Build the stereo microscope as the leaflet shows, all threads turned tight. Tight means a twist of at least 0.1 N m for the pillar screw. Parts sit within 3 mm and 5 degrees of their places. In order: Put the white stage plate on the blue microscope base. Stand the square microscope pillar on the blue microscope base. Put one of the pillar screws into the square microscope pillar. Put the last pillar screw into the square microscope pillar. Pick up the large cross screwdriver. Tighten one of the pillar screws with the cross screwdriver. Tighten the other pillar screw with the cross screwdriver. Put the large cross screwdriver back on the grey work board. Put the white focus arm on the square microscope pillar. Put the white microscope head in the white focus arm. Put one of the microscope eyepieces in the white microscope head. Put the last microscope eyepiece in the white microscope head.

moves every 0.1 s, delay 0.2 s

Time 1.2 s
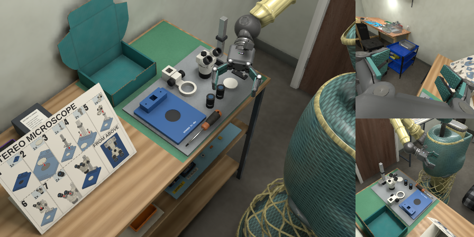C552 R546726456476533409404503526112e654658564

hold
R500499500
R500495500e500495500
R500490499e500490500
R500485499e499485500
R500481499e500481500
R500477500e501478499
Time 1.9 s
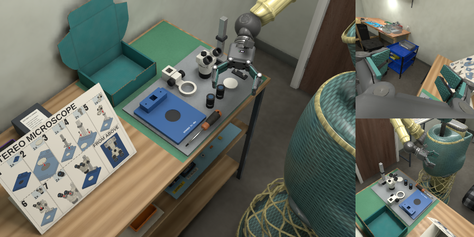C552 R546724456476533409404503526112e654656564

R500473500e503476498
R500476500e502477499
R500478499e500478499
R500479499e500479500
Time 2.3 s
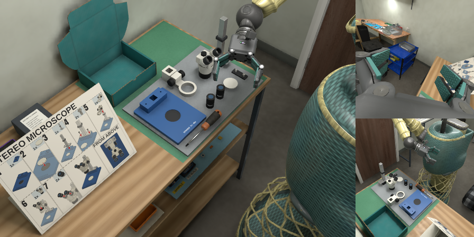C552 R546714456476533409404503526112e655647564

R500480500e500480501
R500480500e500480501
R499479500e500479500
R499479500e500479500
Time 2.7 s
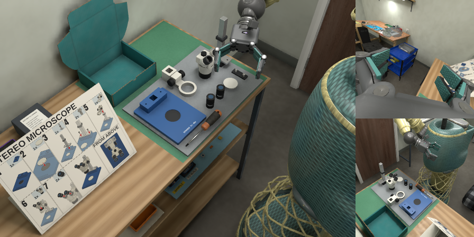C552 R546705456476533409404503526112e655638564

R500480499e499480500
R500480499e500480500
R500480500e500480500
R500479500e500479500
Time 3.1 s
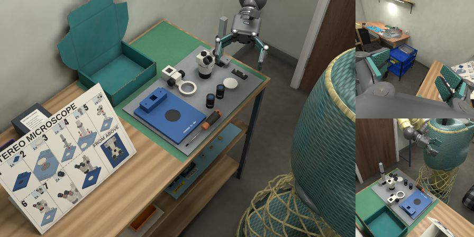C552 R546696456476533409404503526112e655629564

R500478500e500479500
R500480499e499480501
R500479499e500479500
R500479500e500479500
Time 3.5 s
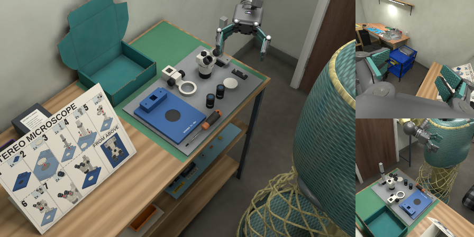C552 R546687456476533409404503526112e655620564

R500479500e500479500
R500480500e499480500
R500480500e499480500
R500479499e500479500
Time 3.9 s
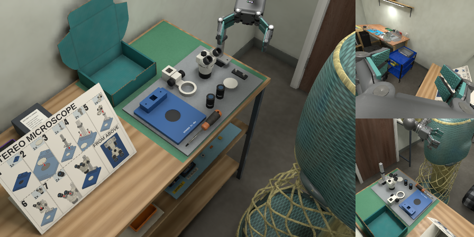C552 R546678456476533409404503526112e655611564

R500480499e499480501
R500484499e497481502
R500489500e497486502
R499495500e498493501
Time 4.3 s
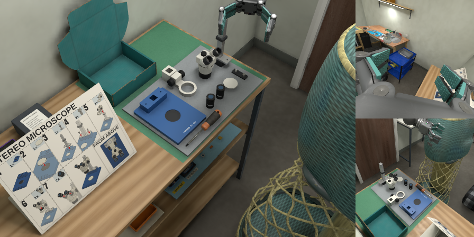C552 R546669456476533409404503526112e655602564

hold
R500499500
hold
hold
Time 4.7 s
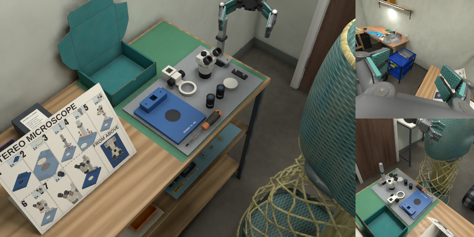C552 R546666456476533409404503526112e654599564

hold
R505509509500501500500
R511519518501502500500
R514523524501503500500
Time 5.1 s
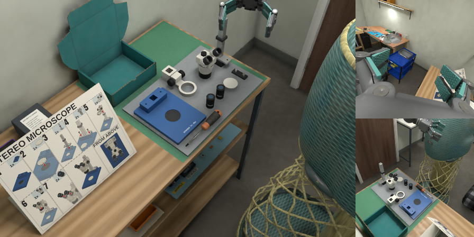C552 R546666456476533409404503526112e654599564

R514523525501503500500
R515528527502503499500
R517534531502504499496
R519539536503506499500
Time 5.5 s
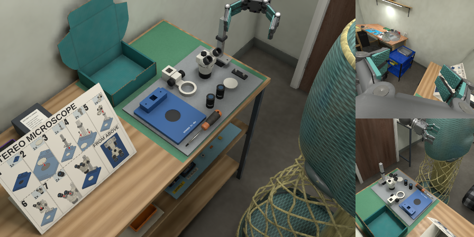C552 R551675465473533410405503530112e660603571

R520542539503507499496
R519543538503507499500
R517544536504508498500
R515544536504509498500
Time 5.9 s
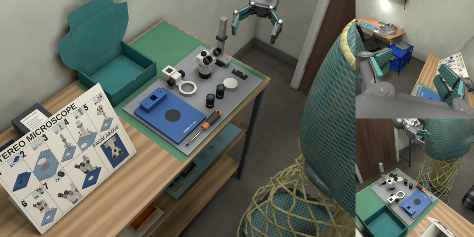C552 R559691480466536413407503538106e671611579

R514545536505509498495
R512547536505510497500
R510548535505512497497
R508550534505514497500
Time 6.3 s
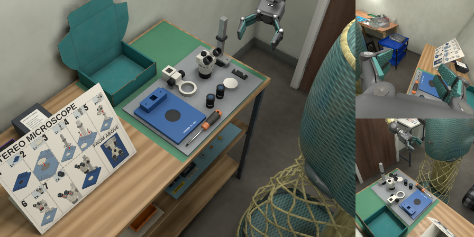C552 R566710496456540420413502549100e681620586

R506550534505515496496
R504551533506516495500
R501552530506517495495
R497550526506518494500
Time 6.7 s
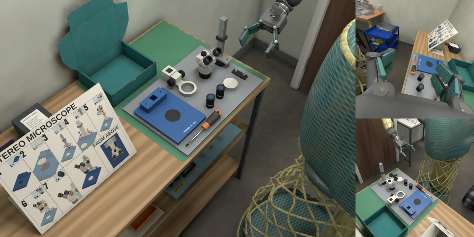C552 R569731511443547432424502565093e688633594

R495547523505518494495
R492545520505519494500e503556519
R489545518505520494500e492550516
R486541515504520494496e480542512
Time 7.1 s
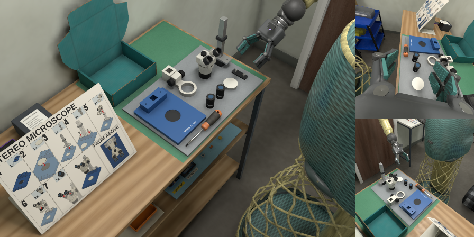C552 R568753523432556452444502583082e693655603

R486536511503518494500
R487530508503516495500
R488525505502514496500
R490518503501510497500
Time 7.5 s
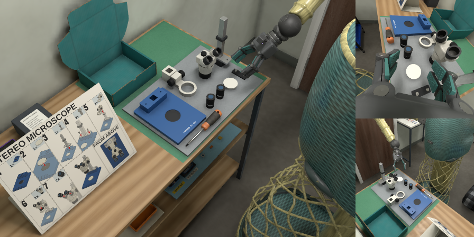C552 R563771530428564475468501595078e687673608

R494509502501505498500
R497502500501502499497
R500499499
R500499499
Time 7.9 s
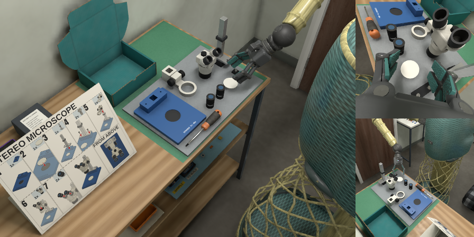C552 R560779532428568487483500598078e679682610

hold
hold
hold
hold
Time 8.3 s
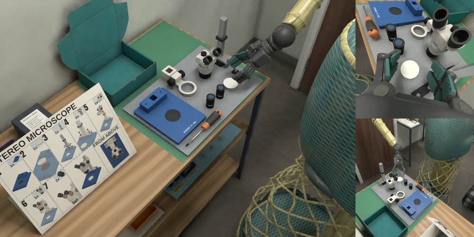C552 R560779531428568488483500599075e678682610

hold
R496506497500499500497
R492512495500499501496
R491516496
R492518497
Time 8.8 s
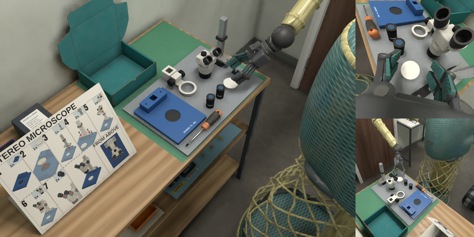C552 R559780531428568487483500598071e677682610

R493516498
R495513498
R498507499
hold
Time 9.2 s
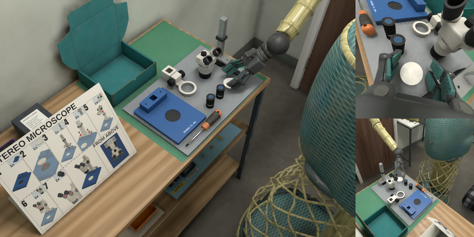C552 R555787530428568487482500598071e673690611

R500500500
R500500500500500500483
hold
hold
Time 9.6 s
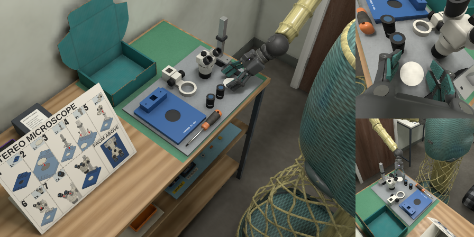C552 R555789530428568487482500598071e672692611

R500500499500500500492
hold
hold
hold
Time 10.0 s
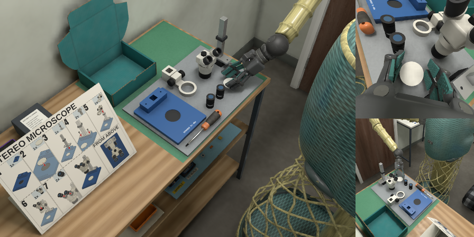C552 R555789530428568487482500598058e672692611

R500495500
R499489500
R499480499
R499471496
R497459488
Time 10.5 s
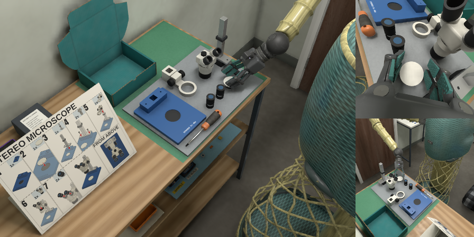C552 R555785530428568487483500598058e672690611

R492450480
R482452471
R471461465
R460479462
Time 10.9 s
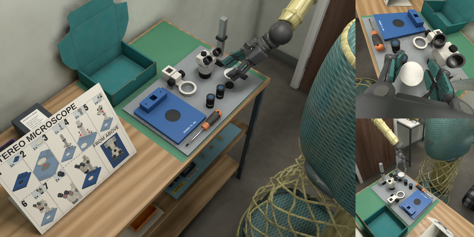C552 R553767524428568487483500598058e670676609

R453495463
R450508464
R450516467
R451522469
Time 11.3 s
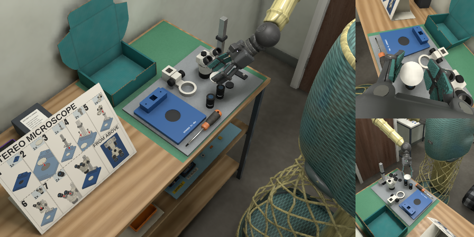C552 R536760508428568488482499598058e644667604

R451526472
R453529474
R456529476e453527477
R465525481
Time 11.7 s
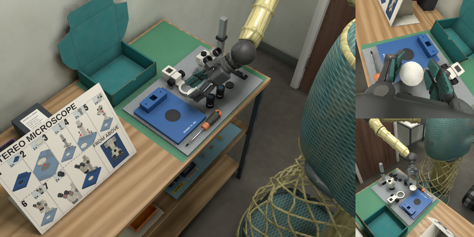C552 R515770495428568487482500598058e616676595

R473520487
R478517490
R480515491
R487510494
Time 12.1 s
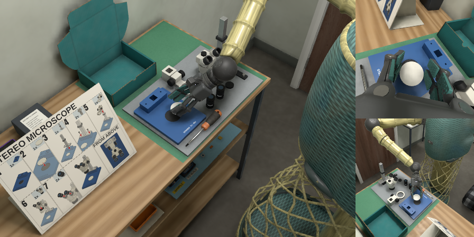C552 R500780487428568487482500598058e600686586

hold
hold
hold
hold
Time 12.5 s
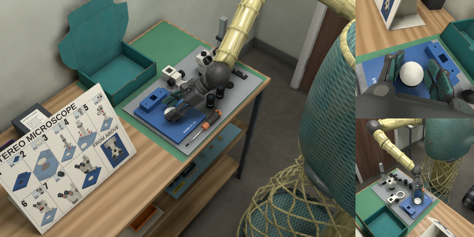C552 R496783485428568487482499598058e595690583

hold
R500501500
R501502501
R501503502500500499500
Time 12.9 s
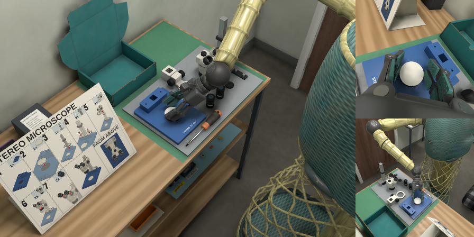C552 R496783485428568487482500598058e595690583

R501504502
R501504501
R500504500
R500504500
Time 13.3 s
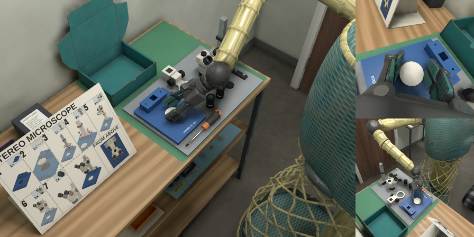C552 R496785486428568487482500598058e595690583

R500505500
R500504500
R500500500
hold
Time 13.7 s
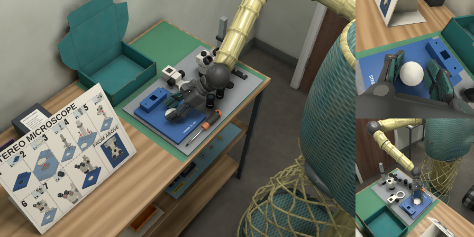C552 R496786486428568487482500598058e595692583

hold
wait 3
R500500500500500500510
R500500500500500500509
hold
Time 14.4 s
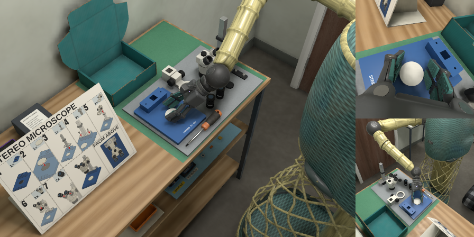C552 R496786486428568487482500598058e595692583

hold
hold
hold
R503488501
R505475505
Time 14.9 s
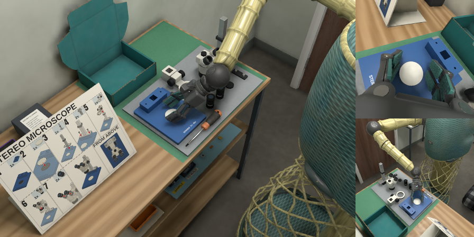C552 R496786486428568487482500598068e595692583

R507467518500499500500
R508466531500498500500
R509465542500498500500
R509465546500498501500
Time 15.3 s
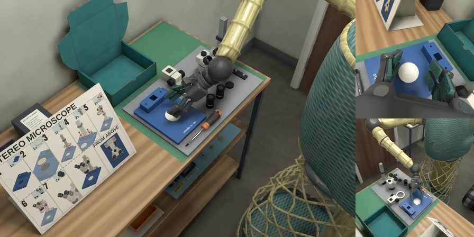C552 R498778489428568487482500598068e599684586

R509464548499497501500
R511465549499497501500
R512465549500497501500
R513466549500497501500
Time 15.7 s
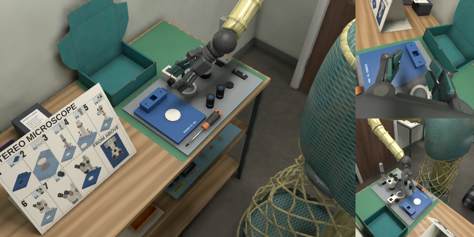C552 R502763508428568484479500598068e617667593

R514465549500497501500
R516466549500497501497
R517467549500497501497
R519468548500496501500
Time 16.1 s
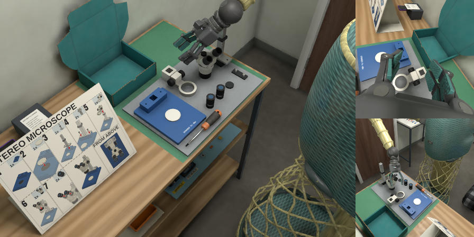C552 R507748529427566481474500597068e636648595

R521470548500496501500
R524472548500495501500
R529475547500494501500e521458473
R534478545500494501500e526471482
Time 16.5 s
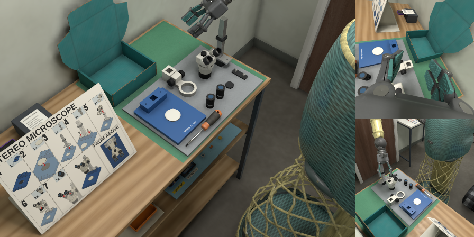C552 R516735550427564476469500595065e650624586

R540485543499493502500e531483490
R545491538499492502497e534492497
R551501530499491502500e538502505
R554511522499490502496
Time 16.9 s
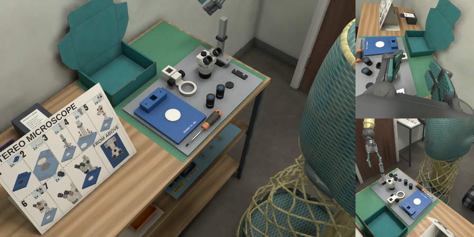C552 R530725570428561468460500592065e662611578

R552525515498488503500
R546536510498487503500
R532550503497486503500
R516558495497486503497
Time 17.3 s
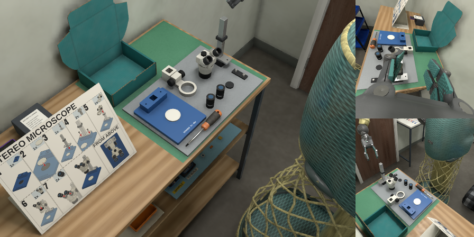C552 R552728580430557457447500585060e679615583

R501561490498487503500
R491557488498489502500
R487546486498492502500
R487535487499494502500
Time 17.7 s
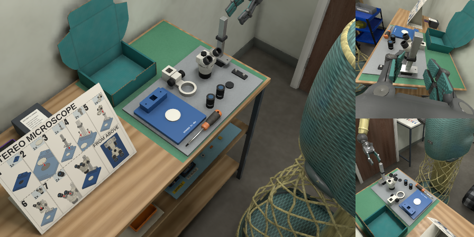C552 R561751580438551441431500573057e677634595

R489527490499496501500
R491521493499498500500
R494512496500499500500
hold
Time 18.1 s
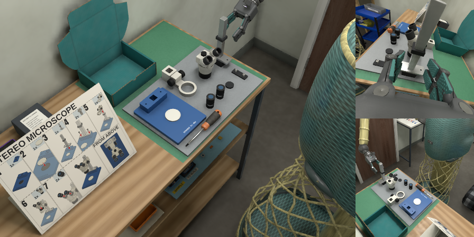C552 R556767575443548433424500565057e666648601

hold
hold
hold
hold
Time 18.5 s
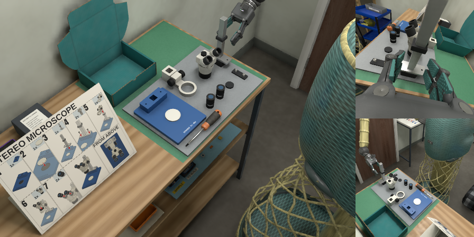C552 R554770574444548433423500564057e663651602

R495504492500500500489
R490509485501500500484
R487512483
R486511484500500500497
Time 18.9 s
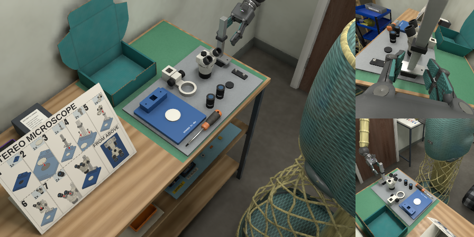C552 R553771573444548433423500564051e663651602

R488510486
R490508488
R494504493
hold
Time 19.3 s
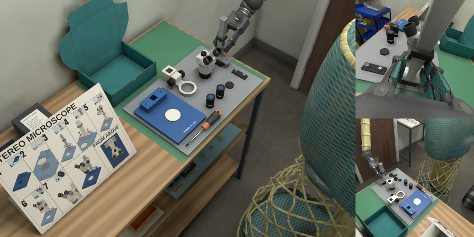C552 R548776566444548433423500564038e657656603

hold
R501500500500500500472
hold
hold
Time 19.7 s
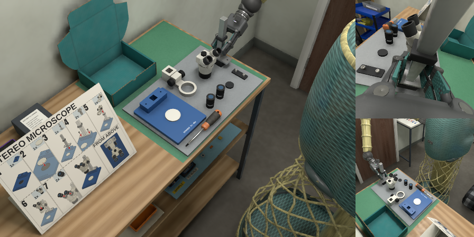C552 R547777564444548433423500564038e656657603

hold
hold
hold
R499489499
R499478499
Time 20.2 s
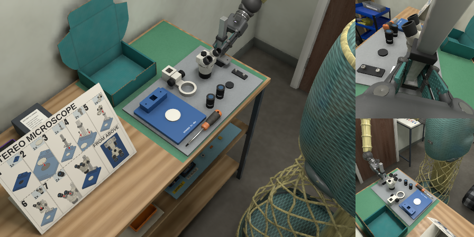C552 R547777565444548433423500564023e656657603

R499467499
R498460500500502500500
R491451504500507500500
R484444505500513500500
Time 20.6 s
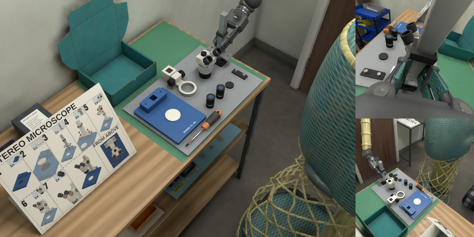C552 R547770565444548433424500564023e658651601

R475443502500520500500
R469450496500524501500
R470467490500522501500
R475483487500518501500
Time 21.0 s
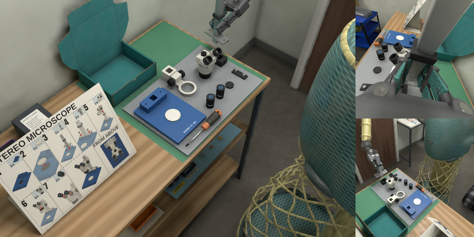C552 R540748566432549445437500578023e666637596

R479491486500515501500
R481492486499514500500
R483494486499512500500e511562521
R484498485500511501500e504561518
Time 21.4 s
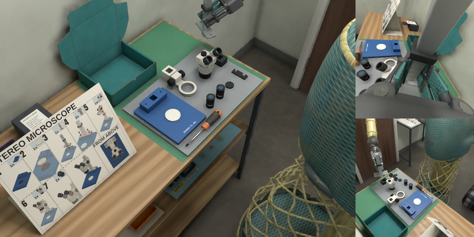C552 R528738561420549466461499592023e674645600

R484501485500511501500e496555514
R481501483500513501500e485551511
R477503478500515501500e470545507
R470508468500519501500e447537502
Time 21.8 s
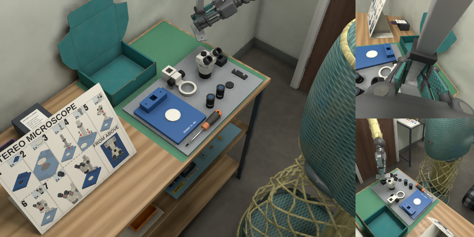C552 R521737555415550481478500597023e674667607

R464513460500522501500e426535495
R462515456501522501500e417535489
R465518457501521501500e414531481
R468519458500520501500
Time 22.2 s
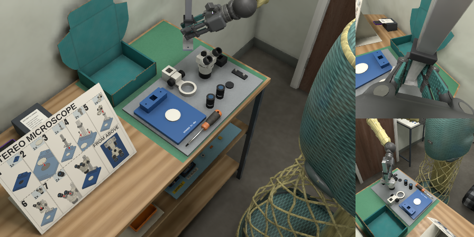C552 R509740543413549504504500600023e654682608

R469521457500520501500
R468523457501519500500
R469523457501519500500
R473521461501517501500
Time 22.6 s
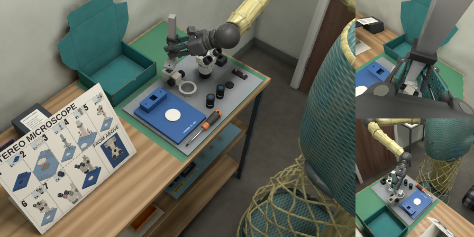C552 R495748526418548530534500594023e619694598

R479519467500513501500
R483516472500511500500
R484515475500510500500
R487512479500508500500
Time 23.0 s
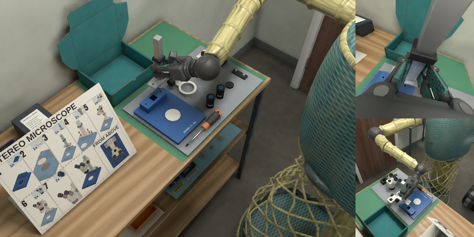C552 R483757510427548549555500583023e591705580

hold
R500500497
hold
hold
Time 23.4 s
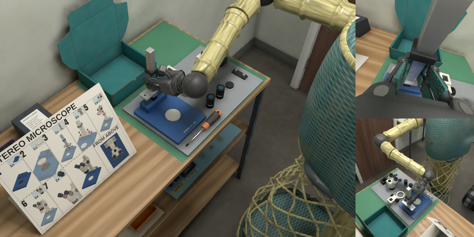C552 R478762502433548557565500576023e580710569

hold
hold
hold
hold
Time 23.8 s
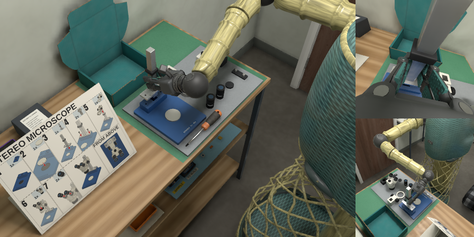C552 R478762502433548556564500577023e581710569

hold
hold
R500500500
R500502500
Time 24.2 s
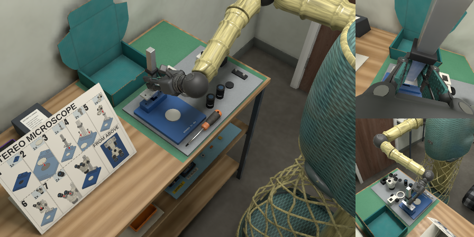C552 R478762502433548556564500577023e581710569

R500504500
R500504499
R500504499
R501504500501501500500
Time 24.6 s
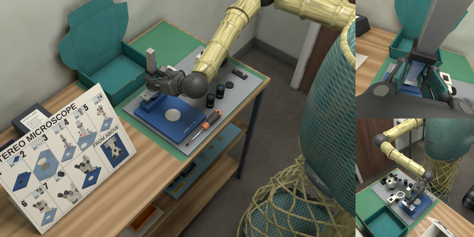C552 R478763502433548556564500577023e581711569

R501505500
R500504499
R500504499
R501505500
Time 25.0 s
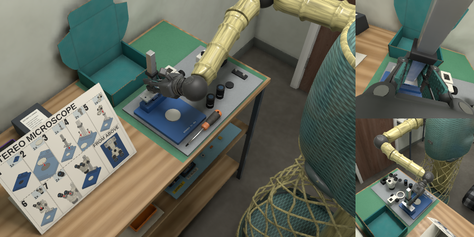C552 R478766503433548557565499576023e580712568

R501506500
R500506500
R501505500
R501505500
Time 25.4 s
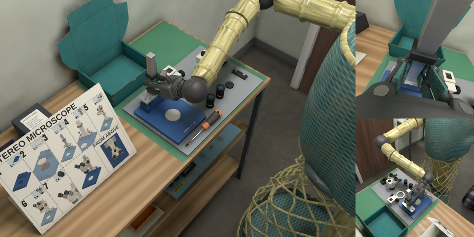C552 R478768502433548557565500576023e580714568

R501505500
R500505501
R500504500
R501504500
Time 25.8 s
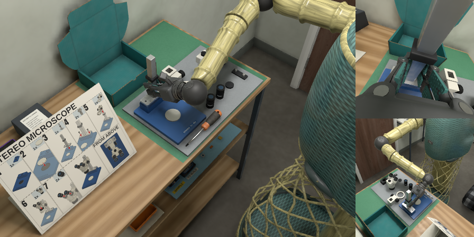C552 R478771502433548557565500576023e580716568

R501503500
hold
hold
R500499500500500500500
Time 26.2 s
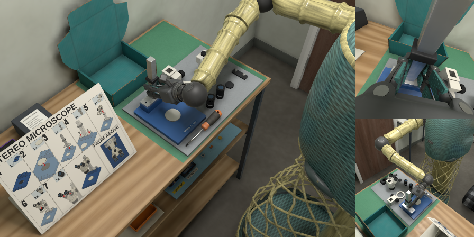C552 R478773502433547557565500576023e580717567

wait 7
R500500500500500500522
hold
hold
hold
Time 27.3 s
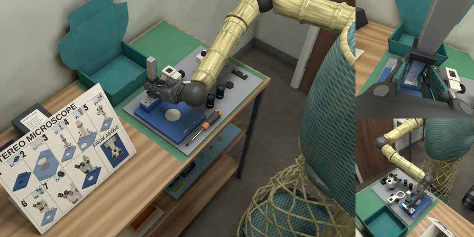C552 R478773502433547557565500576026e580717567

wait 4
R500500499
hold
hold
R501499498
R508495493
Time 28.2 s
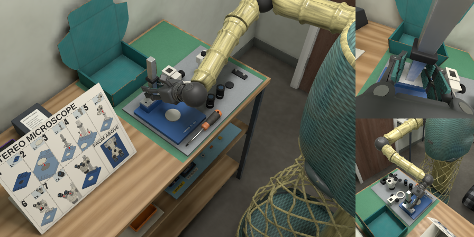C552 R478773502433547557565500576046e580717567

R517491486500499500500
R525491479500497500500
R530494476500493500497
R530500483500489499500
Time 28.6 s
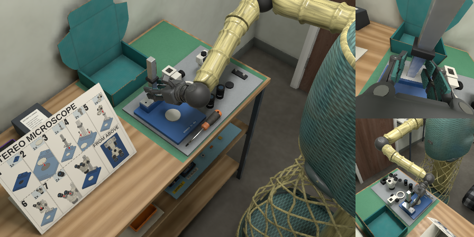C552 R481771499433548557564500577046e580716567

R528503495500487499496
R530494513500485499500
R533479528499485500500
R534469538499486500500
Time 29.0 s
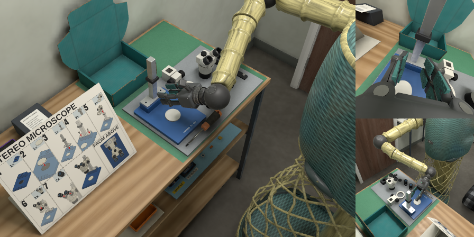C552 R494770492426548546553499585042e585714572

R532465541500487499500
R529463542500489499497
R527462542500490500500
R527461543500491500500
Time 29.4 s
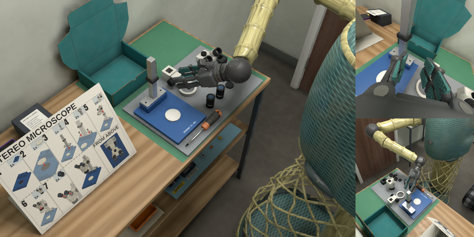C552 R508759506418548530534499594042e608700592

R527461543500491499500
R528463543499491499500
R531467543499491500497
R537477541500490500500
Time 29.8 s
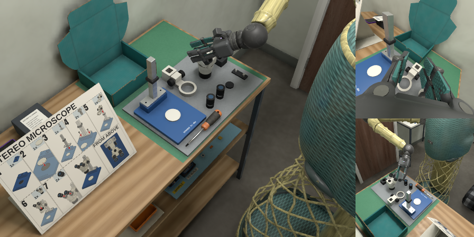C552 R520743524415549518520499598039e640684605

R542488539500490500500
R545504532500491500500
R547521523500492500500
R545535513500493499500
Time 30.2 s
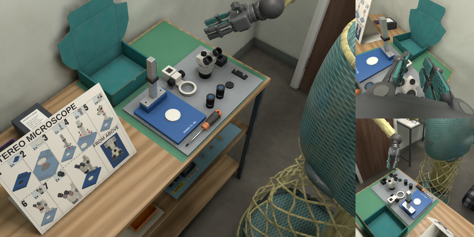C552 R535733542413549506506499600036e678675609

R542544505500495499500
R537550499500496500500
R534553495500497500500
R531553492500498499500
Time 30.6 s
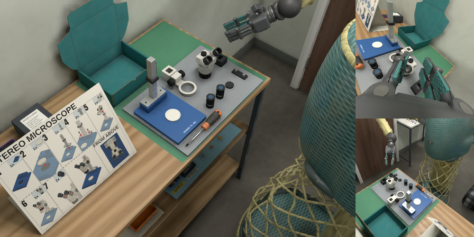C552 R554746548413550497496499600036e705683607

R527551490500498499500
R521542490
R516532492
R512527493
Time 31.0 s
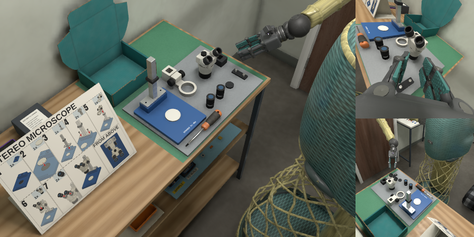C552 R568768546413550493492500600036e717699604

R511526494
R508517496
R503506498500499500500
hold
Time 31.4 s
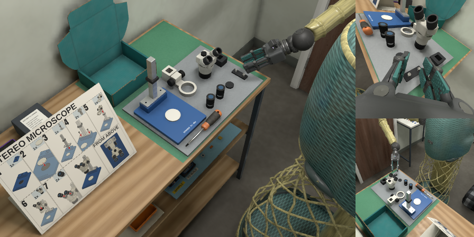C552 R574781543413550493492500600036e722708602

hold
hold
hold
hold
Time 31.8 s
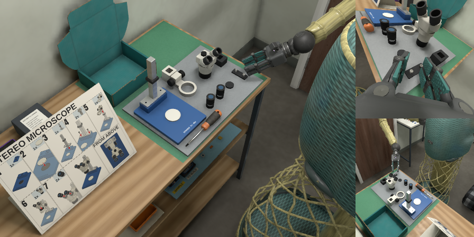C552 R575782542414550492491500600036e722709601

R495506499500500500488
R491512499500500500483
R490514499
R492512499
R496507499
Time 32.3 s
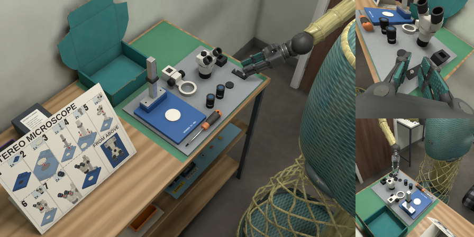C552 R573785542413550492491500600019e720711602

hold
hold
R500500500500500500488
hold
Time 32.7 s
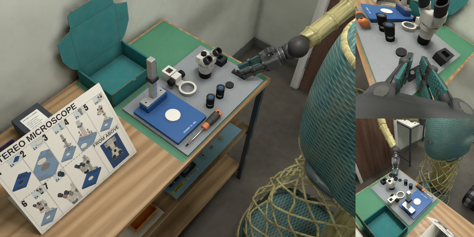C552 R571788542413550492491500600019e717714603

hold
hold
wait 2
R499494499
R499488499
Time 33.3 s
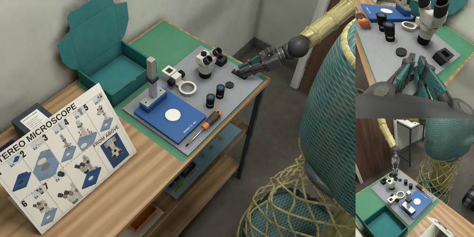C552 R571788542413549492491500600009e717714603

R497482497
R492477493
R479476482
R467477472500501500500
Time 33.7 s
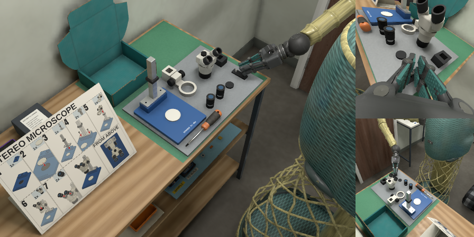C552 R570784542413549492491500600009e717711603

R459479465
R456480462501502500500
R456481461501503500500e419508507
R456482460500504500500
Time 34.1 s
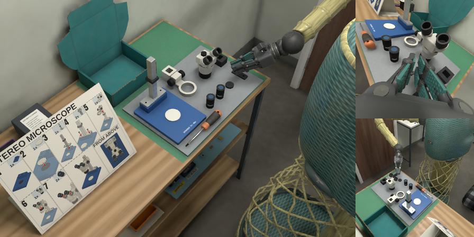C552 R558774531413550493492500600009e697709608

R456484460500506500500
R456486460500507500500
R458489461500509500500
R459491462500510500500
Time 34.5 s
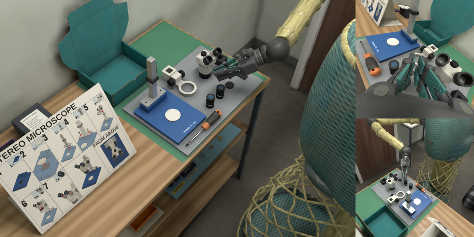C552 R540766515413550499498499600009e661712609

R462494463500512500500
R463496465500514501500
R464500466501516501500
R464503467501518500500
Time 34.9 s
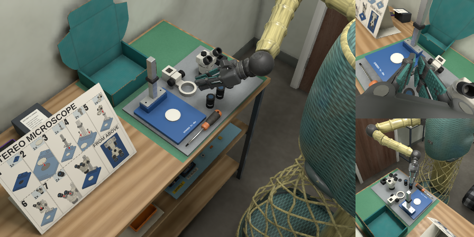C552 R522762498414550511512500599009e625717599

R464507468500520500500
R458509473500523500500
R451512481501526500500
R448514496501524501500
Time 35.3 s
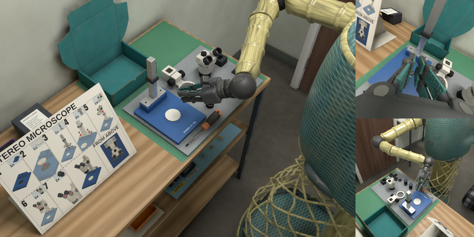C552 R507763484420550532537500593009e595727578

R449514512500521501500
R458512524500515501500
R468509527500509500500
R478507524500505500500
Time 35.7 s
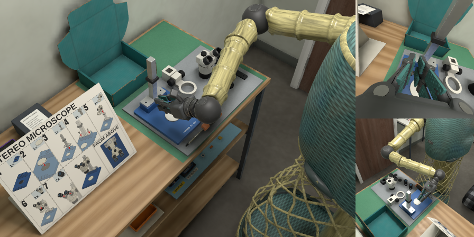C552 R485769481436550558567500574009e576735555

R485505520500503501500
R492504513
hold
R500500501501500500500
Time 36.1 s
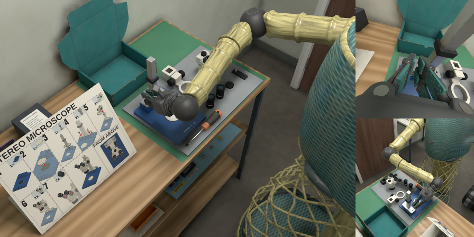C552 R475772490442550564574500567009e575736553

hold
R500500500500500500500
hold
R500500501
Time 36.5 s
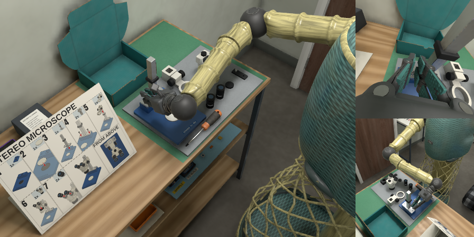C552 R474772491442549565574500567009e575736553

hold
hold
hold
R499501501
R498502503
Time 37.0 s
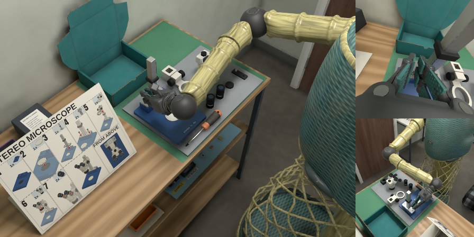C552 R474772491442549565574500567009e575736553

R497503504
R497503504
R497503503
R497502503
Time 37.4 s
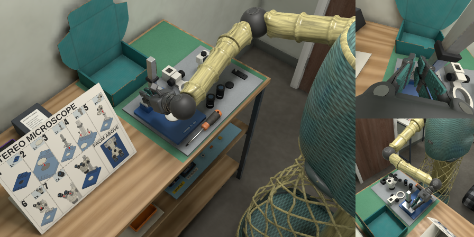C552 R473773492442549565574500567009e575736554

R497502503
R498503503
R499504502
R499504500
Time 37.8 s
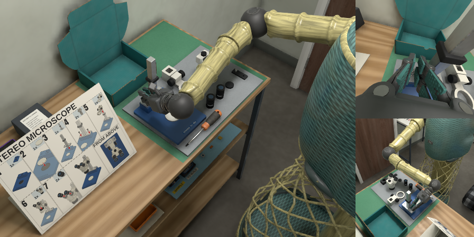C552 R471774494442549565574500567009e575736554

R500503500
R500504500
R500505500
R500505499
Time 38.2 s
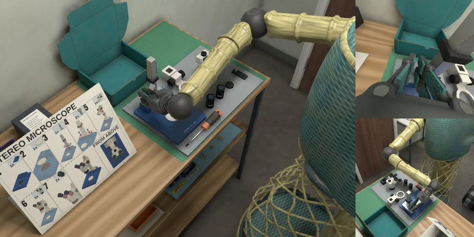C552 R471776494442549565574500567009e576737554

R500500500
hold
hold
hold
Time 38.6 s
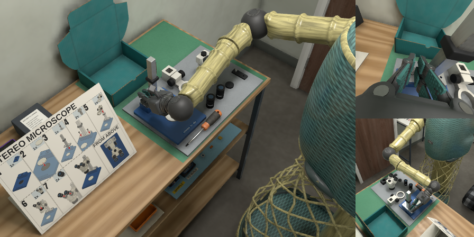C552 R471777494442549565574500567009e576738554

hold
hold
R500499500500500500509
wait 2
R501500500
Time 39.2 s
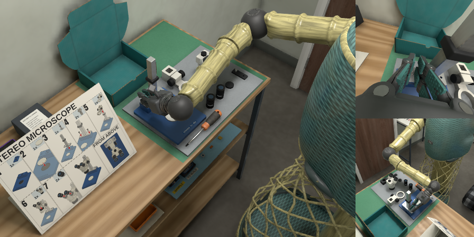C552 R471777494442550564574500567016e576738554

hold
R500500500
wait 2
R505491494
R511482488
R519479480500499500500
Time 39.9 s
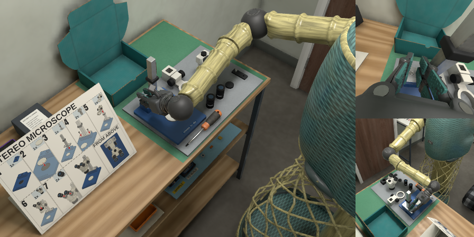C552 R471777494442549564574500567019e576738554

R527483476500496500504
R538493478500490500500
R546501483500486500506
R552495492500486500500
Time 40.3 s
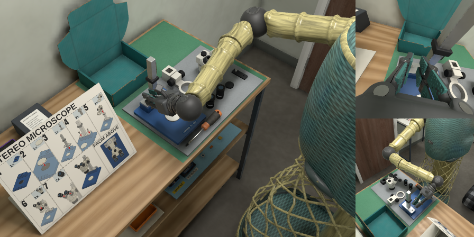C552 R479769487440550563572500569019e575736554

R553483499500489500500
R550475507500492500500
R547473514500494499500
R546481525501495499500
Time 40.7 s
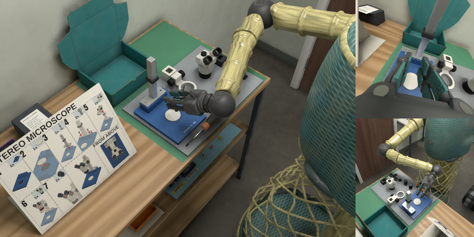C552 R500766483429549550558501582025e584733566

R545492534501495500503
R543503540500494500500
R542509543500493500500
R539513543500493500500
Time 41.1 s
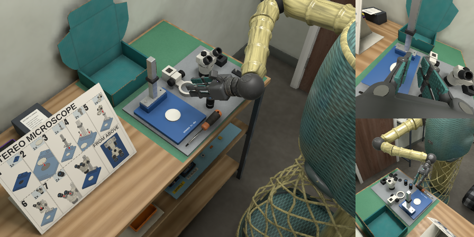C552 R520758492425549544550500587028e599727582

R537516541500493499500
R535517541500493499500
R535518541500492500504
R533520542500492500500
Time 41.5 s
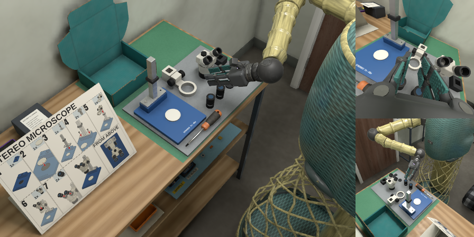C552 R537763510420549535540500592028e630723600

R532521542500493500500
R532520540500493499500
R532519537500493499500
R527516532499494500500
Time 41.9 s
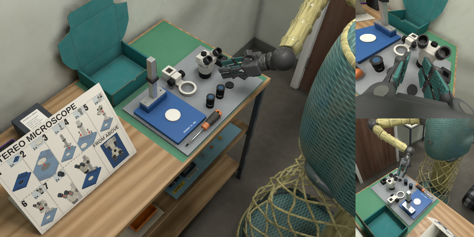C552 R551771528417549526530500595032e667718609

R521514526500495500503
R517512522500496500500
R515511521500496500500
R511508515
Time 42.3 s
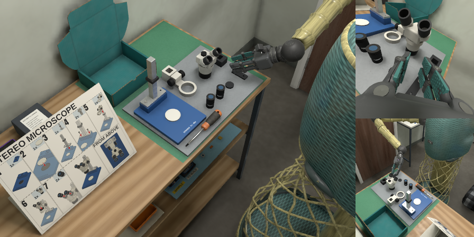C552 R562779542415549518521500598032e696713608

R505503506
hold
hold
hold
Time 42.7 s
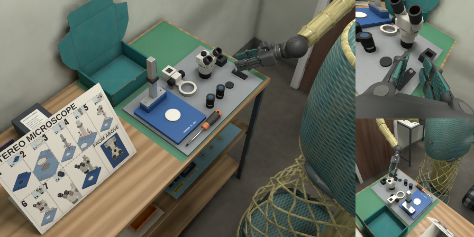C552 R567782548414549515517500598035e707711606

hold
hold
hold
hold
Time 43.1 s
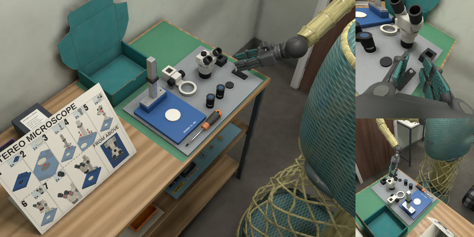C552 R567782548414549515518500598035e707711606

R496507500500500500489
R492513501500500499484
R490515502
R492512502500500500500
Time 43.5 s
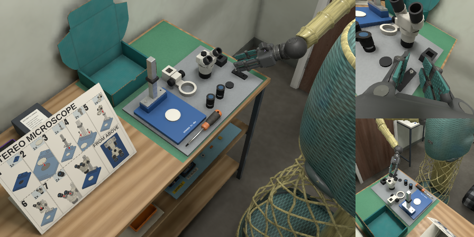C552 R566784548414549515517500598030e706712606

R496507500
hold
hold
R500500500500500500488
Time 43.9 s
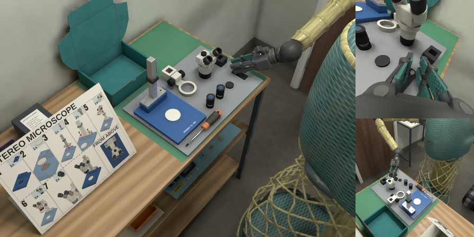C552 R563788549415550515517500598019e702715607

hold
hold
hold
hold
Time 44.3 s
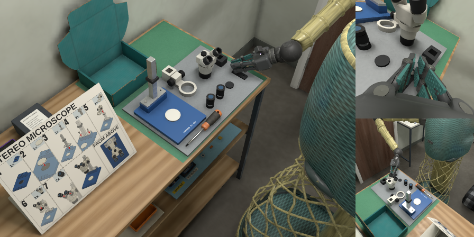C552 R563788549415550515517500598009e702715607

hold
R500494499
R500488500
R499481503500500500496
R498476509
R494471523
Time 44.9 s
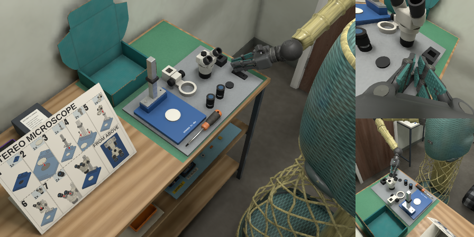C552 R563786549415550515517500598009e703713607

R491468537500501500500
R485465543500502500500
R479462540500504500500
R471459529500506500500e482475504
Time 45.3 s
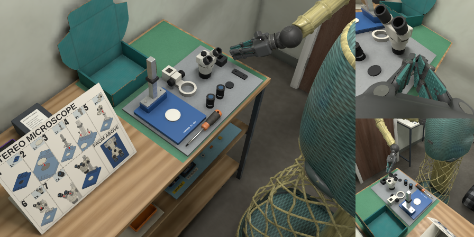C552 R561774558415550516518500598009e707703607

R464458516500507500500e468476507
R458460499501508500500e450478509
R455464484501509500500e437479509
R456470473500510500500e427484505
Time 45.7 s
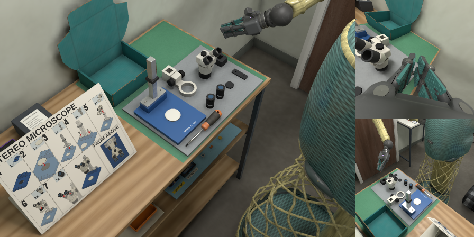C552 R550757571416550521525500597009e701691608

R457474466500509500500e424486501
R457482461501508500500e419491496
R457490459501508500500
R459500457500507500500
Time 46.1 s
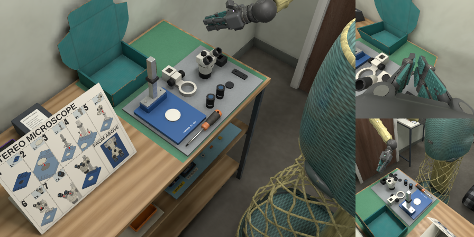C552 R531744562420550532538500593009e672683610

R460508456500506500500
R463516455500505501500
R465522456500504501500
R468528458500503500500
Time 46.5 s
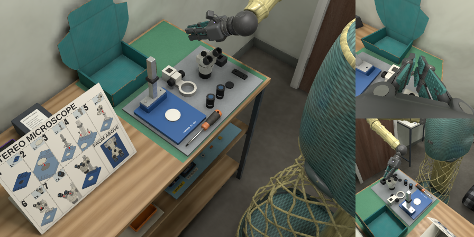C552 R514743544424550541547499588009e637683605

R470531459500502500500
R473533460
R475534463500501500500
R481530470
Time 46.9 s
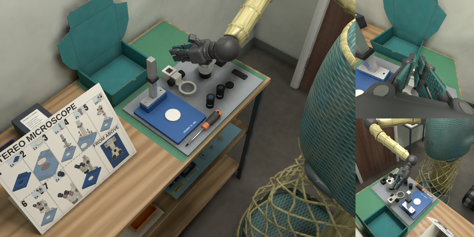C552 R499754525426550545552500586009e610693593

R486525477
R489520482500500500500
R491517485
R494510491
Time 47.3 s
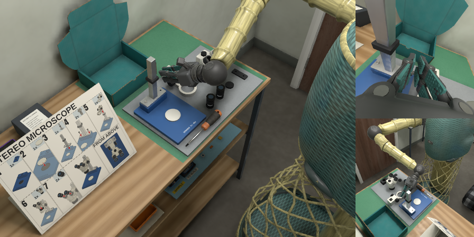C552 R491767512426550546553500585009e595703583

hold
R501500500
hold
hold
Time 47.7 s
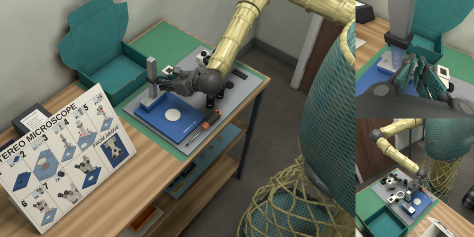C552 R488772508427550546553500585009e591707579

hold
hold
hold
R499500500
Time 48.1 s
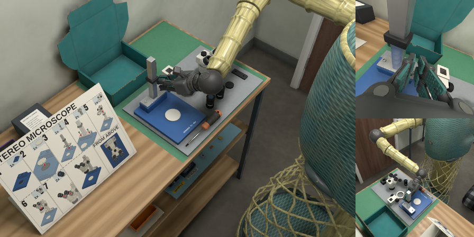C552 R488772508427550546553500585009e591707579

R497502501
R496503502
R496503503
R496503503
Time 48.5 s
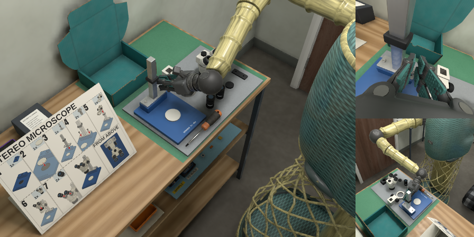C552 R488772508427550546553500585009e591707579

R497503502
R497503502
R497503502
R497503501
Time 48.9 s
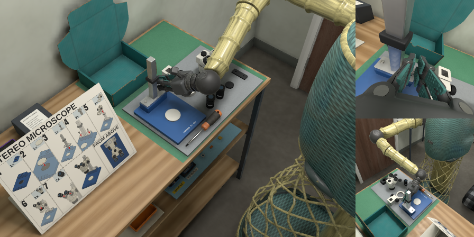C552 R486774509427550546553500585009e590708579

R498503500
R499504500
R500504500
R500504500500500501500
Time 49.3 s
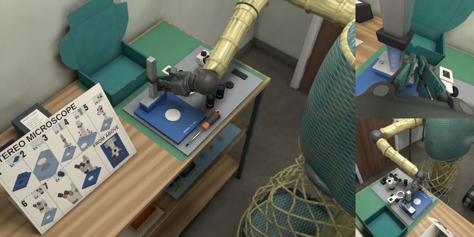C552 R485775510427550546553500585009e590708579

R500505500
R500504500
hold
R500500500
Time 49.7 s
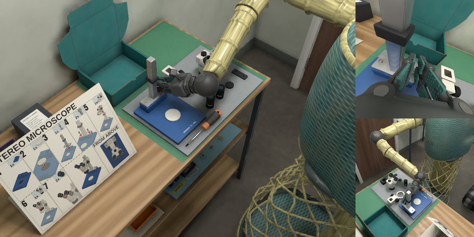C552 R485777510426549546553500585009e590710578

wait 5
R500500500500500500510
hold
hold
hold
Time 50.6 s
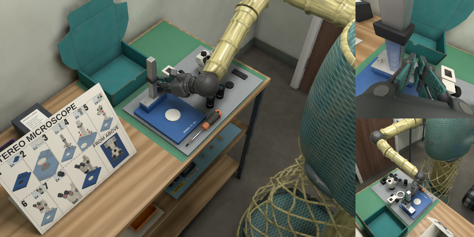C552 R485777510426549546553500585011e590710578

hold
hold
R506491495
R514481491
R524477485500497499500
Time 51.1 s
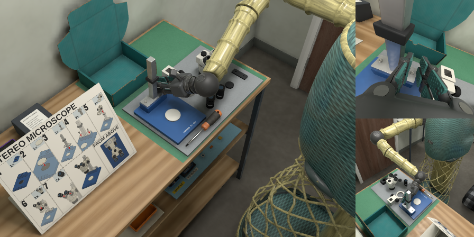C552 R485777510426549546553500585019e590710578

R532481481500493499503
R537490479500485499500
R540498479500477499504
R541503480499472498500
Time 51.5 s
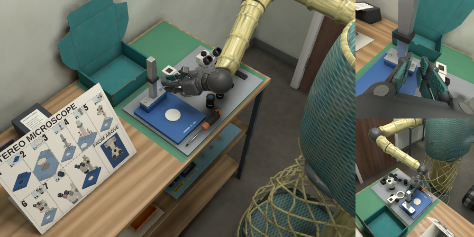C552 R496768503423550540546500589023e593705581

R540506481499470498503
R538507482499470498500
R536509483500470498503
R534509485500469498500e538477518
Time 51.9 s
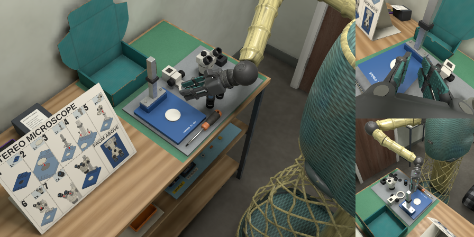C552 R514770495415552507508499600028e608699592

R532510487500469498503e535474516
R529510489500469498500e530475512
R526511490500469497500e522477507
R523512493501471497500e513475503
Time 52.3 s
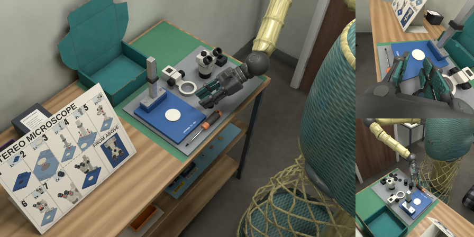C552 R528774489421554471465499594035e623691600

R519511495501473498504e505475500
R514509497501478499500
R510506499501484499500
R505504500500491499500
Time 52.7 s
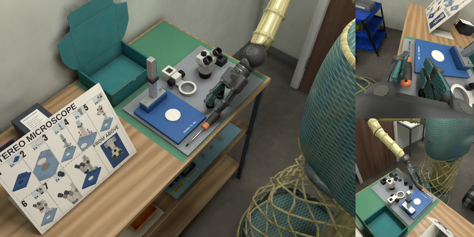C552 R537778486440557443431499572039e630682602

hold
hold
hold
hold
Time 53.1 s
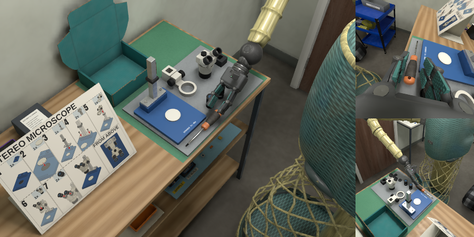C552 R539779486447557437423500564039e630679601

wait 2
R497507495
R494513491
R493515491500501500500
R495512492
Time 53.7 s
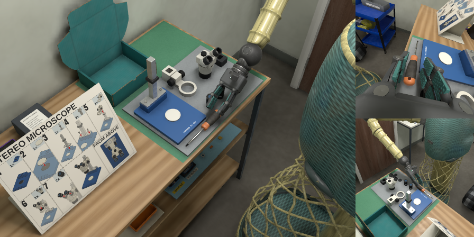C552 R538781485447557437423500564039e628680601

R500508494501503500500
R502505496501505500500
R502506497500504500500
R501509498
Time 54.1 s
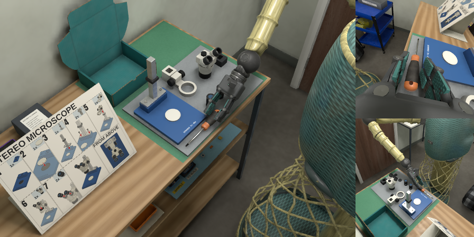C552 R537786482445558439425499567039e624686600

R500509500
R500508499
R500504499
hold
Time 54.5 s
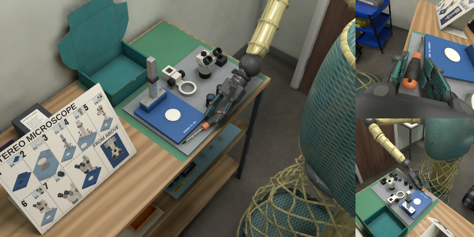C552 R537789482444557441427499568039e625691600

hold
R500500500500500500484
hold
hold
hold
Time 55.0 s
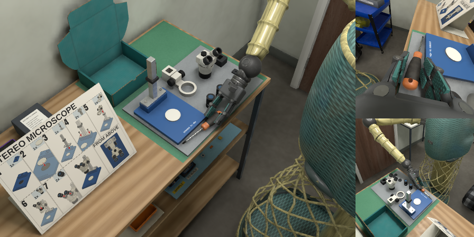C552 R537790481444557440427499568037e624692600

hold
hold
hold
Re505506503
Re507511503
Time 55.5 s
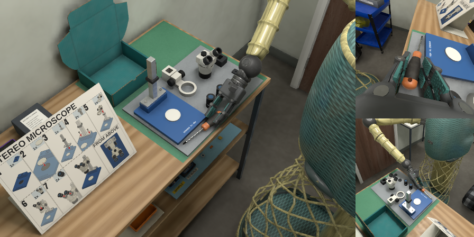C552 R537790481444557441427499568033e625692601

Re508513504
hold
R500500500e509511504
Re510513504
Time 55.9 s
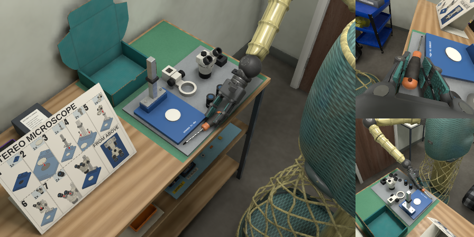C552 R537790481444557441427499568033e627695602

Re508514502
Re510513504
Re508513502
Re509515502
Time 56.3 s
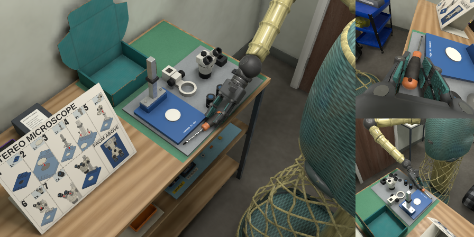C552 R537790481444557440427499568033e630700603

Re509514502
Re509516501
Re509516501
Re511517502
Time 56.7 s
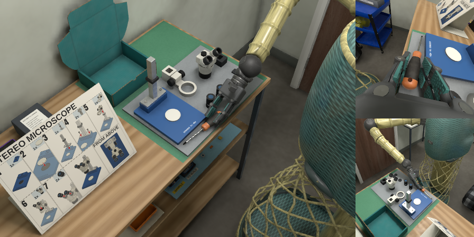C552 R537790481444558441427499568033e634705604

Re511518501
Re511518501
Re512519501
Re513522500
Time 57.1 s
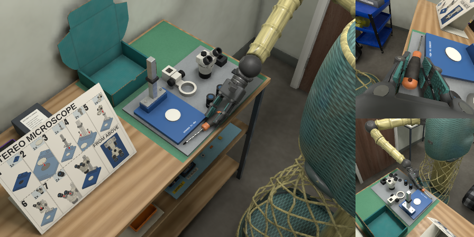C552 R537790481444558441427499568033e638712604

Re513523499
Re514524499
Re515526498
Re515527497
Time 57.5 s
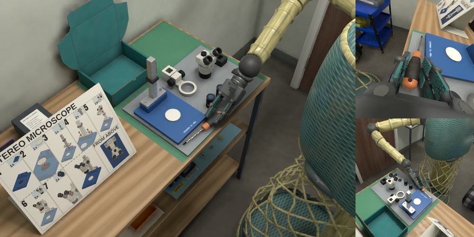C552 R537790481444558441427499568033e642720604

R500501500e515527496
Re516529495
R500497500e512521496
R500492499
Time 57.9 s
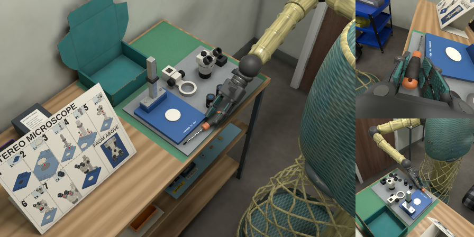C552 R537790481444558441427499568033e648731603

R499484499500499499500
R496477498502497498500
R493476497504495497500
R490481496505493495500e468459502
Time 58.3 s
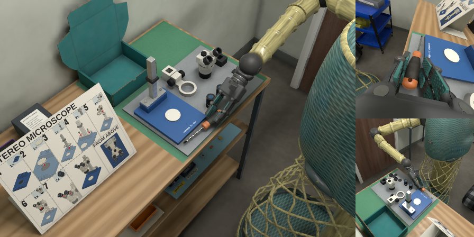C552 R537787481444558440427499568033e650734603

R489486496506492494500e466457500
R489487496506491495500
R485486496509489494500
R481484494512485491500
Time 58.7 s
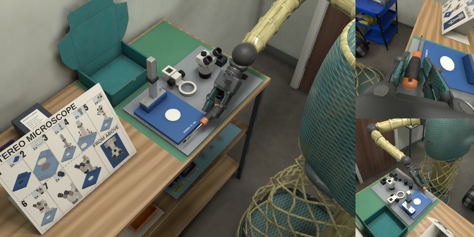C552 R534778480454565440421500561033e638717604

R477482493515483490500
R476482492516482491500
R477481492516482493500
R478480493516483494500
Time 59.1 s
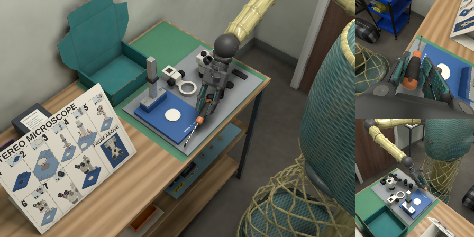C552 R526772478474579445410501543033e618697598

R478479493517483495500
R477479492517482496500
R477478492517482497500
R477476492517482498500
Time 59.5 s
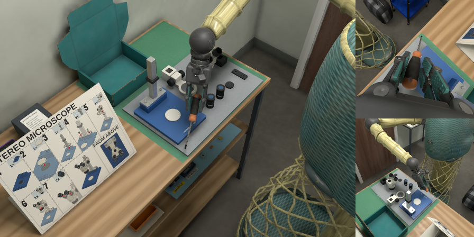C552 R517764475495592462402502519033e598683584

R477474492518482500500
R477472491518483501500
R478468490517483502500
R479463490516483503500
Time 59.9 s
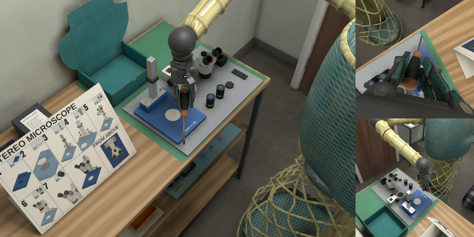C552 R507754472505599487400504492033e582668567

R479461492516483504500
R479462496515483504500
R476471504515483505500
R472484515515483507500
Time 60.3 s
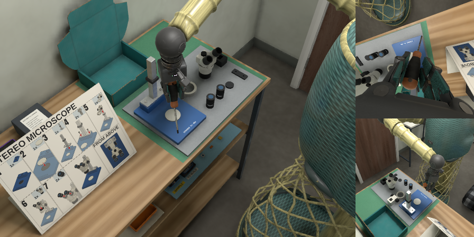C552 R498739468502599512405506469033e573653549

R469498526515483508500
R468509533514483508500e498505501
R471516534512485508500e499512508
R476519531509488507500e500510508
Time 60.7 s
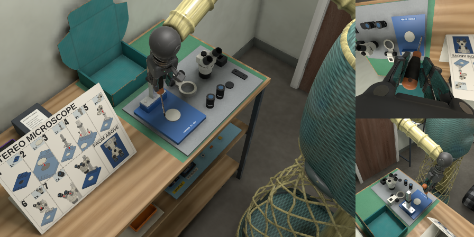C552 R486731474488594533416508447033e571644540

R482516525507491506500
R487513518505493505500
R492509511503495503500
R496505506
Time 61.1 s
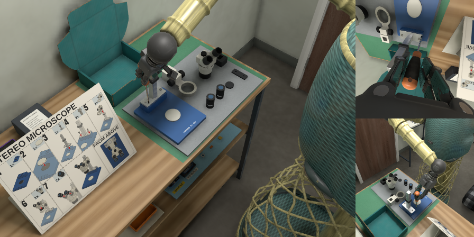C552 R476737485474587542425509434033e571647542

R499501502500500501500
hold
hold
hold
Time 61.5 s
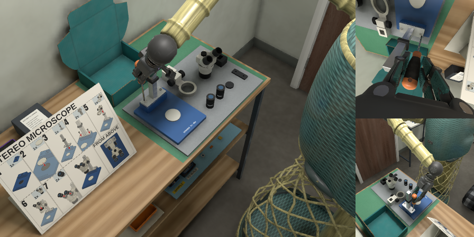C552 R473740489468584543429509431033e571648543

hold
R501500500501497499500
R501499499503493497500
R500499499503492497500
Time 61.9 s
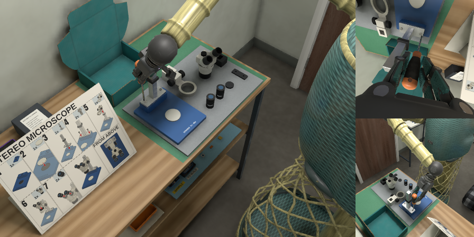C552 R473740489468584543429509430033e571648543

R500500499502494498500
R500500500501497499500
hold
hold
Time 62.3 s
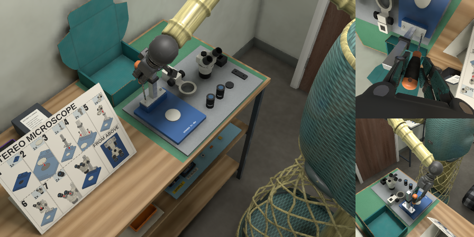C552 R473740489467584543436514424033e571647543

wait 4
R501501499
R501503499
R500504500
R500503500
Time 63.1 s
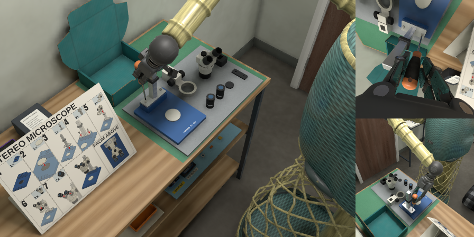C552 R473740489467584543436514424033e571647543

R500503500
R501503499
R500503500
R500503500
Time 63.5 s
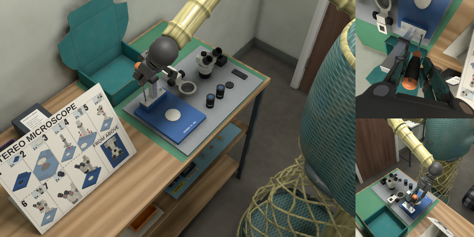C552 R473742489467584543436514424033e571648543

R500504500
R500500500
hold
hold
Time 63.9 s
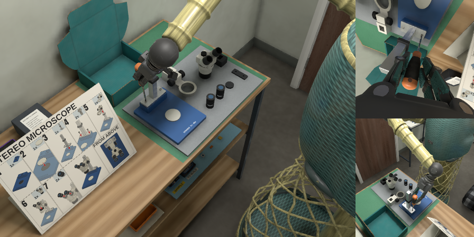C552 R473743489467584544436514424032e571649542

hold
hold
hold
R501500499498500498507
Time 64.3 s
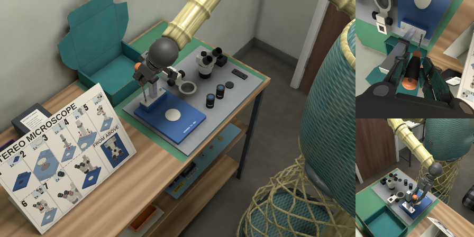C552 R473743489467584543436514424032e571649543

R501500499495500495500
R500499500493501492500
R499499502492502490500
R499499502491502489500
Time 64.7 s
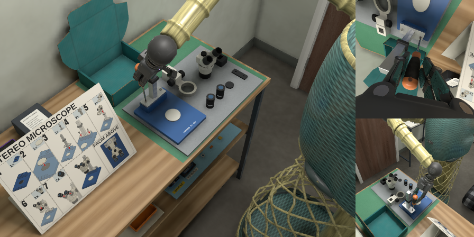C552 R473742488471587539437513424033e571650544

R500498502490502488500
R500498502490502487505
R499499502491502487500
R499499501491502487500
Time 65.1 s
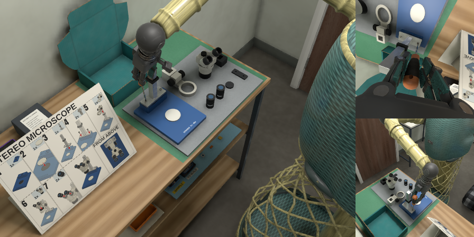C552 R472741489485595527437512424033e571655547

R499499501492502488500
R500500502493502489500
R500500502494501491500
R501501501496501494500
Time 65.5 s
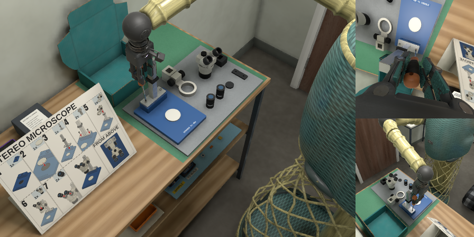C552 R471741489501599515437513424033e569662548

hold
hold
R501502500500500498490
hold
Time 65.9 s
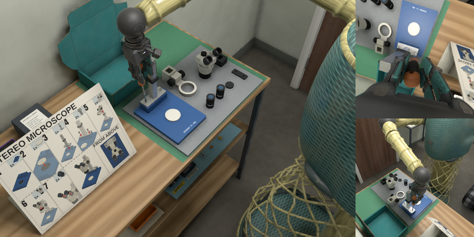C552 R471740490507599510437512424033e568665548

hold
hold
R500502498502521501500
R498503495504542504500
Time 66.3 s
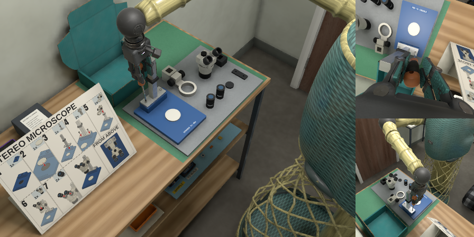C552 R471740490507599510437512424033e568665548

R496503495504553504500
R494503497504556504500
R493502499503557503500
R493502501503557503500
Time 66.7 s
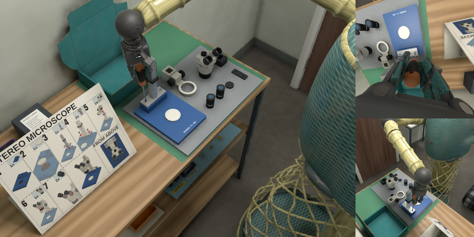C552 R470741488508599511404510474033e567662545

R494502502503557503500
R494502503503557503500
R495502504503557503500e501488493
R496502505503557503500
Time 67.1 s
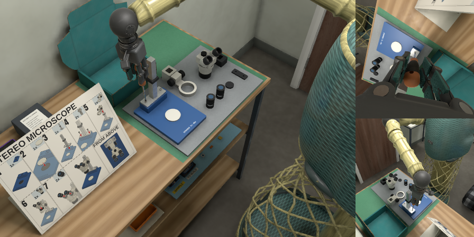C552 R467741489510599508416504554033e565659541

R498501506503557503500
R499500506503557503500
R501500506503556503500
R502500506502555503500
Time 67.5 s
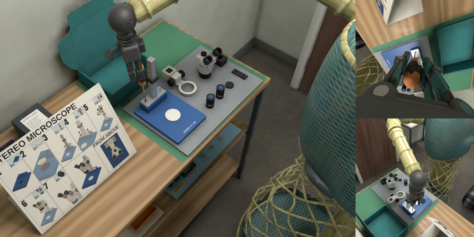C552 R466741492509600504484497599033e566654538

R503500505502554503500e507478494
R504500504502554503500
R503500502502540502500
R501500500501518501500
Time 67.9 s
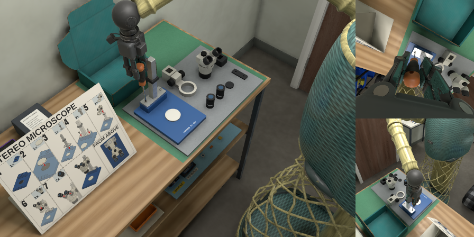C552 R467741495506600502561495579033e568646537

hold
hold
R500500499499500501500
R500499499
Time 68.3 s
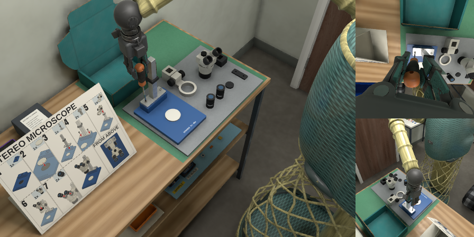C552 R467741495505600503579494561033e569642534

R499497499499496500500
R497498498498478499500
R496500496497458498500
R497501495497448497500
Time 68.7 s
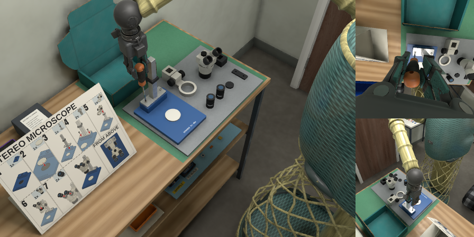C552 R467740495505600502575494565033e569642534

R497501494497447497500
R499501492497446497500e495517504
R501500492497444497500e495514502
R502500493496444497500e496513503
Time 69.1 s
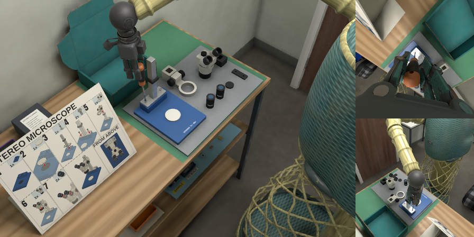C552 R465741492508600503510496599033e567651538

R503501494497444497500
R504500494497444497500
R506500494497444496500
R507500496497443497500
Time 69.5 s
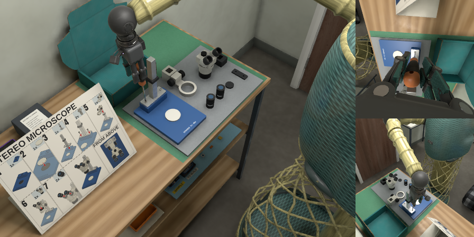C552 R466741490510599507433501574033e566656539

R507500498497443497500
R507500500497444496500
R507499500497444496500
R507499502497445497500
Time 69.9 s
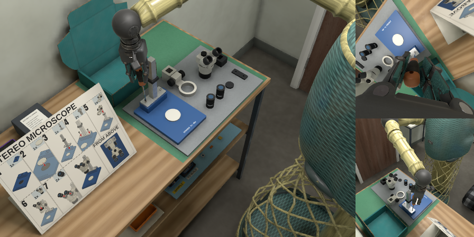C552 R469741488508599510400508499033e566661542

R507499503497446497500
R504500503498462498500
R501500502499484499500
hold
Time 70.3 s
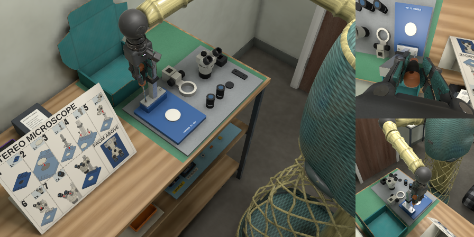C552 R472740489505599511431511428033e568665548

hold
R501502499500500500500
R500504499500503500500
R498504498501522501500e497495493
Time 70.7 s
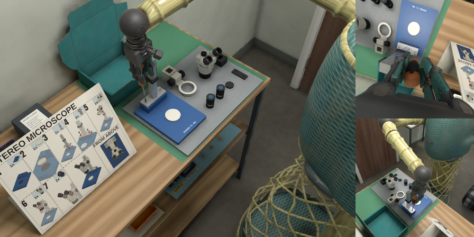C552 R472740489505599511436512424033e568665549

R495504497502543502500
R493503497503553503500
R493503498503556503500
R493503499503557504500
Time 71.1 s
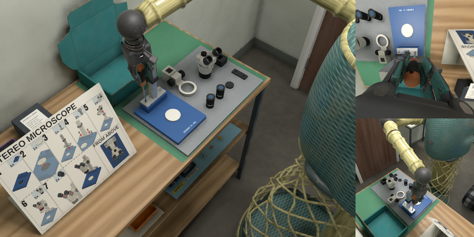C552 R471741488507599511411511456033e567663546

R493503501503557504500
R493503502503557503500
R494503503503557503500
R495503505503557504500
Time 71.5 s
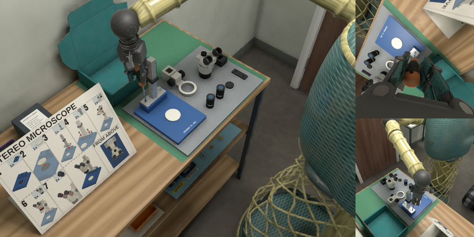C552 R468741488510599508407506537033e565661541

R497502506503557504500e502487496
R498502507502558504500e504485498
R499502506503558503500
R500502506503556503500
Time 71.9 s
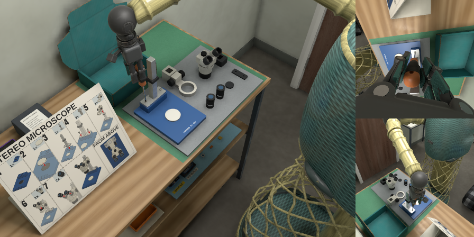C552 R466741491509599505465499594033e565656539

R501502505503554503500
R503502505502554503500
R504502504502554504500e507476493
R503500502501539503500e506481494
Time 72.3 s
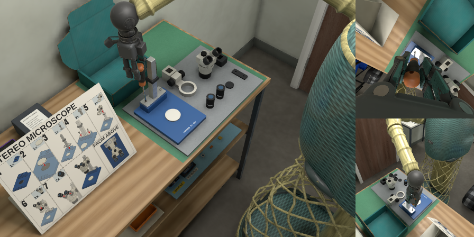C552 R466741494507600503545494589033e567650538

R501498500
R498497497499488500500
R496498496497464498500
R496500495496450497500
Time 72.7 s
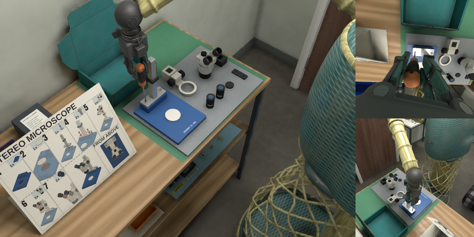C552 R467741495505600503577494563033e570642535

R497501495497447497500
R498501493497446498500
R500501492497445497500e495515502
R502500492497444497500e495513501
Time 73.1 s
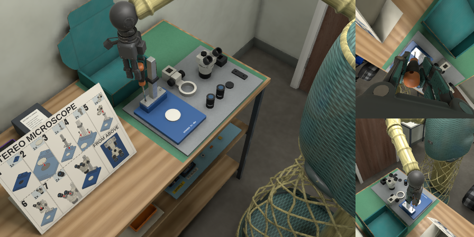C552 R466741493508600503516496599033e567651538

R503500493497444497500e497512503
R504500494496443497500e498512505
R505501495497443496500
R506500496497444497500
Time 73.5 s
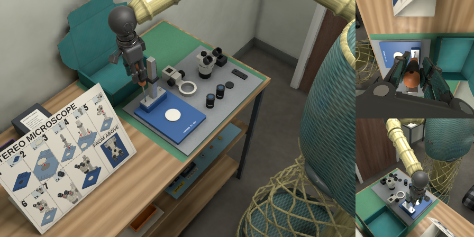C552 R466741490509599506438501578033e566656539

R507500497497444497500
R507500499497444497500
R508500500497444497500
R507501502497444497500
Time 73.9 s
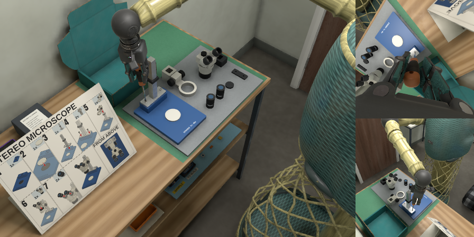C552 R469741488508599510400508505033e566661542

R506503503497445496500
R504504503498456497500
R502503502499477499500
R499503500500504500500
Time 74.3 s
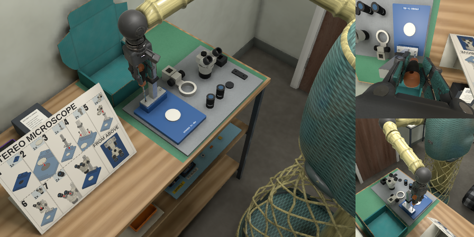C552 R472741489505599512428512432033e568665548

R496503497501531502500
R495504496502548503500
R493504497503555503500e495491487
R493504498503557503500
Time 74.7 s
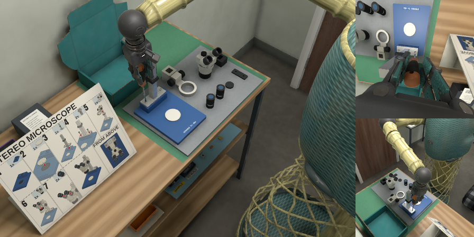C552 R471741489506599511417511445033e568665547

R493503500503558504500
R493503501503558504500
R493503503503558503500
R494503504503558503500
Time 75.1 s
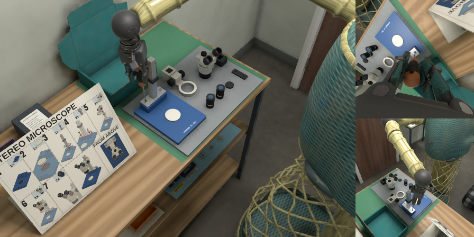C552 R468741488509599509403507524033e566661542

R496503505503558504500
R497503506503558504500e503486496
R498502506503558504500
R499502506503557503500
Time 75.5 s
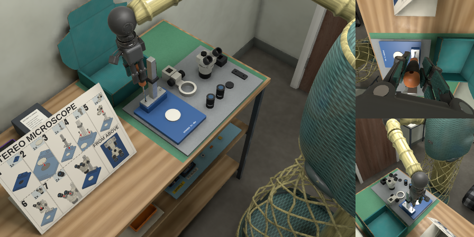C552 R466741490510599505453500589033e565658540

R500502506503556503500
R502502506502556503500
R504502505503556504500
R504502503502550503500e506477492
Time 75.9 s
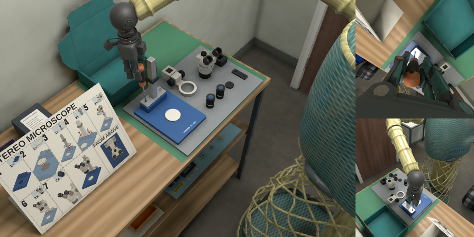C552 R466741493508600503524495597033e567652538

R502502501501531502500e503485493
hold
hold
hold
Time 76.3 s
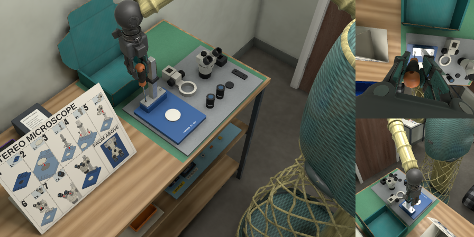C552 R467741495505600502579495561033e570643536

R499500500499501501500
R499498499499497501500
R497498497498479499500
R496499496497459498500
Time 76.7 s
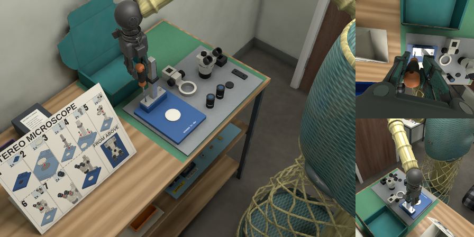C552 R467741495505600502579495562033e569643536

R496501495497449498500
R497501494497447497500
R499501493497445497500
R500501492497444497500e495515502
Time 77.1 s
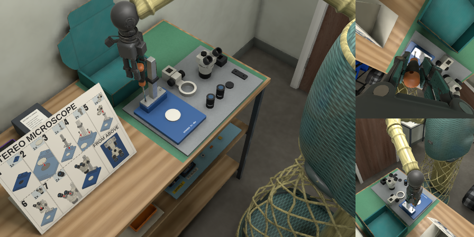C552 R466741493507600503530495595033e568650538

R502501493497444497500e496513502
R503500493496444497500e498512504
R505501494496444497500e499512506
R505500495496444497500e500510506
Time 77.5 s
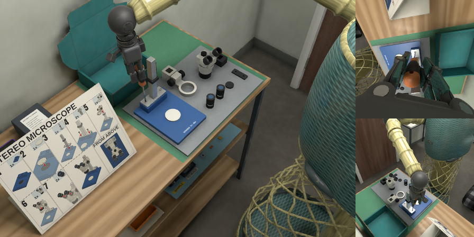C552 R466741490510599506449500586033e565657539

R507500496496444497500
R507500498496443497500
R507500499497443497500
R507500500497444497500
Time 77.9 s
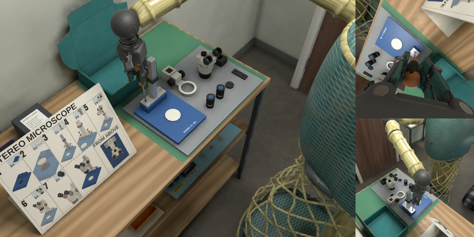C552 R469741488509599509402507520033e565661542

R507500502497445497500
R506500504497446497500
R504500503498462497500
R501500501499484499500
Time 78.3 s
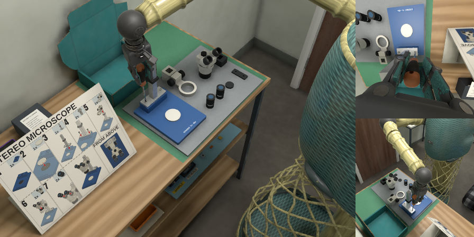C552 R472741489505599511420511441033e567664547

hold
R500500499
R500500500500500500500
R500501500
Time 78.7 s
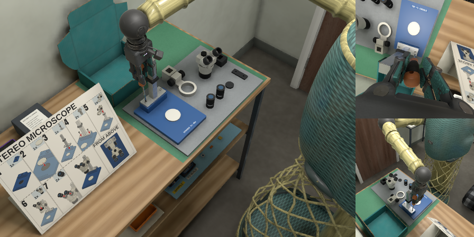C552 R472741489505599512436512424033e568666549

R500503500
R499504498501516501500
R496504497502537502500
R494504497502551503500
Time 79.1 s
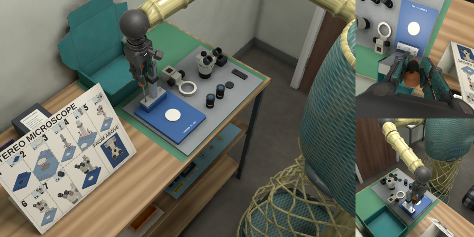C552 R472741489505599512435512425033e568666549

R493504498502556503500
R493504499503557503500
R493504500503557504500e496491489
R493503502503557504500e497491491
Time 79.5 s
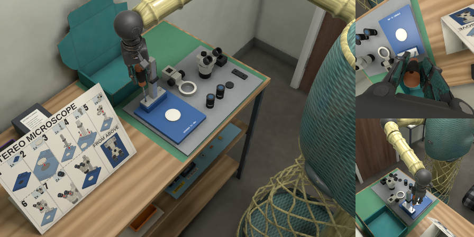C552 R469741488508599510401509490033e566664545

R494503503503557503500e499492493
R495503505503557503500e500492495
R496503506503557504500e501490497
R497503506503557504500e502488497
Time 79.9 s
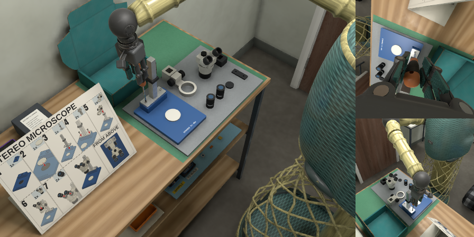C552 R467741489510599507426503567033e565660540

R498503506503556503500e504487497
R500502506503555503500e505485498
R501502506503554503500e506483498
R502502506502554504500e506481498
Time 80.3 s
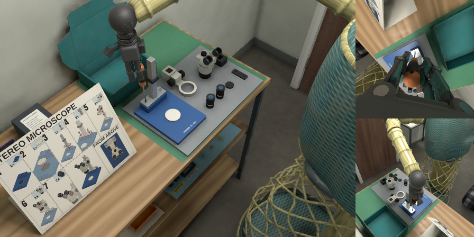C552 R466741492509600504499497600033e566655539

R504502505503555504500
R504501503502547503500
R502499501501526502500
R499498498500500500500
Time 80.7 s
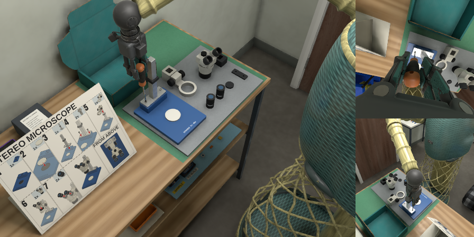C552 R467741495505600502570495571033e569647538

R496498496498473498500
R495499495497454498500
R497501495496447498500
R498501494496447497500
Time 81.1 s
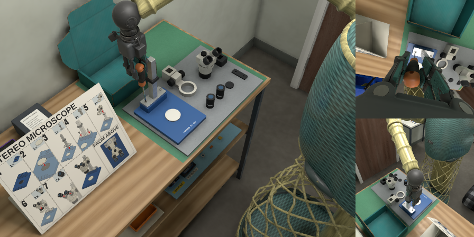C552 R466741494506600503560494580033e569646537

R499501493497447497500e494516501
R500501492497446497500e495513500
R502500493497445497500
R504500494496444497500
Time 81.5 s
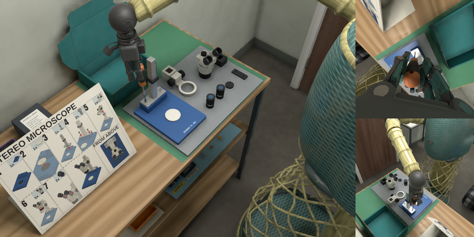C552 R466741491509599504484497599033e566655539

R505501495496444497500
R506500495497444497500
R507500496497444497500
R507500497497443497500
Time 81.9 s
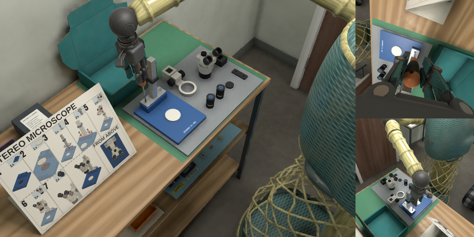C552 R467741489510599507417504555033e565660541

R507500500497443496500
R507500502497444496500
R507502503497445497500
R506503503497448497500
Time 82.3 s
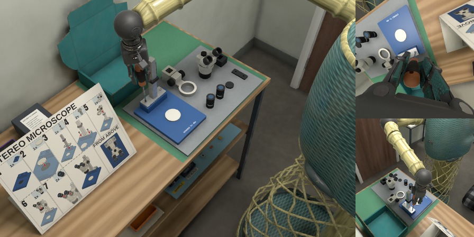C552 R470741488507599511404510474033e566664544

R503504502498466498500
R501503501499490499500
R498504498501518501500e497496494
R495504496502541502500e495492488
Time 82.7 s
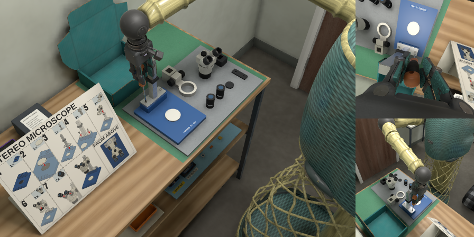C552 R472741489504599511436511424033e568667549

R494504496503552503500
R493504498502555503500
R493504500502556503500
R493504501502557503500
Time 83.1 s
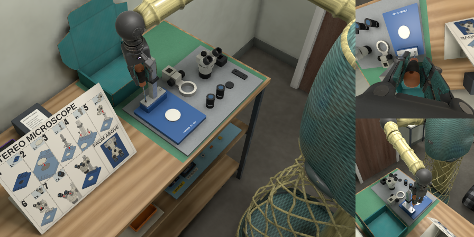C552 R470741488507599511405510472033e567664545

R493504501503557503500
R494504502503558503500
R495503504503558504500
R496503505503558504500
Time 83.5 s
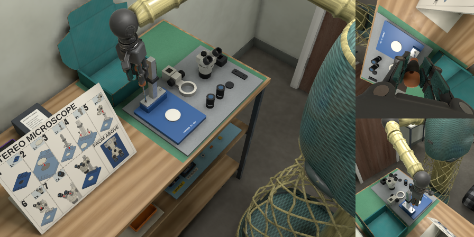C552 R467741489510599508414505551033e565662542

R497503506503557503500
R498503506503556503500e504485497
R500503506503555503500e506483498
R501503506503555504500e506482498
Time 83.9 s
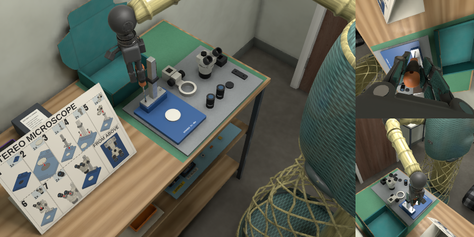C552 R466741491509599504480498598033e566658540

R503502505503555504500e507481498
R503502505502555503500e506479495
R503503503502545503500e505481494
R501503500501525502500
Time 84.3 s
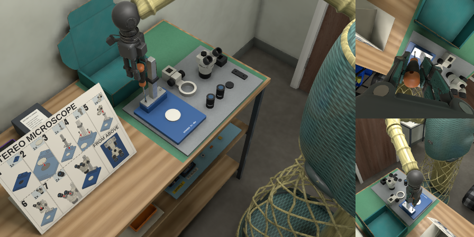C552 R467741494506600502556495582033e568650539

R500503499
hold
hold
R499500499
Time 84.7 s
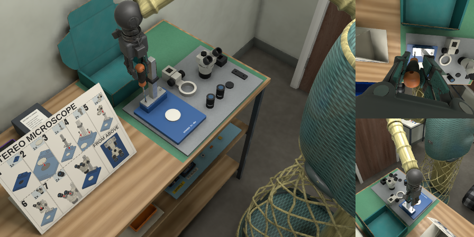C552 R467741495505600502579495561033e569645537

R499498499500497501500
R497498497499479499500
R496499495497459498500
R496501495497449497500
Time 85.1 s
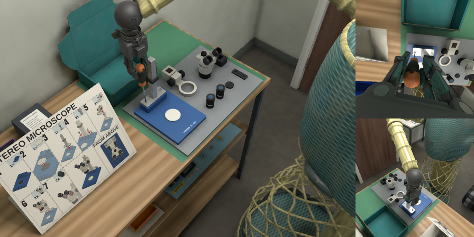C552 R467741495505600502575494566033e569645537

R497501494497446497500
R499501493497446497500
R500501492497447497500e496514501
R502500493497446497500e496512501
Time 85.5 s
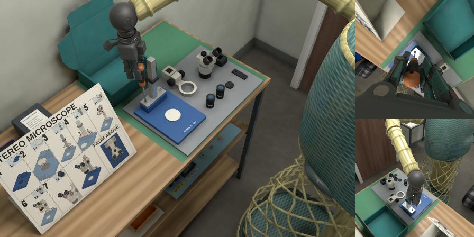C552 R466741492508600503510496599033e567653539

R503501493497444497500e497511502
R504500494496444497500
R506500495496444497500
R507500496496444497500
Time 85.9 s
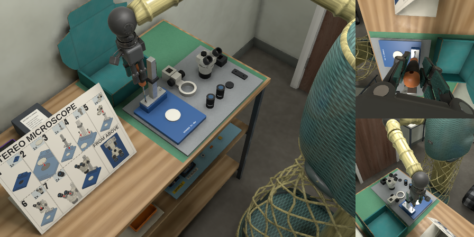C552 R466741489510599507434501575033e565659540

R507500497497444497500
R507500499497444496500
R507500500497445496500
R507500502497446497500
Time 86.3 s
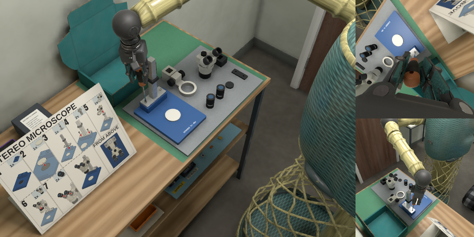C552 R469741488508599510400508502033e566663543

R506500504497447497500
R504500503497458497500
R502500502499479498500
hold
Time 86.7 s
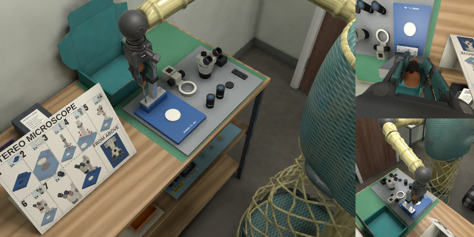C552 R472741489505599511429511431033e568666548

hold
R500501499
R500503499500504500500
R498503498501522501500
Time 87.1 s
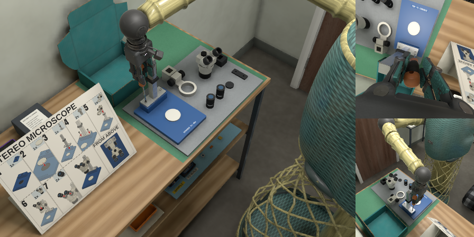C552 R472741489505599511437512423033e568667550

R495503497502542502500
R494503497503552503500
R494503498503555503500e495491488
R493503499503556503500
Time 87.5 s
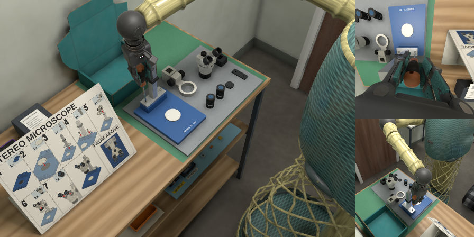C552 R471741488507599511411511455033e567666547

R493503501503557503500
R494503502503557503500
R494503503503557504500
R495503505503557504500
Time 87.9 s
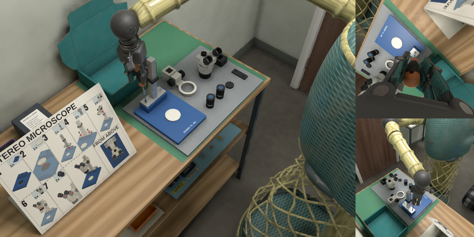C552 R468742488510599509407506535033e565663542

R496502506503557503500
R497502506503556503500
R499502506503556503500e505485498
R501502506503555504500e506482498
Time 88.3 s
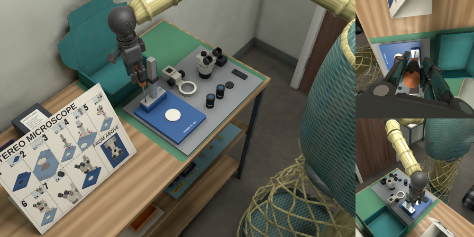C552 R466742491510599505463499593033e565659540

R502502506503555504500e507482499
R502502505503555503500e507482498
R503502505502554503500e506479496
R503500503502542503500
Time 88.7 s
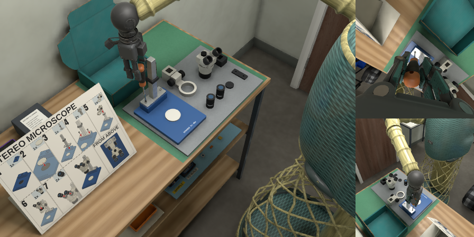C552 R466741494507600502542495591033e567652540

R502498500501521502500
R499497498500494500500
R496498496498468498500
R496500496497452497500
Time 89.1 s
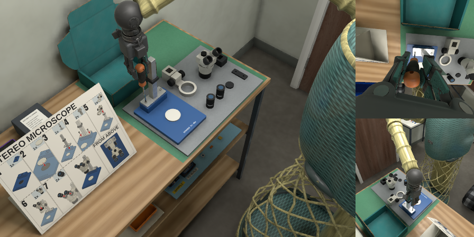C552 R467741495505600503578495562033e569645538

R497501495497447497500
R498501493497447497500
R500501492497446497500
R501500493497446497500
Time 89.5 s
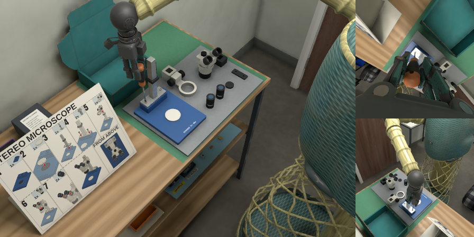C552 R466741493508600503520496598033e567653540

R502500494497445497500e497511501
R504500494497444497500e498509502
R505500494497444497500e499509504
R506500495497444496500e500509505
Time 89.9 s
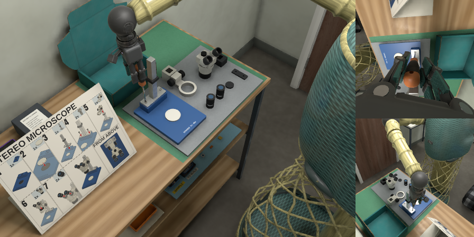C552 R466741490510599506442501582033e565659541

R507500497497444496500e501508506
R507500498497444497500
R508500500497445497500
R507500501497446497500
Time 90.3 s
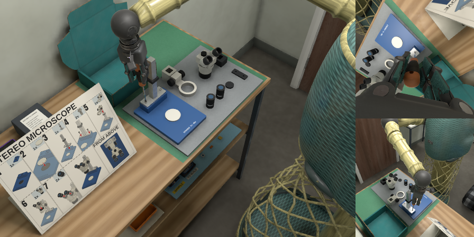C552 R469741488509599510401508512033e565663543

R506502503497446496500
R505503503497450496500
R504503502498469498500
R501503501499492500500
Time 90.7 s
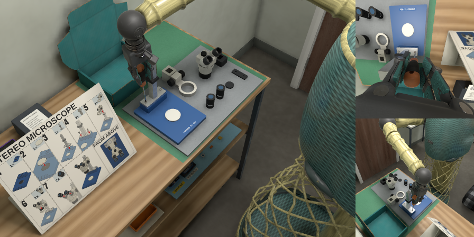C552 R471741489506599511423512437033e567666547

R498503498501520501500
R495504496502542502500
R493504496503553502500
R493504498502555503500
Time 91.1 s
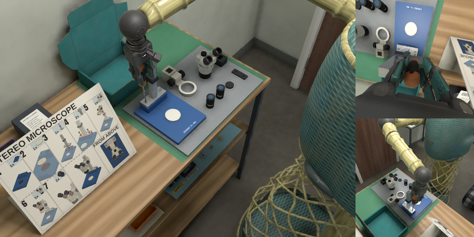C552 R472741489505599511422511439033e568667549

R494503500503556503500
R494503501503557504500
R493503502503558503500
R494503503503558503500e498491492
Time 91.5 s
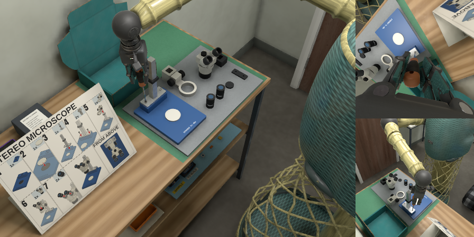C552 R469742488509599510401507514033e565664544

R495503504503558503500e500489494
R496503505503558503500e503489497
R497503506503557503500
R499502506503556503500
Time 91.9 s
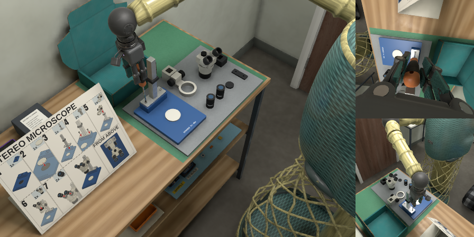C552 R466742490510599506445501583033e565661541

R500502506503555503500
R502502506503555503500
R503502505503555503500
R504502504503555503500
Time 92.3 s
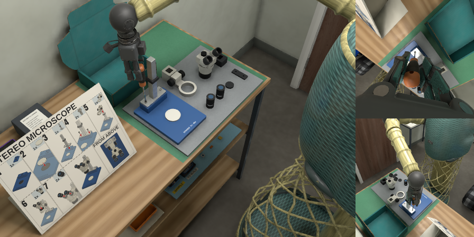C552 R466742493508600503522496597033e567655540

R503502503502543502500
R501502501501522501500
hold
hold
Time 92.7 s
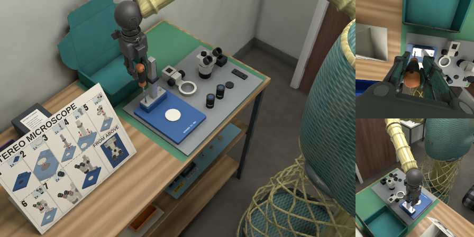C552 R467742495505600502578495563033e569648540

hold
R500500499
R499498499499498500500
R497498497498479499500e498506501
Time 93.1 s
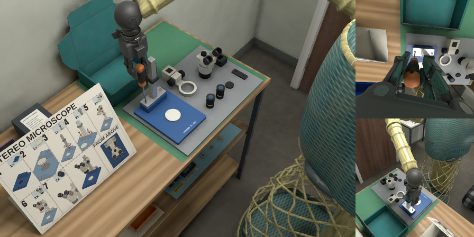C552 R467742495505600502579495561033e569647539

R496499495497458498500
R497501494497448498500
R498501494497447497500
R499501493497447497500
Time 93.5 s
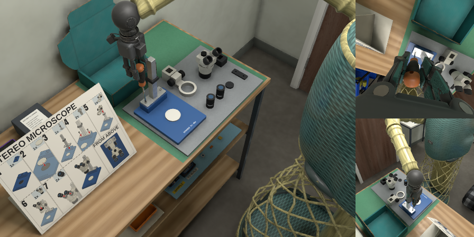C552 R466741494507600502548495588033e568650539

R500501493497447497500
R501500493497446497500
R503500493496444497500
R505501494496444497500e499508503
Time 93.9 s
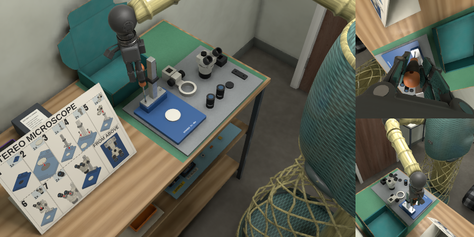C552 R466741491509599505471498596033e566658541

R506500495497444497500
R506500496497443497500
R507500497497443496500
R507500499497445496500
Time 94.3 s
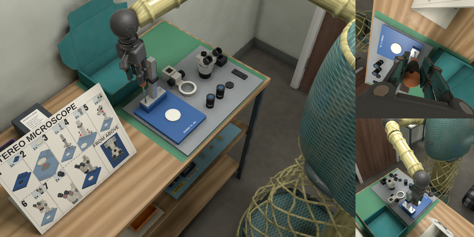C552 R468741488509599509409505542033e565662542

R507499501497446497500
R507499503497446497500
R506500503497446496500
R504500503498458497500
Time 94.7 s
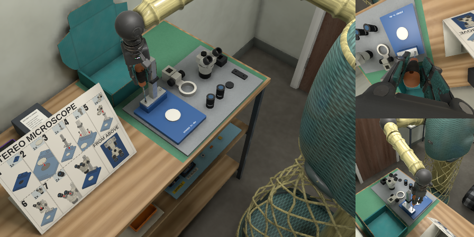C552 R471741488506599511408510462033e566665546

R502500502499480499500
hold
hold
R500499499501500500500
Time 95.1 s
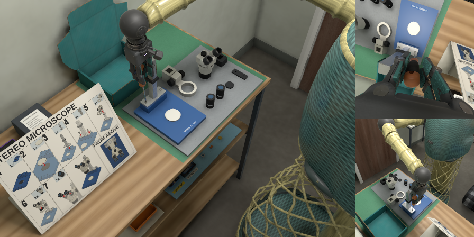C552 R472741489505599511436511424033e568668550

R500500499
R500502500
R499503499501512501500
R497503497502533502500
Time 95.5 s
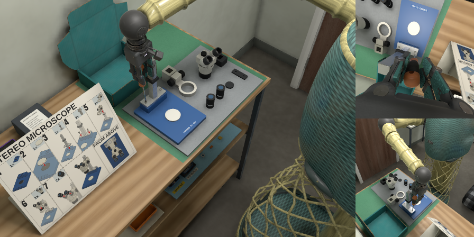C552 R472741489505599512436512424033e568668550

R494503497503548502500
R493503498503554503500
R494503499503555504500
R494503500503556504500
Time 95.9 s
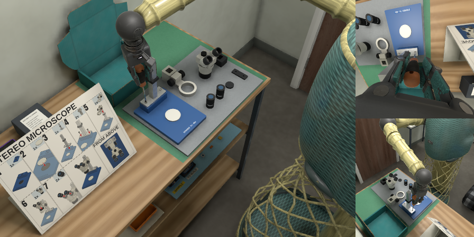C552 R470742488507599511407511465033e567666546

R493503502503557504500
R493503503503557503500
R494502504503557503500e500490494
R496502505503557504500e502488497
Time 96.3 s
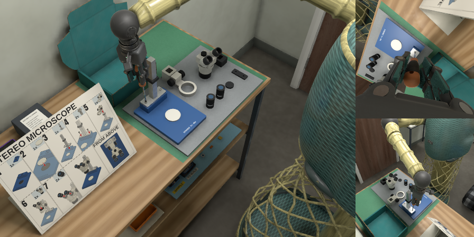C552 R467742489510599508411505545033e565664543

R497502506503557504500e503489499
R498502507503555503500e504488499
R499502507503554503500
R501502506503554503500
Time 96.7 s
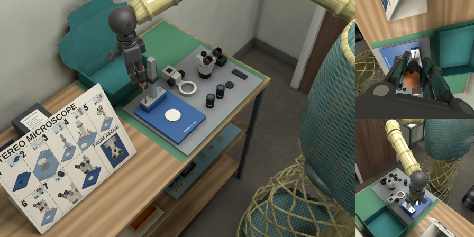C552 R466742491509599505474498596033e565660541

R502502506503554504500
R504501505503554504500
R504501504503550503500
R502502502502532502500
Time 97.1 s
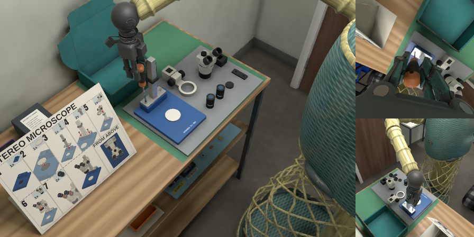C552 R466742494506600502551495586033e568653540

hold
hold
hold
R500499500499500501500
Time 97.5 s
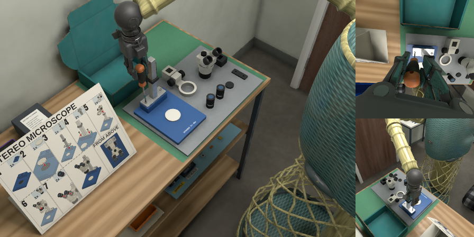C552 R467742495505600503579494560033e569648539

R499498499499496501500
R497498497498477499500
R496499495497458498500e495515503
R497501495497448497500
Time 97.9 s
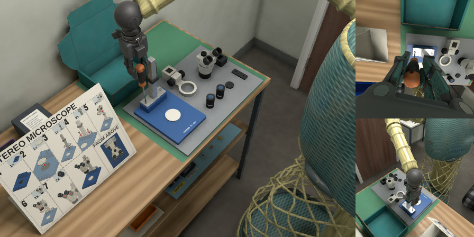C552 R467741495505600503576494565033e569648540

R497500494497446497500
R499501493497447497500
R500501493497447497500
R502501493497445497500
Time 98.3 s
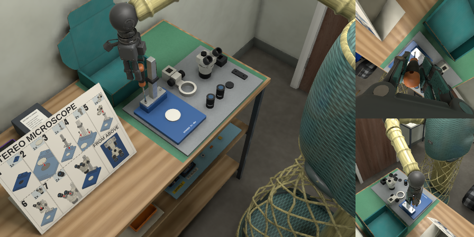C552 R465741492508600503510496599033e567655540

R503500493497444497500
R505500494497444497500
R505499495497444496500
R506500496497444496500e501508505
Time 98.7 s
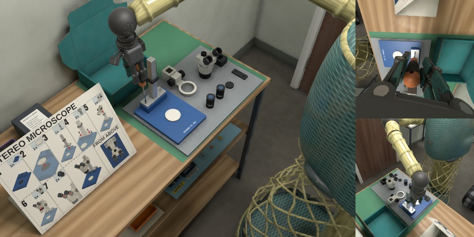C552 R466742489509599507434501575033e565661541

R507500497497444496500e502506506
R508499499497444497500e504504509
R508499501497445497500
R507500503497447496500
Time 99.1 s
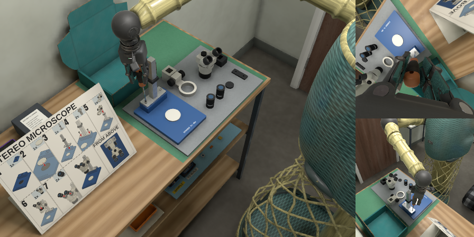C552 R469741488508599510400508502033e565665544

R506500503497447496500
R504500503498458497500
R502499502499479498500
hold
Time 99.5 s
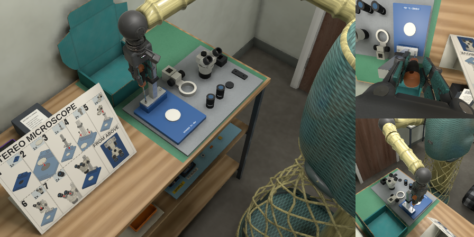C552 R472741489505599511429512431033e568667548

hold
hold
R501502500
R500504500500502500500
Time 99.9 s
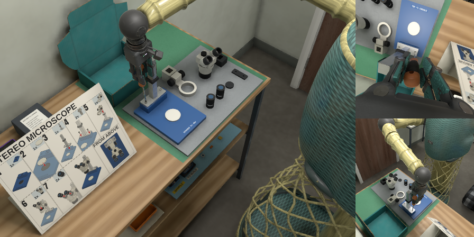C552 R472741489505599511437512424033e568668550

R499504499501513501500
R498503498502524501500
R497503497502529501500
R497503498502530501500
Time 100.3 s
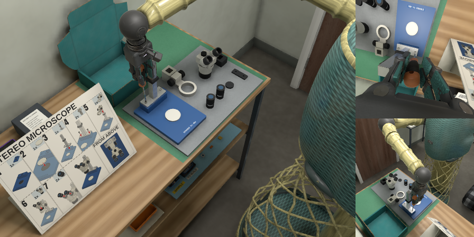C552 R472742489505599511427511432033e568668549

R497503499501531501500
R497503499501531502500
R496503499502531501500
R496503500502530501500
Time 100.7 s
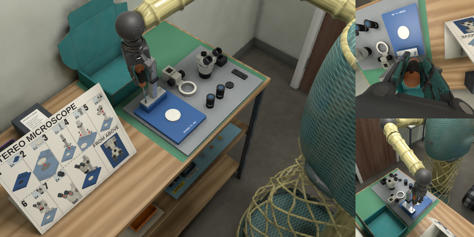C552 R470742488507599511405510470033e566666546

R497503500501530501500
R497503501501531502500
R497503501501531502500
R497503501501531501500
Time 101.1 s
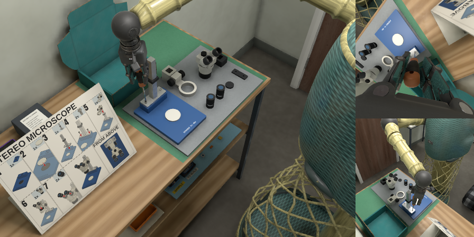C552 R468742488509599510401508514033e565665544

R496503501502531501500
R497503502502531501500
R498503503501530502500
R498503503501530502500
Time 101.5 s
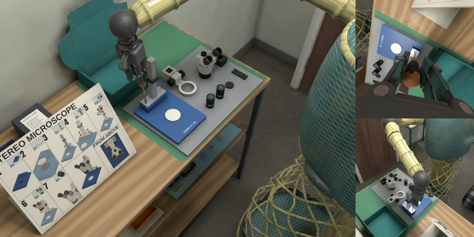C552 R467742489510599508417504556033e565664542

R498503503501531502500
R498503502502530501500
R499503502501524501500
R500503501501516501500
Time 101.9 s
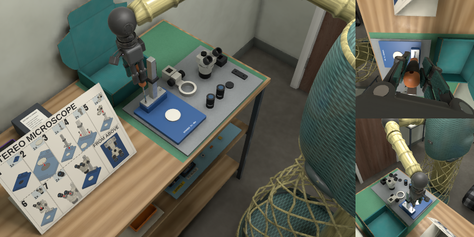C552 R466742490510599505448500586033e565662541

R500500499500493499500
hold
hold
hold
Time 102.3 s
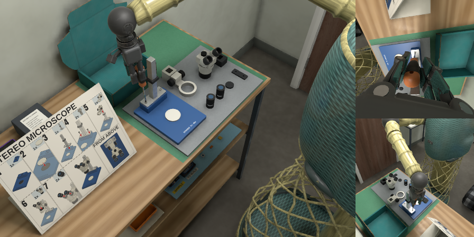C552 R466742490510599506454499589033e565661541

hold
R501501502499507501500
R500502503500513502500
R500502502500514502500
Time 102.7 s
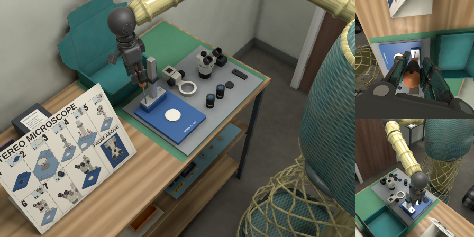C552 R466742490510599506454500589033e565661541

R500503501501512501500
R499503500501508501500
hold
hold
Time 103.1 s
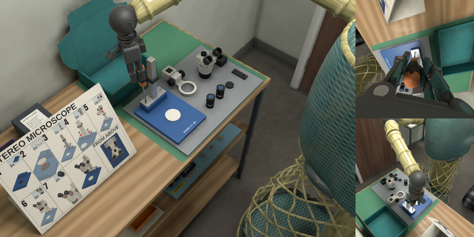C552 R466742491509600504470499595033e566661542

R500499499500497501500
R500495499500493500500
R500488499499493500500
R502482498500496500500
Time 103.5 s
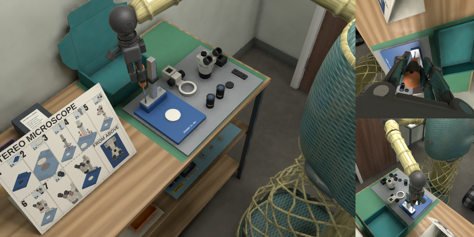C552 R466742491509600504468499595033e566660542

R510472493500498500500
R520464489500501500500
R532463495499508500500
R542470507497516500500
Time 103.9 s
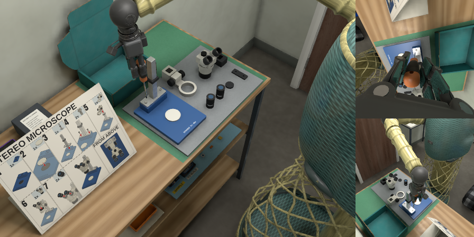C552 R468732489508600504463499593033e567656542

R543483528496525501500
R538495544495532502500
R528508550494537503500
R517518549495538503500
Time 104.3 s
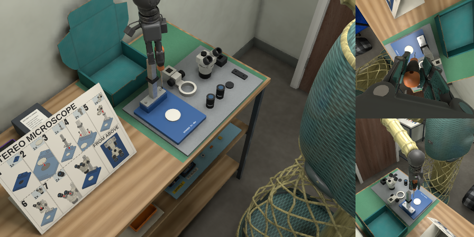C552 R485722496506600499490502599033e581645554

R501526537497532503500
R487529523498525502500
R482525510499516502500
R485517503500509502500
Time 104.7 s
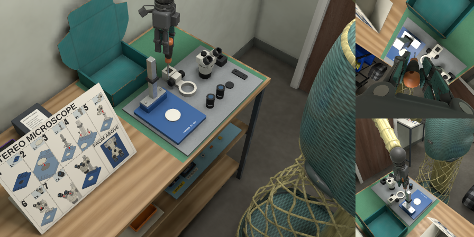C552 R490731513498600491538509592033e595644570

R493508500501504501500
hold
hold
hold
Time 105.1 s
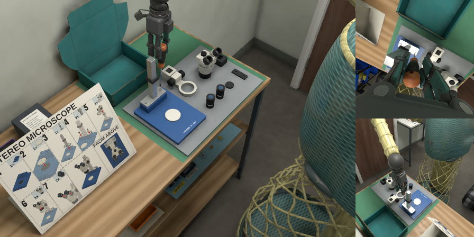C552 R484737515496599491550510586033e592648569

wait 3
R500501500
R500503500
R500504500499500500500
R500504500
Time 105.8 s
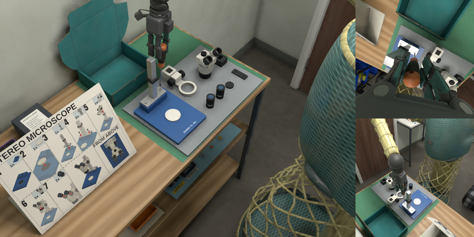C552 R484737515496599491550510586033e592648569

R499504501
R499504500500500499500
R500504499
R500504499
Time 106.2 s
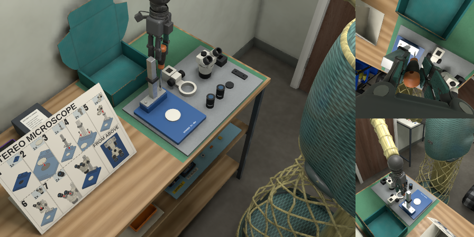C552 R484739516496599490550511586033e592649569

R501503500
R501503500
R500504500
R500500500500500500500
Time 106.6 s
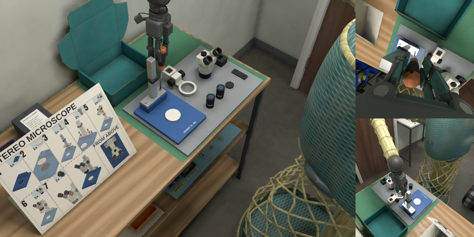C552 R484740515496599490550511586033e591650569

hold
hold
hold
hold
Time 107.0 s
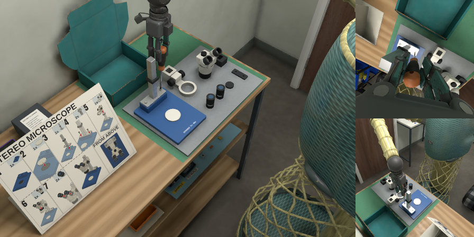C552 R484741515496599489550511586033e592650570

hold
R500500500501504500500
R502501501500522499500
R504503503499542498500
R505503503498552497500
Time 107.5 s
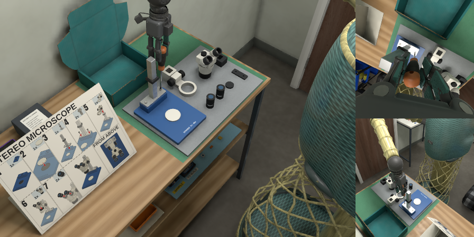C552 R484741515496599490552511585033e592650569

R506503502498554496500
R506503501498555496500
R506503499498555496500
R506503497499554496500
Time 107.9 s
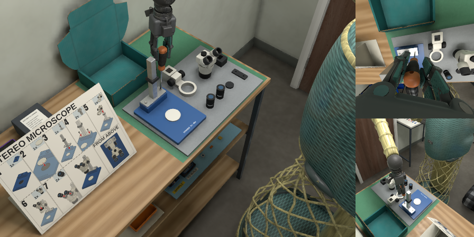C552 R487741517493599490594510532033e594641567

R506502496499554496500
R505502496499548497500
R502502498500528498500
hold
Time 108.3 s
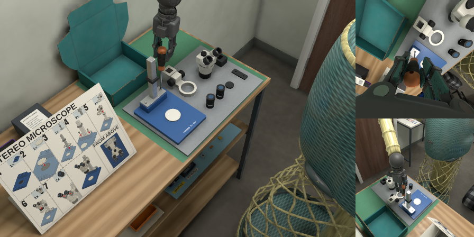C552 R490741516491599493588505453033e595628557

hold
hold
R500500500501500500500
R500498500501496500500
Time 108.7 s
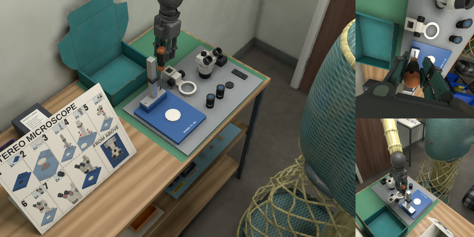C552 R490741516491599494574503433033e594624553

R498497502502478501500
R496498503503458503500
R494500504503448503500e501529525
R493500503503446503500e499530523
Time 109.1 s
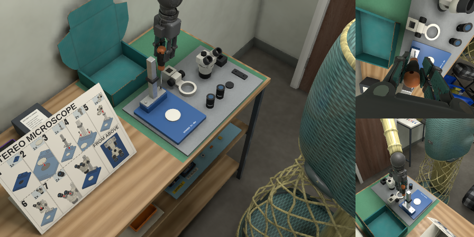C552 R490740516491599494583504444033e595626555

R493500499503446503500e498530520
R493500497502446504500e497529517
R494500497502446504500
R494500496502446504500
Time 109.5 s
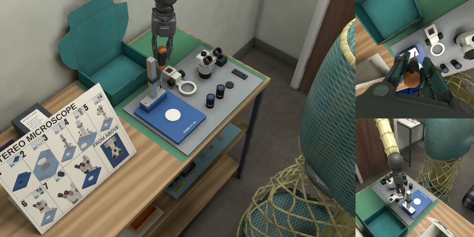C552 R487740517493599492598509519033e594638565

R495500496502452503500
R497500497502472502500
hold
hold
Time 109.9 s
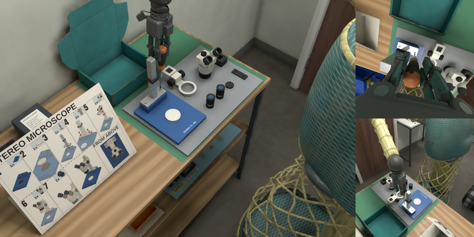C552 R485740516496599490556510582033e592649569

R501502500
R500504500500504499500
R502505501499522498500
R504505503498542497500
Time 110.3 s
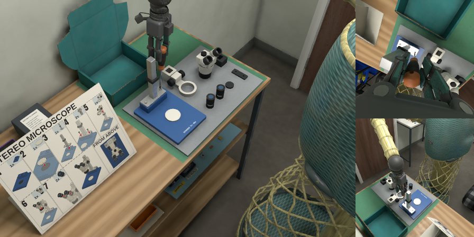C552 R484740515495599491550510586033e592650570

R506505503497553497500
R506505502497555496500
R506505500498555496500
R506505499498555496500
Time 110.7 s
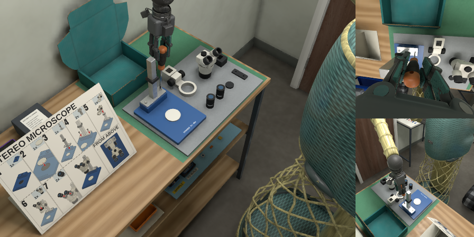C552 R486740517493599490586511550033e594644568

R506504497498555496500
R506504496498555496500
R505503496498548496500
R502500498500528497500
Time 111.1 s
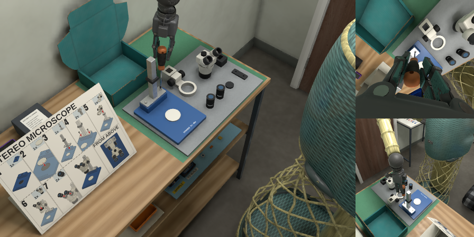C552 R489741517491599492596507473033e595632561

R500498500501503499500
R498498503503475501500
R496499504503456503500e502523522
R494500504502448503500e501529525
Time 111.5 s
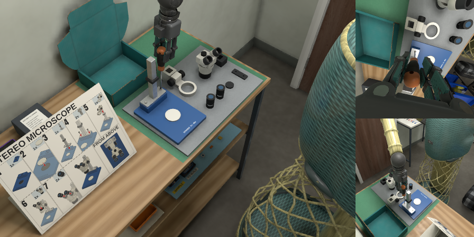C552 R490741516491599494577503436033e594625554

R492500502503446503500
R493500499503445503500
R493500498503446504500
R494502497502446504500
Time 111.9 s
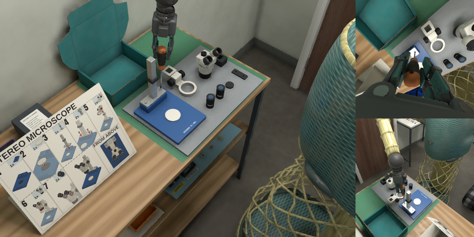C552 R488740517493599492600508503033e594636563

R495503496502446503500
R496504496502456503500
R498505497501477502500
R500505500499504500500
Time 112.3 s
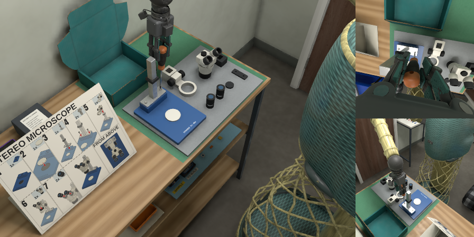C552 R485740516495599491566510574033e592648569

R503505502498531499500
R504505503497548497500
R506505503497554497500
R506505501498555496500
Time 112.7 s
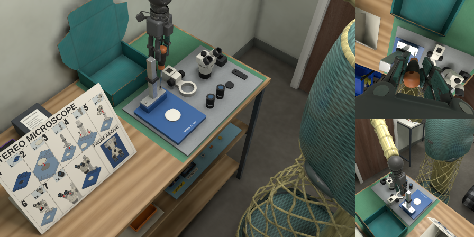C552 R485740516495599490566511575033e592649569

R506505500498556496500
R506505499498556496500
R506505497498556496500
R506504496498555496500e496465467
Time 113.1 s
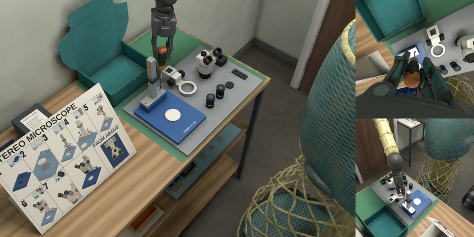C552 R488741517492599491599509505033e595638565

R504503497499541497500
R502499499501520498500
R500498502502492500500
R497498504503466501500
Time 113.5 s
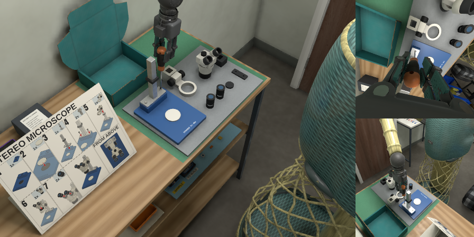C552 R490741516490599493578503437033e595626555

R495500504503451502500
R493500503503447503500
R493500501502446504500
R493500499502446504500
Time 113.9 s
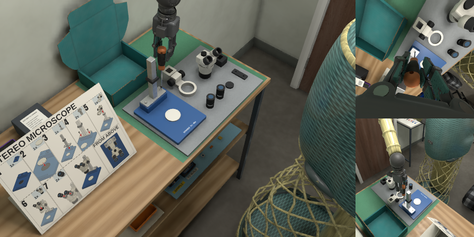C552 R489740517492599493596506472033e595631560

R494501498502446504500
R494502496503446503500
R494504495503447503500
R496505496502464503500
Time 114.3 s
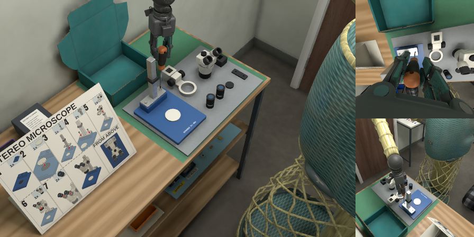C552 R486740517494599491586510549033e594645568

R499505498500487502500
R502505501498515500500
R503505503497539498500
R505505503497552497500
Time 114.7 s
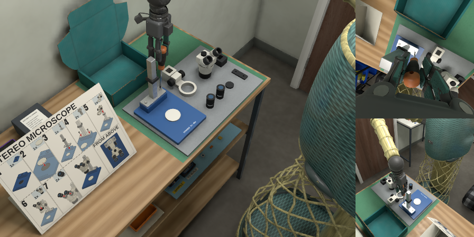C552 R485740515496600491550509586033e591651570

R506505502498556497500
R506505500498556496500e503469483
R506505500498555496500e500468479
R506505498498555496500e499467476
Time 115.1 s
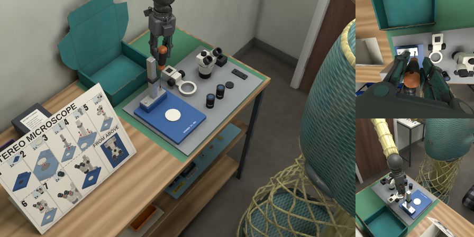C552 R487740517493599490593511536033e594643568

R506505497498556496500e497467471
R506504496498552496500e496469469
R504502497499534497500
R501500499500510498500
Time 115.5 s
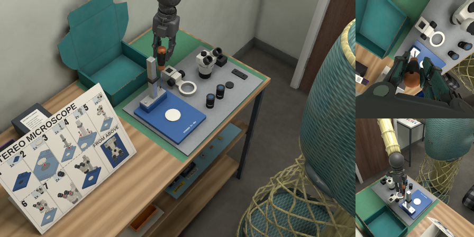C552 R489741516490599493591506458033e595630559

R498500502502481499500
R496500504503458501500
R495500504503448503500
R494500503503446503500
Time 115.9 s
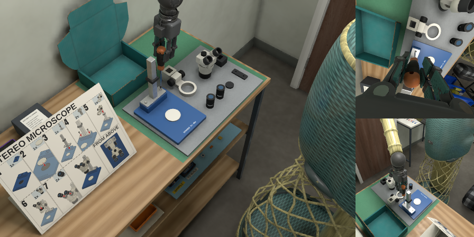C552 R490740516490599494583505444033e595627556

R494500500503446503500
R493500498502446503500
R494501497502446503500
R494503496502446504500
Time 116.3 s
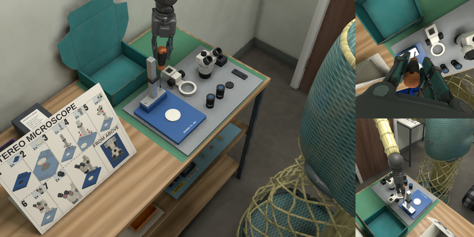C552 R487740517493599492598509520033e594640566

R495504496502453504500
R497505497501473503500
R499505499499498501500
R502505501498526500500
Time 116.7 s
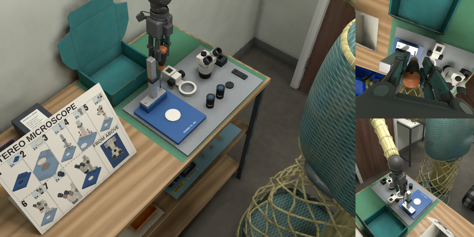C552 R485740516497600491556509582033e592651570

R504505503497545499500
R505505503497554498500
R506505502498556497500
R506505500498556496500e502468482
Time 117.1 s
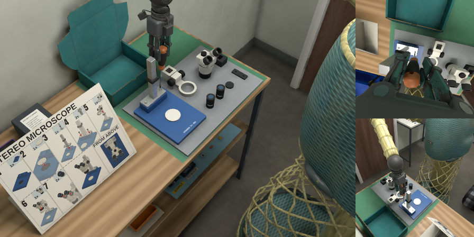C552 R486740516495599490576510564033e593648570

R507503499498555495500e500466478
R507502498498555496500e498467474
R506502496498555496500e497467470
R505502497498545496500e495474473
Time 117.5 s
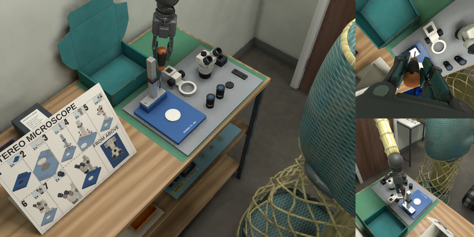C552 R488741517491599492599508488033e595636564

R502502498499523497500e496486484
hold
R500502500500501499500
hold
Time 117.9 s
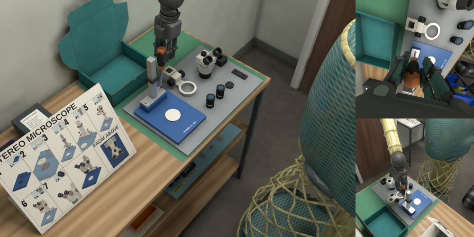C552 R490741516490599495575504434033e595625555

hold
R500497499
R501493500501498499500
R502488502501493499500
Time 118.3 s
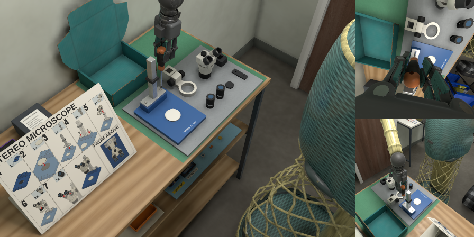C552 R490741516490599494574504433033e595625555

R503485504501486500500
R503482506501476501500
R502481507502466501500
R501485506502460501500
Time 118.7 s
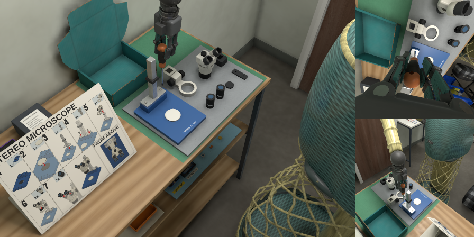C552 R491737517491600495581504441033e596625556

R499490504502457501500
R495496501502456502500
R493502498502456503500
R492508496502458503500
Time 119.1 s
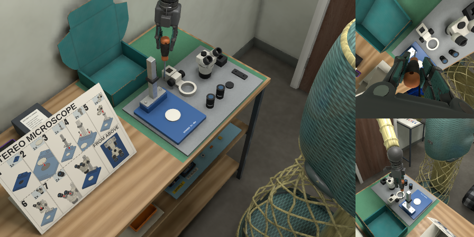C552 R491731519494600493600506493033e599631565

R491511495501461503500
R491512494501467502500
R492511495500474502500
R493509495500480502500
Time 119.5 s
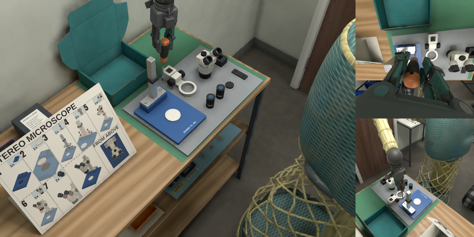C552 R488733518495600492584509553033e596642569

R495507496500485502500
R498504497500492501500
hold
hold
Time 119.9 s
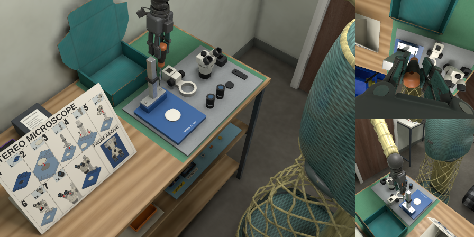C552 R485737516495599491563510577033e593649570

R500500500500500500500
hold
hold
hold
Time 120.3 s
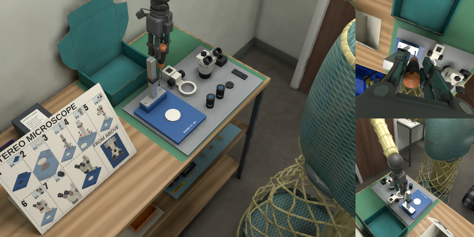C552 R485738516495599490561510578033e593649570

R500499500499500498500
R499499500497499496500
hold
hold
hold
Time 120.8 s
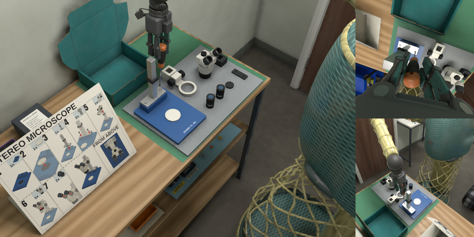C552 R484737516498599489561510579033e592651570

hold
hold
R500500500500500499500
hold
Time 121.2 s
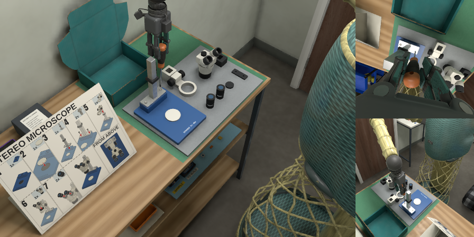C552 R484738516499599488561510579033e592651570

hold
hold
R500502500
R500505500
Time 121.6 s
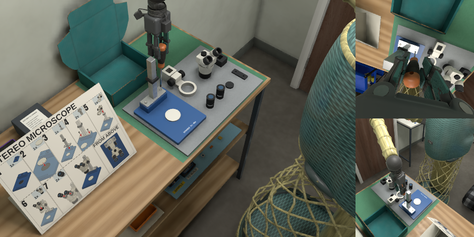C552 R484738516500599488561510579033e591651570

R500506500
R500504500
R501503500
R501504500
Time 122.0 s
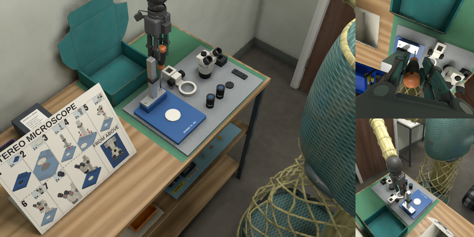C552 R484740516500599488561510579033e591652570

R500504500
R500504500501500499500
R500504500
R500500500500500500500
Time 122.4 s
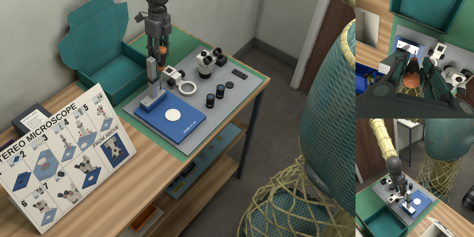C552 R484741516499599487561510579033e591653571

hold
hold
R500500500501500500500
hold
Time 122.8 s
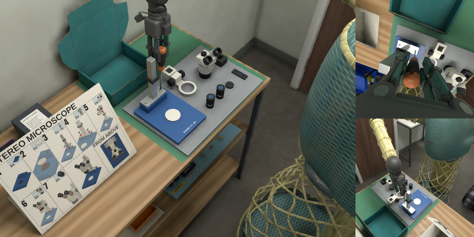C552 R484741516499599487561511579033e591653571

hold
R503501501500523498500
R505502502499545497500
R506503502499554497500
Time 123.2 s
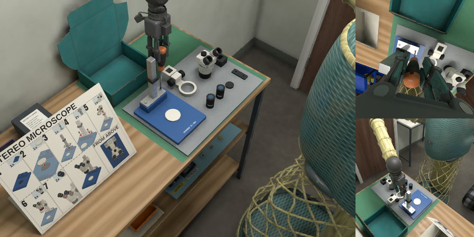C552 R484741516499599487564510576033e591653570

R506503501499554496500
R506503500498553496500
R506502499498552496500
R506502497498552496500
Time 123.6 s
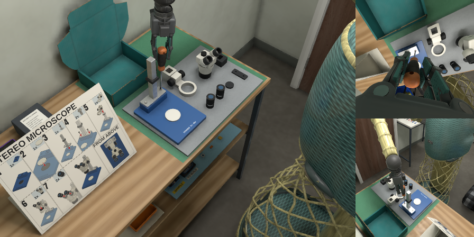C552 R487741517493599487599508508033e594644569

R506502495499553496500
R505502495499549496500
R502502497500530497500
hold
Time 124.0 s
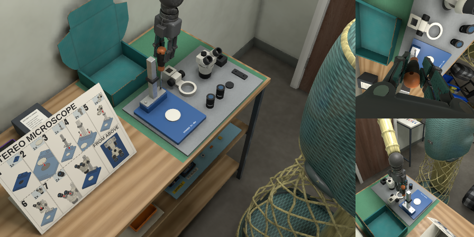C552 R490742516488599490576503436033e596630560

R500502501500501499500
hold
hold
R500499499
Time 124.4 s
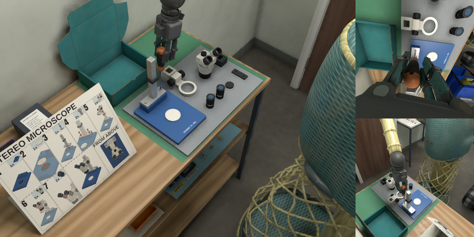C552 R491742516488599491564501423033e596625555

R499497500502494499500
R497497502502475500500
R496498504502456502500
R495500505502448503500
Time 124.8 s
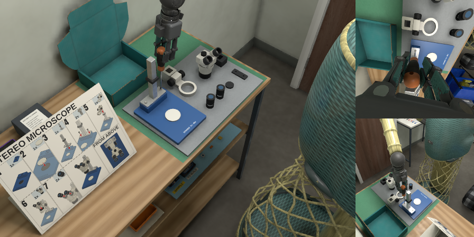C552 R490741515489599492570502428033e596625556

R493501504502448504500
R493500500503448503500
R492500498503447504500
R493500497502446504500
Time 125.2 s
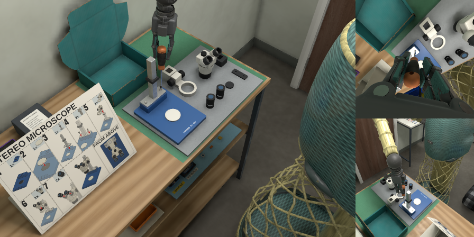C552 R488741517494599488600506496033e595639566

R493500497502446504500
R495501496502452503500
R497500497501472502500
hold
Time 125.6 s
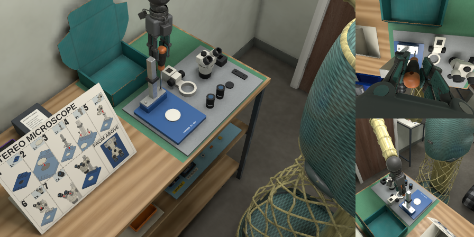C552 R485740516499599488573509568033e592651570

hold
hold
R500502500
R500504500501504500500
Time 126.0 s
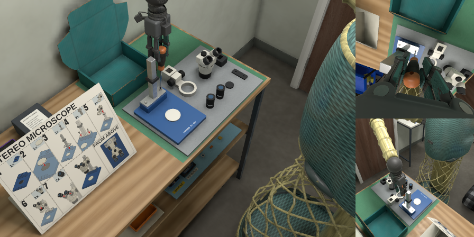C552 R484741516499599488561510579033e591654571

R503504501500523499500
R505504503499543498500
R506503504498552497500e508474494
R506503502498554496500
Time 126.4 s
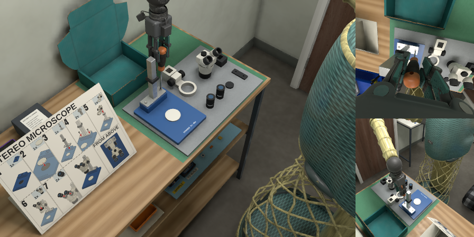C552 R485741516498599487577510563033e591652571

R506502500499554496500
R506502498499553496500
R506502497499552496500
R506502496498553496500
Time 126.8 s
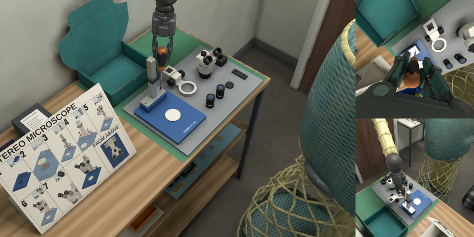C552 R488742517492599487599507488033e595641568

R505501496499549496500
R503499497500530497500
R500497499501505498500
R497497503502477500500
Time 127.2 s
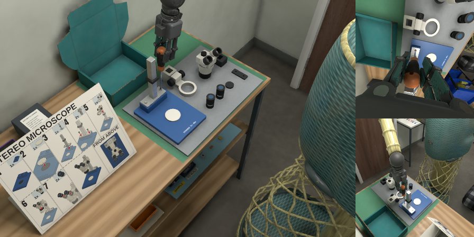C552 R490742515488599491567502426033e596627558

R496498505502456502500
R495500505502448503500
R493500503502448503500
R493500500503447504500
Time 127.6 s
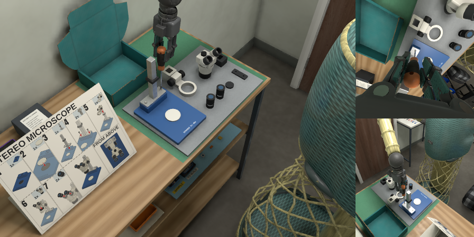C552 R489741516491599490591504458033e596631561

R493500498503446504500
R493501498503446504500
R493503497502446504500
R494504496502453503500
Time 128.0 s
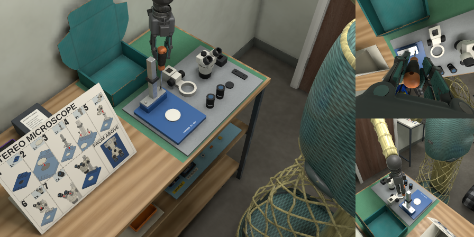C552 R486741517496599488593508535033e594645569

R497504497502473502500
R500502500501498501500
R503502503500526500500
R505503504499546498500
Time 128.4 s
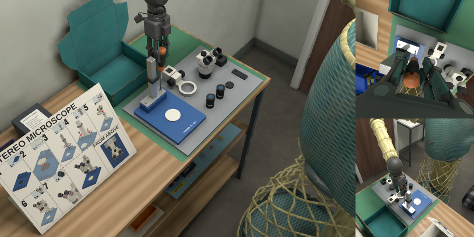C552 R484741515500599488562509578033e590654570

R506503503498554497500
R506502502498555496500
R506502500499554496500
R507502498499553496500
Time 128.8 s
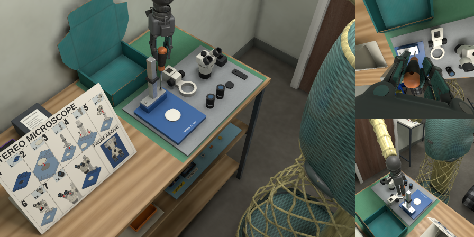C552 R487742517495599486597509525033e594648571

R506502497499553496500e501461474
R506502496499554496500
R504501496499546496500
R502498498500525497500
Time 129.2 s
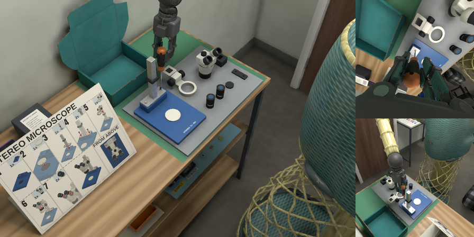C552 R490742516489599489586504448033e596634564

R500497500501499499500
R498497504502472501500
R496498505503454502500
R494500504502448503500
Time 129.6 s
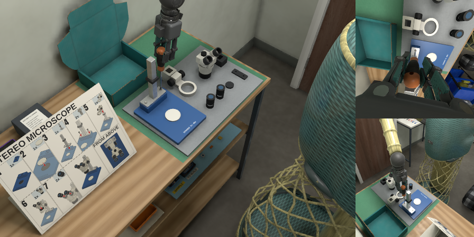C552 R490741515489599491572502431033e596626557

R492500502502448503500
R493500500502447504500
R493500499503447504500
R493501498503446504500
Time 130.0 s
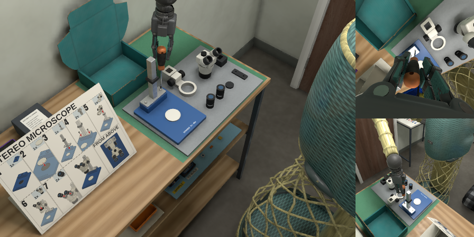C552 R487741517494599488600506500033e595640567

R493504496503446503500
R495505496502456503500
R497505497501477502500
R500505499499504501500
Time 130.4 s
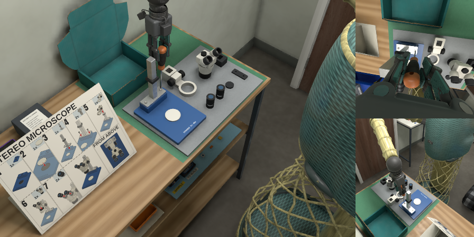C552 R485741516500599489570508571033e591652570

R503506502498531500500
R505506502497548499500
R506506502497553498500
R506506500498553497500
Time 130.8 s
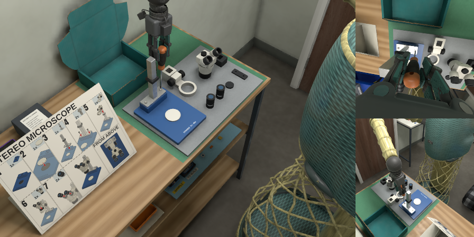C552 R485741517498599488581509557033e592652570

R506505499498553496500
R507505497498553496500
R507505496497553496500
R507505495497553495500
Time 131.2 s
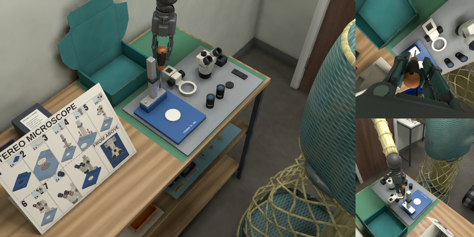C552 R488741517491599488598507484033e596641568

R505504496498545495500
R503502497499526496500
R501500500500501498500
R498500503501473500500
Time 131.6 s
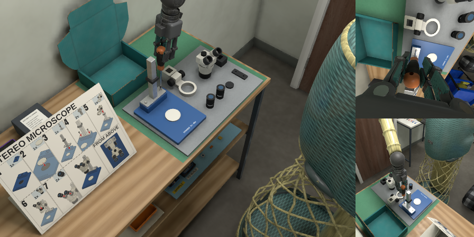C552 R490741515487599492567503426033e596628559

R496501505502454502500
R494501504503448503500
R493501502503448503500
R493500499503448503500
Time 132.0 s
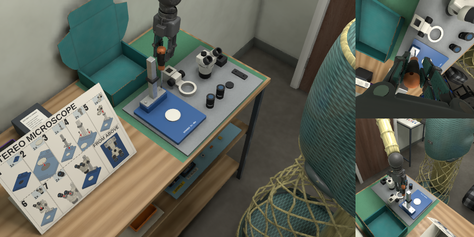C552 R489741517491599489592504462033e596634564

R493499499502449504500
R494500498502448504500
R494503497502447504500
R495504496502454503500
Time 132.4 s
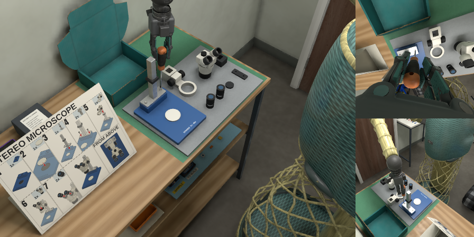C552 R486741517496599488593508537033e594647570

R497502497501475501500
R500500499499501500500
R504500502498528499500
R506500503497546498500
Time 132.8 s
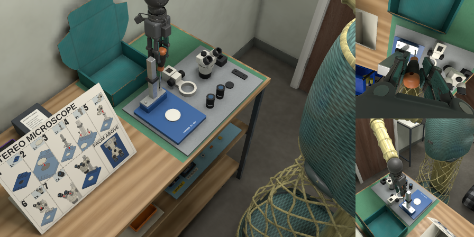C552 R484742516500599489562509578033e590655571

R506500502497552497500
R506500501497552496500
R507500500497552496500
R508499498497552497500e505466484
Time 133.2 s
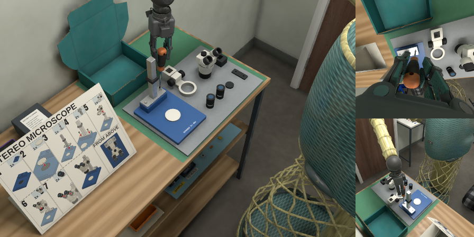C552 R487742517494599488597508523033e594648571

R507499497497552497500
R506499495498552497500
R504499495498545497500
R502499497499526498500
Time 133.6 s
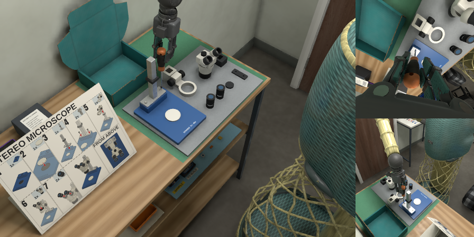C552 R490742516489599490585504448033e596635564

hold
hold
hold
hold
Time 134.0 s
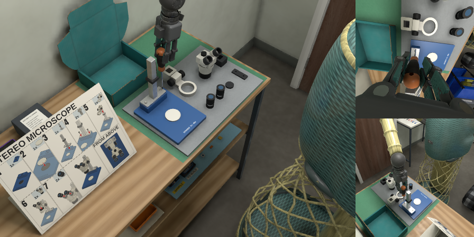C552 R490742515488599492564502423033e595627557

R501494500
R501490500500499500500
R502487502500493500500
R502485504501484500500
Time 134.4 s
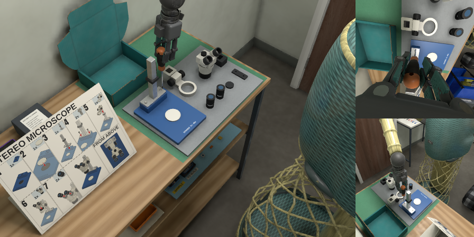C552 R491741515488599492565502424033e596626557

R502482506502472500500
R502482507502462501500
R501485506502457501500
R498490504502455502500
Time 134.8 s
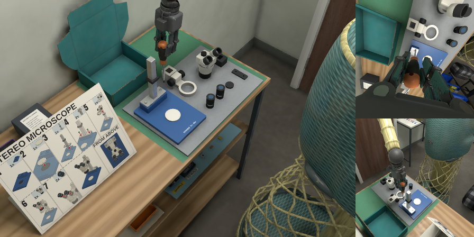C552 R491734517491599491585503447033e599628561

R495497501502453502500
R493503498502453502500
R491507497502455503500
R490510495501458504500
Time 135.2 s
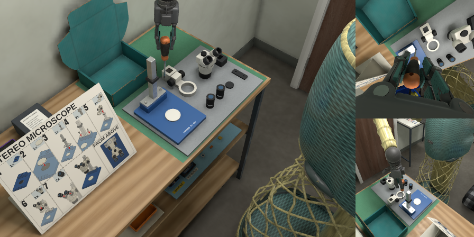C552 R490731519496599489599505512033e599637569

R491511495500465503500
R492511495500472502500
R493509495500478502500
R495508495500483502500
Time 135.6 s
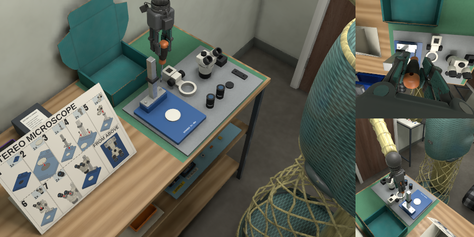C552 R486735517499599489576508564033e594648571

R498504497500491501500
R500501499500497500500
hold
hold
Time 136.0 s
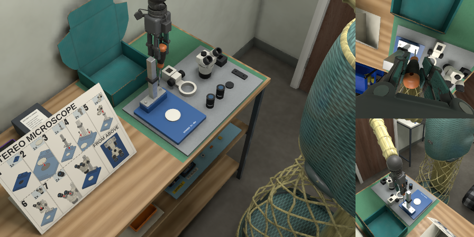C552 R484738515499599488561510578033e591654571

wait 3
R499500500498500497500
R499501500496499495500
R499501500
hold
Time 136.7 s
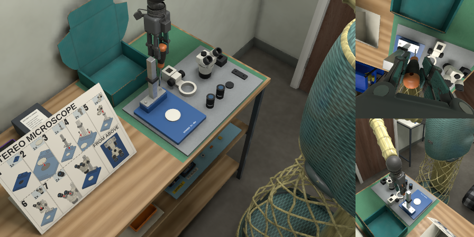C552 R484738515502599487561509578033e591654571

hold
hold
hold
hold
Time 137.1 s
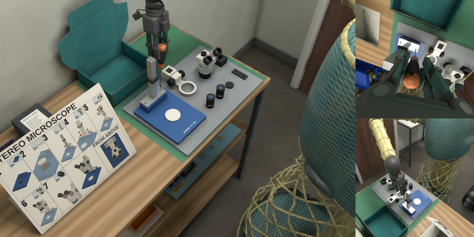C552 R484738516504599485561510579033e590656571

hold
hold
R500501500
R500504500500500499500
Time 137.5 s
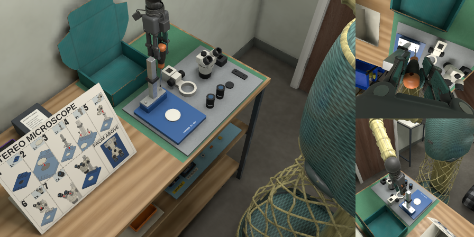C552 R484738516504599485561509579033e590656571

R500505500
R500505500
R500505500
R500504500
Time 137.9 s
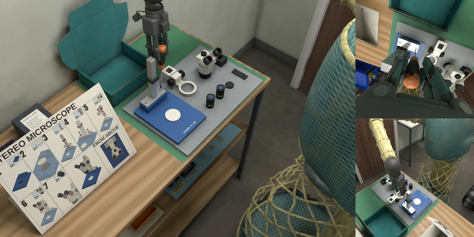C552 R484740516505599485561509579033e589657571

R500504499
R500504499
R500505500
R500499500500500500500
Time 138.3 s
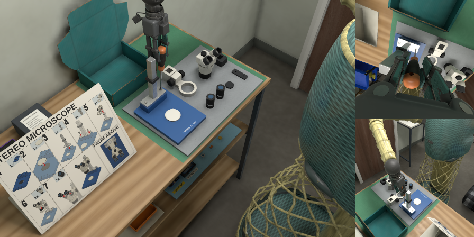C552 R484741516505599485561509579033e589658571

hold
hold
hold
hold
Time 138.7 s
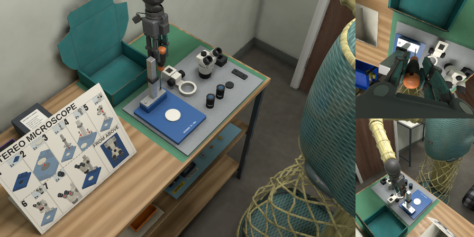C552 R484742516505599484561510579033e589658571

hold
R503501502499523499500
R506502503499545497500
R507502503498553497500
R507502502498552496500
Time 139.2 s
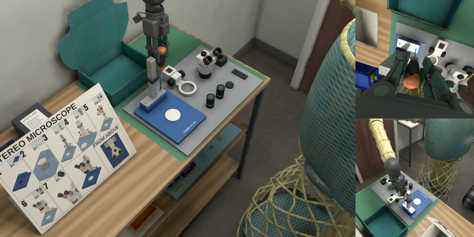C552 R484742516503599484571509570033e590657572

R506502500498552496500
R506502499498552496500
R506502498498551496500
R505501497498551496500
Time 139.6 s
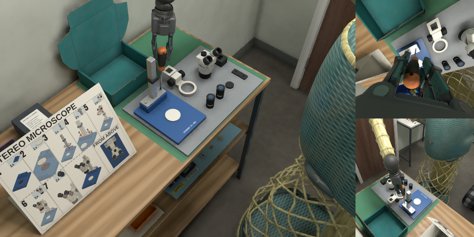C552 R488742517493598481600508499033e597646572

R504501496498549496500
R503501496500533497500
R501501498501513498500
hold
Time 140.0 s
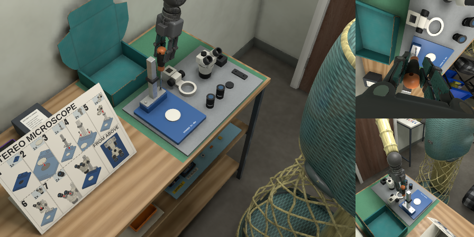C552 R490742516484598485573502431033e599631564

hold
R501499501
R500497500501496499500
R498497502503478500500
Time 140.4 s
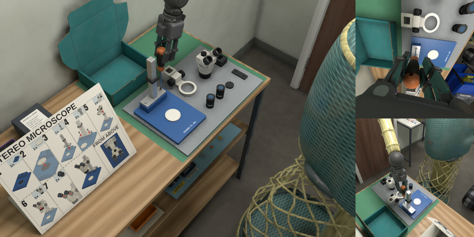C552 R490742515483598487564501423033e598628561

R495498504503459501500
R494500505502450502500
R493501504502449503500
R493500501502448504500
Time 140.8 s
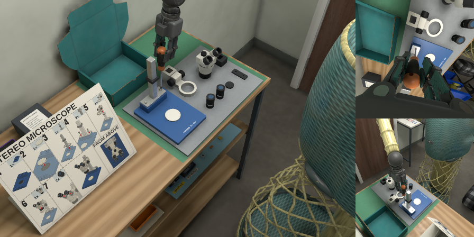C552 R490741516487598486585503447033e598634566

R492500498503448504500
R493500498503448504500
R493500497502447504500
R494500496502449503500
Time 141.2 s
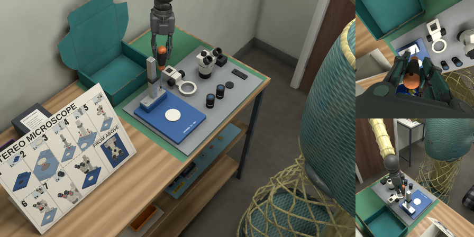C552 R487741517497598482598507521033e595650572

R496501496502466502500
hold
R501501499500498501500
R501501500
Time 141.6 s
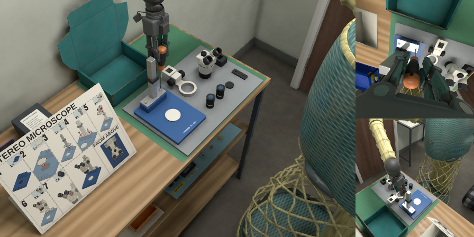C552 R484741516505599485563508577033e589658571

hold
R499503499
R500505499500503500500
R502506501499521499500
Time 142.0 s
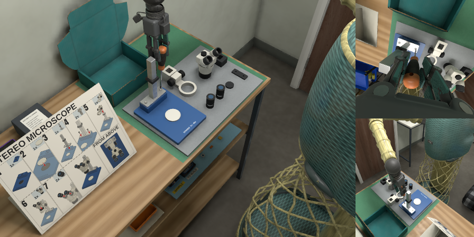C552 R484741516504599485561509579033e589658571

R504506503498541498500
R506506503497551497500
R507506502498553497500
R507506500498553496500
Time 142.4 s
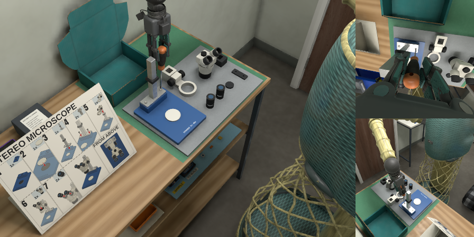C552 R485741517501599483582509557033e592655572

R507506498498553495500
R507505497498552495500
R506505496498551495500
R506505495497550495500
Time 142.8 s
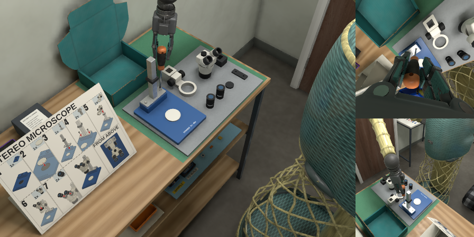C552 R488741517490598482598507483033e598644572

R504503496498536495500
R502501498
R499500501501489498500
R497500504502465501500
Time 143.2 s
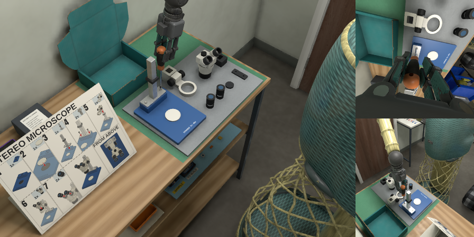C552 R490741516483598487567502426033e599629563

R496501505502452502500
R494501504502449503500
R492500501502449503500
R493499499503448503500
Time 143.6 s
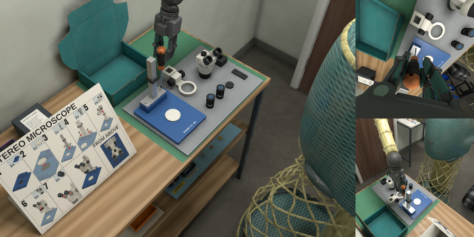C552 R489741517489598484591504459033e598639569

R493500498503448504500
R493502497502447504500
R494503496502447503500
R496503496501460502500
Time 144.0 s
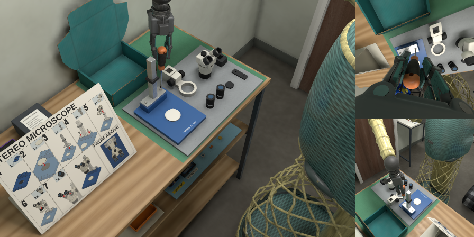C552 R486741517498598483594507534033e594652573

R498501497500482501500
R501500500499510500500
R504500502498535499500
R506500503497549498500
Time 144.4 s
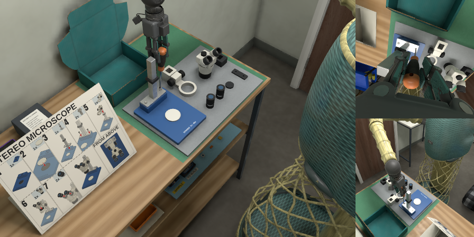C552 R484742516505599486562508578033e589659571

R507500502497552497500
R507500501497552497500
R507499499497552497500
R508499498497552496500
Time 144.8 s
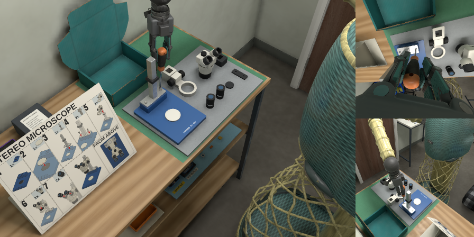C552 R486743517497598482596508527033e594652573

R507499497497551496500
R506499496498550497500
R504498496498540497500
R502496497499521498500
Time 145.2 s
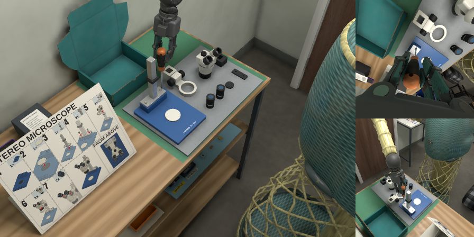C552 R489743516487598484588503452033e598638569

R499496501500497500500
R497498504501472502500
R496500505502456503500
R494500504502450503500
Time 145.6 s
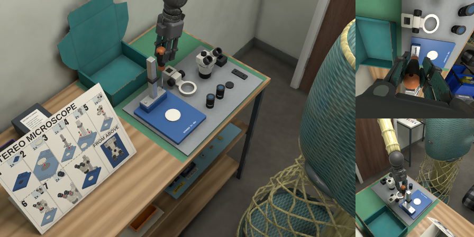C552 R490741515485598488568501427033e598630563

R493500501503449503500
R492500500503448504500
R493500499502448504500
R494501498502448503500
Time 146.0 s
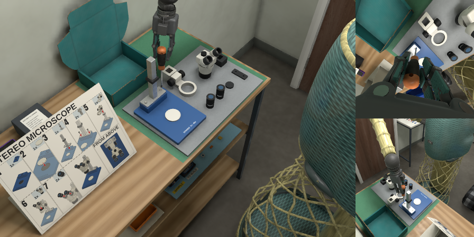C552 R488741517492598482599506488033e597646572

R494502496503447503500
R494503495503453503500
R496502496501473502500
R500501500500498500500
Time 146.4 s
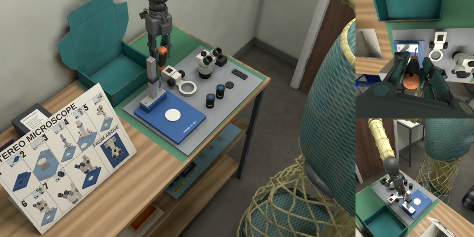C552 R485742517502599483578509561033e591657573

R504500503499526499500
R506500504498545498500
R507500503497552497500
R507500502497552497500
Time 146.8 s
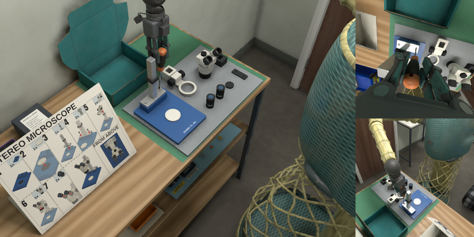C552 R485743516503599484574509567033e590658572

R507500500497551497500
R507500499497550497500
R507499498498550496500
R506499496498550496500
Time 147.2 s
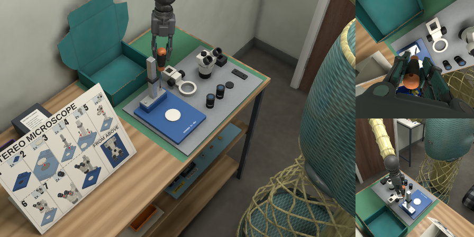C552 R488743517492598482600507496033e597648573

R505499495498547497500
R503497496498531498500
R501495499499510499500
R498496503501484501500
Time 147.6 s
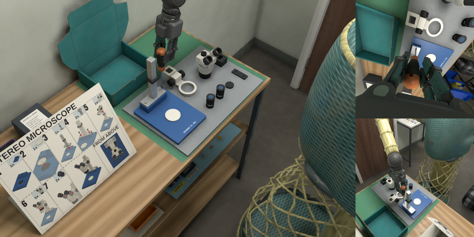C552 R490743516485598487572502431033e598633565

R496499505502462502500
R494500504502452503500
R493501503502449503500
R493500501502448503500
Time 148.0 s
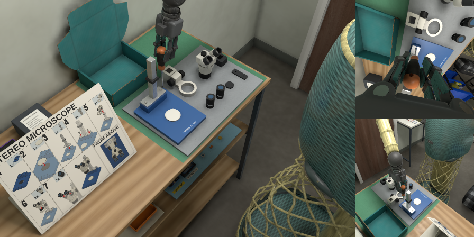C552 R490741516487598486583503444033e599636567

R493500499502448503500
R493500498503448504500
R494502497503448504500
R494503496502447504500
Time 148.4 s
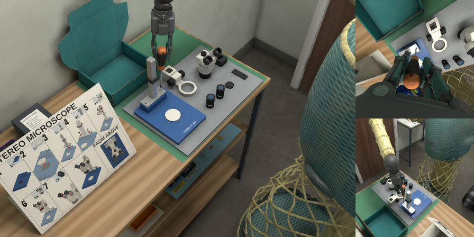C552 R487741517496598481598507517033e595651573

R496503496502462502500
R498501498501484501500
R502499501499513500500
R505500503498538498500
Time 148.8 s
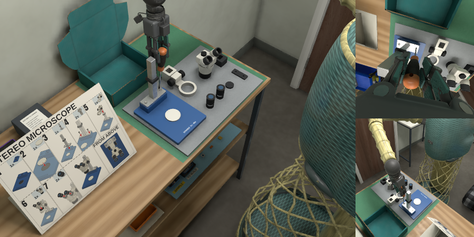C552 R484743516504599485564509577033e589660572

R507500504498550497500
R507500502497552497500
R507500501497552497500
R507500500497551497500
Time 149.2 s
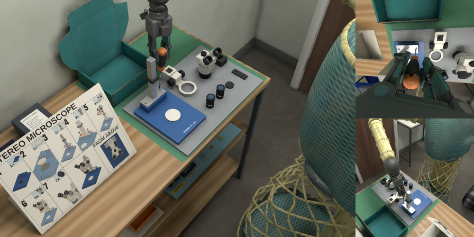C552 R486743517499598482590509543033e593655573

R507500498497550497500
R506500497498549496500
R505500495498549496500
R504500496498540497500
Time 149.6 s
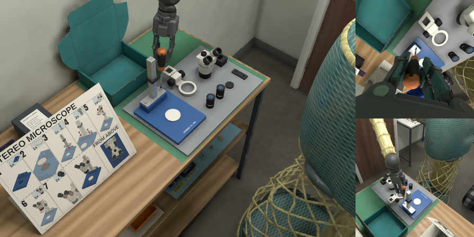C552 R489743517489598483595506469033e598643571

R503500498499521499500
hold
hold
hold
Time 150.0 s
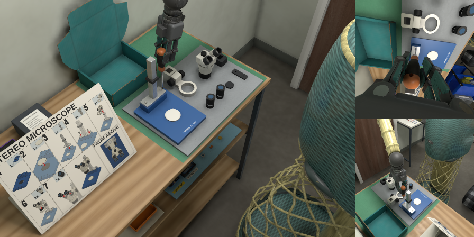C552 R491743515484598488565501424033e598631563

R499495499
R499490499501499500500
R499487502501492500500
R499488504501484500500
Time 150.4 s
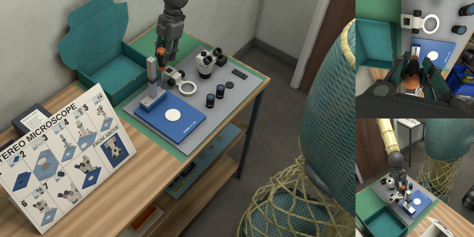C552 R491742516484598488564501424033e599631563

R498490506501472500500
R496492505502462500500
R495495503502457501500
R494497500502455502500
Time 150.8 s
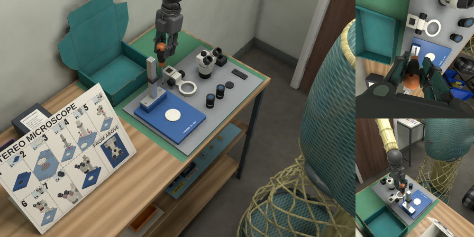C552 R490737517487598486581502441033e600634567

R494500498502453503500
R494502497502453503500
R494503497502456503500
R494504497501459503500
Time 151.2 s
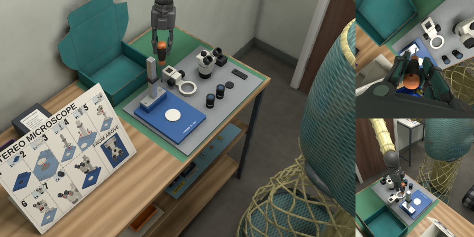C552 R488736518496599484600505504033e597646572

R496504497500466502500
R496503497500473502500
R497502497500478502500
R498502498500482502500
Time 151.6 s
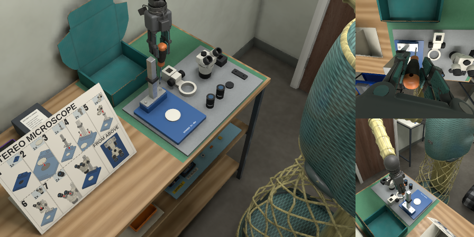C552 R485737517502599484580508560033e592655572

R499501499500490501500
hold
hold
R500499499500500500500
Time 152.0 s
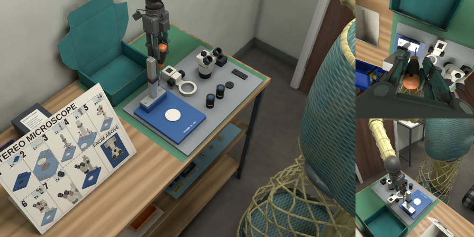C552 R484738516504599485562509578033e590659572

hold
R500500500
hold
hold
hold
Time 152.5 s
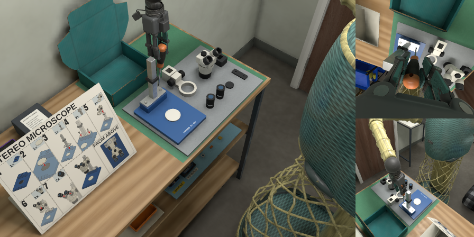C552 R484738516504599485562509578033e590659572

R500500500498499497500
R500500500496499495500
hold
hold
hold
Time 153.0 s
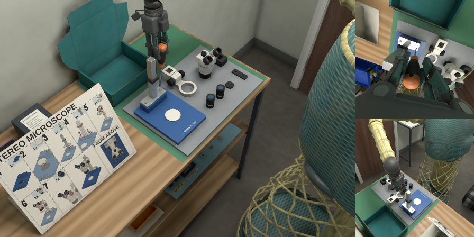C552 R484738516507598483561509579033e589660572

hold
hold
hold
R500500499
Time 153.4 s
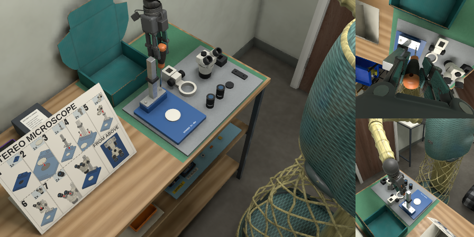C552 R484738516509598482561509578033e589661572

hold
hold
hold
R500501500
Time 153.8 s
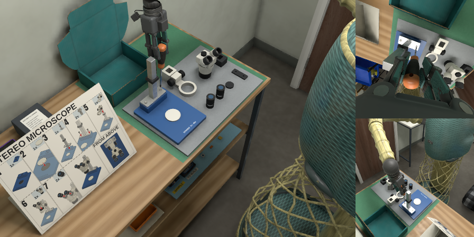C552 R484738516509598482561509578033e589661571

R500503500
R500505499
R500505499
R500505499
R500504500
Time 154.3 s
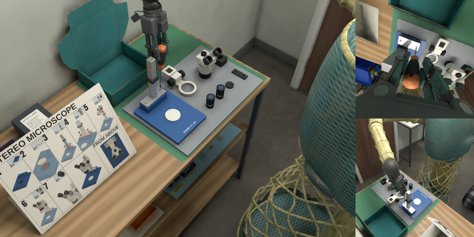C552 R484740516509598482561509578033e588662572

R501504500
R500503500
R500499500
hold
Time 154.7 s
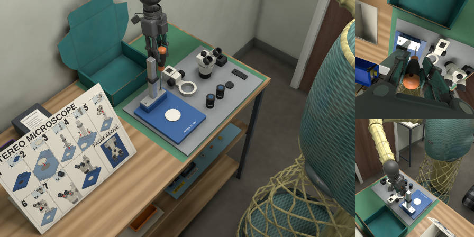C552 R484742515509598482561509578033e588663572

hold
hold
hold
hold
R500500500502500502506
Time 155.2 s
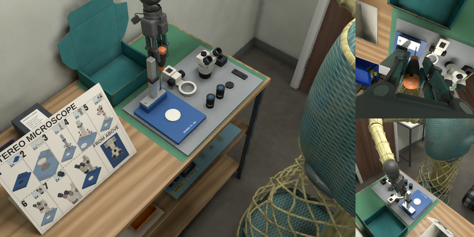C552 R484742516509598482561509578033e588662572

R501500500504500505500
R501500499506501507500
R501500499506501508500
R500499499506501508500
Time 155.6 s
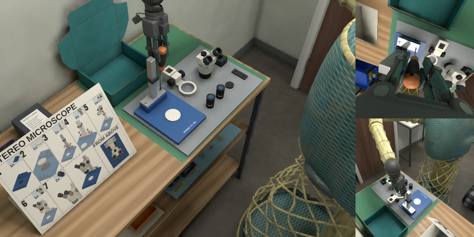C552 R484741516504599485561509579033e589661572

R500499499505501507500
hold
R500500500501500502500
hold
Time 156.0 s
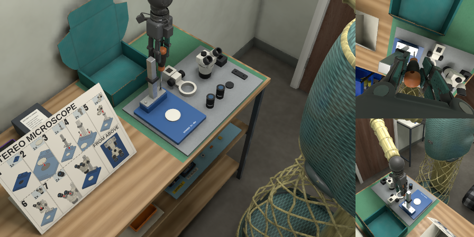C552 R485741515495600493561509579033e592655572

R500500500500500501490
hold
hold
hold
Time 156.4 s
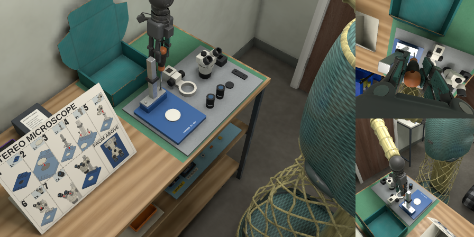C552 R485741515494600493561509579033e592655572

hold
hold
R501502501499522499500
R503503503498543497500
R504503502498551496500
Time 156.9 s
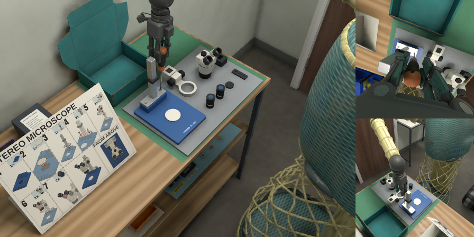C552 R485741515494600493564509577033e592655572

R505503501498552496500
R506503500498553497500
R506503500497554497500
R506503499497554497500
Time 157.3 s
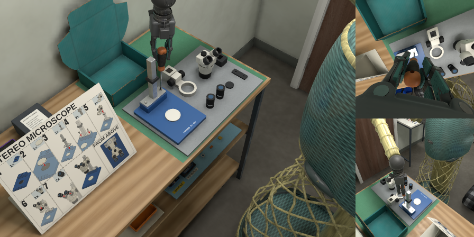C552 R487741516494600494599507512033e593647569

R505503497498555496500
R504503496498551496500
R503502497500532497500
R501503499501512499500
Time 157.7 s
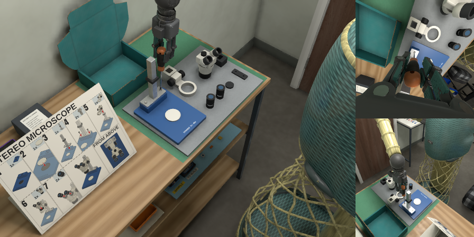C552 R490742516493600494578501437033e594637564

hold
R500503501
R500502500
R500500500501500499500
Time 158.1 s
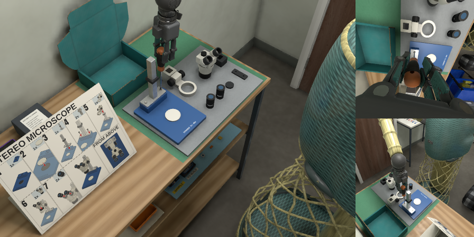C552 R490742515493600495564500424033e594632560

R500498501501496499500
R498498502502478501500
R496498504503458502500
R495500504503448503500
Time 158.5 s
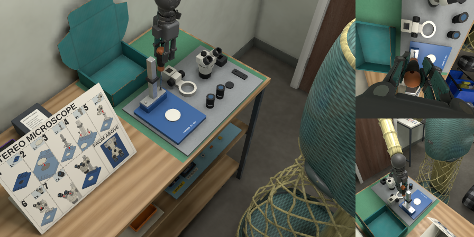C552 R490741515494600495569501428033e594632560

R494500503502446504500
R493500501502446504500
R494500500503447503500
R494500498503448503500
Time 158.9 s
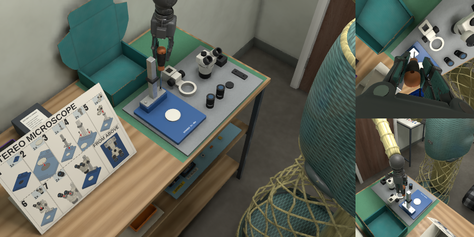C552 R488741517494600494600506495033e594642567

R494500497503447504500
R495500497502451504500
R498500498501471502500
R499500499501490501500
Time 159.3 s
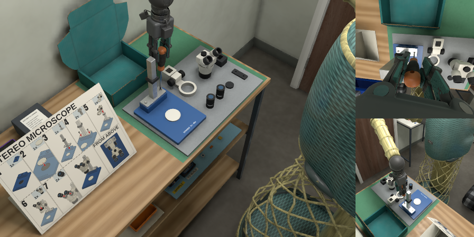C552 R485741516495600493574508567033e592652571

hold
hold
R500502500
R500504501500504500500
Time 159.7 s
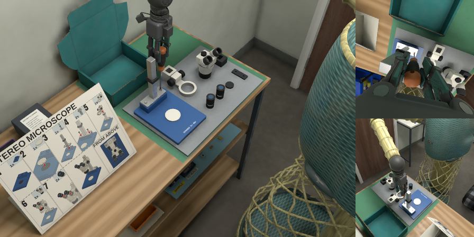C552 R485741515495600493561508579033e592655572

R502504502499523499500
R504505503499543497500
R505503502498551497500
R506503501498552497500
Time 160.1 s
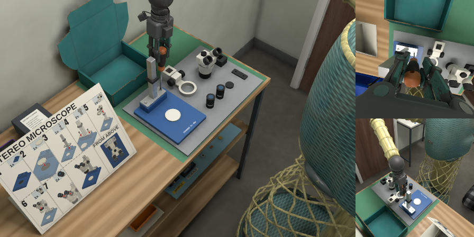C552 R485741516495600493577509563033e592654572

R506503500498553497500
R505503499498554496500
R505502497498554496500
R505502496498555496500
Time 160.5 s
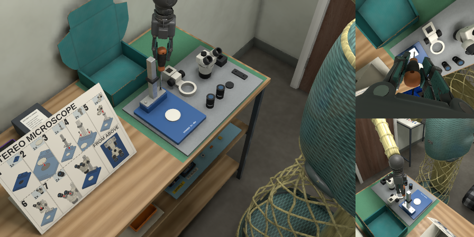C552 R488742517493600493599506490033e594645569

R505502496499550497500e497477481
R503499497500530498500e498486488
R500498500500505499500
R497498503501477500500
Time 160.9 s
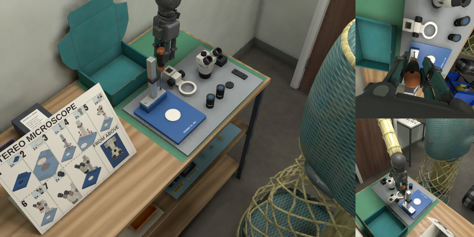C552 R490742515493600495567501426033e594634562

R496499504503456502500
R495499503503447503500
R494500502503446504500
R493500501503447504500
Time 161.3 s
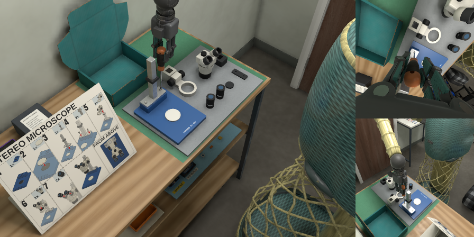C552 R489741516494600495591503459033e594638565

R494500500503448504500
R494501499503448503500
R494503497503447503500
R495504497502453503500
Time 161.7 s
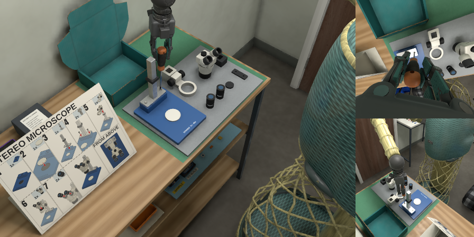C552 R486741516494600494593508535033e593648570

R497503498502472502500
R500503499501497501500
R503503501499526499500
R505503503498546498500
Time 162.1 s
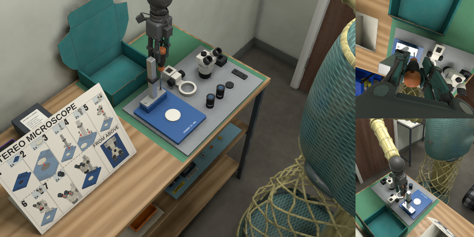C552 R484741515495600493562508578033e592656572

R505503502498553497500
R505503501498553496500
R505503499498553496500
R506503498498553497500
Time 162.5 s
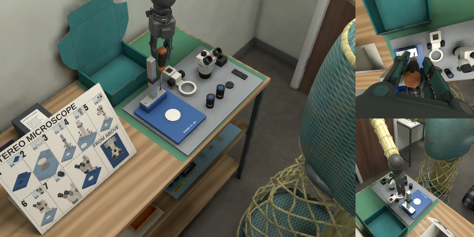C552 R487742517494600493596508526033e593650571

R506503497498554497500
R505502497498555496500
R504502496498549496500
R503499497500529498500
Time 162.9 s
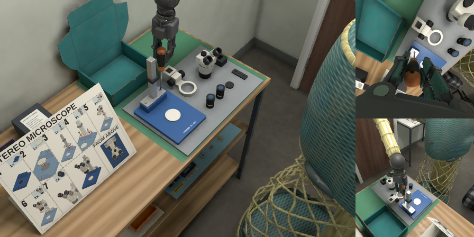C552 R489742516493600494587503451033e594640566

R501498499501503499500
R498498503502475501500
R495499505502455502500
R494500504502447503500
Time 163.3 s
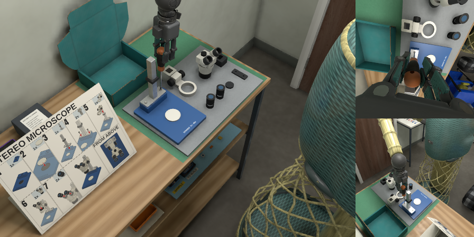C552 R490741515494600495571501430033e594633561

R494500502503446503500
R494500500503447504500
R494500499503448504500
R494501498503448504500
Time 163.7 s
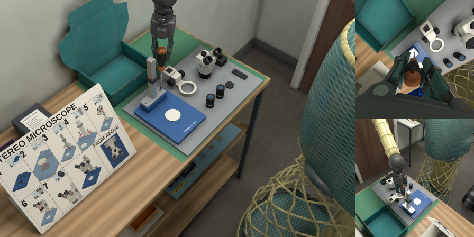C552 R487741517495600494600505500033e594644568

R494503497503447503500
R495504497502454503500
R497503498502475502500
R500503500500500501500
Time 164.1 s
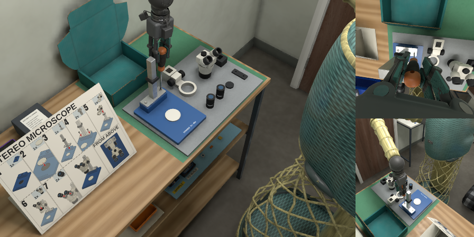C552 R485741516495600493571508570033e592653572

R503503502499527499500
R504503503498545498500
R505503502498552497500
R506503500499553496500
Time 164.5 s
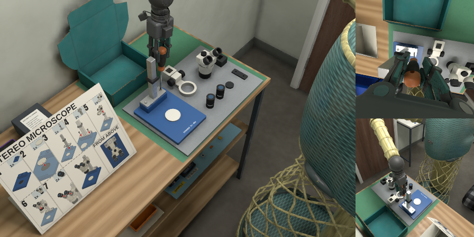C552 R485741516495600492579509560033e592654572

R506503499499553496500
R506503499498553496500e501478488
R506503498498554497500e500478487
R505503496498555496500e499474482
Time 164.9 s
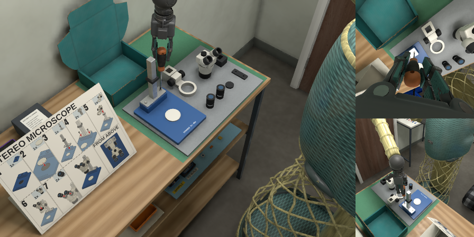C552 R488742516494600494599505488033e594645569

R504502496499549496500e497475480
R502499497500529498500e498483486
R501498500501504499500
R498498503502475501500
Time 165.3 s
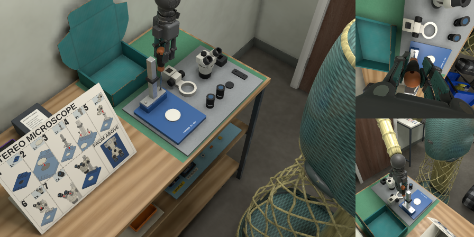C552 R490742515494600495567500426033e594636563

R496499504502455503500
R495500504502448503500
R494500502503448503500
R494500500503448504500
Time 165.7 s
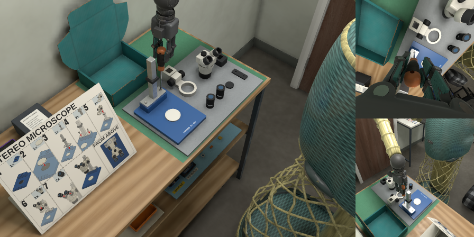C552 R489741516494600494592503460033e594639565

R494500499503448504500
R494501499502448503500
R494503497502447503500
R495504496502453503500
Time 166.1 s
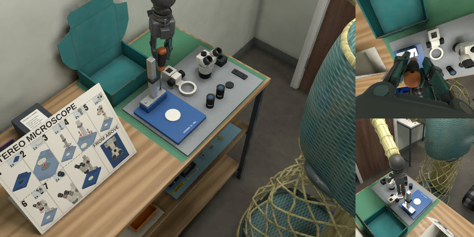C552 R486741516494600494593507536033e593649571

R498503497502473502500
R500503499501498501500
R502503502499524499500
R504503503498543497500
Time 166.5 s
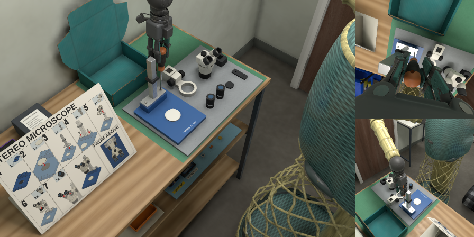C552 R485741515495600493562508578033e592656573

R505503502498552497500
R506503501499553497500
R506503499499553497500
R505503499498553496500
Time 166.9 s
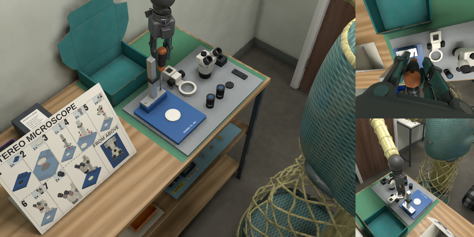C552 R487742517494600493596508528033e593651572

R505503498498554496500
R505503497498555496500
R505503496499550497500
R503503497500531498500
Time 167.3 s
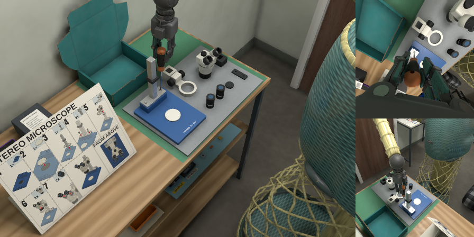C552 R489742516494600494588502452033e594641567

hold
hold
hold
R501500500
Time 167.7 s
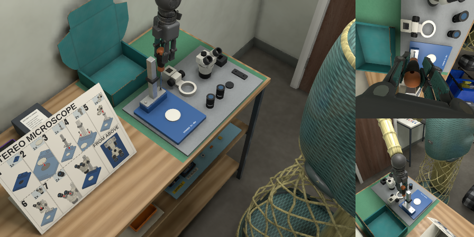C552 R490742515493600495565500424033e594634562

R500498500501497499500
R498498502502479500500
R496499504503458502500
R495500504503449503500
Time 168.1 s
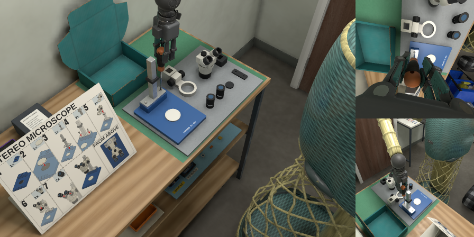C552 R490741515494600495569500428033e594634562

R495500503502448504500
R494501501503448504500
R493500499503448504500
R493500498503448503500
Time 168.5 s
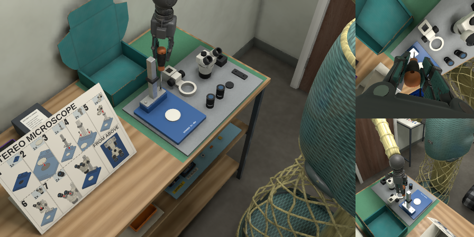C552 R488741517494600494600505494033e594644568

R494500498503448503500
R495500497502451503500
R497500498501468503500
R499500499501488502500
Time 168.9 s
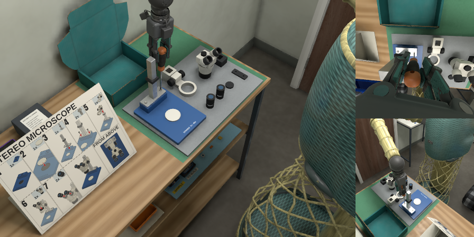C552 R485741516495600493575508565033e592653572

hold
R500500499501500500500
hold
hold
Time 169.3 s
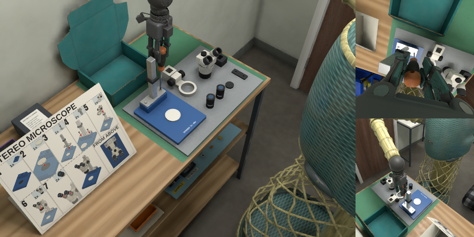C552 R485741515495600493561509578033e592656573

R500501500
R500503500500502500500
R502504502499519499500
R504504503498539498500e504490499
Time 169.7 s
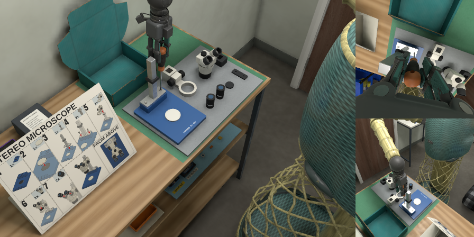C552 R485741515495600493562508578033e591656572

R505503503498550497500e504486497
R506503501498552497500
R506503500498552496500
R505503498498553496500
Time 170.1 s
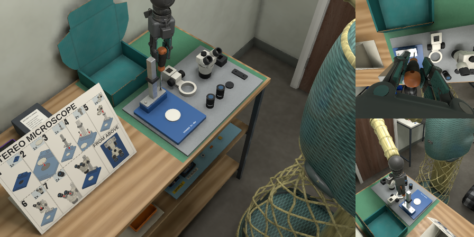C552 R486742517494600493594508533033e593653572

R505502497499553496500
R505502496499553497500
R505502496498553497500
R503500498499537497500
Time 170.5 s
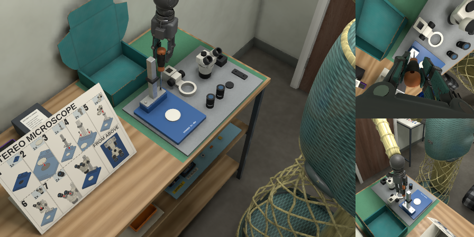C552 R489742516494600494590503457033e594643568

R501498499500514498500
R499498502502485500500
R497498504503460502500
R495499504503449503500
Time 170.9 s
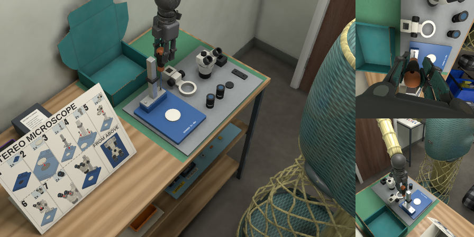C552 R490742515494600495567500426033e594635563

R494500503502448503500
R494501501502448503500
R494500499503448504500
R494500499503448504500
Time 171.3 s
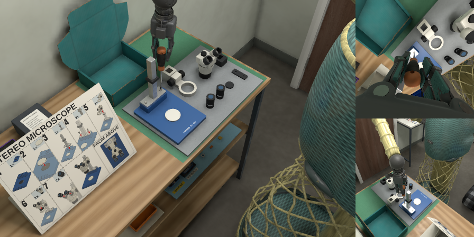C552 R488741517495600494599505490033e594644568

R494501498503448504500
R494504497502449503500
R496504497502464502500
R499503498501485501500
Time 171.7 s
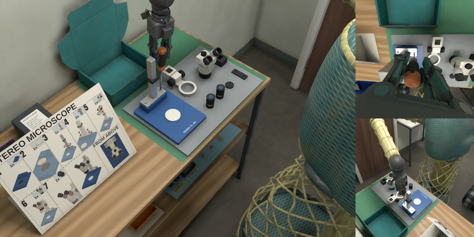C552 R485741516495600493578508562033e592654572

R502503500500512500500
R504503502499536498500
R505503503498549497500
R505503502498552496500
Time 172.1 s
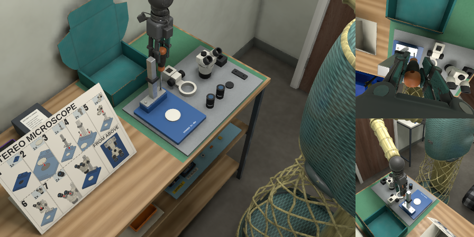C552 R485742516495600493573509568033e592656573

R506503500498553496500
R506503499499553496500e501479490
R506503498499553497500e501478489
R506503497498554497500e500475485
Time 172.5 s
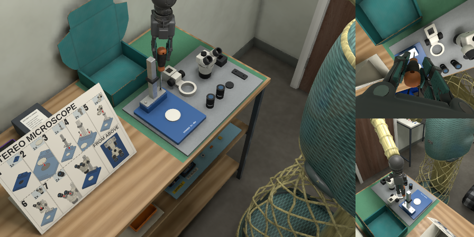C552 R488742517494600493600506499033e594648571

R505503496498555496500
R503502497499542497500
R502502498500520498500
hold
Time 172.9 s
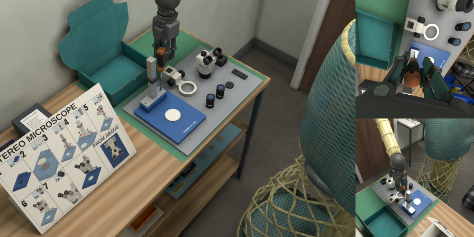C552 R490742515494600494572501430033e594639565

hold
hold
R500500500
R500498500501498500500
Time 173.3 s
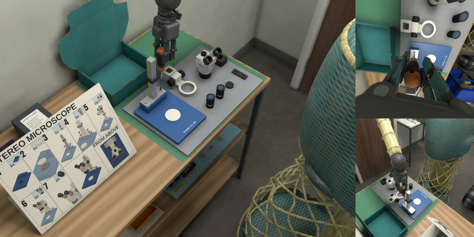C552 R490742515493600494565500424033e594636563

R498498502502479501500
R496498504503458502500
R495500504503449503500
R494501502502448503500
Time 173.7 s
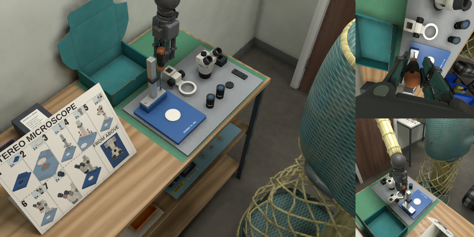C552 R489741516494600495580502440033e594637564

R494501501502448504500
R494501499503448504500
R494500499503448504500
R494500497503448503500
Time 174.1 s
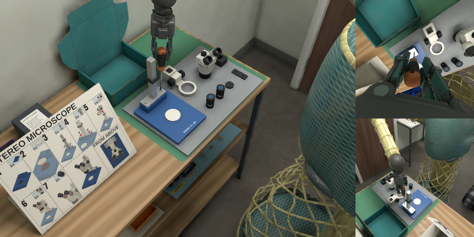C552 R487741517495600493599506513033e594648570

R494500497503451503500
R497500497502468503500
R499500499
R500500500500498501500
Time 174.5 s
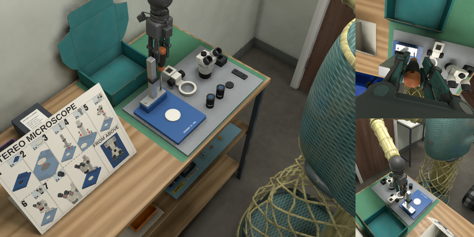C552 R485741515496600493565508576033e592656572

hold
hold
R500502499
R500503500500502500500
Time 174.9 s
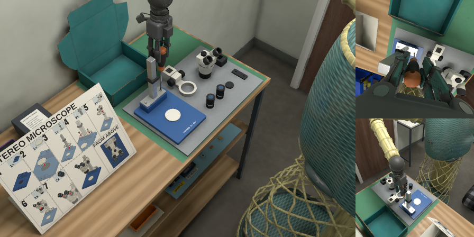C552 R485741515495600493561509579033e592658573

R501503501500512499500
R502503502499523499500
R503503502499529498500
R503503501499531498500
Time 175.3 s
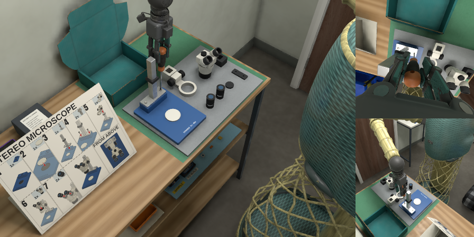C552 R485742516495600493570509571033e592657573

R503503501500531498500
R503503500500530498500
R503503500499530498500
R503503500499530498500
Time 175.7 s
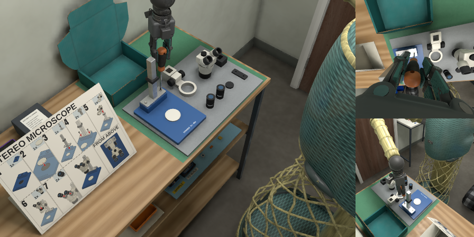C552 R486742516494600493594508534033e593652572

R503503500499530498500e502491497
R503503500499530498500
R503502499499531498500
R504502499499531498500
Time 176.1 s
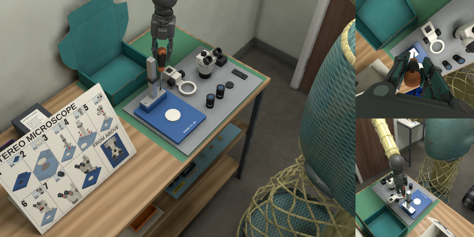C552 R488742516494600494599505490033e594647570

R504502498499530498500
R503502498499530498500
R503502497499530498500
R502502497499529498500
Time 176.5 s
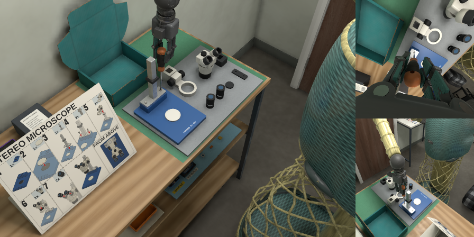C552 R489742516494600494586502448033e594642568

R501502498500518498500
hold
hold
R501502500500501500500
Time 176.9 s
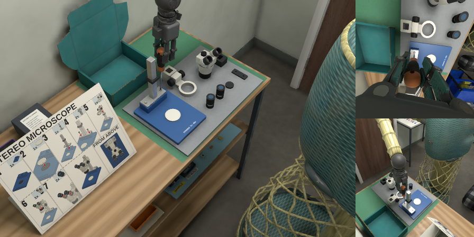C552 R490742515494600495565500424033e594636564

R501502500
hold
hold
R500500500
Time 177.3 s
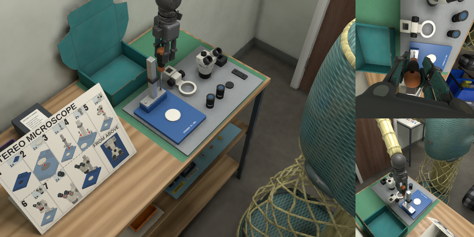C552 R490742515493600495564500423033e594636563

R500497501501496500500
R498497502502477501500
R496498503503458502500
R495501504503449503500
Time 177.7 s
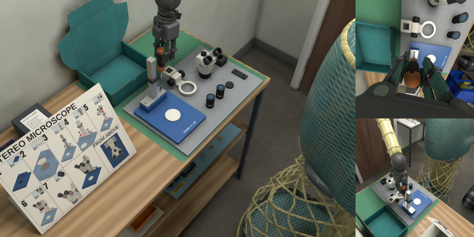C552 R490741515494600495569501428033e594636564

R494501503502448503500
R494500501502448503500
R494499499503448504500
R494500498503448504500
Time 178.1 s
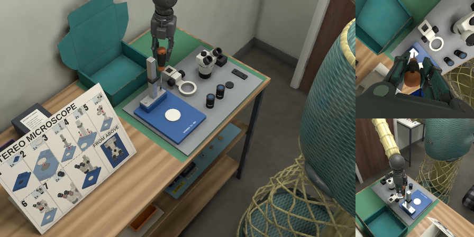C552 R488741517495600494600505494033e594646569

R494500497502448503500
R495500497502451503500
R497500497501468502500
R499499499501487501500
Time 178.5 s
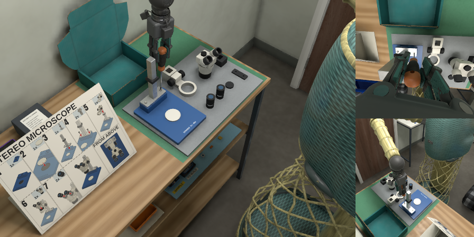C552 R485741516495600493576508565033e592654572

hold
hold
R500503499
R500505500500502500500
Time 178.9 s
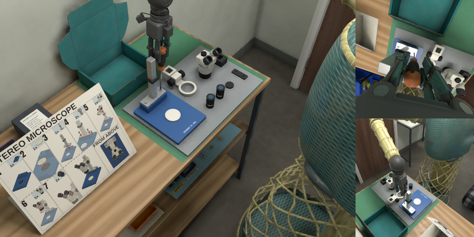C552 R485741515495600494561508579033e592657573

R501504501500513499500
R502503502499524499500
R503503502499529498500
R503503501499530498500
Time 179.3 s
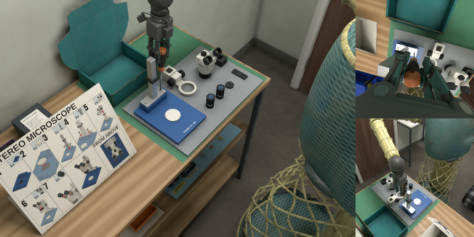C552 R485742516495600493570509570033e592657573

R503503501499530498500
R503503500499530498500e501491497
R503503500499530498500
R503503500499530498500
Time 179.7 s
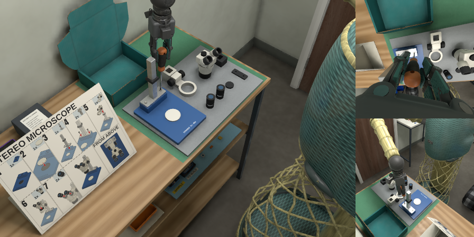C552 R486742516494600493594508534033e593653572

R503503500499531498500
R504503499499531498500
R503503499499530498500
R503502499499530498500
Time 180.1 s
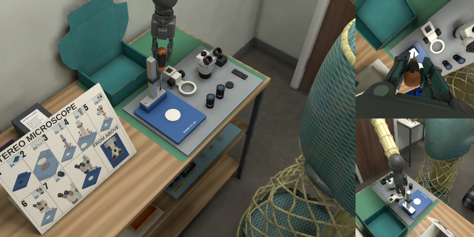C552 R488742517494600493599506490033e594648571

R503502498499530498500
R503502498499531498500
R503502497500531498500
R502502497500528497500
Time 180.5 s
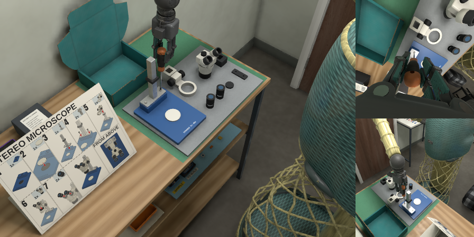C552 R489742516493600494586503448033e594642568

R501502498500518498500
hold
hold
hold
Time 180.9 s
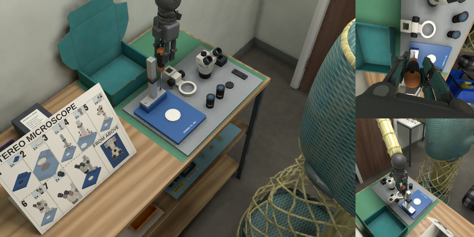C552 R490742515494600495564500424033e594636563

R500500500
R500498500501496500500
R498498502502478501500
R496498504502458502500
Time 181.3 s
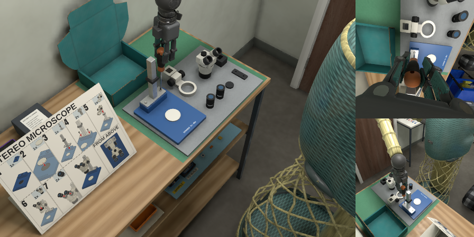C552 R490742515494600495565500424033e594636563

R495500504502449503500
R494500503502448503500
R494500501503448503500
R494500499503448504500
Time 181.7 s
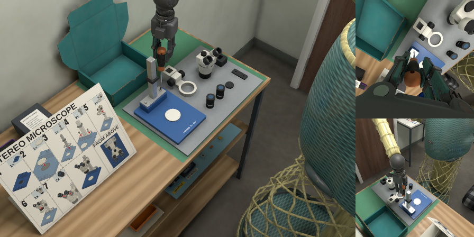C552 R488742516494600494597504474033e594643568

R494500498503448504500
R494500498502448503500
R495500497502451503500
R497500497502468502500
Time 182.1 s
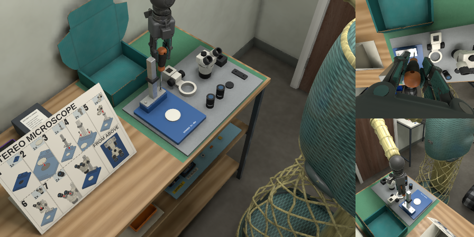C552 R486741516495600494587508550033e593652572

R499499499501487501500
hold
hold
R500502499
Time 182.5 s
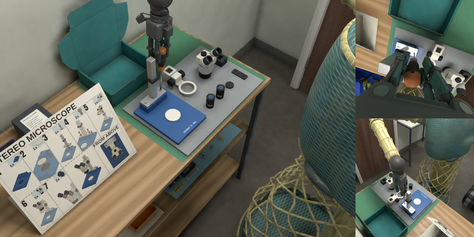C552 R485741515495600493561508579033e592658573

R500504499500502500500
R501504501500512500500e501501501
R502503502499524499500
R503503502499529498500
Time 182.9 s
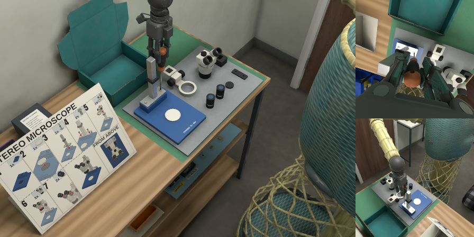C552 R485742515495600493563509577033e592658573

R503503501499530498500
R503503501500530498500
R503503501499531498500
R503503501499531498500
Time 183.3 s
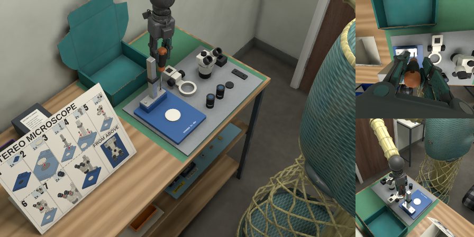C552 R486742516494600493589508544033e593655573

R503503500499530498500
R503502499500530498500
R504502499500530498500
R503502499499530498500
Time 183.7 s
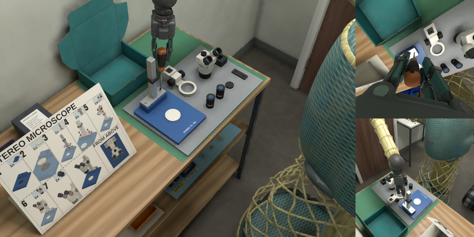C552 R487742517494600493600506501033e594650572

R503502499499531498500
R503502498499531498500
R503502498499530498500
R503502498499530498500
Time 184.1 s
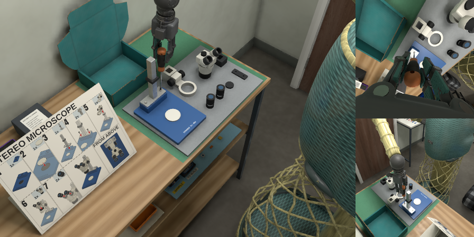C552 R489742516493600494591503458033e594644569

R502502498499528498500
R501502498500518498500e497495494
hold
hold
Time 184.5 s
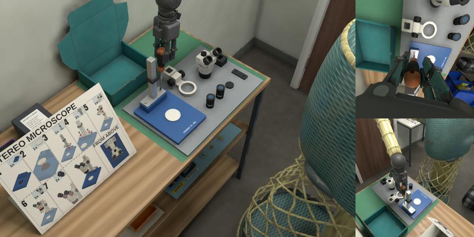C552 R490742515493600495566500425033e594638565

hold
R501500501
R500497501501497500500
R498497502502478501500
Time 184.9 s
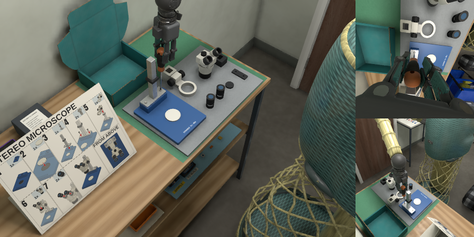C552 R490742515494600495565500424033e594638565

R496498503503457502500
R495500503503448503500
R494501503502448503500
R494500501502449503500
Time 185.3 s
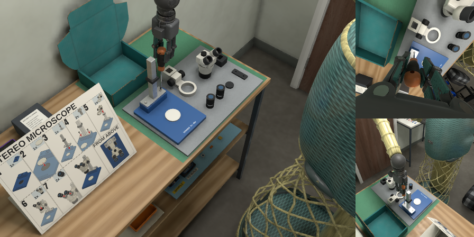C552 R489741516494600495590503457033e594641567

R494499499503448503500
R494499498503448503500
R494500497502448503500
R495500497502451503500
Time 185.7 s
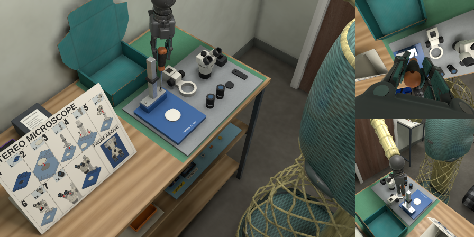C552 R486741516495600494594507532033e593651572

R497500498501468502500
R499500498501487501500
hold
R500499500500500500500
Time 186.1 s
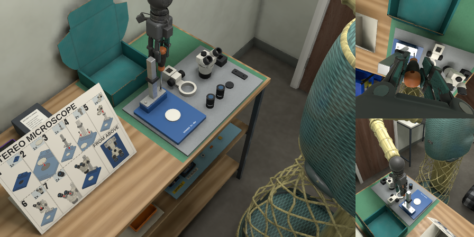C552 R485741515495600493562508578033e592658573

hold
R500500500
R501502499
R501504499500502500500
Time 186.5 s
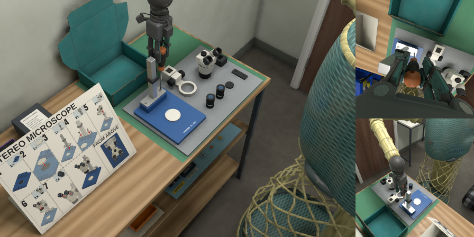C552 R485741515495600493561508579033e592658573

R501503501500511499500
R502503502499522498500
R503503502499529498500
R503503501499530498500
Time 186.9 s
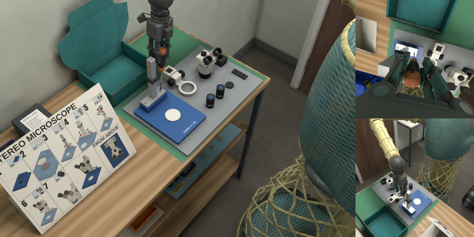C552 R485742516495600493569509571033e592658573

R503503501499530498500
R503503501499530498500
R503502501499530498500
R503502500499531498500
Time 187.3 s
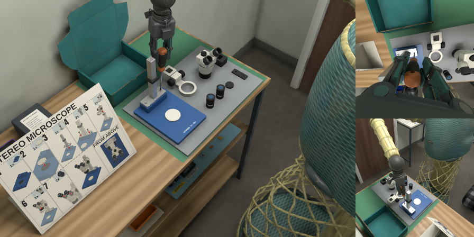C552 R486742516494600493593508535033e593654573

R503502499499531498500e500490495
R504502499500530498500
R503502499499530498500
R503502499499530498500
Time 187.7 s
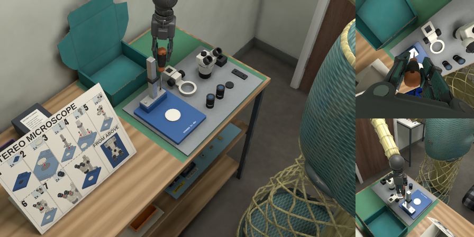C552 R488742516494600494599506491033e594649571

R502502499499523498500
R499500500500496500500
hold
hold
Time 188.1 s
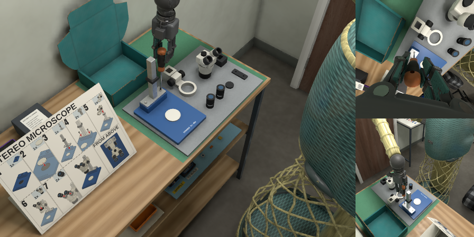C552 R489742516493600494591504459033e595644569

hold
hold
R500501499501507499500
R500502499500514499500
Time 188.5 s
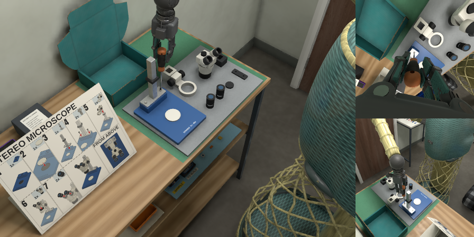C552 R489742516493600494595504468033e595645570

R501502499500515499500
R501502499500512499500
R501502500500508499500
hold
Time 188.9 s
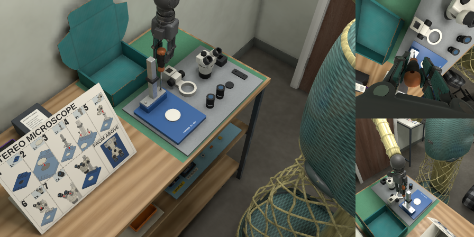C552 R489742516494600495588503453033e594643568

hold
R500499500501498500500
R499494501501494500500
R499488501501493500500
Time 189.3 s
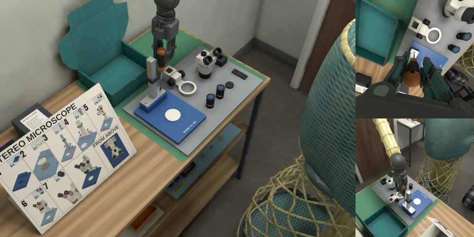C552 R489742516494600494587503450033e594642568

R501484499501493500500
R505482497504487499500
R508482494507479498500
R510486492509473497500
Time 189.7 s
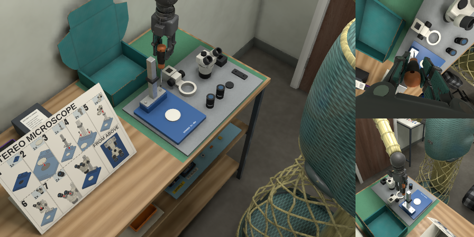C552 R489737516495600496592503461033e595641568

R511492491511471497500
R512496491511470499500
R513498491511469501500
R513499490511469502500
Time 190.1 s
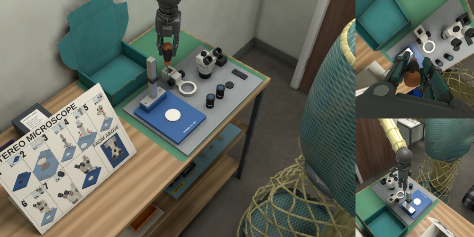C552 R494732513497600509600503500033e595636564

R513500489511470503500
R513502488510470504500e508491501
R514504488510469505500e511493504
R514505488509469506500
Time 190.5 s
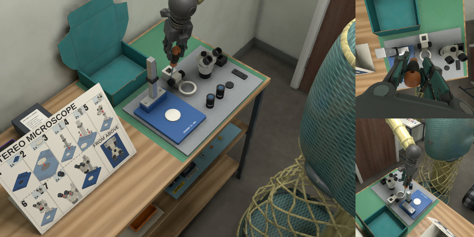C552 R499732509486597522589502545033e596631562

R515507487508470507500
R515509486507470508500
R516511485506469509500
R516513485504469510500
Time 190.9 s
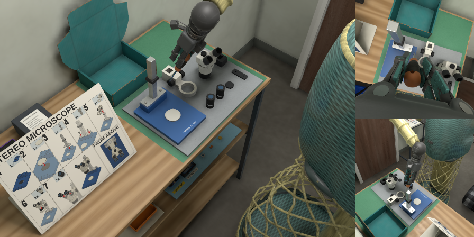C552 R505735503466591523560501580033e601628563

R517515484503470511500
R517517483502470511500
R518520482501469511500
R518521482500469511500
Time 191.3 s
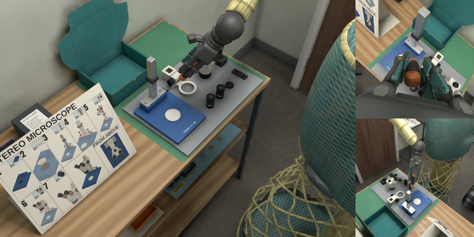C552 R513741496445583509517501598033e608630570

R520524482499469511500
R520526480497470511500
R521528479495470511504
R521530479495470510500
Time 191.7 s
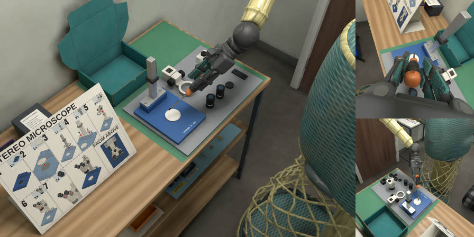C552 R521750488435573480471500596033e615643583

R521530480494471509505
R518530483494475507500
R515529488495481505500
R510527495497489503500
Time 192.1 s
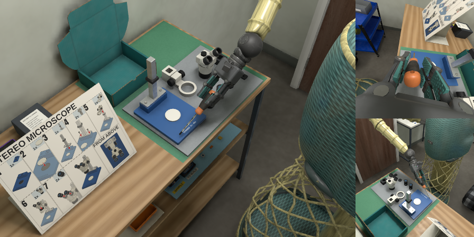C552 R530762479441561447433500575033e621665595

R506524502
R505523506
R506525507
R505526507
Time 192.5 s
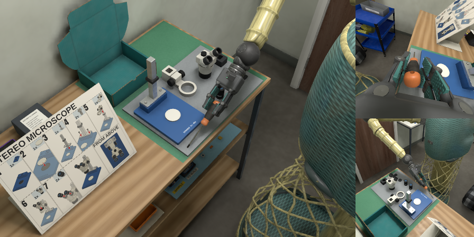C552 R535773477447556437424500565033e624679599

R504525506
R504523505501500499500
R503520503
R502515502
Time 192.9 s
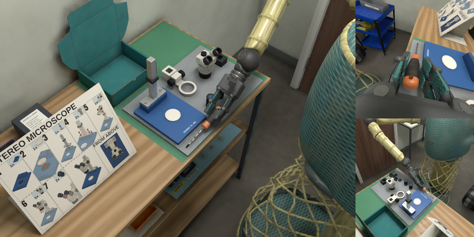C552 R537784480447556437424500565033e627690601

R501510501
R501506501
R500502500
hold
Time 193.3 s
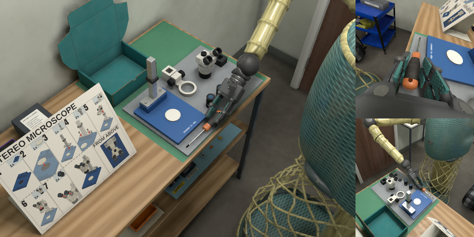C552 R538789481447556437423500564033e628696602

hold
R500500500500500500510
R500500500500500500506
hold
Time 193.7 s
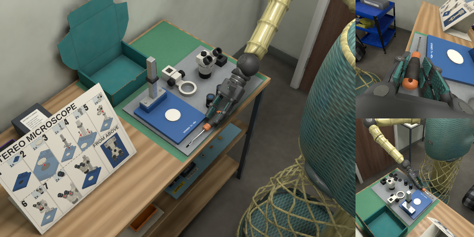C552 R538790481447557437424500564033e628696602

hold
hold
hold
R503489502
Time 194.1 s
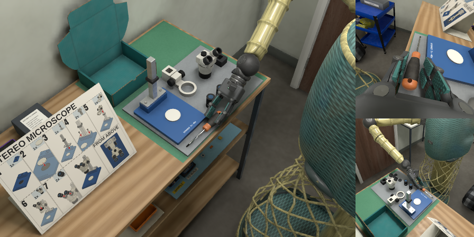C552 R538790481447557437424500564039e628696602

R504478505501501500500
R496471509501505500500
R485470511501511500506
R471473513502518499500
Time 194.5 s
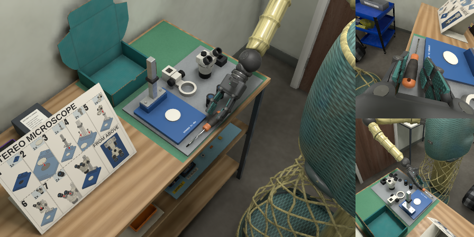C552 R538784483446557438425500566039e629691602

R460476515502523497510
R457479517502526497500
R459482520502528497504e480501493
R463486524501529497500
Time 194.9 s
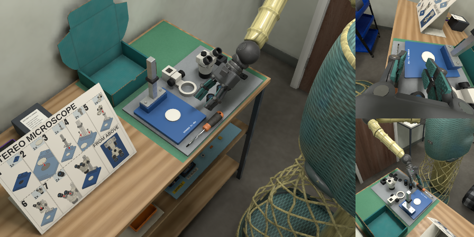C552 R525772489433560456445500584049e628686602

R466489528501529497505
R471494530501529496500
R474497532501529496504
R479501534500529496500
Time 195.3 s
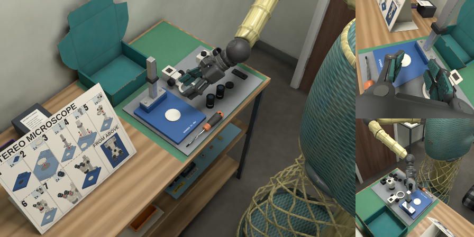C552 R510767500424564488484500599058e620686598

R482504538500529496504
R486507540500529496500
R490509540500529497503
R494511537499525497500
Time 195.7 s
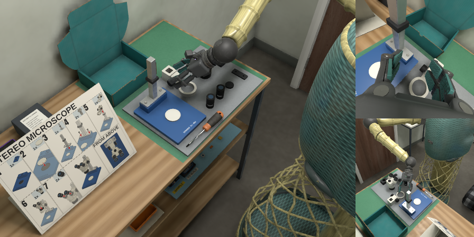C552 R501767515430569518526500597067e612688594

R497512533499521498500
R499511527499517498500
R499508521500513499500
R499505512500508499500
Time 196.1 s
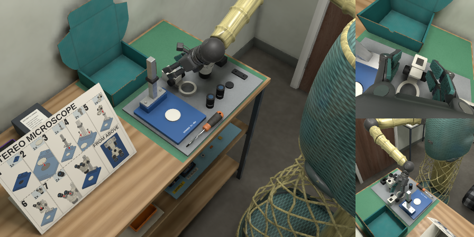C552 R498772530443572539557500582070e608692592

R500502503500503499503
R500500500500501500503
hold
hold
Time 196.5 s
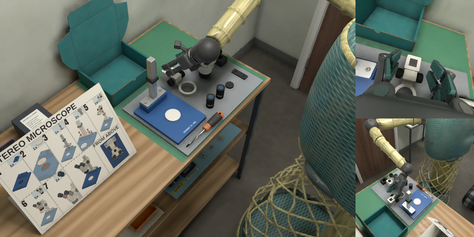C552 R498773534448573544565500576073e607694592

hold
hold
R496508502500499500490
R492517506500499500486
R491522508
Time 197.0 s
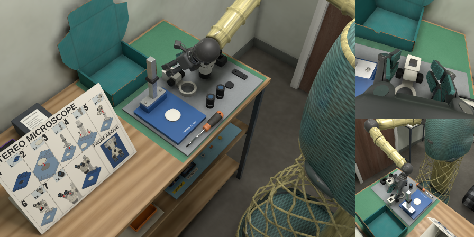C552 R498773534448573544565500576070e607694592

R491521508500500500497
R493518507
R494514506
R496508503
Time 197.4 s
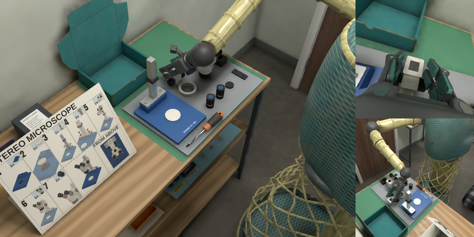C552 R494782538448573544564500577056e606698591

hold
hold
R501499499501500500474
hold
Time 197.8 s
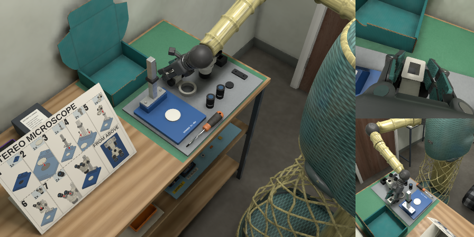C552 R492786539447573544564500577056e605701590

R500500500500500500500
hold
hold
hold
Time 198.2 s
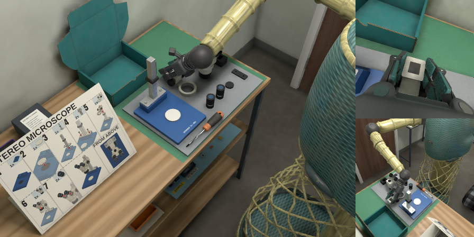C552 R493785539447573544564500577045e605701590

R499494500
R499487500
R500483500
R501484499
R501490499
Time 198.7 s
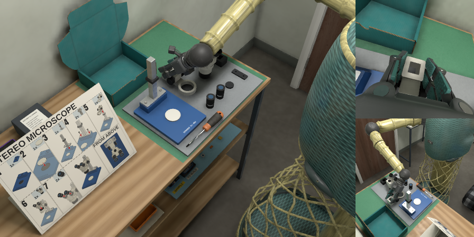C552 R492782539447572544564500577045e605699590

R500496499
hold
hold
hold
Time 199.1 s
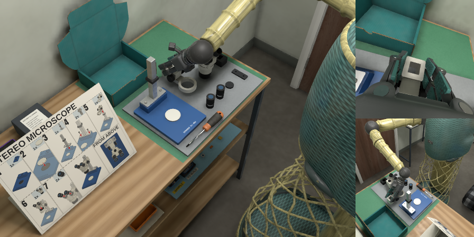C552 R492779539447573544564500577045e606697591

R500487498
R499474497
R497458493
R494449488
R492443485
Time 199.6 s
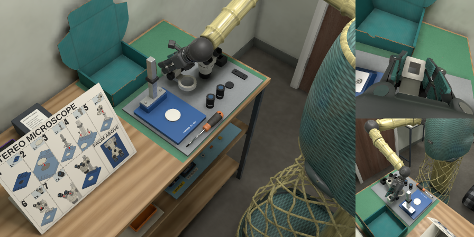C552 R492774538447572544564500577045e606694591

R491442483e493469492
R491442481e492472491
R491442479e490470488
R490444477
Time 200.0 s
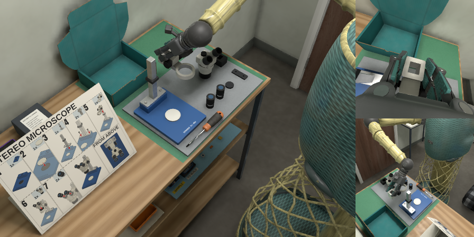C552 R489752533447573544564500577045e604681588

R489447473
R487453467
R486461462
R486477461
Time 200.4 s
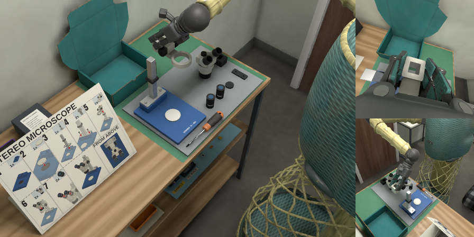C552 R485729523448573544564500577045e599668582

R487492464
R491502473
R495505482
R499504491
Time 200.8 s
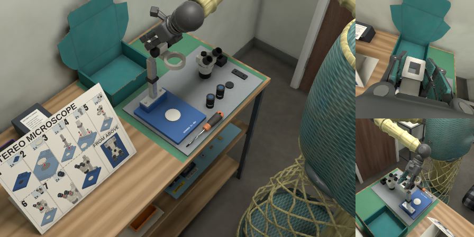C552 R479718507448573545564499576045e588662571

R500500497
hold
R500499499499500499500
R501499499
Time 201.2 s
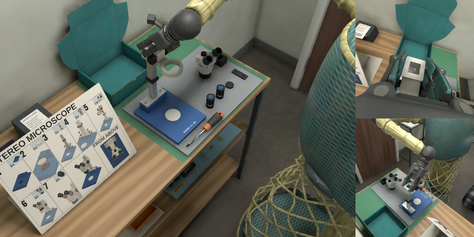C552 R478720502447572545564500576045e585662568

hold
hold
hold
R500500500
R500502500
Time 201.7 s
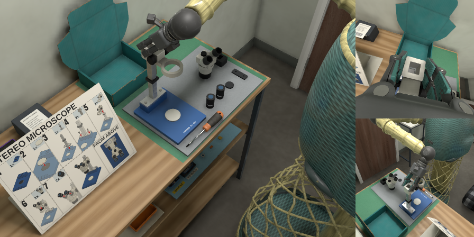C552 R478720502448573544564500577045e585662568

R501504499
R501504499
R501504499
R501504500
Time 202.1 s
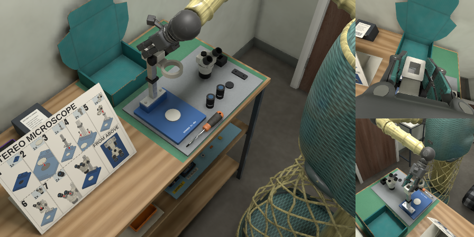C552 R478722502448573544564500577045e585663568

R501504500
R501504500
R501504499
R501505499
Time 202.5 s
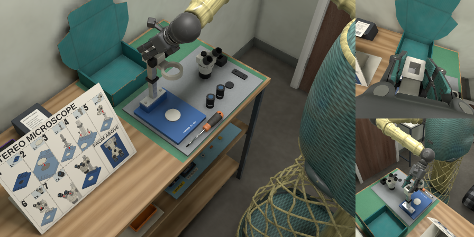C552 R478724502448573544564500577045e584664568

R500503499
hold
hold
R501507500e499509502
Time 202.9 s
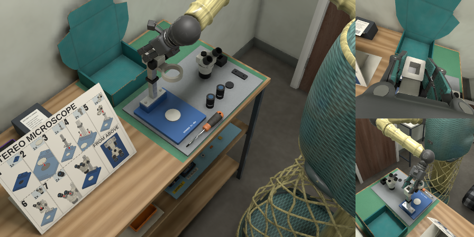C552 R478726502448573544564500577045e584665568

R501516500e498513502
R501523500
R501524499
R501525499
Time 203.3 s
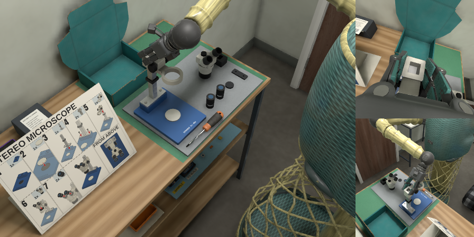C552 R478731502448573544564500577045e583668569

R500523499
R501520500
R501514500
R501510500
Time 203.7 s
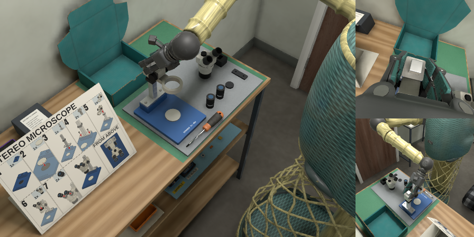C552 R478742502448573544564500576045e582674569

R501507499
R501503499
hold
R500502500
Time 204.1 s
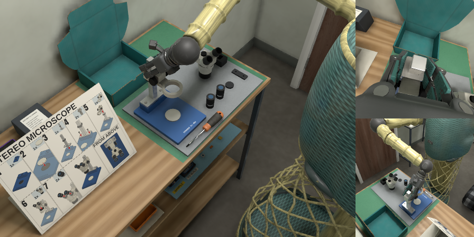C552 R478746502447572545564500577046e581677569

hold
R500499500
hold
hold
R501499499500500500500
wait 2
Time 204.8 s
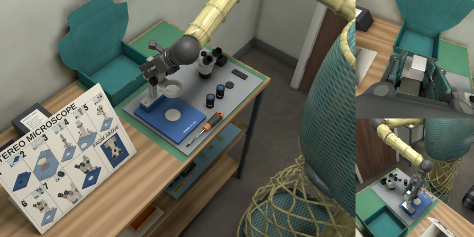C552 R478746502448573544564500577045e581677569

R500499500
hold
R500499500499500499514
R500500500500500500500
hold
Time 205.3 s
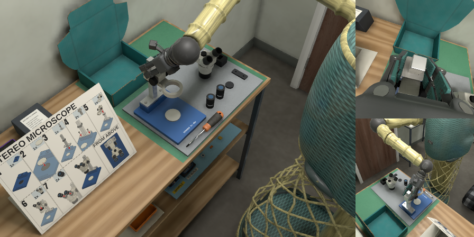C552 R478746502448573544564500577045e581677569

hold
hold
hold
R505492495
R512483491
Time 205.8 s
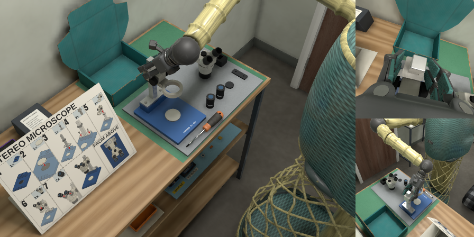C552 R478746502448573544564500577060e581677569

R519475489
R526473492500500500506
R537480502
R547490512501500500513
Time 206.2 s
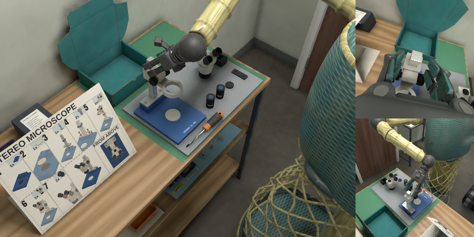C552 R484738499447572544564500577060e582673569

R553497521502500501500
R554501524501500501508
R553507526501500501500
R552512528502501502510e541505529
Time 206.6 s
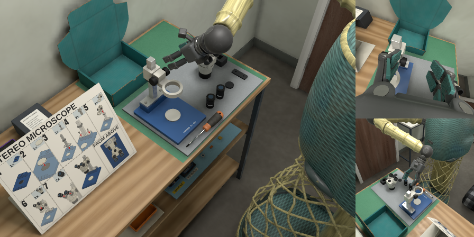C552 R504734505446571545564500577076e593667578

R549517530502501502500e541510527
R546522532502500501510e544513528
R541527533502500501500
R535531532502501502507
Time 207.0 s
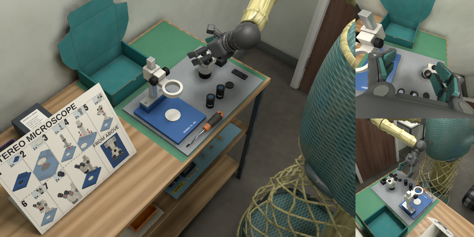C552 R526739517443568547564500577094e611669591

R527529527502501502500
R519524522502500501504
R513520516502500501500
R509515512
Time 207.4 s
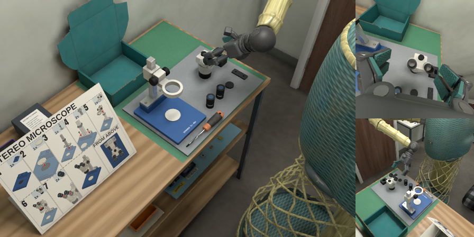C552 R539751530441565548564500577110e628676600

R505508507
hold
hold
R500500499
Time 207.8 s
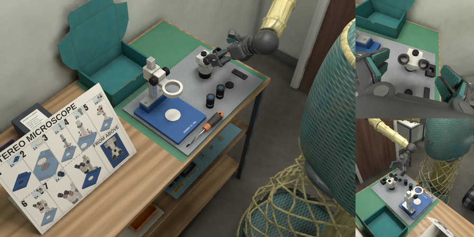C552 R543756534441564549564500577112e635680603

hold
hold
R493508506
R486515511
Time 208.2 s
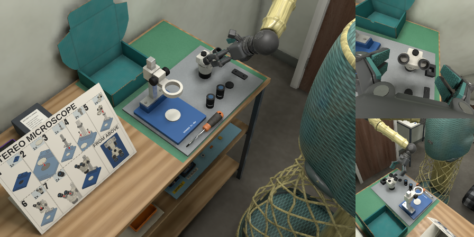C552 R543757534441564549564500577112e635680603

R484518513
R484517513
R485516513
R486516512
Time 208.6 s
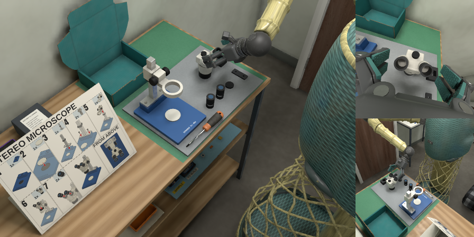C552 R537763539441564549564500577112e634683604

R487514511
R489511509
R494506505
hold
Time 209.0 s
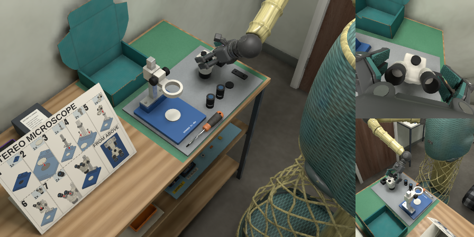C552 R531769544441564549564500577112e633687604

R500500500
R500500500500500500468
hold
hold
hold
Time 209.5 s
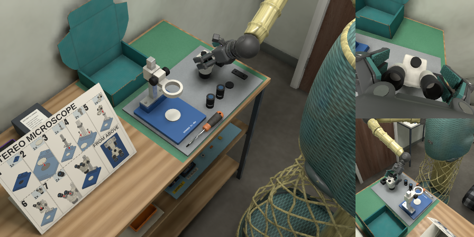C552 R530770545441564549564500577112e633688604

hold
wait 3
R500495500
R500489499
R499480498
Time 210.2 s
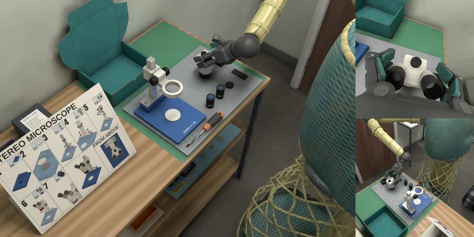C552 R530770545441564549564500577095e633688604

R498471495
R495458487
R491450479
R486446473
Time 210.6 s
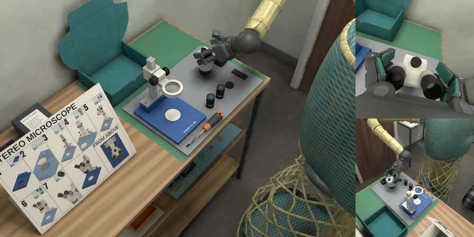C552 R530764544441564549564500577095e634683603

R484447470
R482449467
R481452464501500502500
R479456461
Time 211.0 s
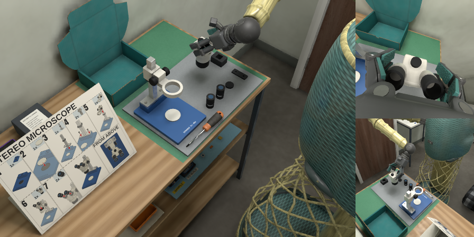C552 R525743534442565549564499577095e626670598

R477460458
R475467455
R473474453e457488467
R472485451
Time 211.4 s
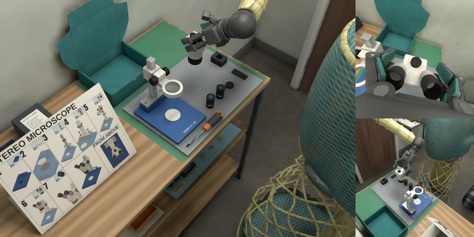C552 R516725518441564550564499577095e612658588

R473495452
R477503459501499501500
R482507468
R487508477
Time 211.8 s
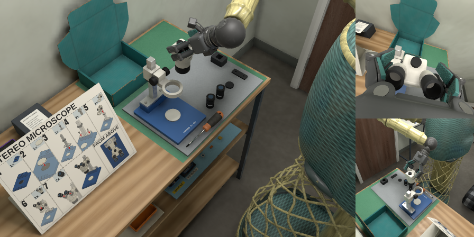C552 R504719498441563550564499576095e593655573

R491507483500500501500
R496503491
R500500496
hold
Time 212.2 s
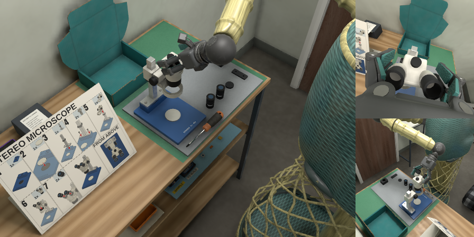C552 R498723487440562551564499577095e582657563

hold
hold
hold
hold
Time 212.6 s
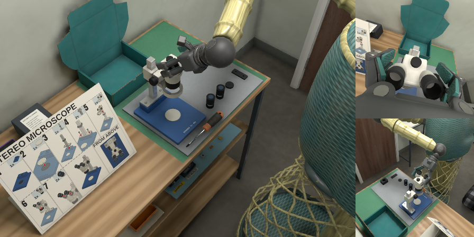C552 R497723486440562550564500577095e582657563

R501499500
R501502500
R501503500
R501503499
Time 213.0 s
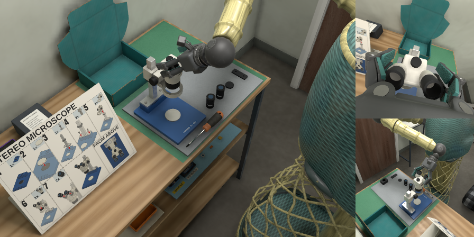C552 R497724486440562550564500577095e581657563

R501502499
R501503499
R501503500
R501503500
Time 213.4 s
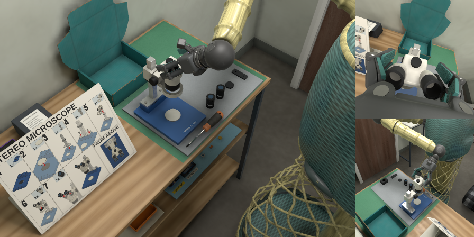C552 R497726486440562550564500577095e581659563

R501502499
R501503499
R501503499
R501503499500499500500
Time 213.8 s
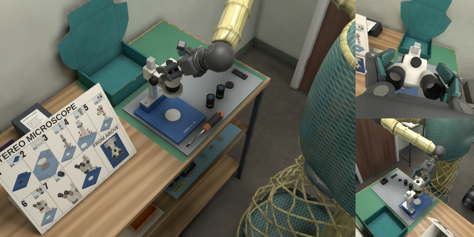C552 R497728486440562550564500577095e581660563

hold
hold
hold
hold
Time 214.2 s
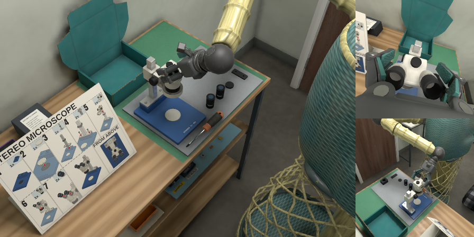C552 R497730486440562550563500577095e580661563

R500506500
R500515500500501500500
R500520500
R499520500
R500515500
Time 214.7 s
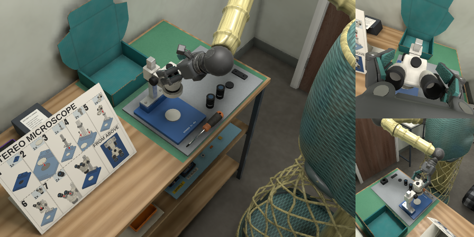C552 R497733486440562550564500577095e579663563

R500511500
R500507500
R500505500
R500504500
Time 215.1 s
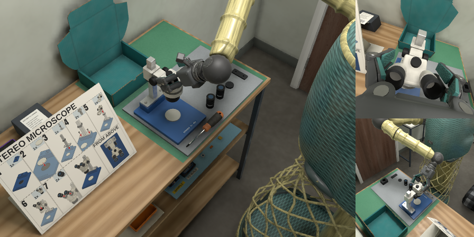C552 R497741487440563550564500577095e578667562

hold
hold
R500498500500500500500
hold
hold
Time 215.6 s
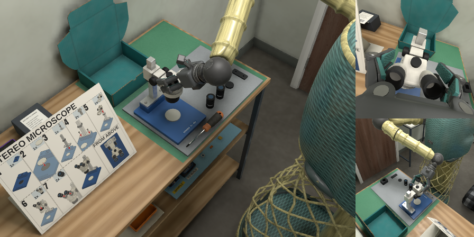C552 R497742486440562551564499577096e577668562

hold
R501498499
hold
hold
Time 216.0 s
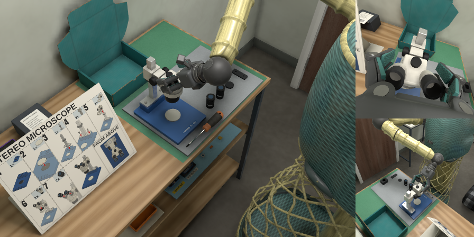C552 R497742486440562551564499577095e577668562

hold
R500500500500500500516
hold
hold
hold
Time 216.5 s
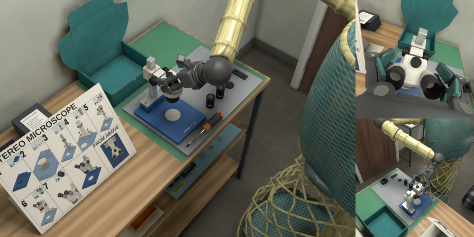C552 R497742486440562551564499577098e577668562

hold
hold
R507495494
R514489488499500499500
R520481482
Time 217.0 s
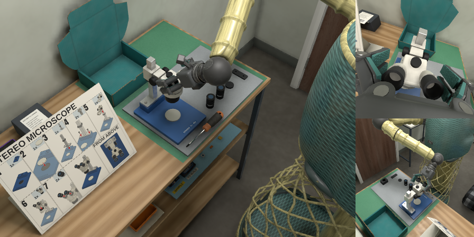C552 R497742486440562551564500577112e577668562

R525478480500498500493
R529488484500492500500
R532503493500485499484
R532518505499478499500
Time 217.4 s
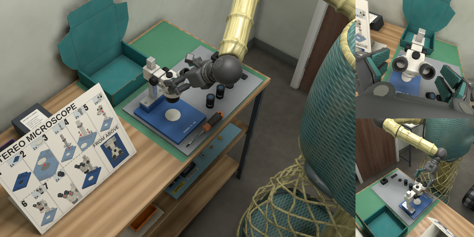C552 R505735480439563549563500578110e577664560

R530529513499473499488
R528535518499471499500
R526537520499470498488
R523538523500470498500
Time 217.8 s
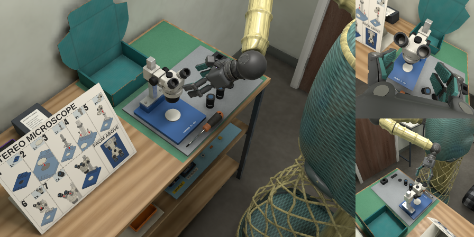C552 R518741480428563529537500593084e589664573

R521538525500470498489
R520539526499470498500
R519538527499471499493
R517534526500474499500
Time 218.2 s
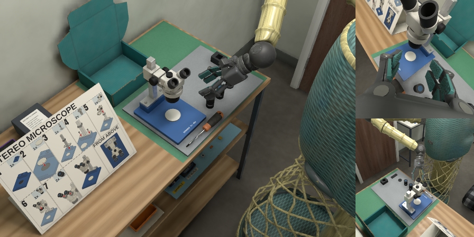C552 R528756490424565497495499600062e615672593

R514529523500478499495
R509523518500482499500
R507517514500487499500
R504509508500493499500
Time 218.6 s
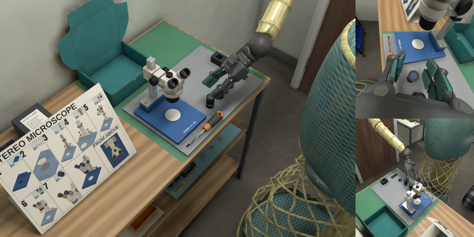C552 R535771500432566469458499591049e636673603

hold
hold
hold
hold
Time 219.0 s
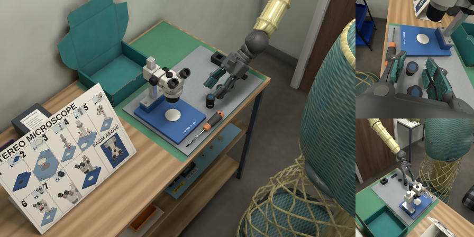C552 R537775504437566460447500585049e639671603

R500500500
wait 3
R497507498501500500497
R493515495501499500496
R491519494
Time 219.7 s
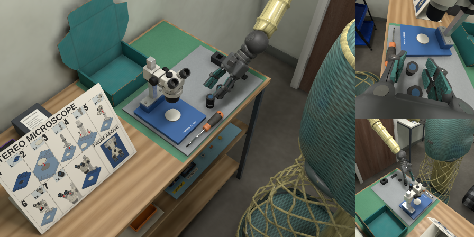C552 R537775504437567461447500585049e638670603

R492518495
R494515496
R495512497
R497507498
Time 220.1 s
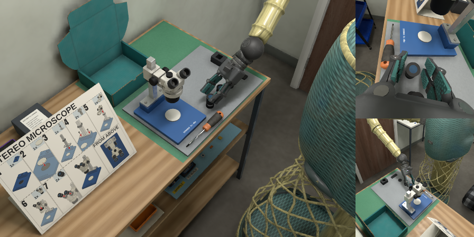C552 R534783502437567461446499584045e633677602

hold
hold
R500499499500500500481
hold
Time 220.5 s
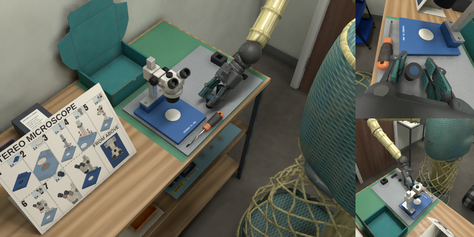C552 R533786501437567461447499584045e631681602

hold
R500500500
hold
R500500500500500500493
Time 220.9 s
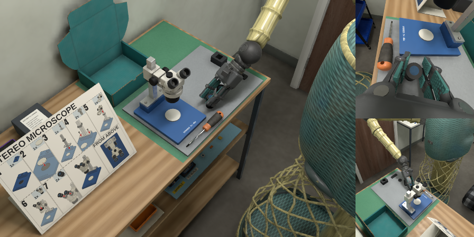C552 R533786501437567461446499584032e631681602

hold
hold
R500492500
R500484500
R500475498e499471495
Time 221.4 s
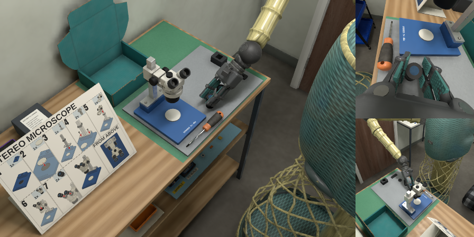C552 R533786501437567461446499584031e631681602

R499469494e498468493
R497461484502501502500e494468491
R496455474503501504500e489470488
R495452468504501506500e485470486
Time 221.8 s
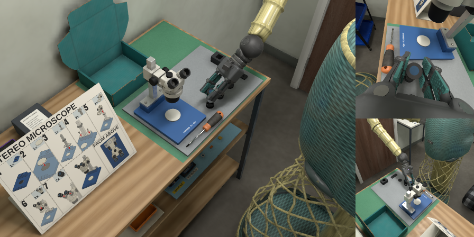C552 R533776500437567461447499585031e632671601

R493451466505500507500e482471483
R491452466506500507500e479471480
R489453466506500508500e477470478
R485453467507500510500e475470474
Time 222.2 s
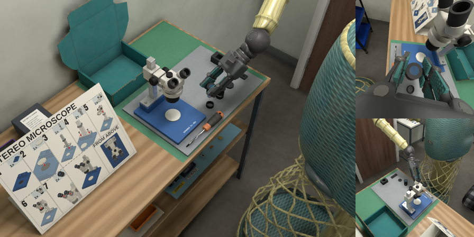C552 R531756488431564466448490585031e625657595

R480454468509501511500e472471471
R473457472511501513500e471472469
R468462477512500514500
R466471484512499514500
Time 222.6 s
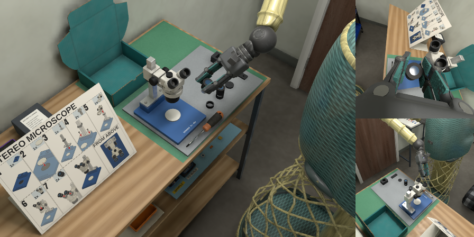C552 R525736474423558473451474583031e615643583

R468481492511499513500
R474490498509499511500
R481495501507499508500
R490498501
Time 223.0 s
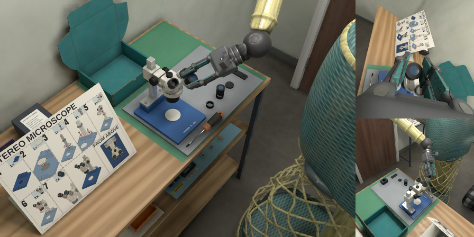C552 R511724467413546481458451576031e604635571

hold
hold
hold
hold
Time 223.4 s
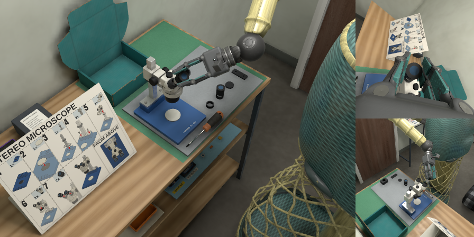C552 R506722467410540483461443573031e601636569

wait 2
R500501500
R499503501
R498504502
R497504502
R497504502
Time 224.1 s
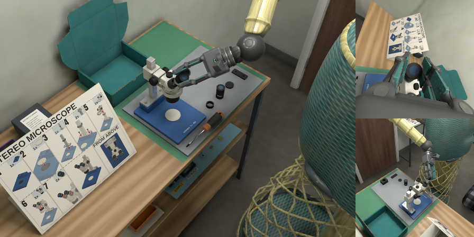C552 R505723467410540483461443573031e601636569

R498505502
R498505502501500501500
R497504503
R497504502500500500500
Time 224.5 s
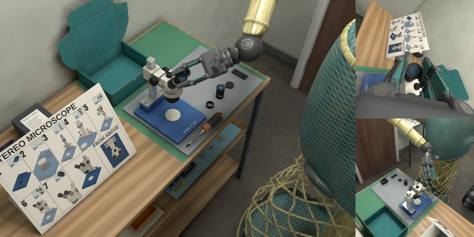C552 R504725468410541483461443573031e600639570

R498504502
R498504502
R498504502
R497504502
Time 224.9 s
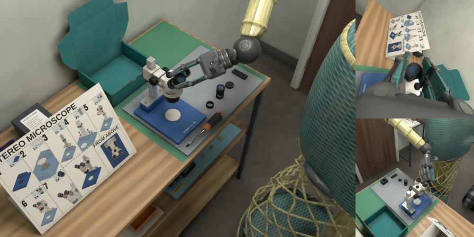C552 R503727469410540483461443572031e599641571

R497505502
R498505502
R498504502
R498503501
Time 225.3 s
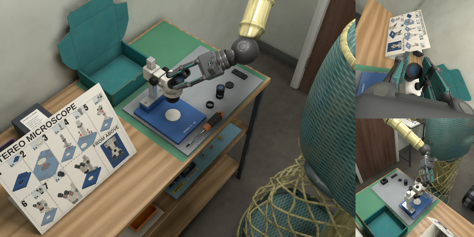C552 R502729470410540483461443572031e599643571

R499502501
hold
R500500500
hold
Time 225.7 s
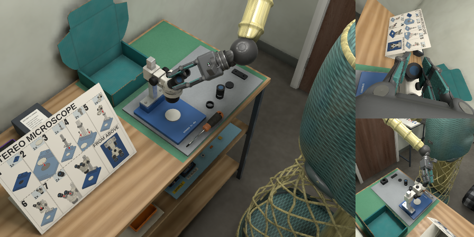C552 R502730470410540483461443572031e598643572

hold
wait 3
R500501500500500500512
hold
hold
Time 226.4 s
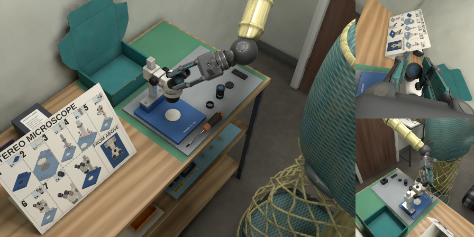C552 R502730470410540483461443572031e599643572

hold
hold
hold
R510494501
R521488503
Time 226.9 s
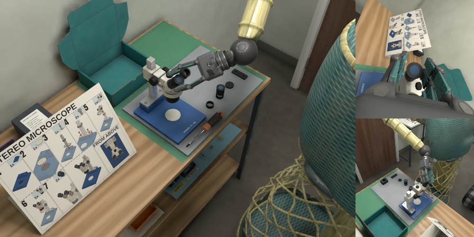C552 R502730470410540483461443572044e598644572

R531485509498500499500
R535488518495500497503
R535500531491500493503
R534512541489499491500
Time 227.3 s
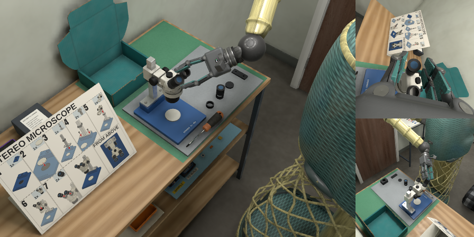C552 R509726472410540483461444573044e605640575

R533523543488499491500
R532531541488499491500
R530538537489499491500
R527542534489499491500
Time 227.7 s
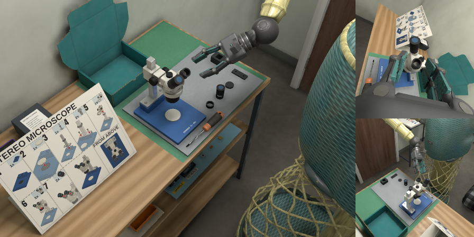C552 R524730488415547476455460580047e629646591

R526545531490499491503
R525547529491499492500
R523548526492499493500
R520547523493499493500
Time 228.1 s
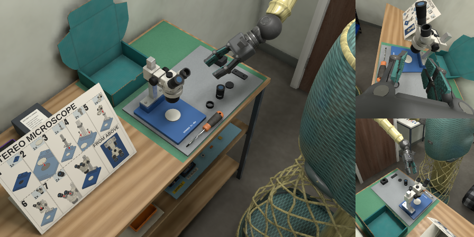C552 R536747503422553467450480584050e650661603

R516541519494499494500
R513533514496500495500
R510526511497500496500
R508521508497499497500
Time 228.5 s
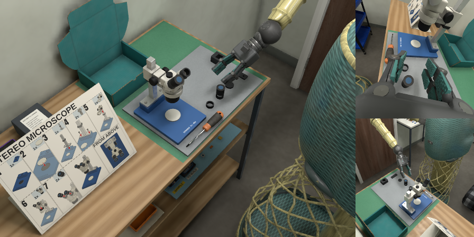C552 R545766513428556459447494585050e662675608

R505513505
hold
hold
hold
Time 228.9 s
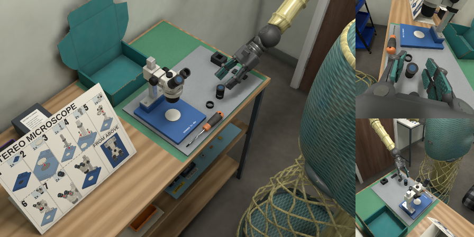C552 R549776517431557456447500585050e666681610

hold
hold
R496506497500501500497
R492513495500501500495
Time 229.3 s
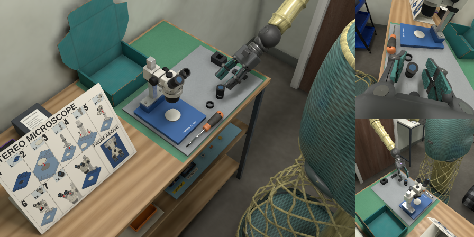C552 R548776517431557457447499585050e666681610

R490517494
R491517495
R493514495e486511499
R495510496e489507499
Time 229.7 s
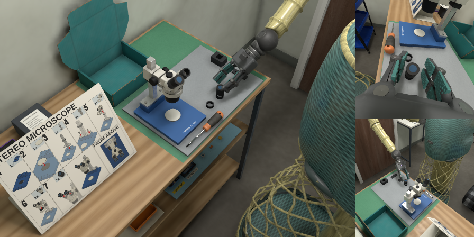C552 R546780515430557457447500585045e662686610

R497506497e494506499
Re499503500
R500500500
R500499500500500500482
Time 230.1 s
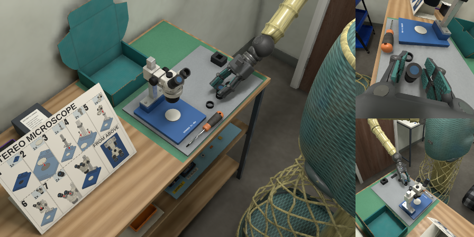C552 R543785513430557457447500585045e658690610

hold
hold
hold
hold
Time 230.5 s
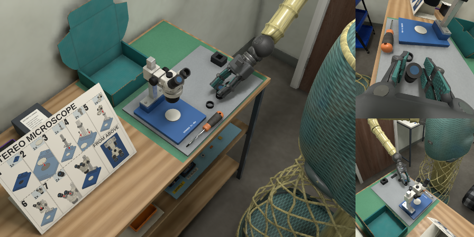C552 R543785513430557457447500585032e658690610

R500500500501500500492
hold
R500500500500500500504
hold
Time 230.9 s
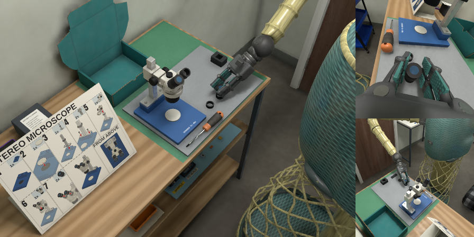C552 R544785513430557457447499585031e658690610

hold
hold
R499500499
hold
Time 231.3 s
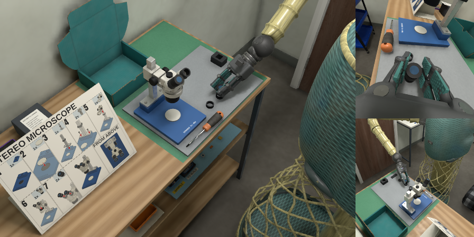C552 R544785514430557457447499585031e658690610

hold
hold
R500492500
R500483500
R499474499
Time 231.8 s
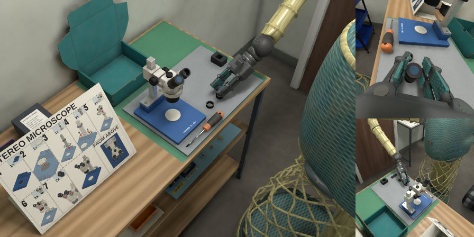C552 R543785513430557457447499585031e658690609

R498467496
R494456491502500502500
R490447487503500504500
R488443484504500504500
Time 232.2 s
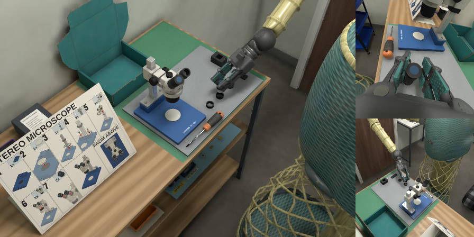C552 R543775513430557457447499585031e658680609

R487443482504500505500
R485444480505501507500
R483445478506501508500
R481447476507500509500
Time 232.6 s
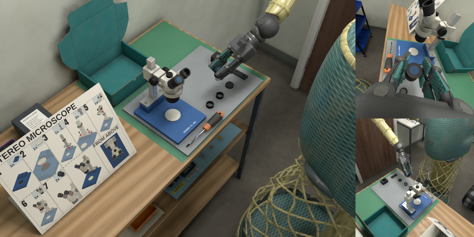C552 R539752507427555461448491585031e655661604

R479451473508500510500
R475458469510500513500
R472466466512500515500
R472481467513499516500
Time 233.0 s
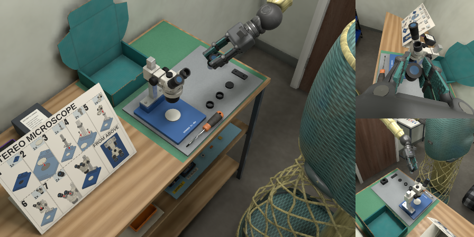C552 R531729497420549467451476584031e647646597

R475495469513499515500
R481504476510499512500
R488507485507499508500
R495505493504500504500
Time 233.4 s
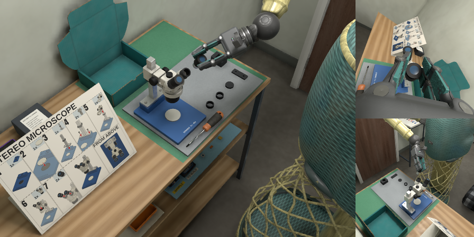C552 R520720483411537474458451576031e627645590

R499501498501500502500
hold
hold
hold
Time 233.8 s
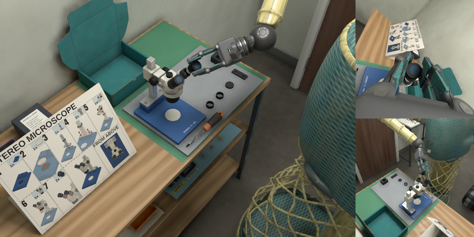C552 R516722478408531476461443572031e618649588

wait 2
R499501500
R498503501
R497505502
R497505502
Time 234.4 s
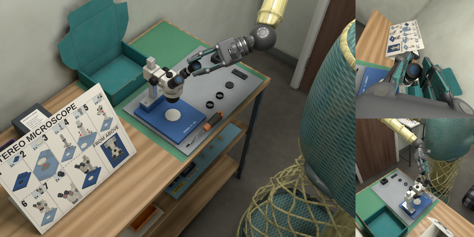C552 R516722479408531475461443573031e618649588

R497504502
R498504501
R498504501
R498504502
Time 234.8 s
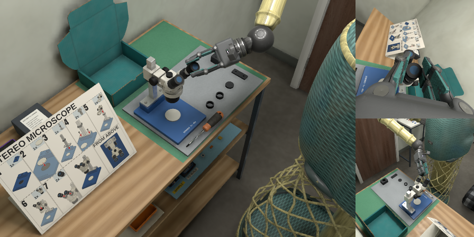C552 R515724479408531475461443573031e618652589

R497504502
R497505502
R497505502
R498504502
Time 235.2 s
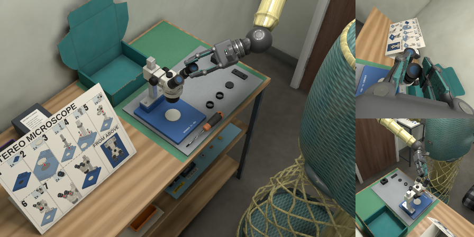C552 R514726480408531475461443573031e617653589

R498504502
R498504502
R497505502
R497505502
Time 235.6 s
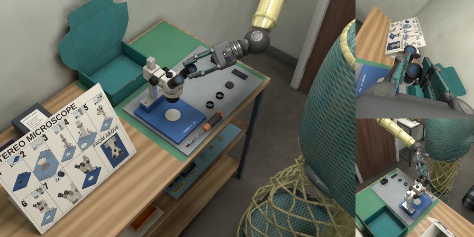C552 R513728481408531475461443573031e617656590

R498503501
R500500500
hold
hold
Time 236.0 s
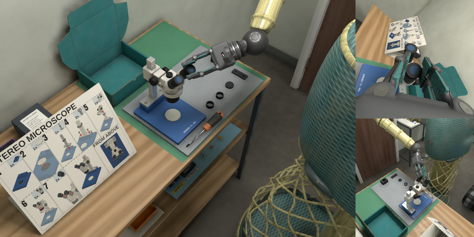C552 R512729482408531475461443573031e617657590

hold
hold
hold
R500500500500500500512
hold
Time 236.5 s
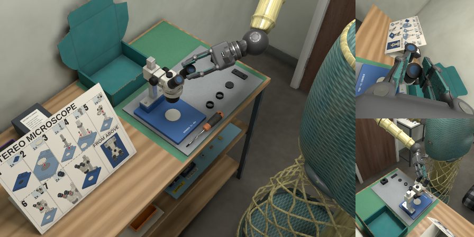C552 R512729482408531475461443573031e617657590

hold
hold
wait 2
R508496500
R517491502500500499507
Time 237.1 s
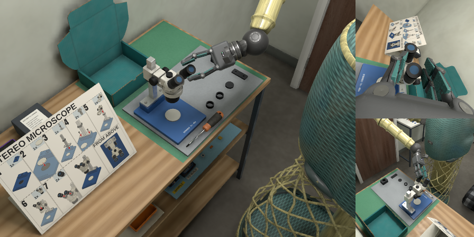C552 R512729482408531475461443573044e617657590

R524484503
R525478503501500500522
R516474502
R506473500500500500518
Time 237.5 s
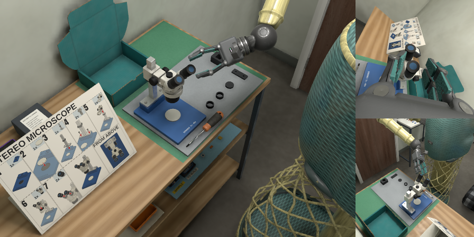C552 R520724483408532475461443573054e622653591

R500477499
R500483500
R500491500
hold
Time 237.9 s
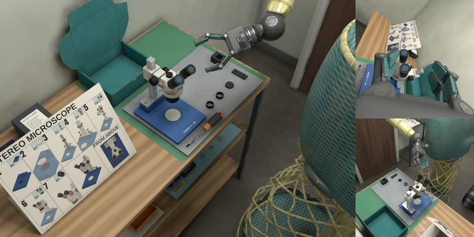C552 R523714483408531475461443572080e630643590

hold
hold
hold
hold
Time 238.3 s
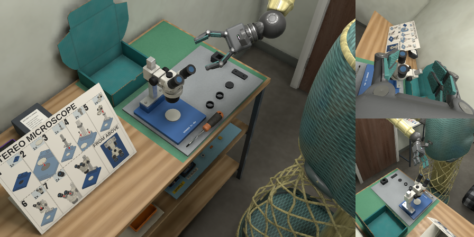C552 R523713483408531475461443572080e631641590

hold
hold
hold
hold
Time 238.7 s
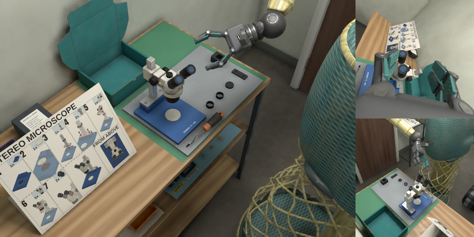C552 R523713483408531475461443572080e631641590

hold
hold
hold
hold
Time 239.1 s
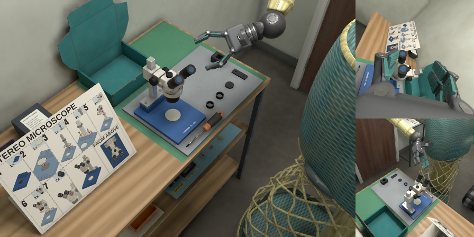C552 R523713483408531475461443572080e631641590

done
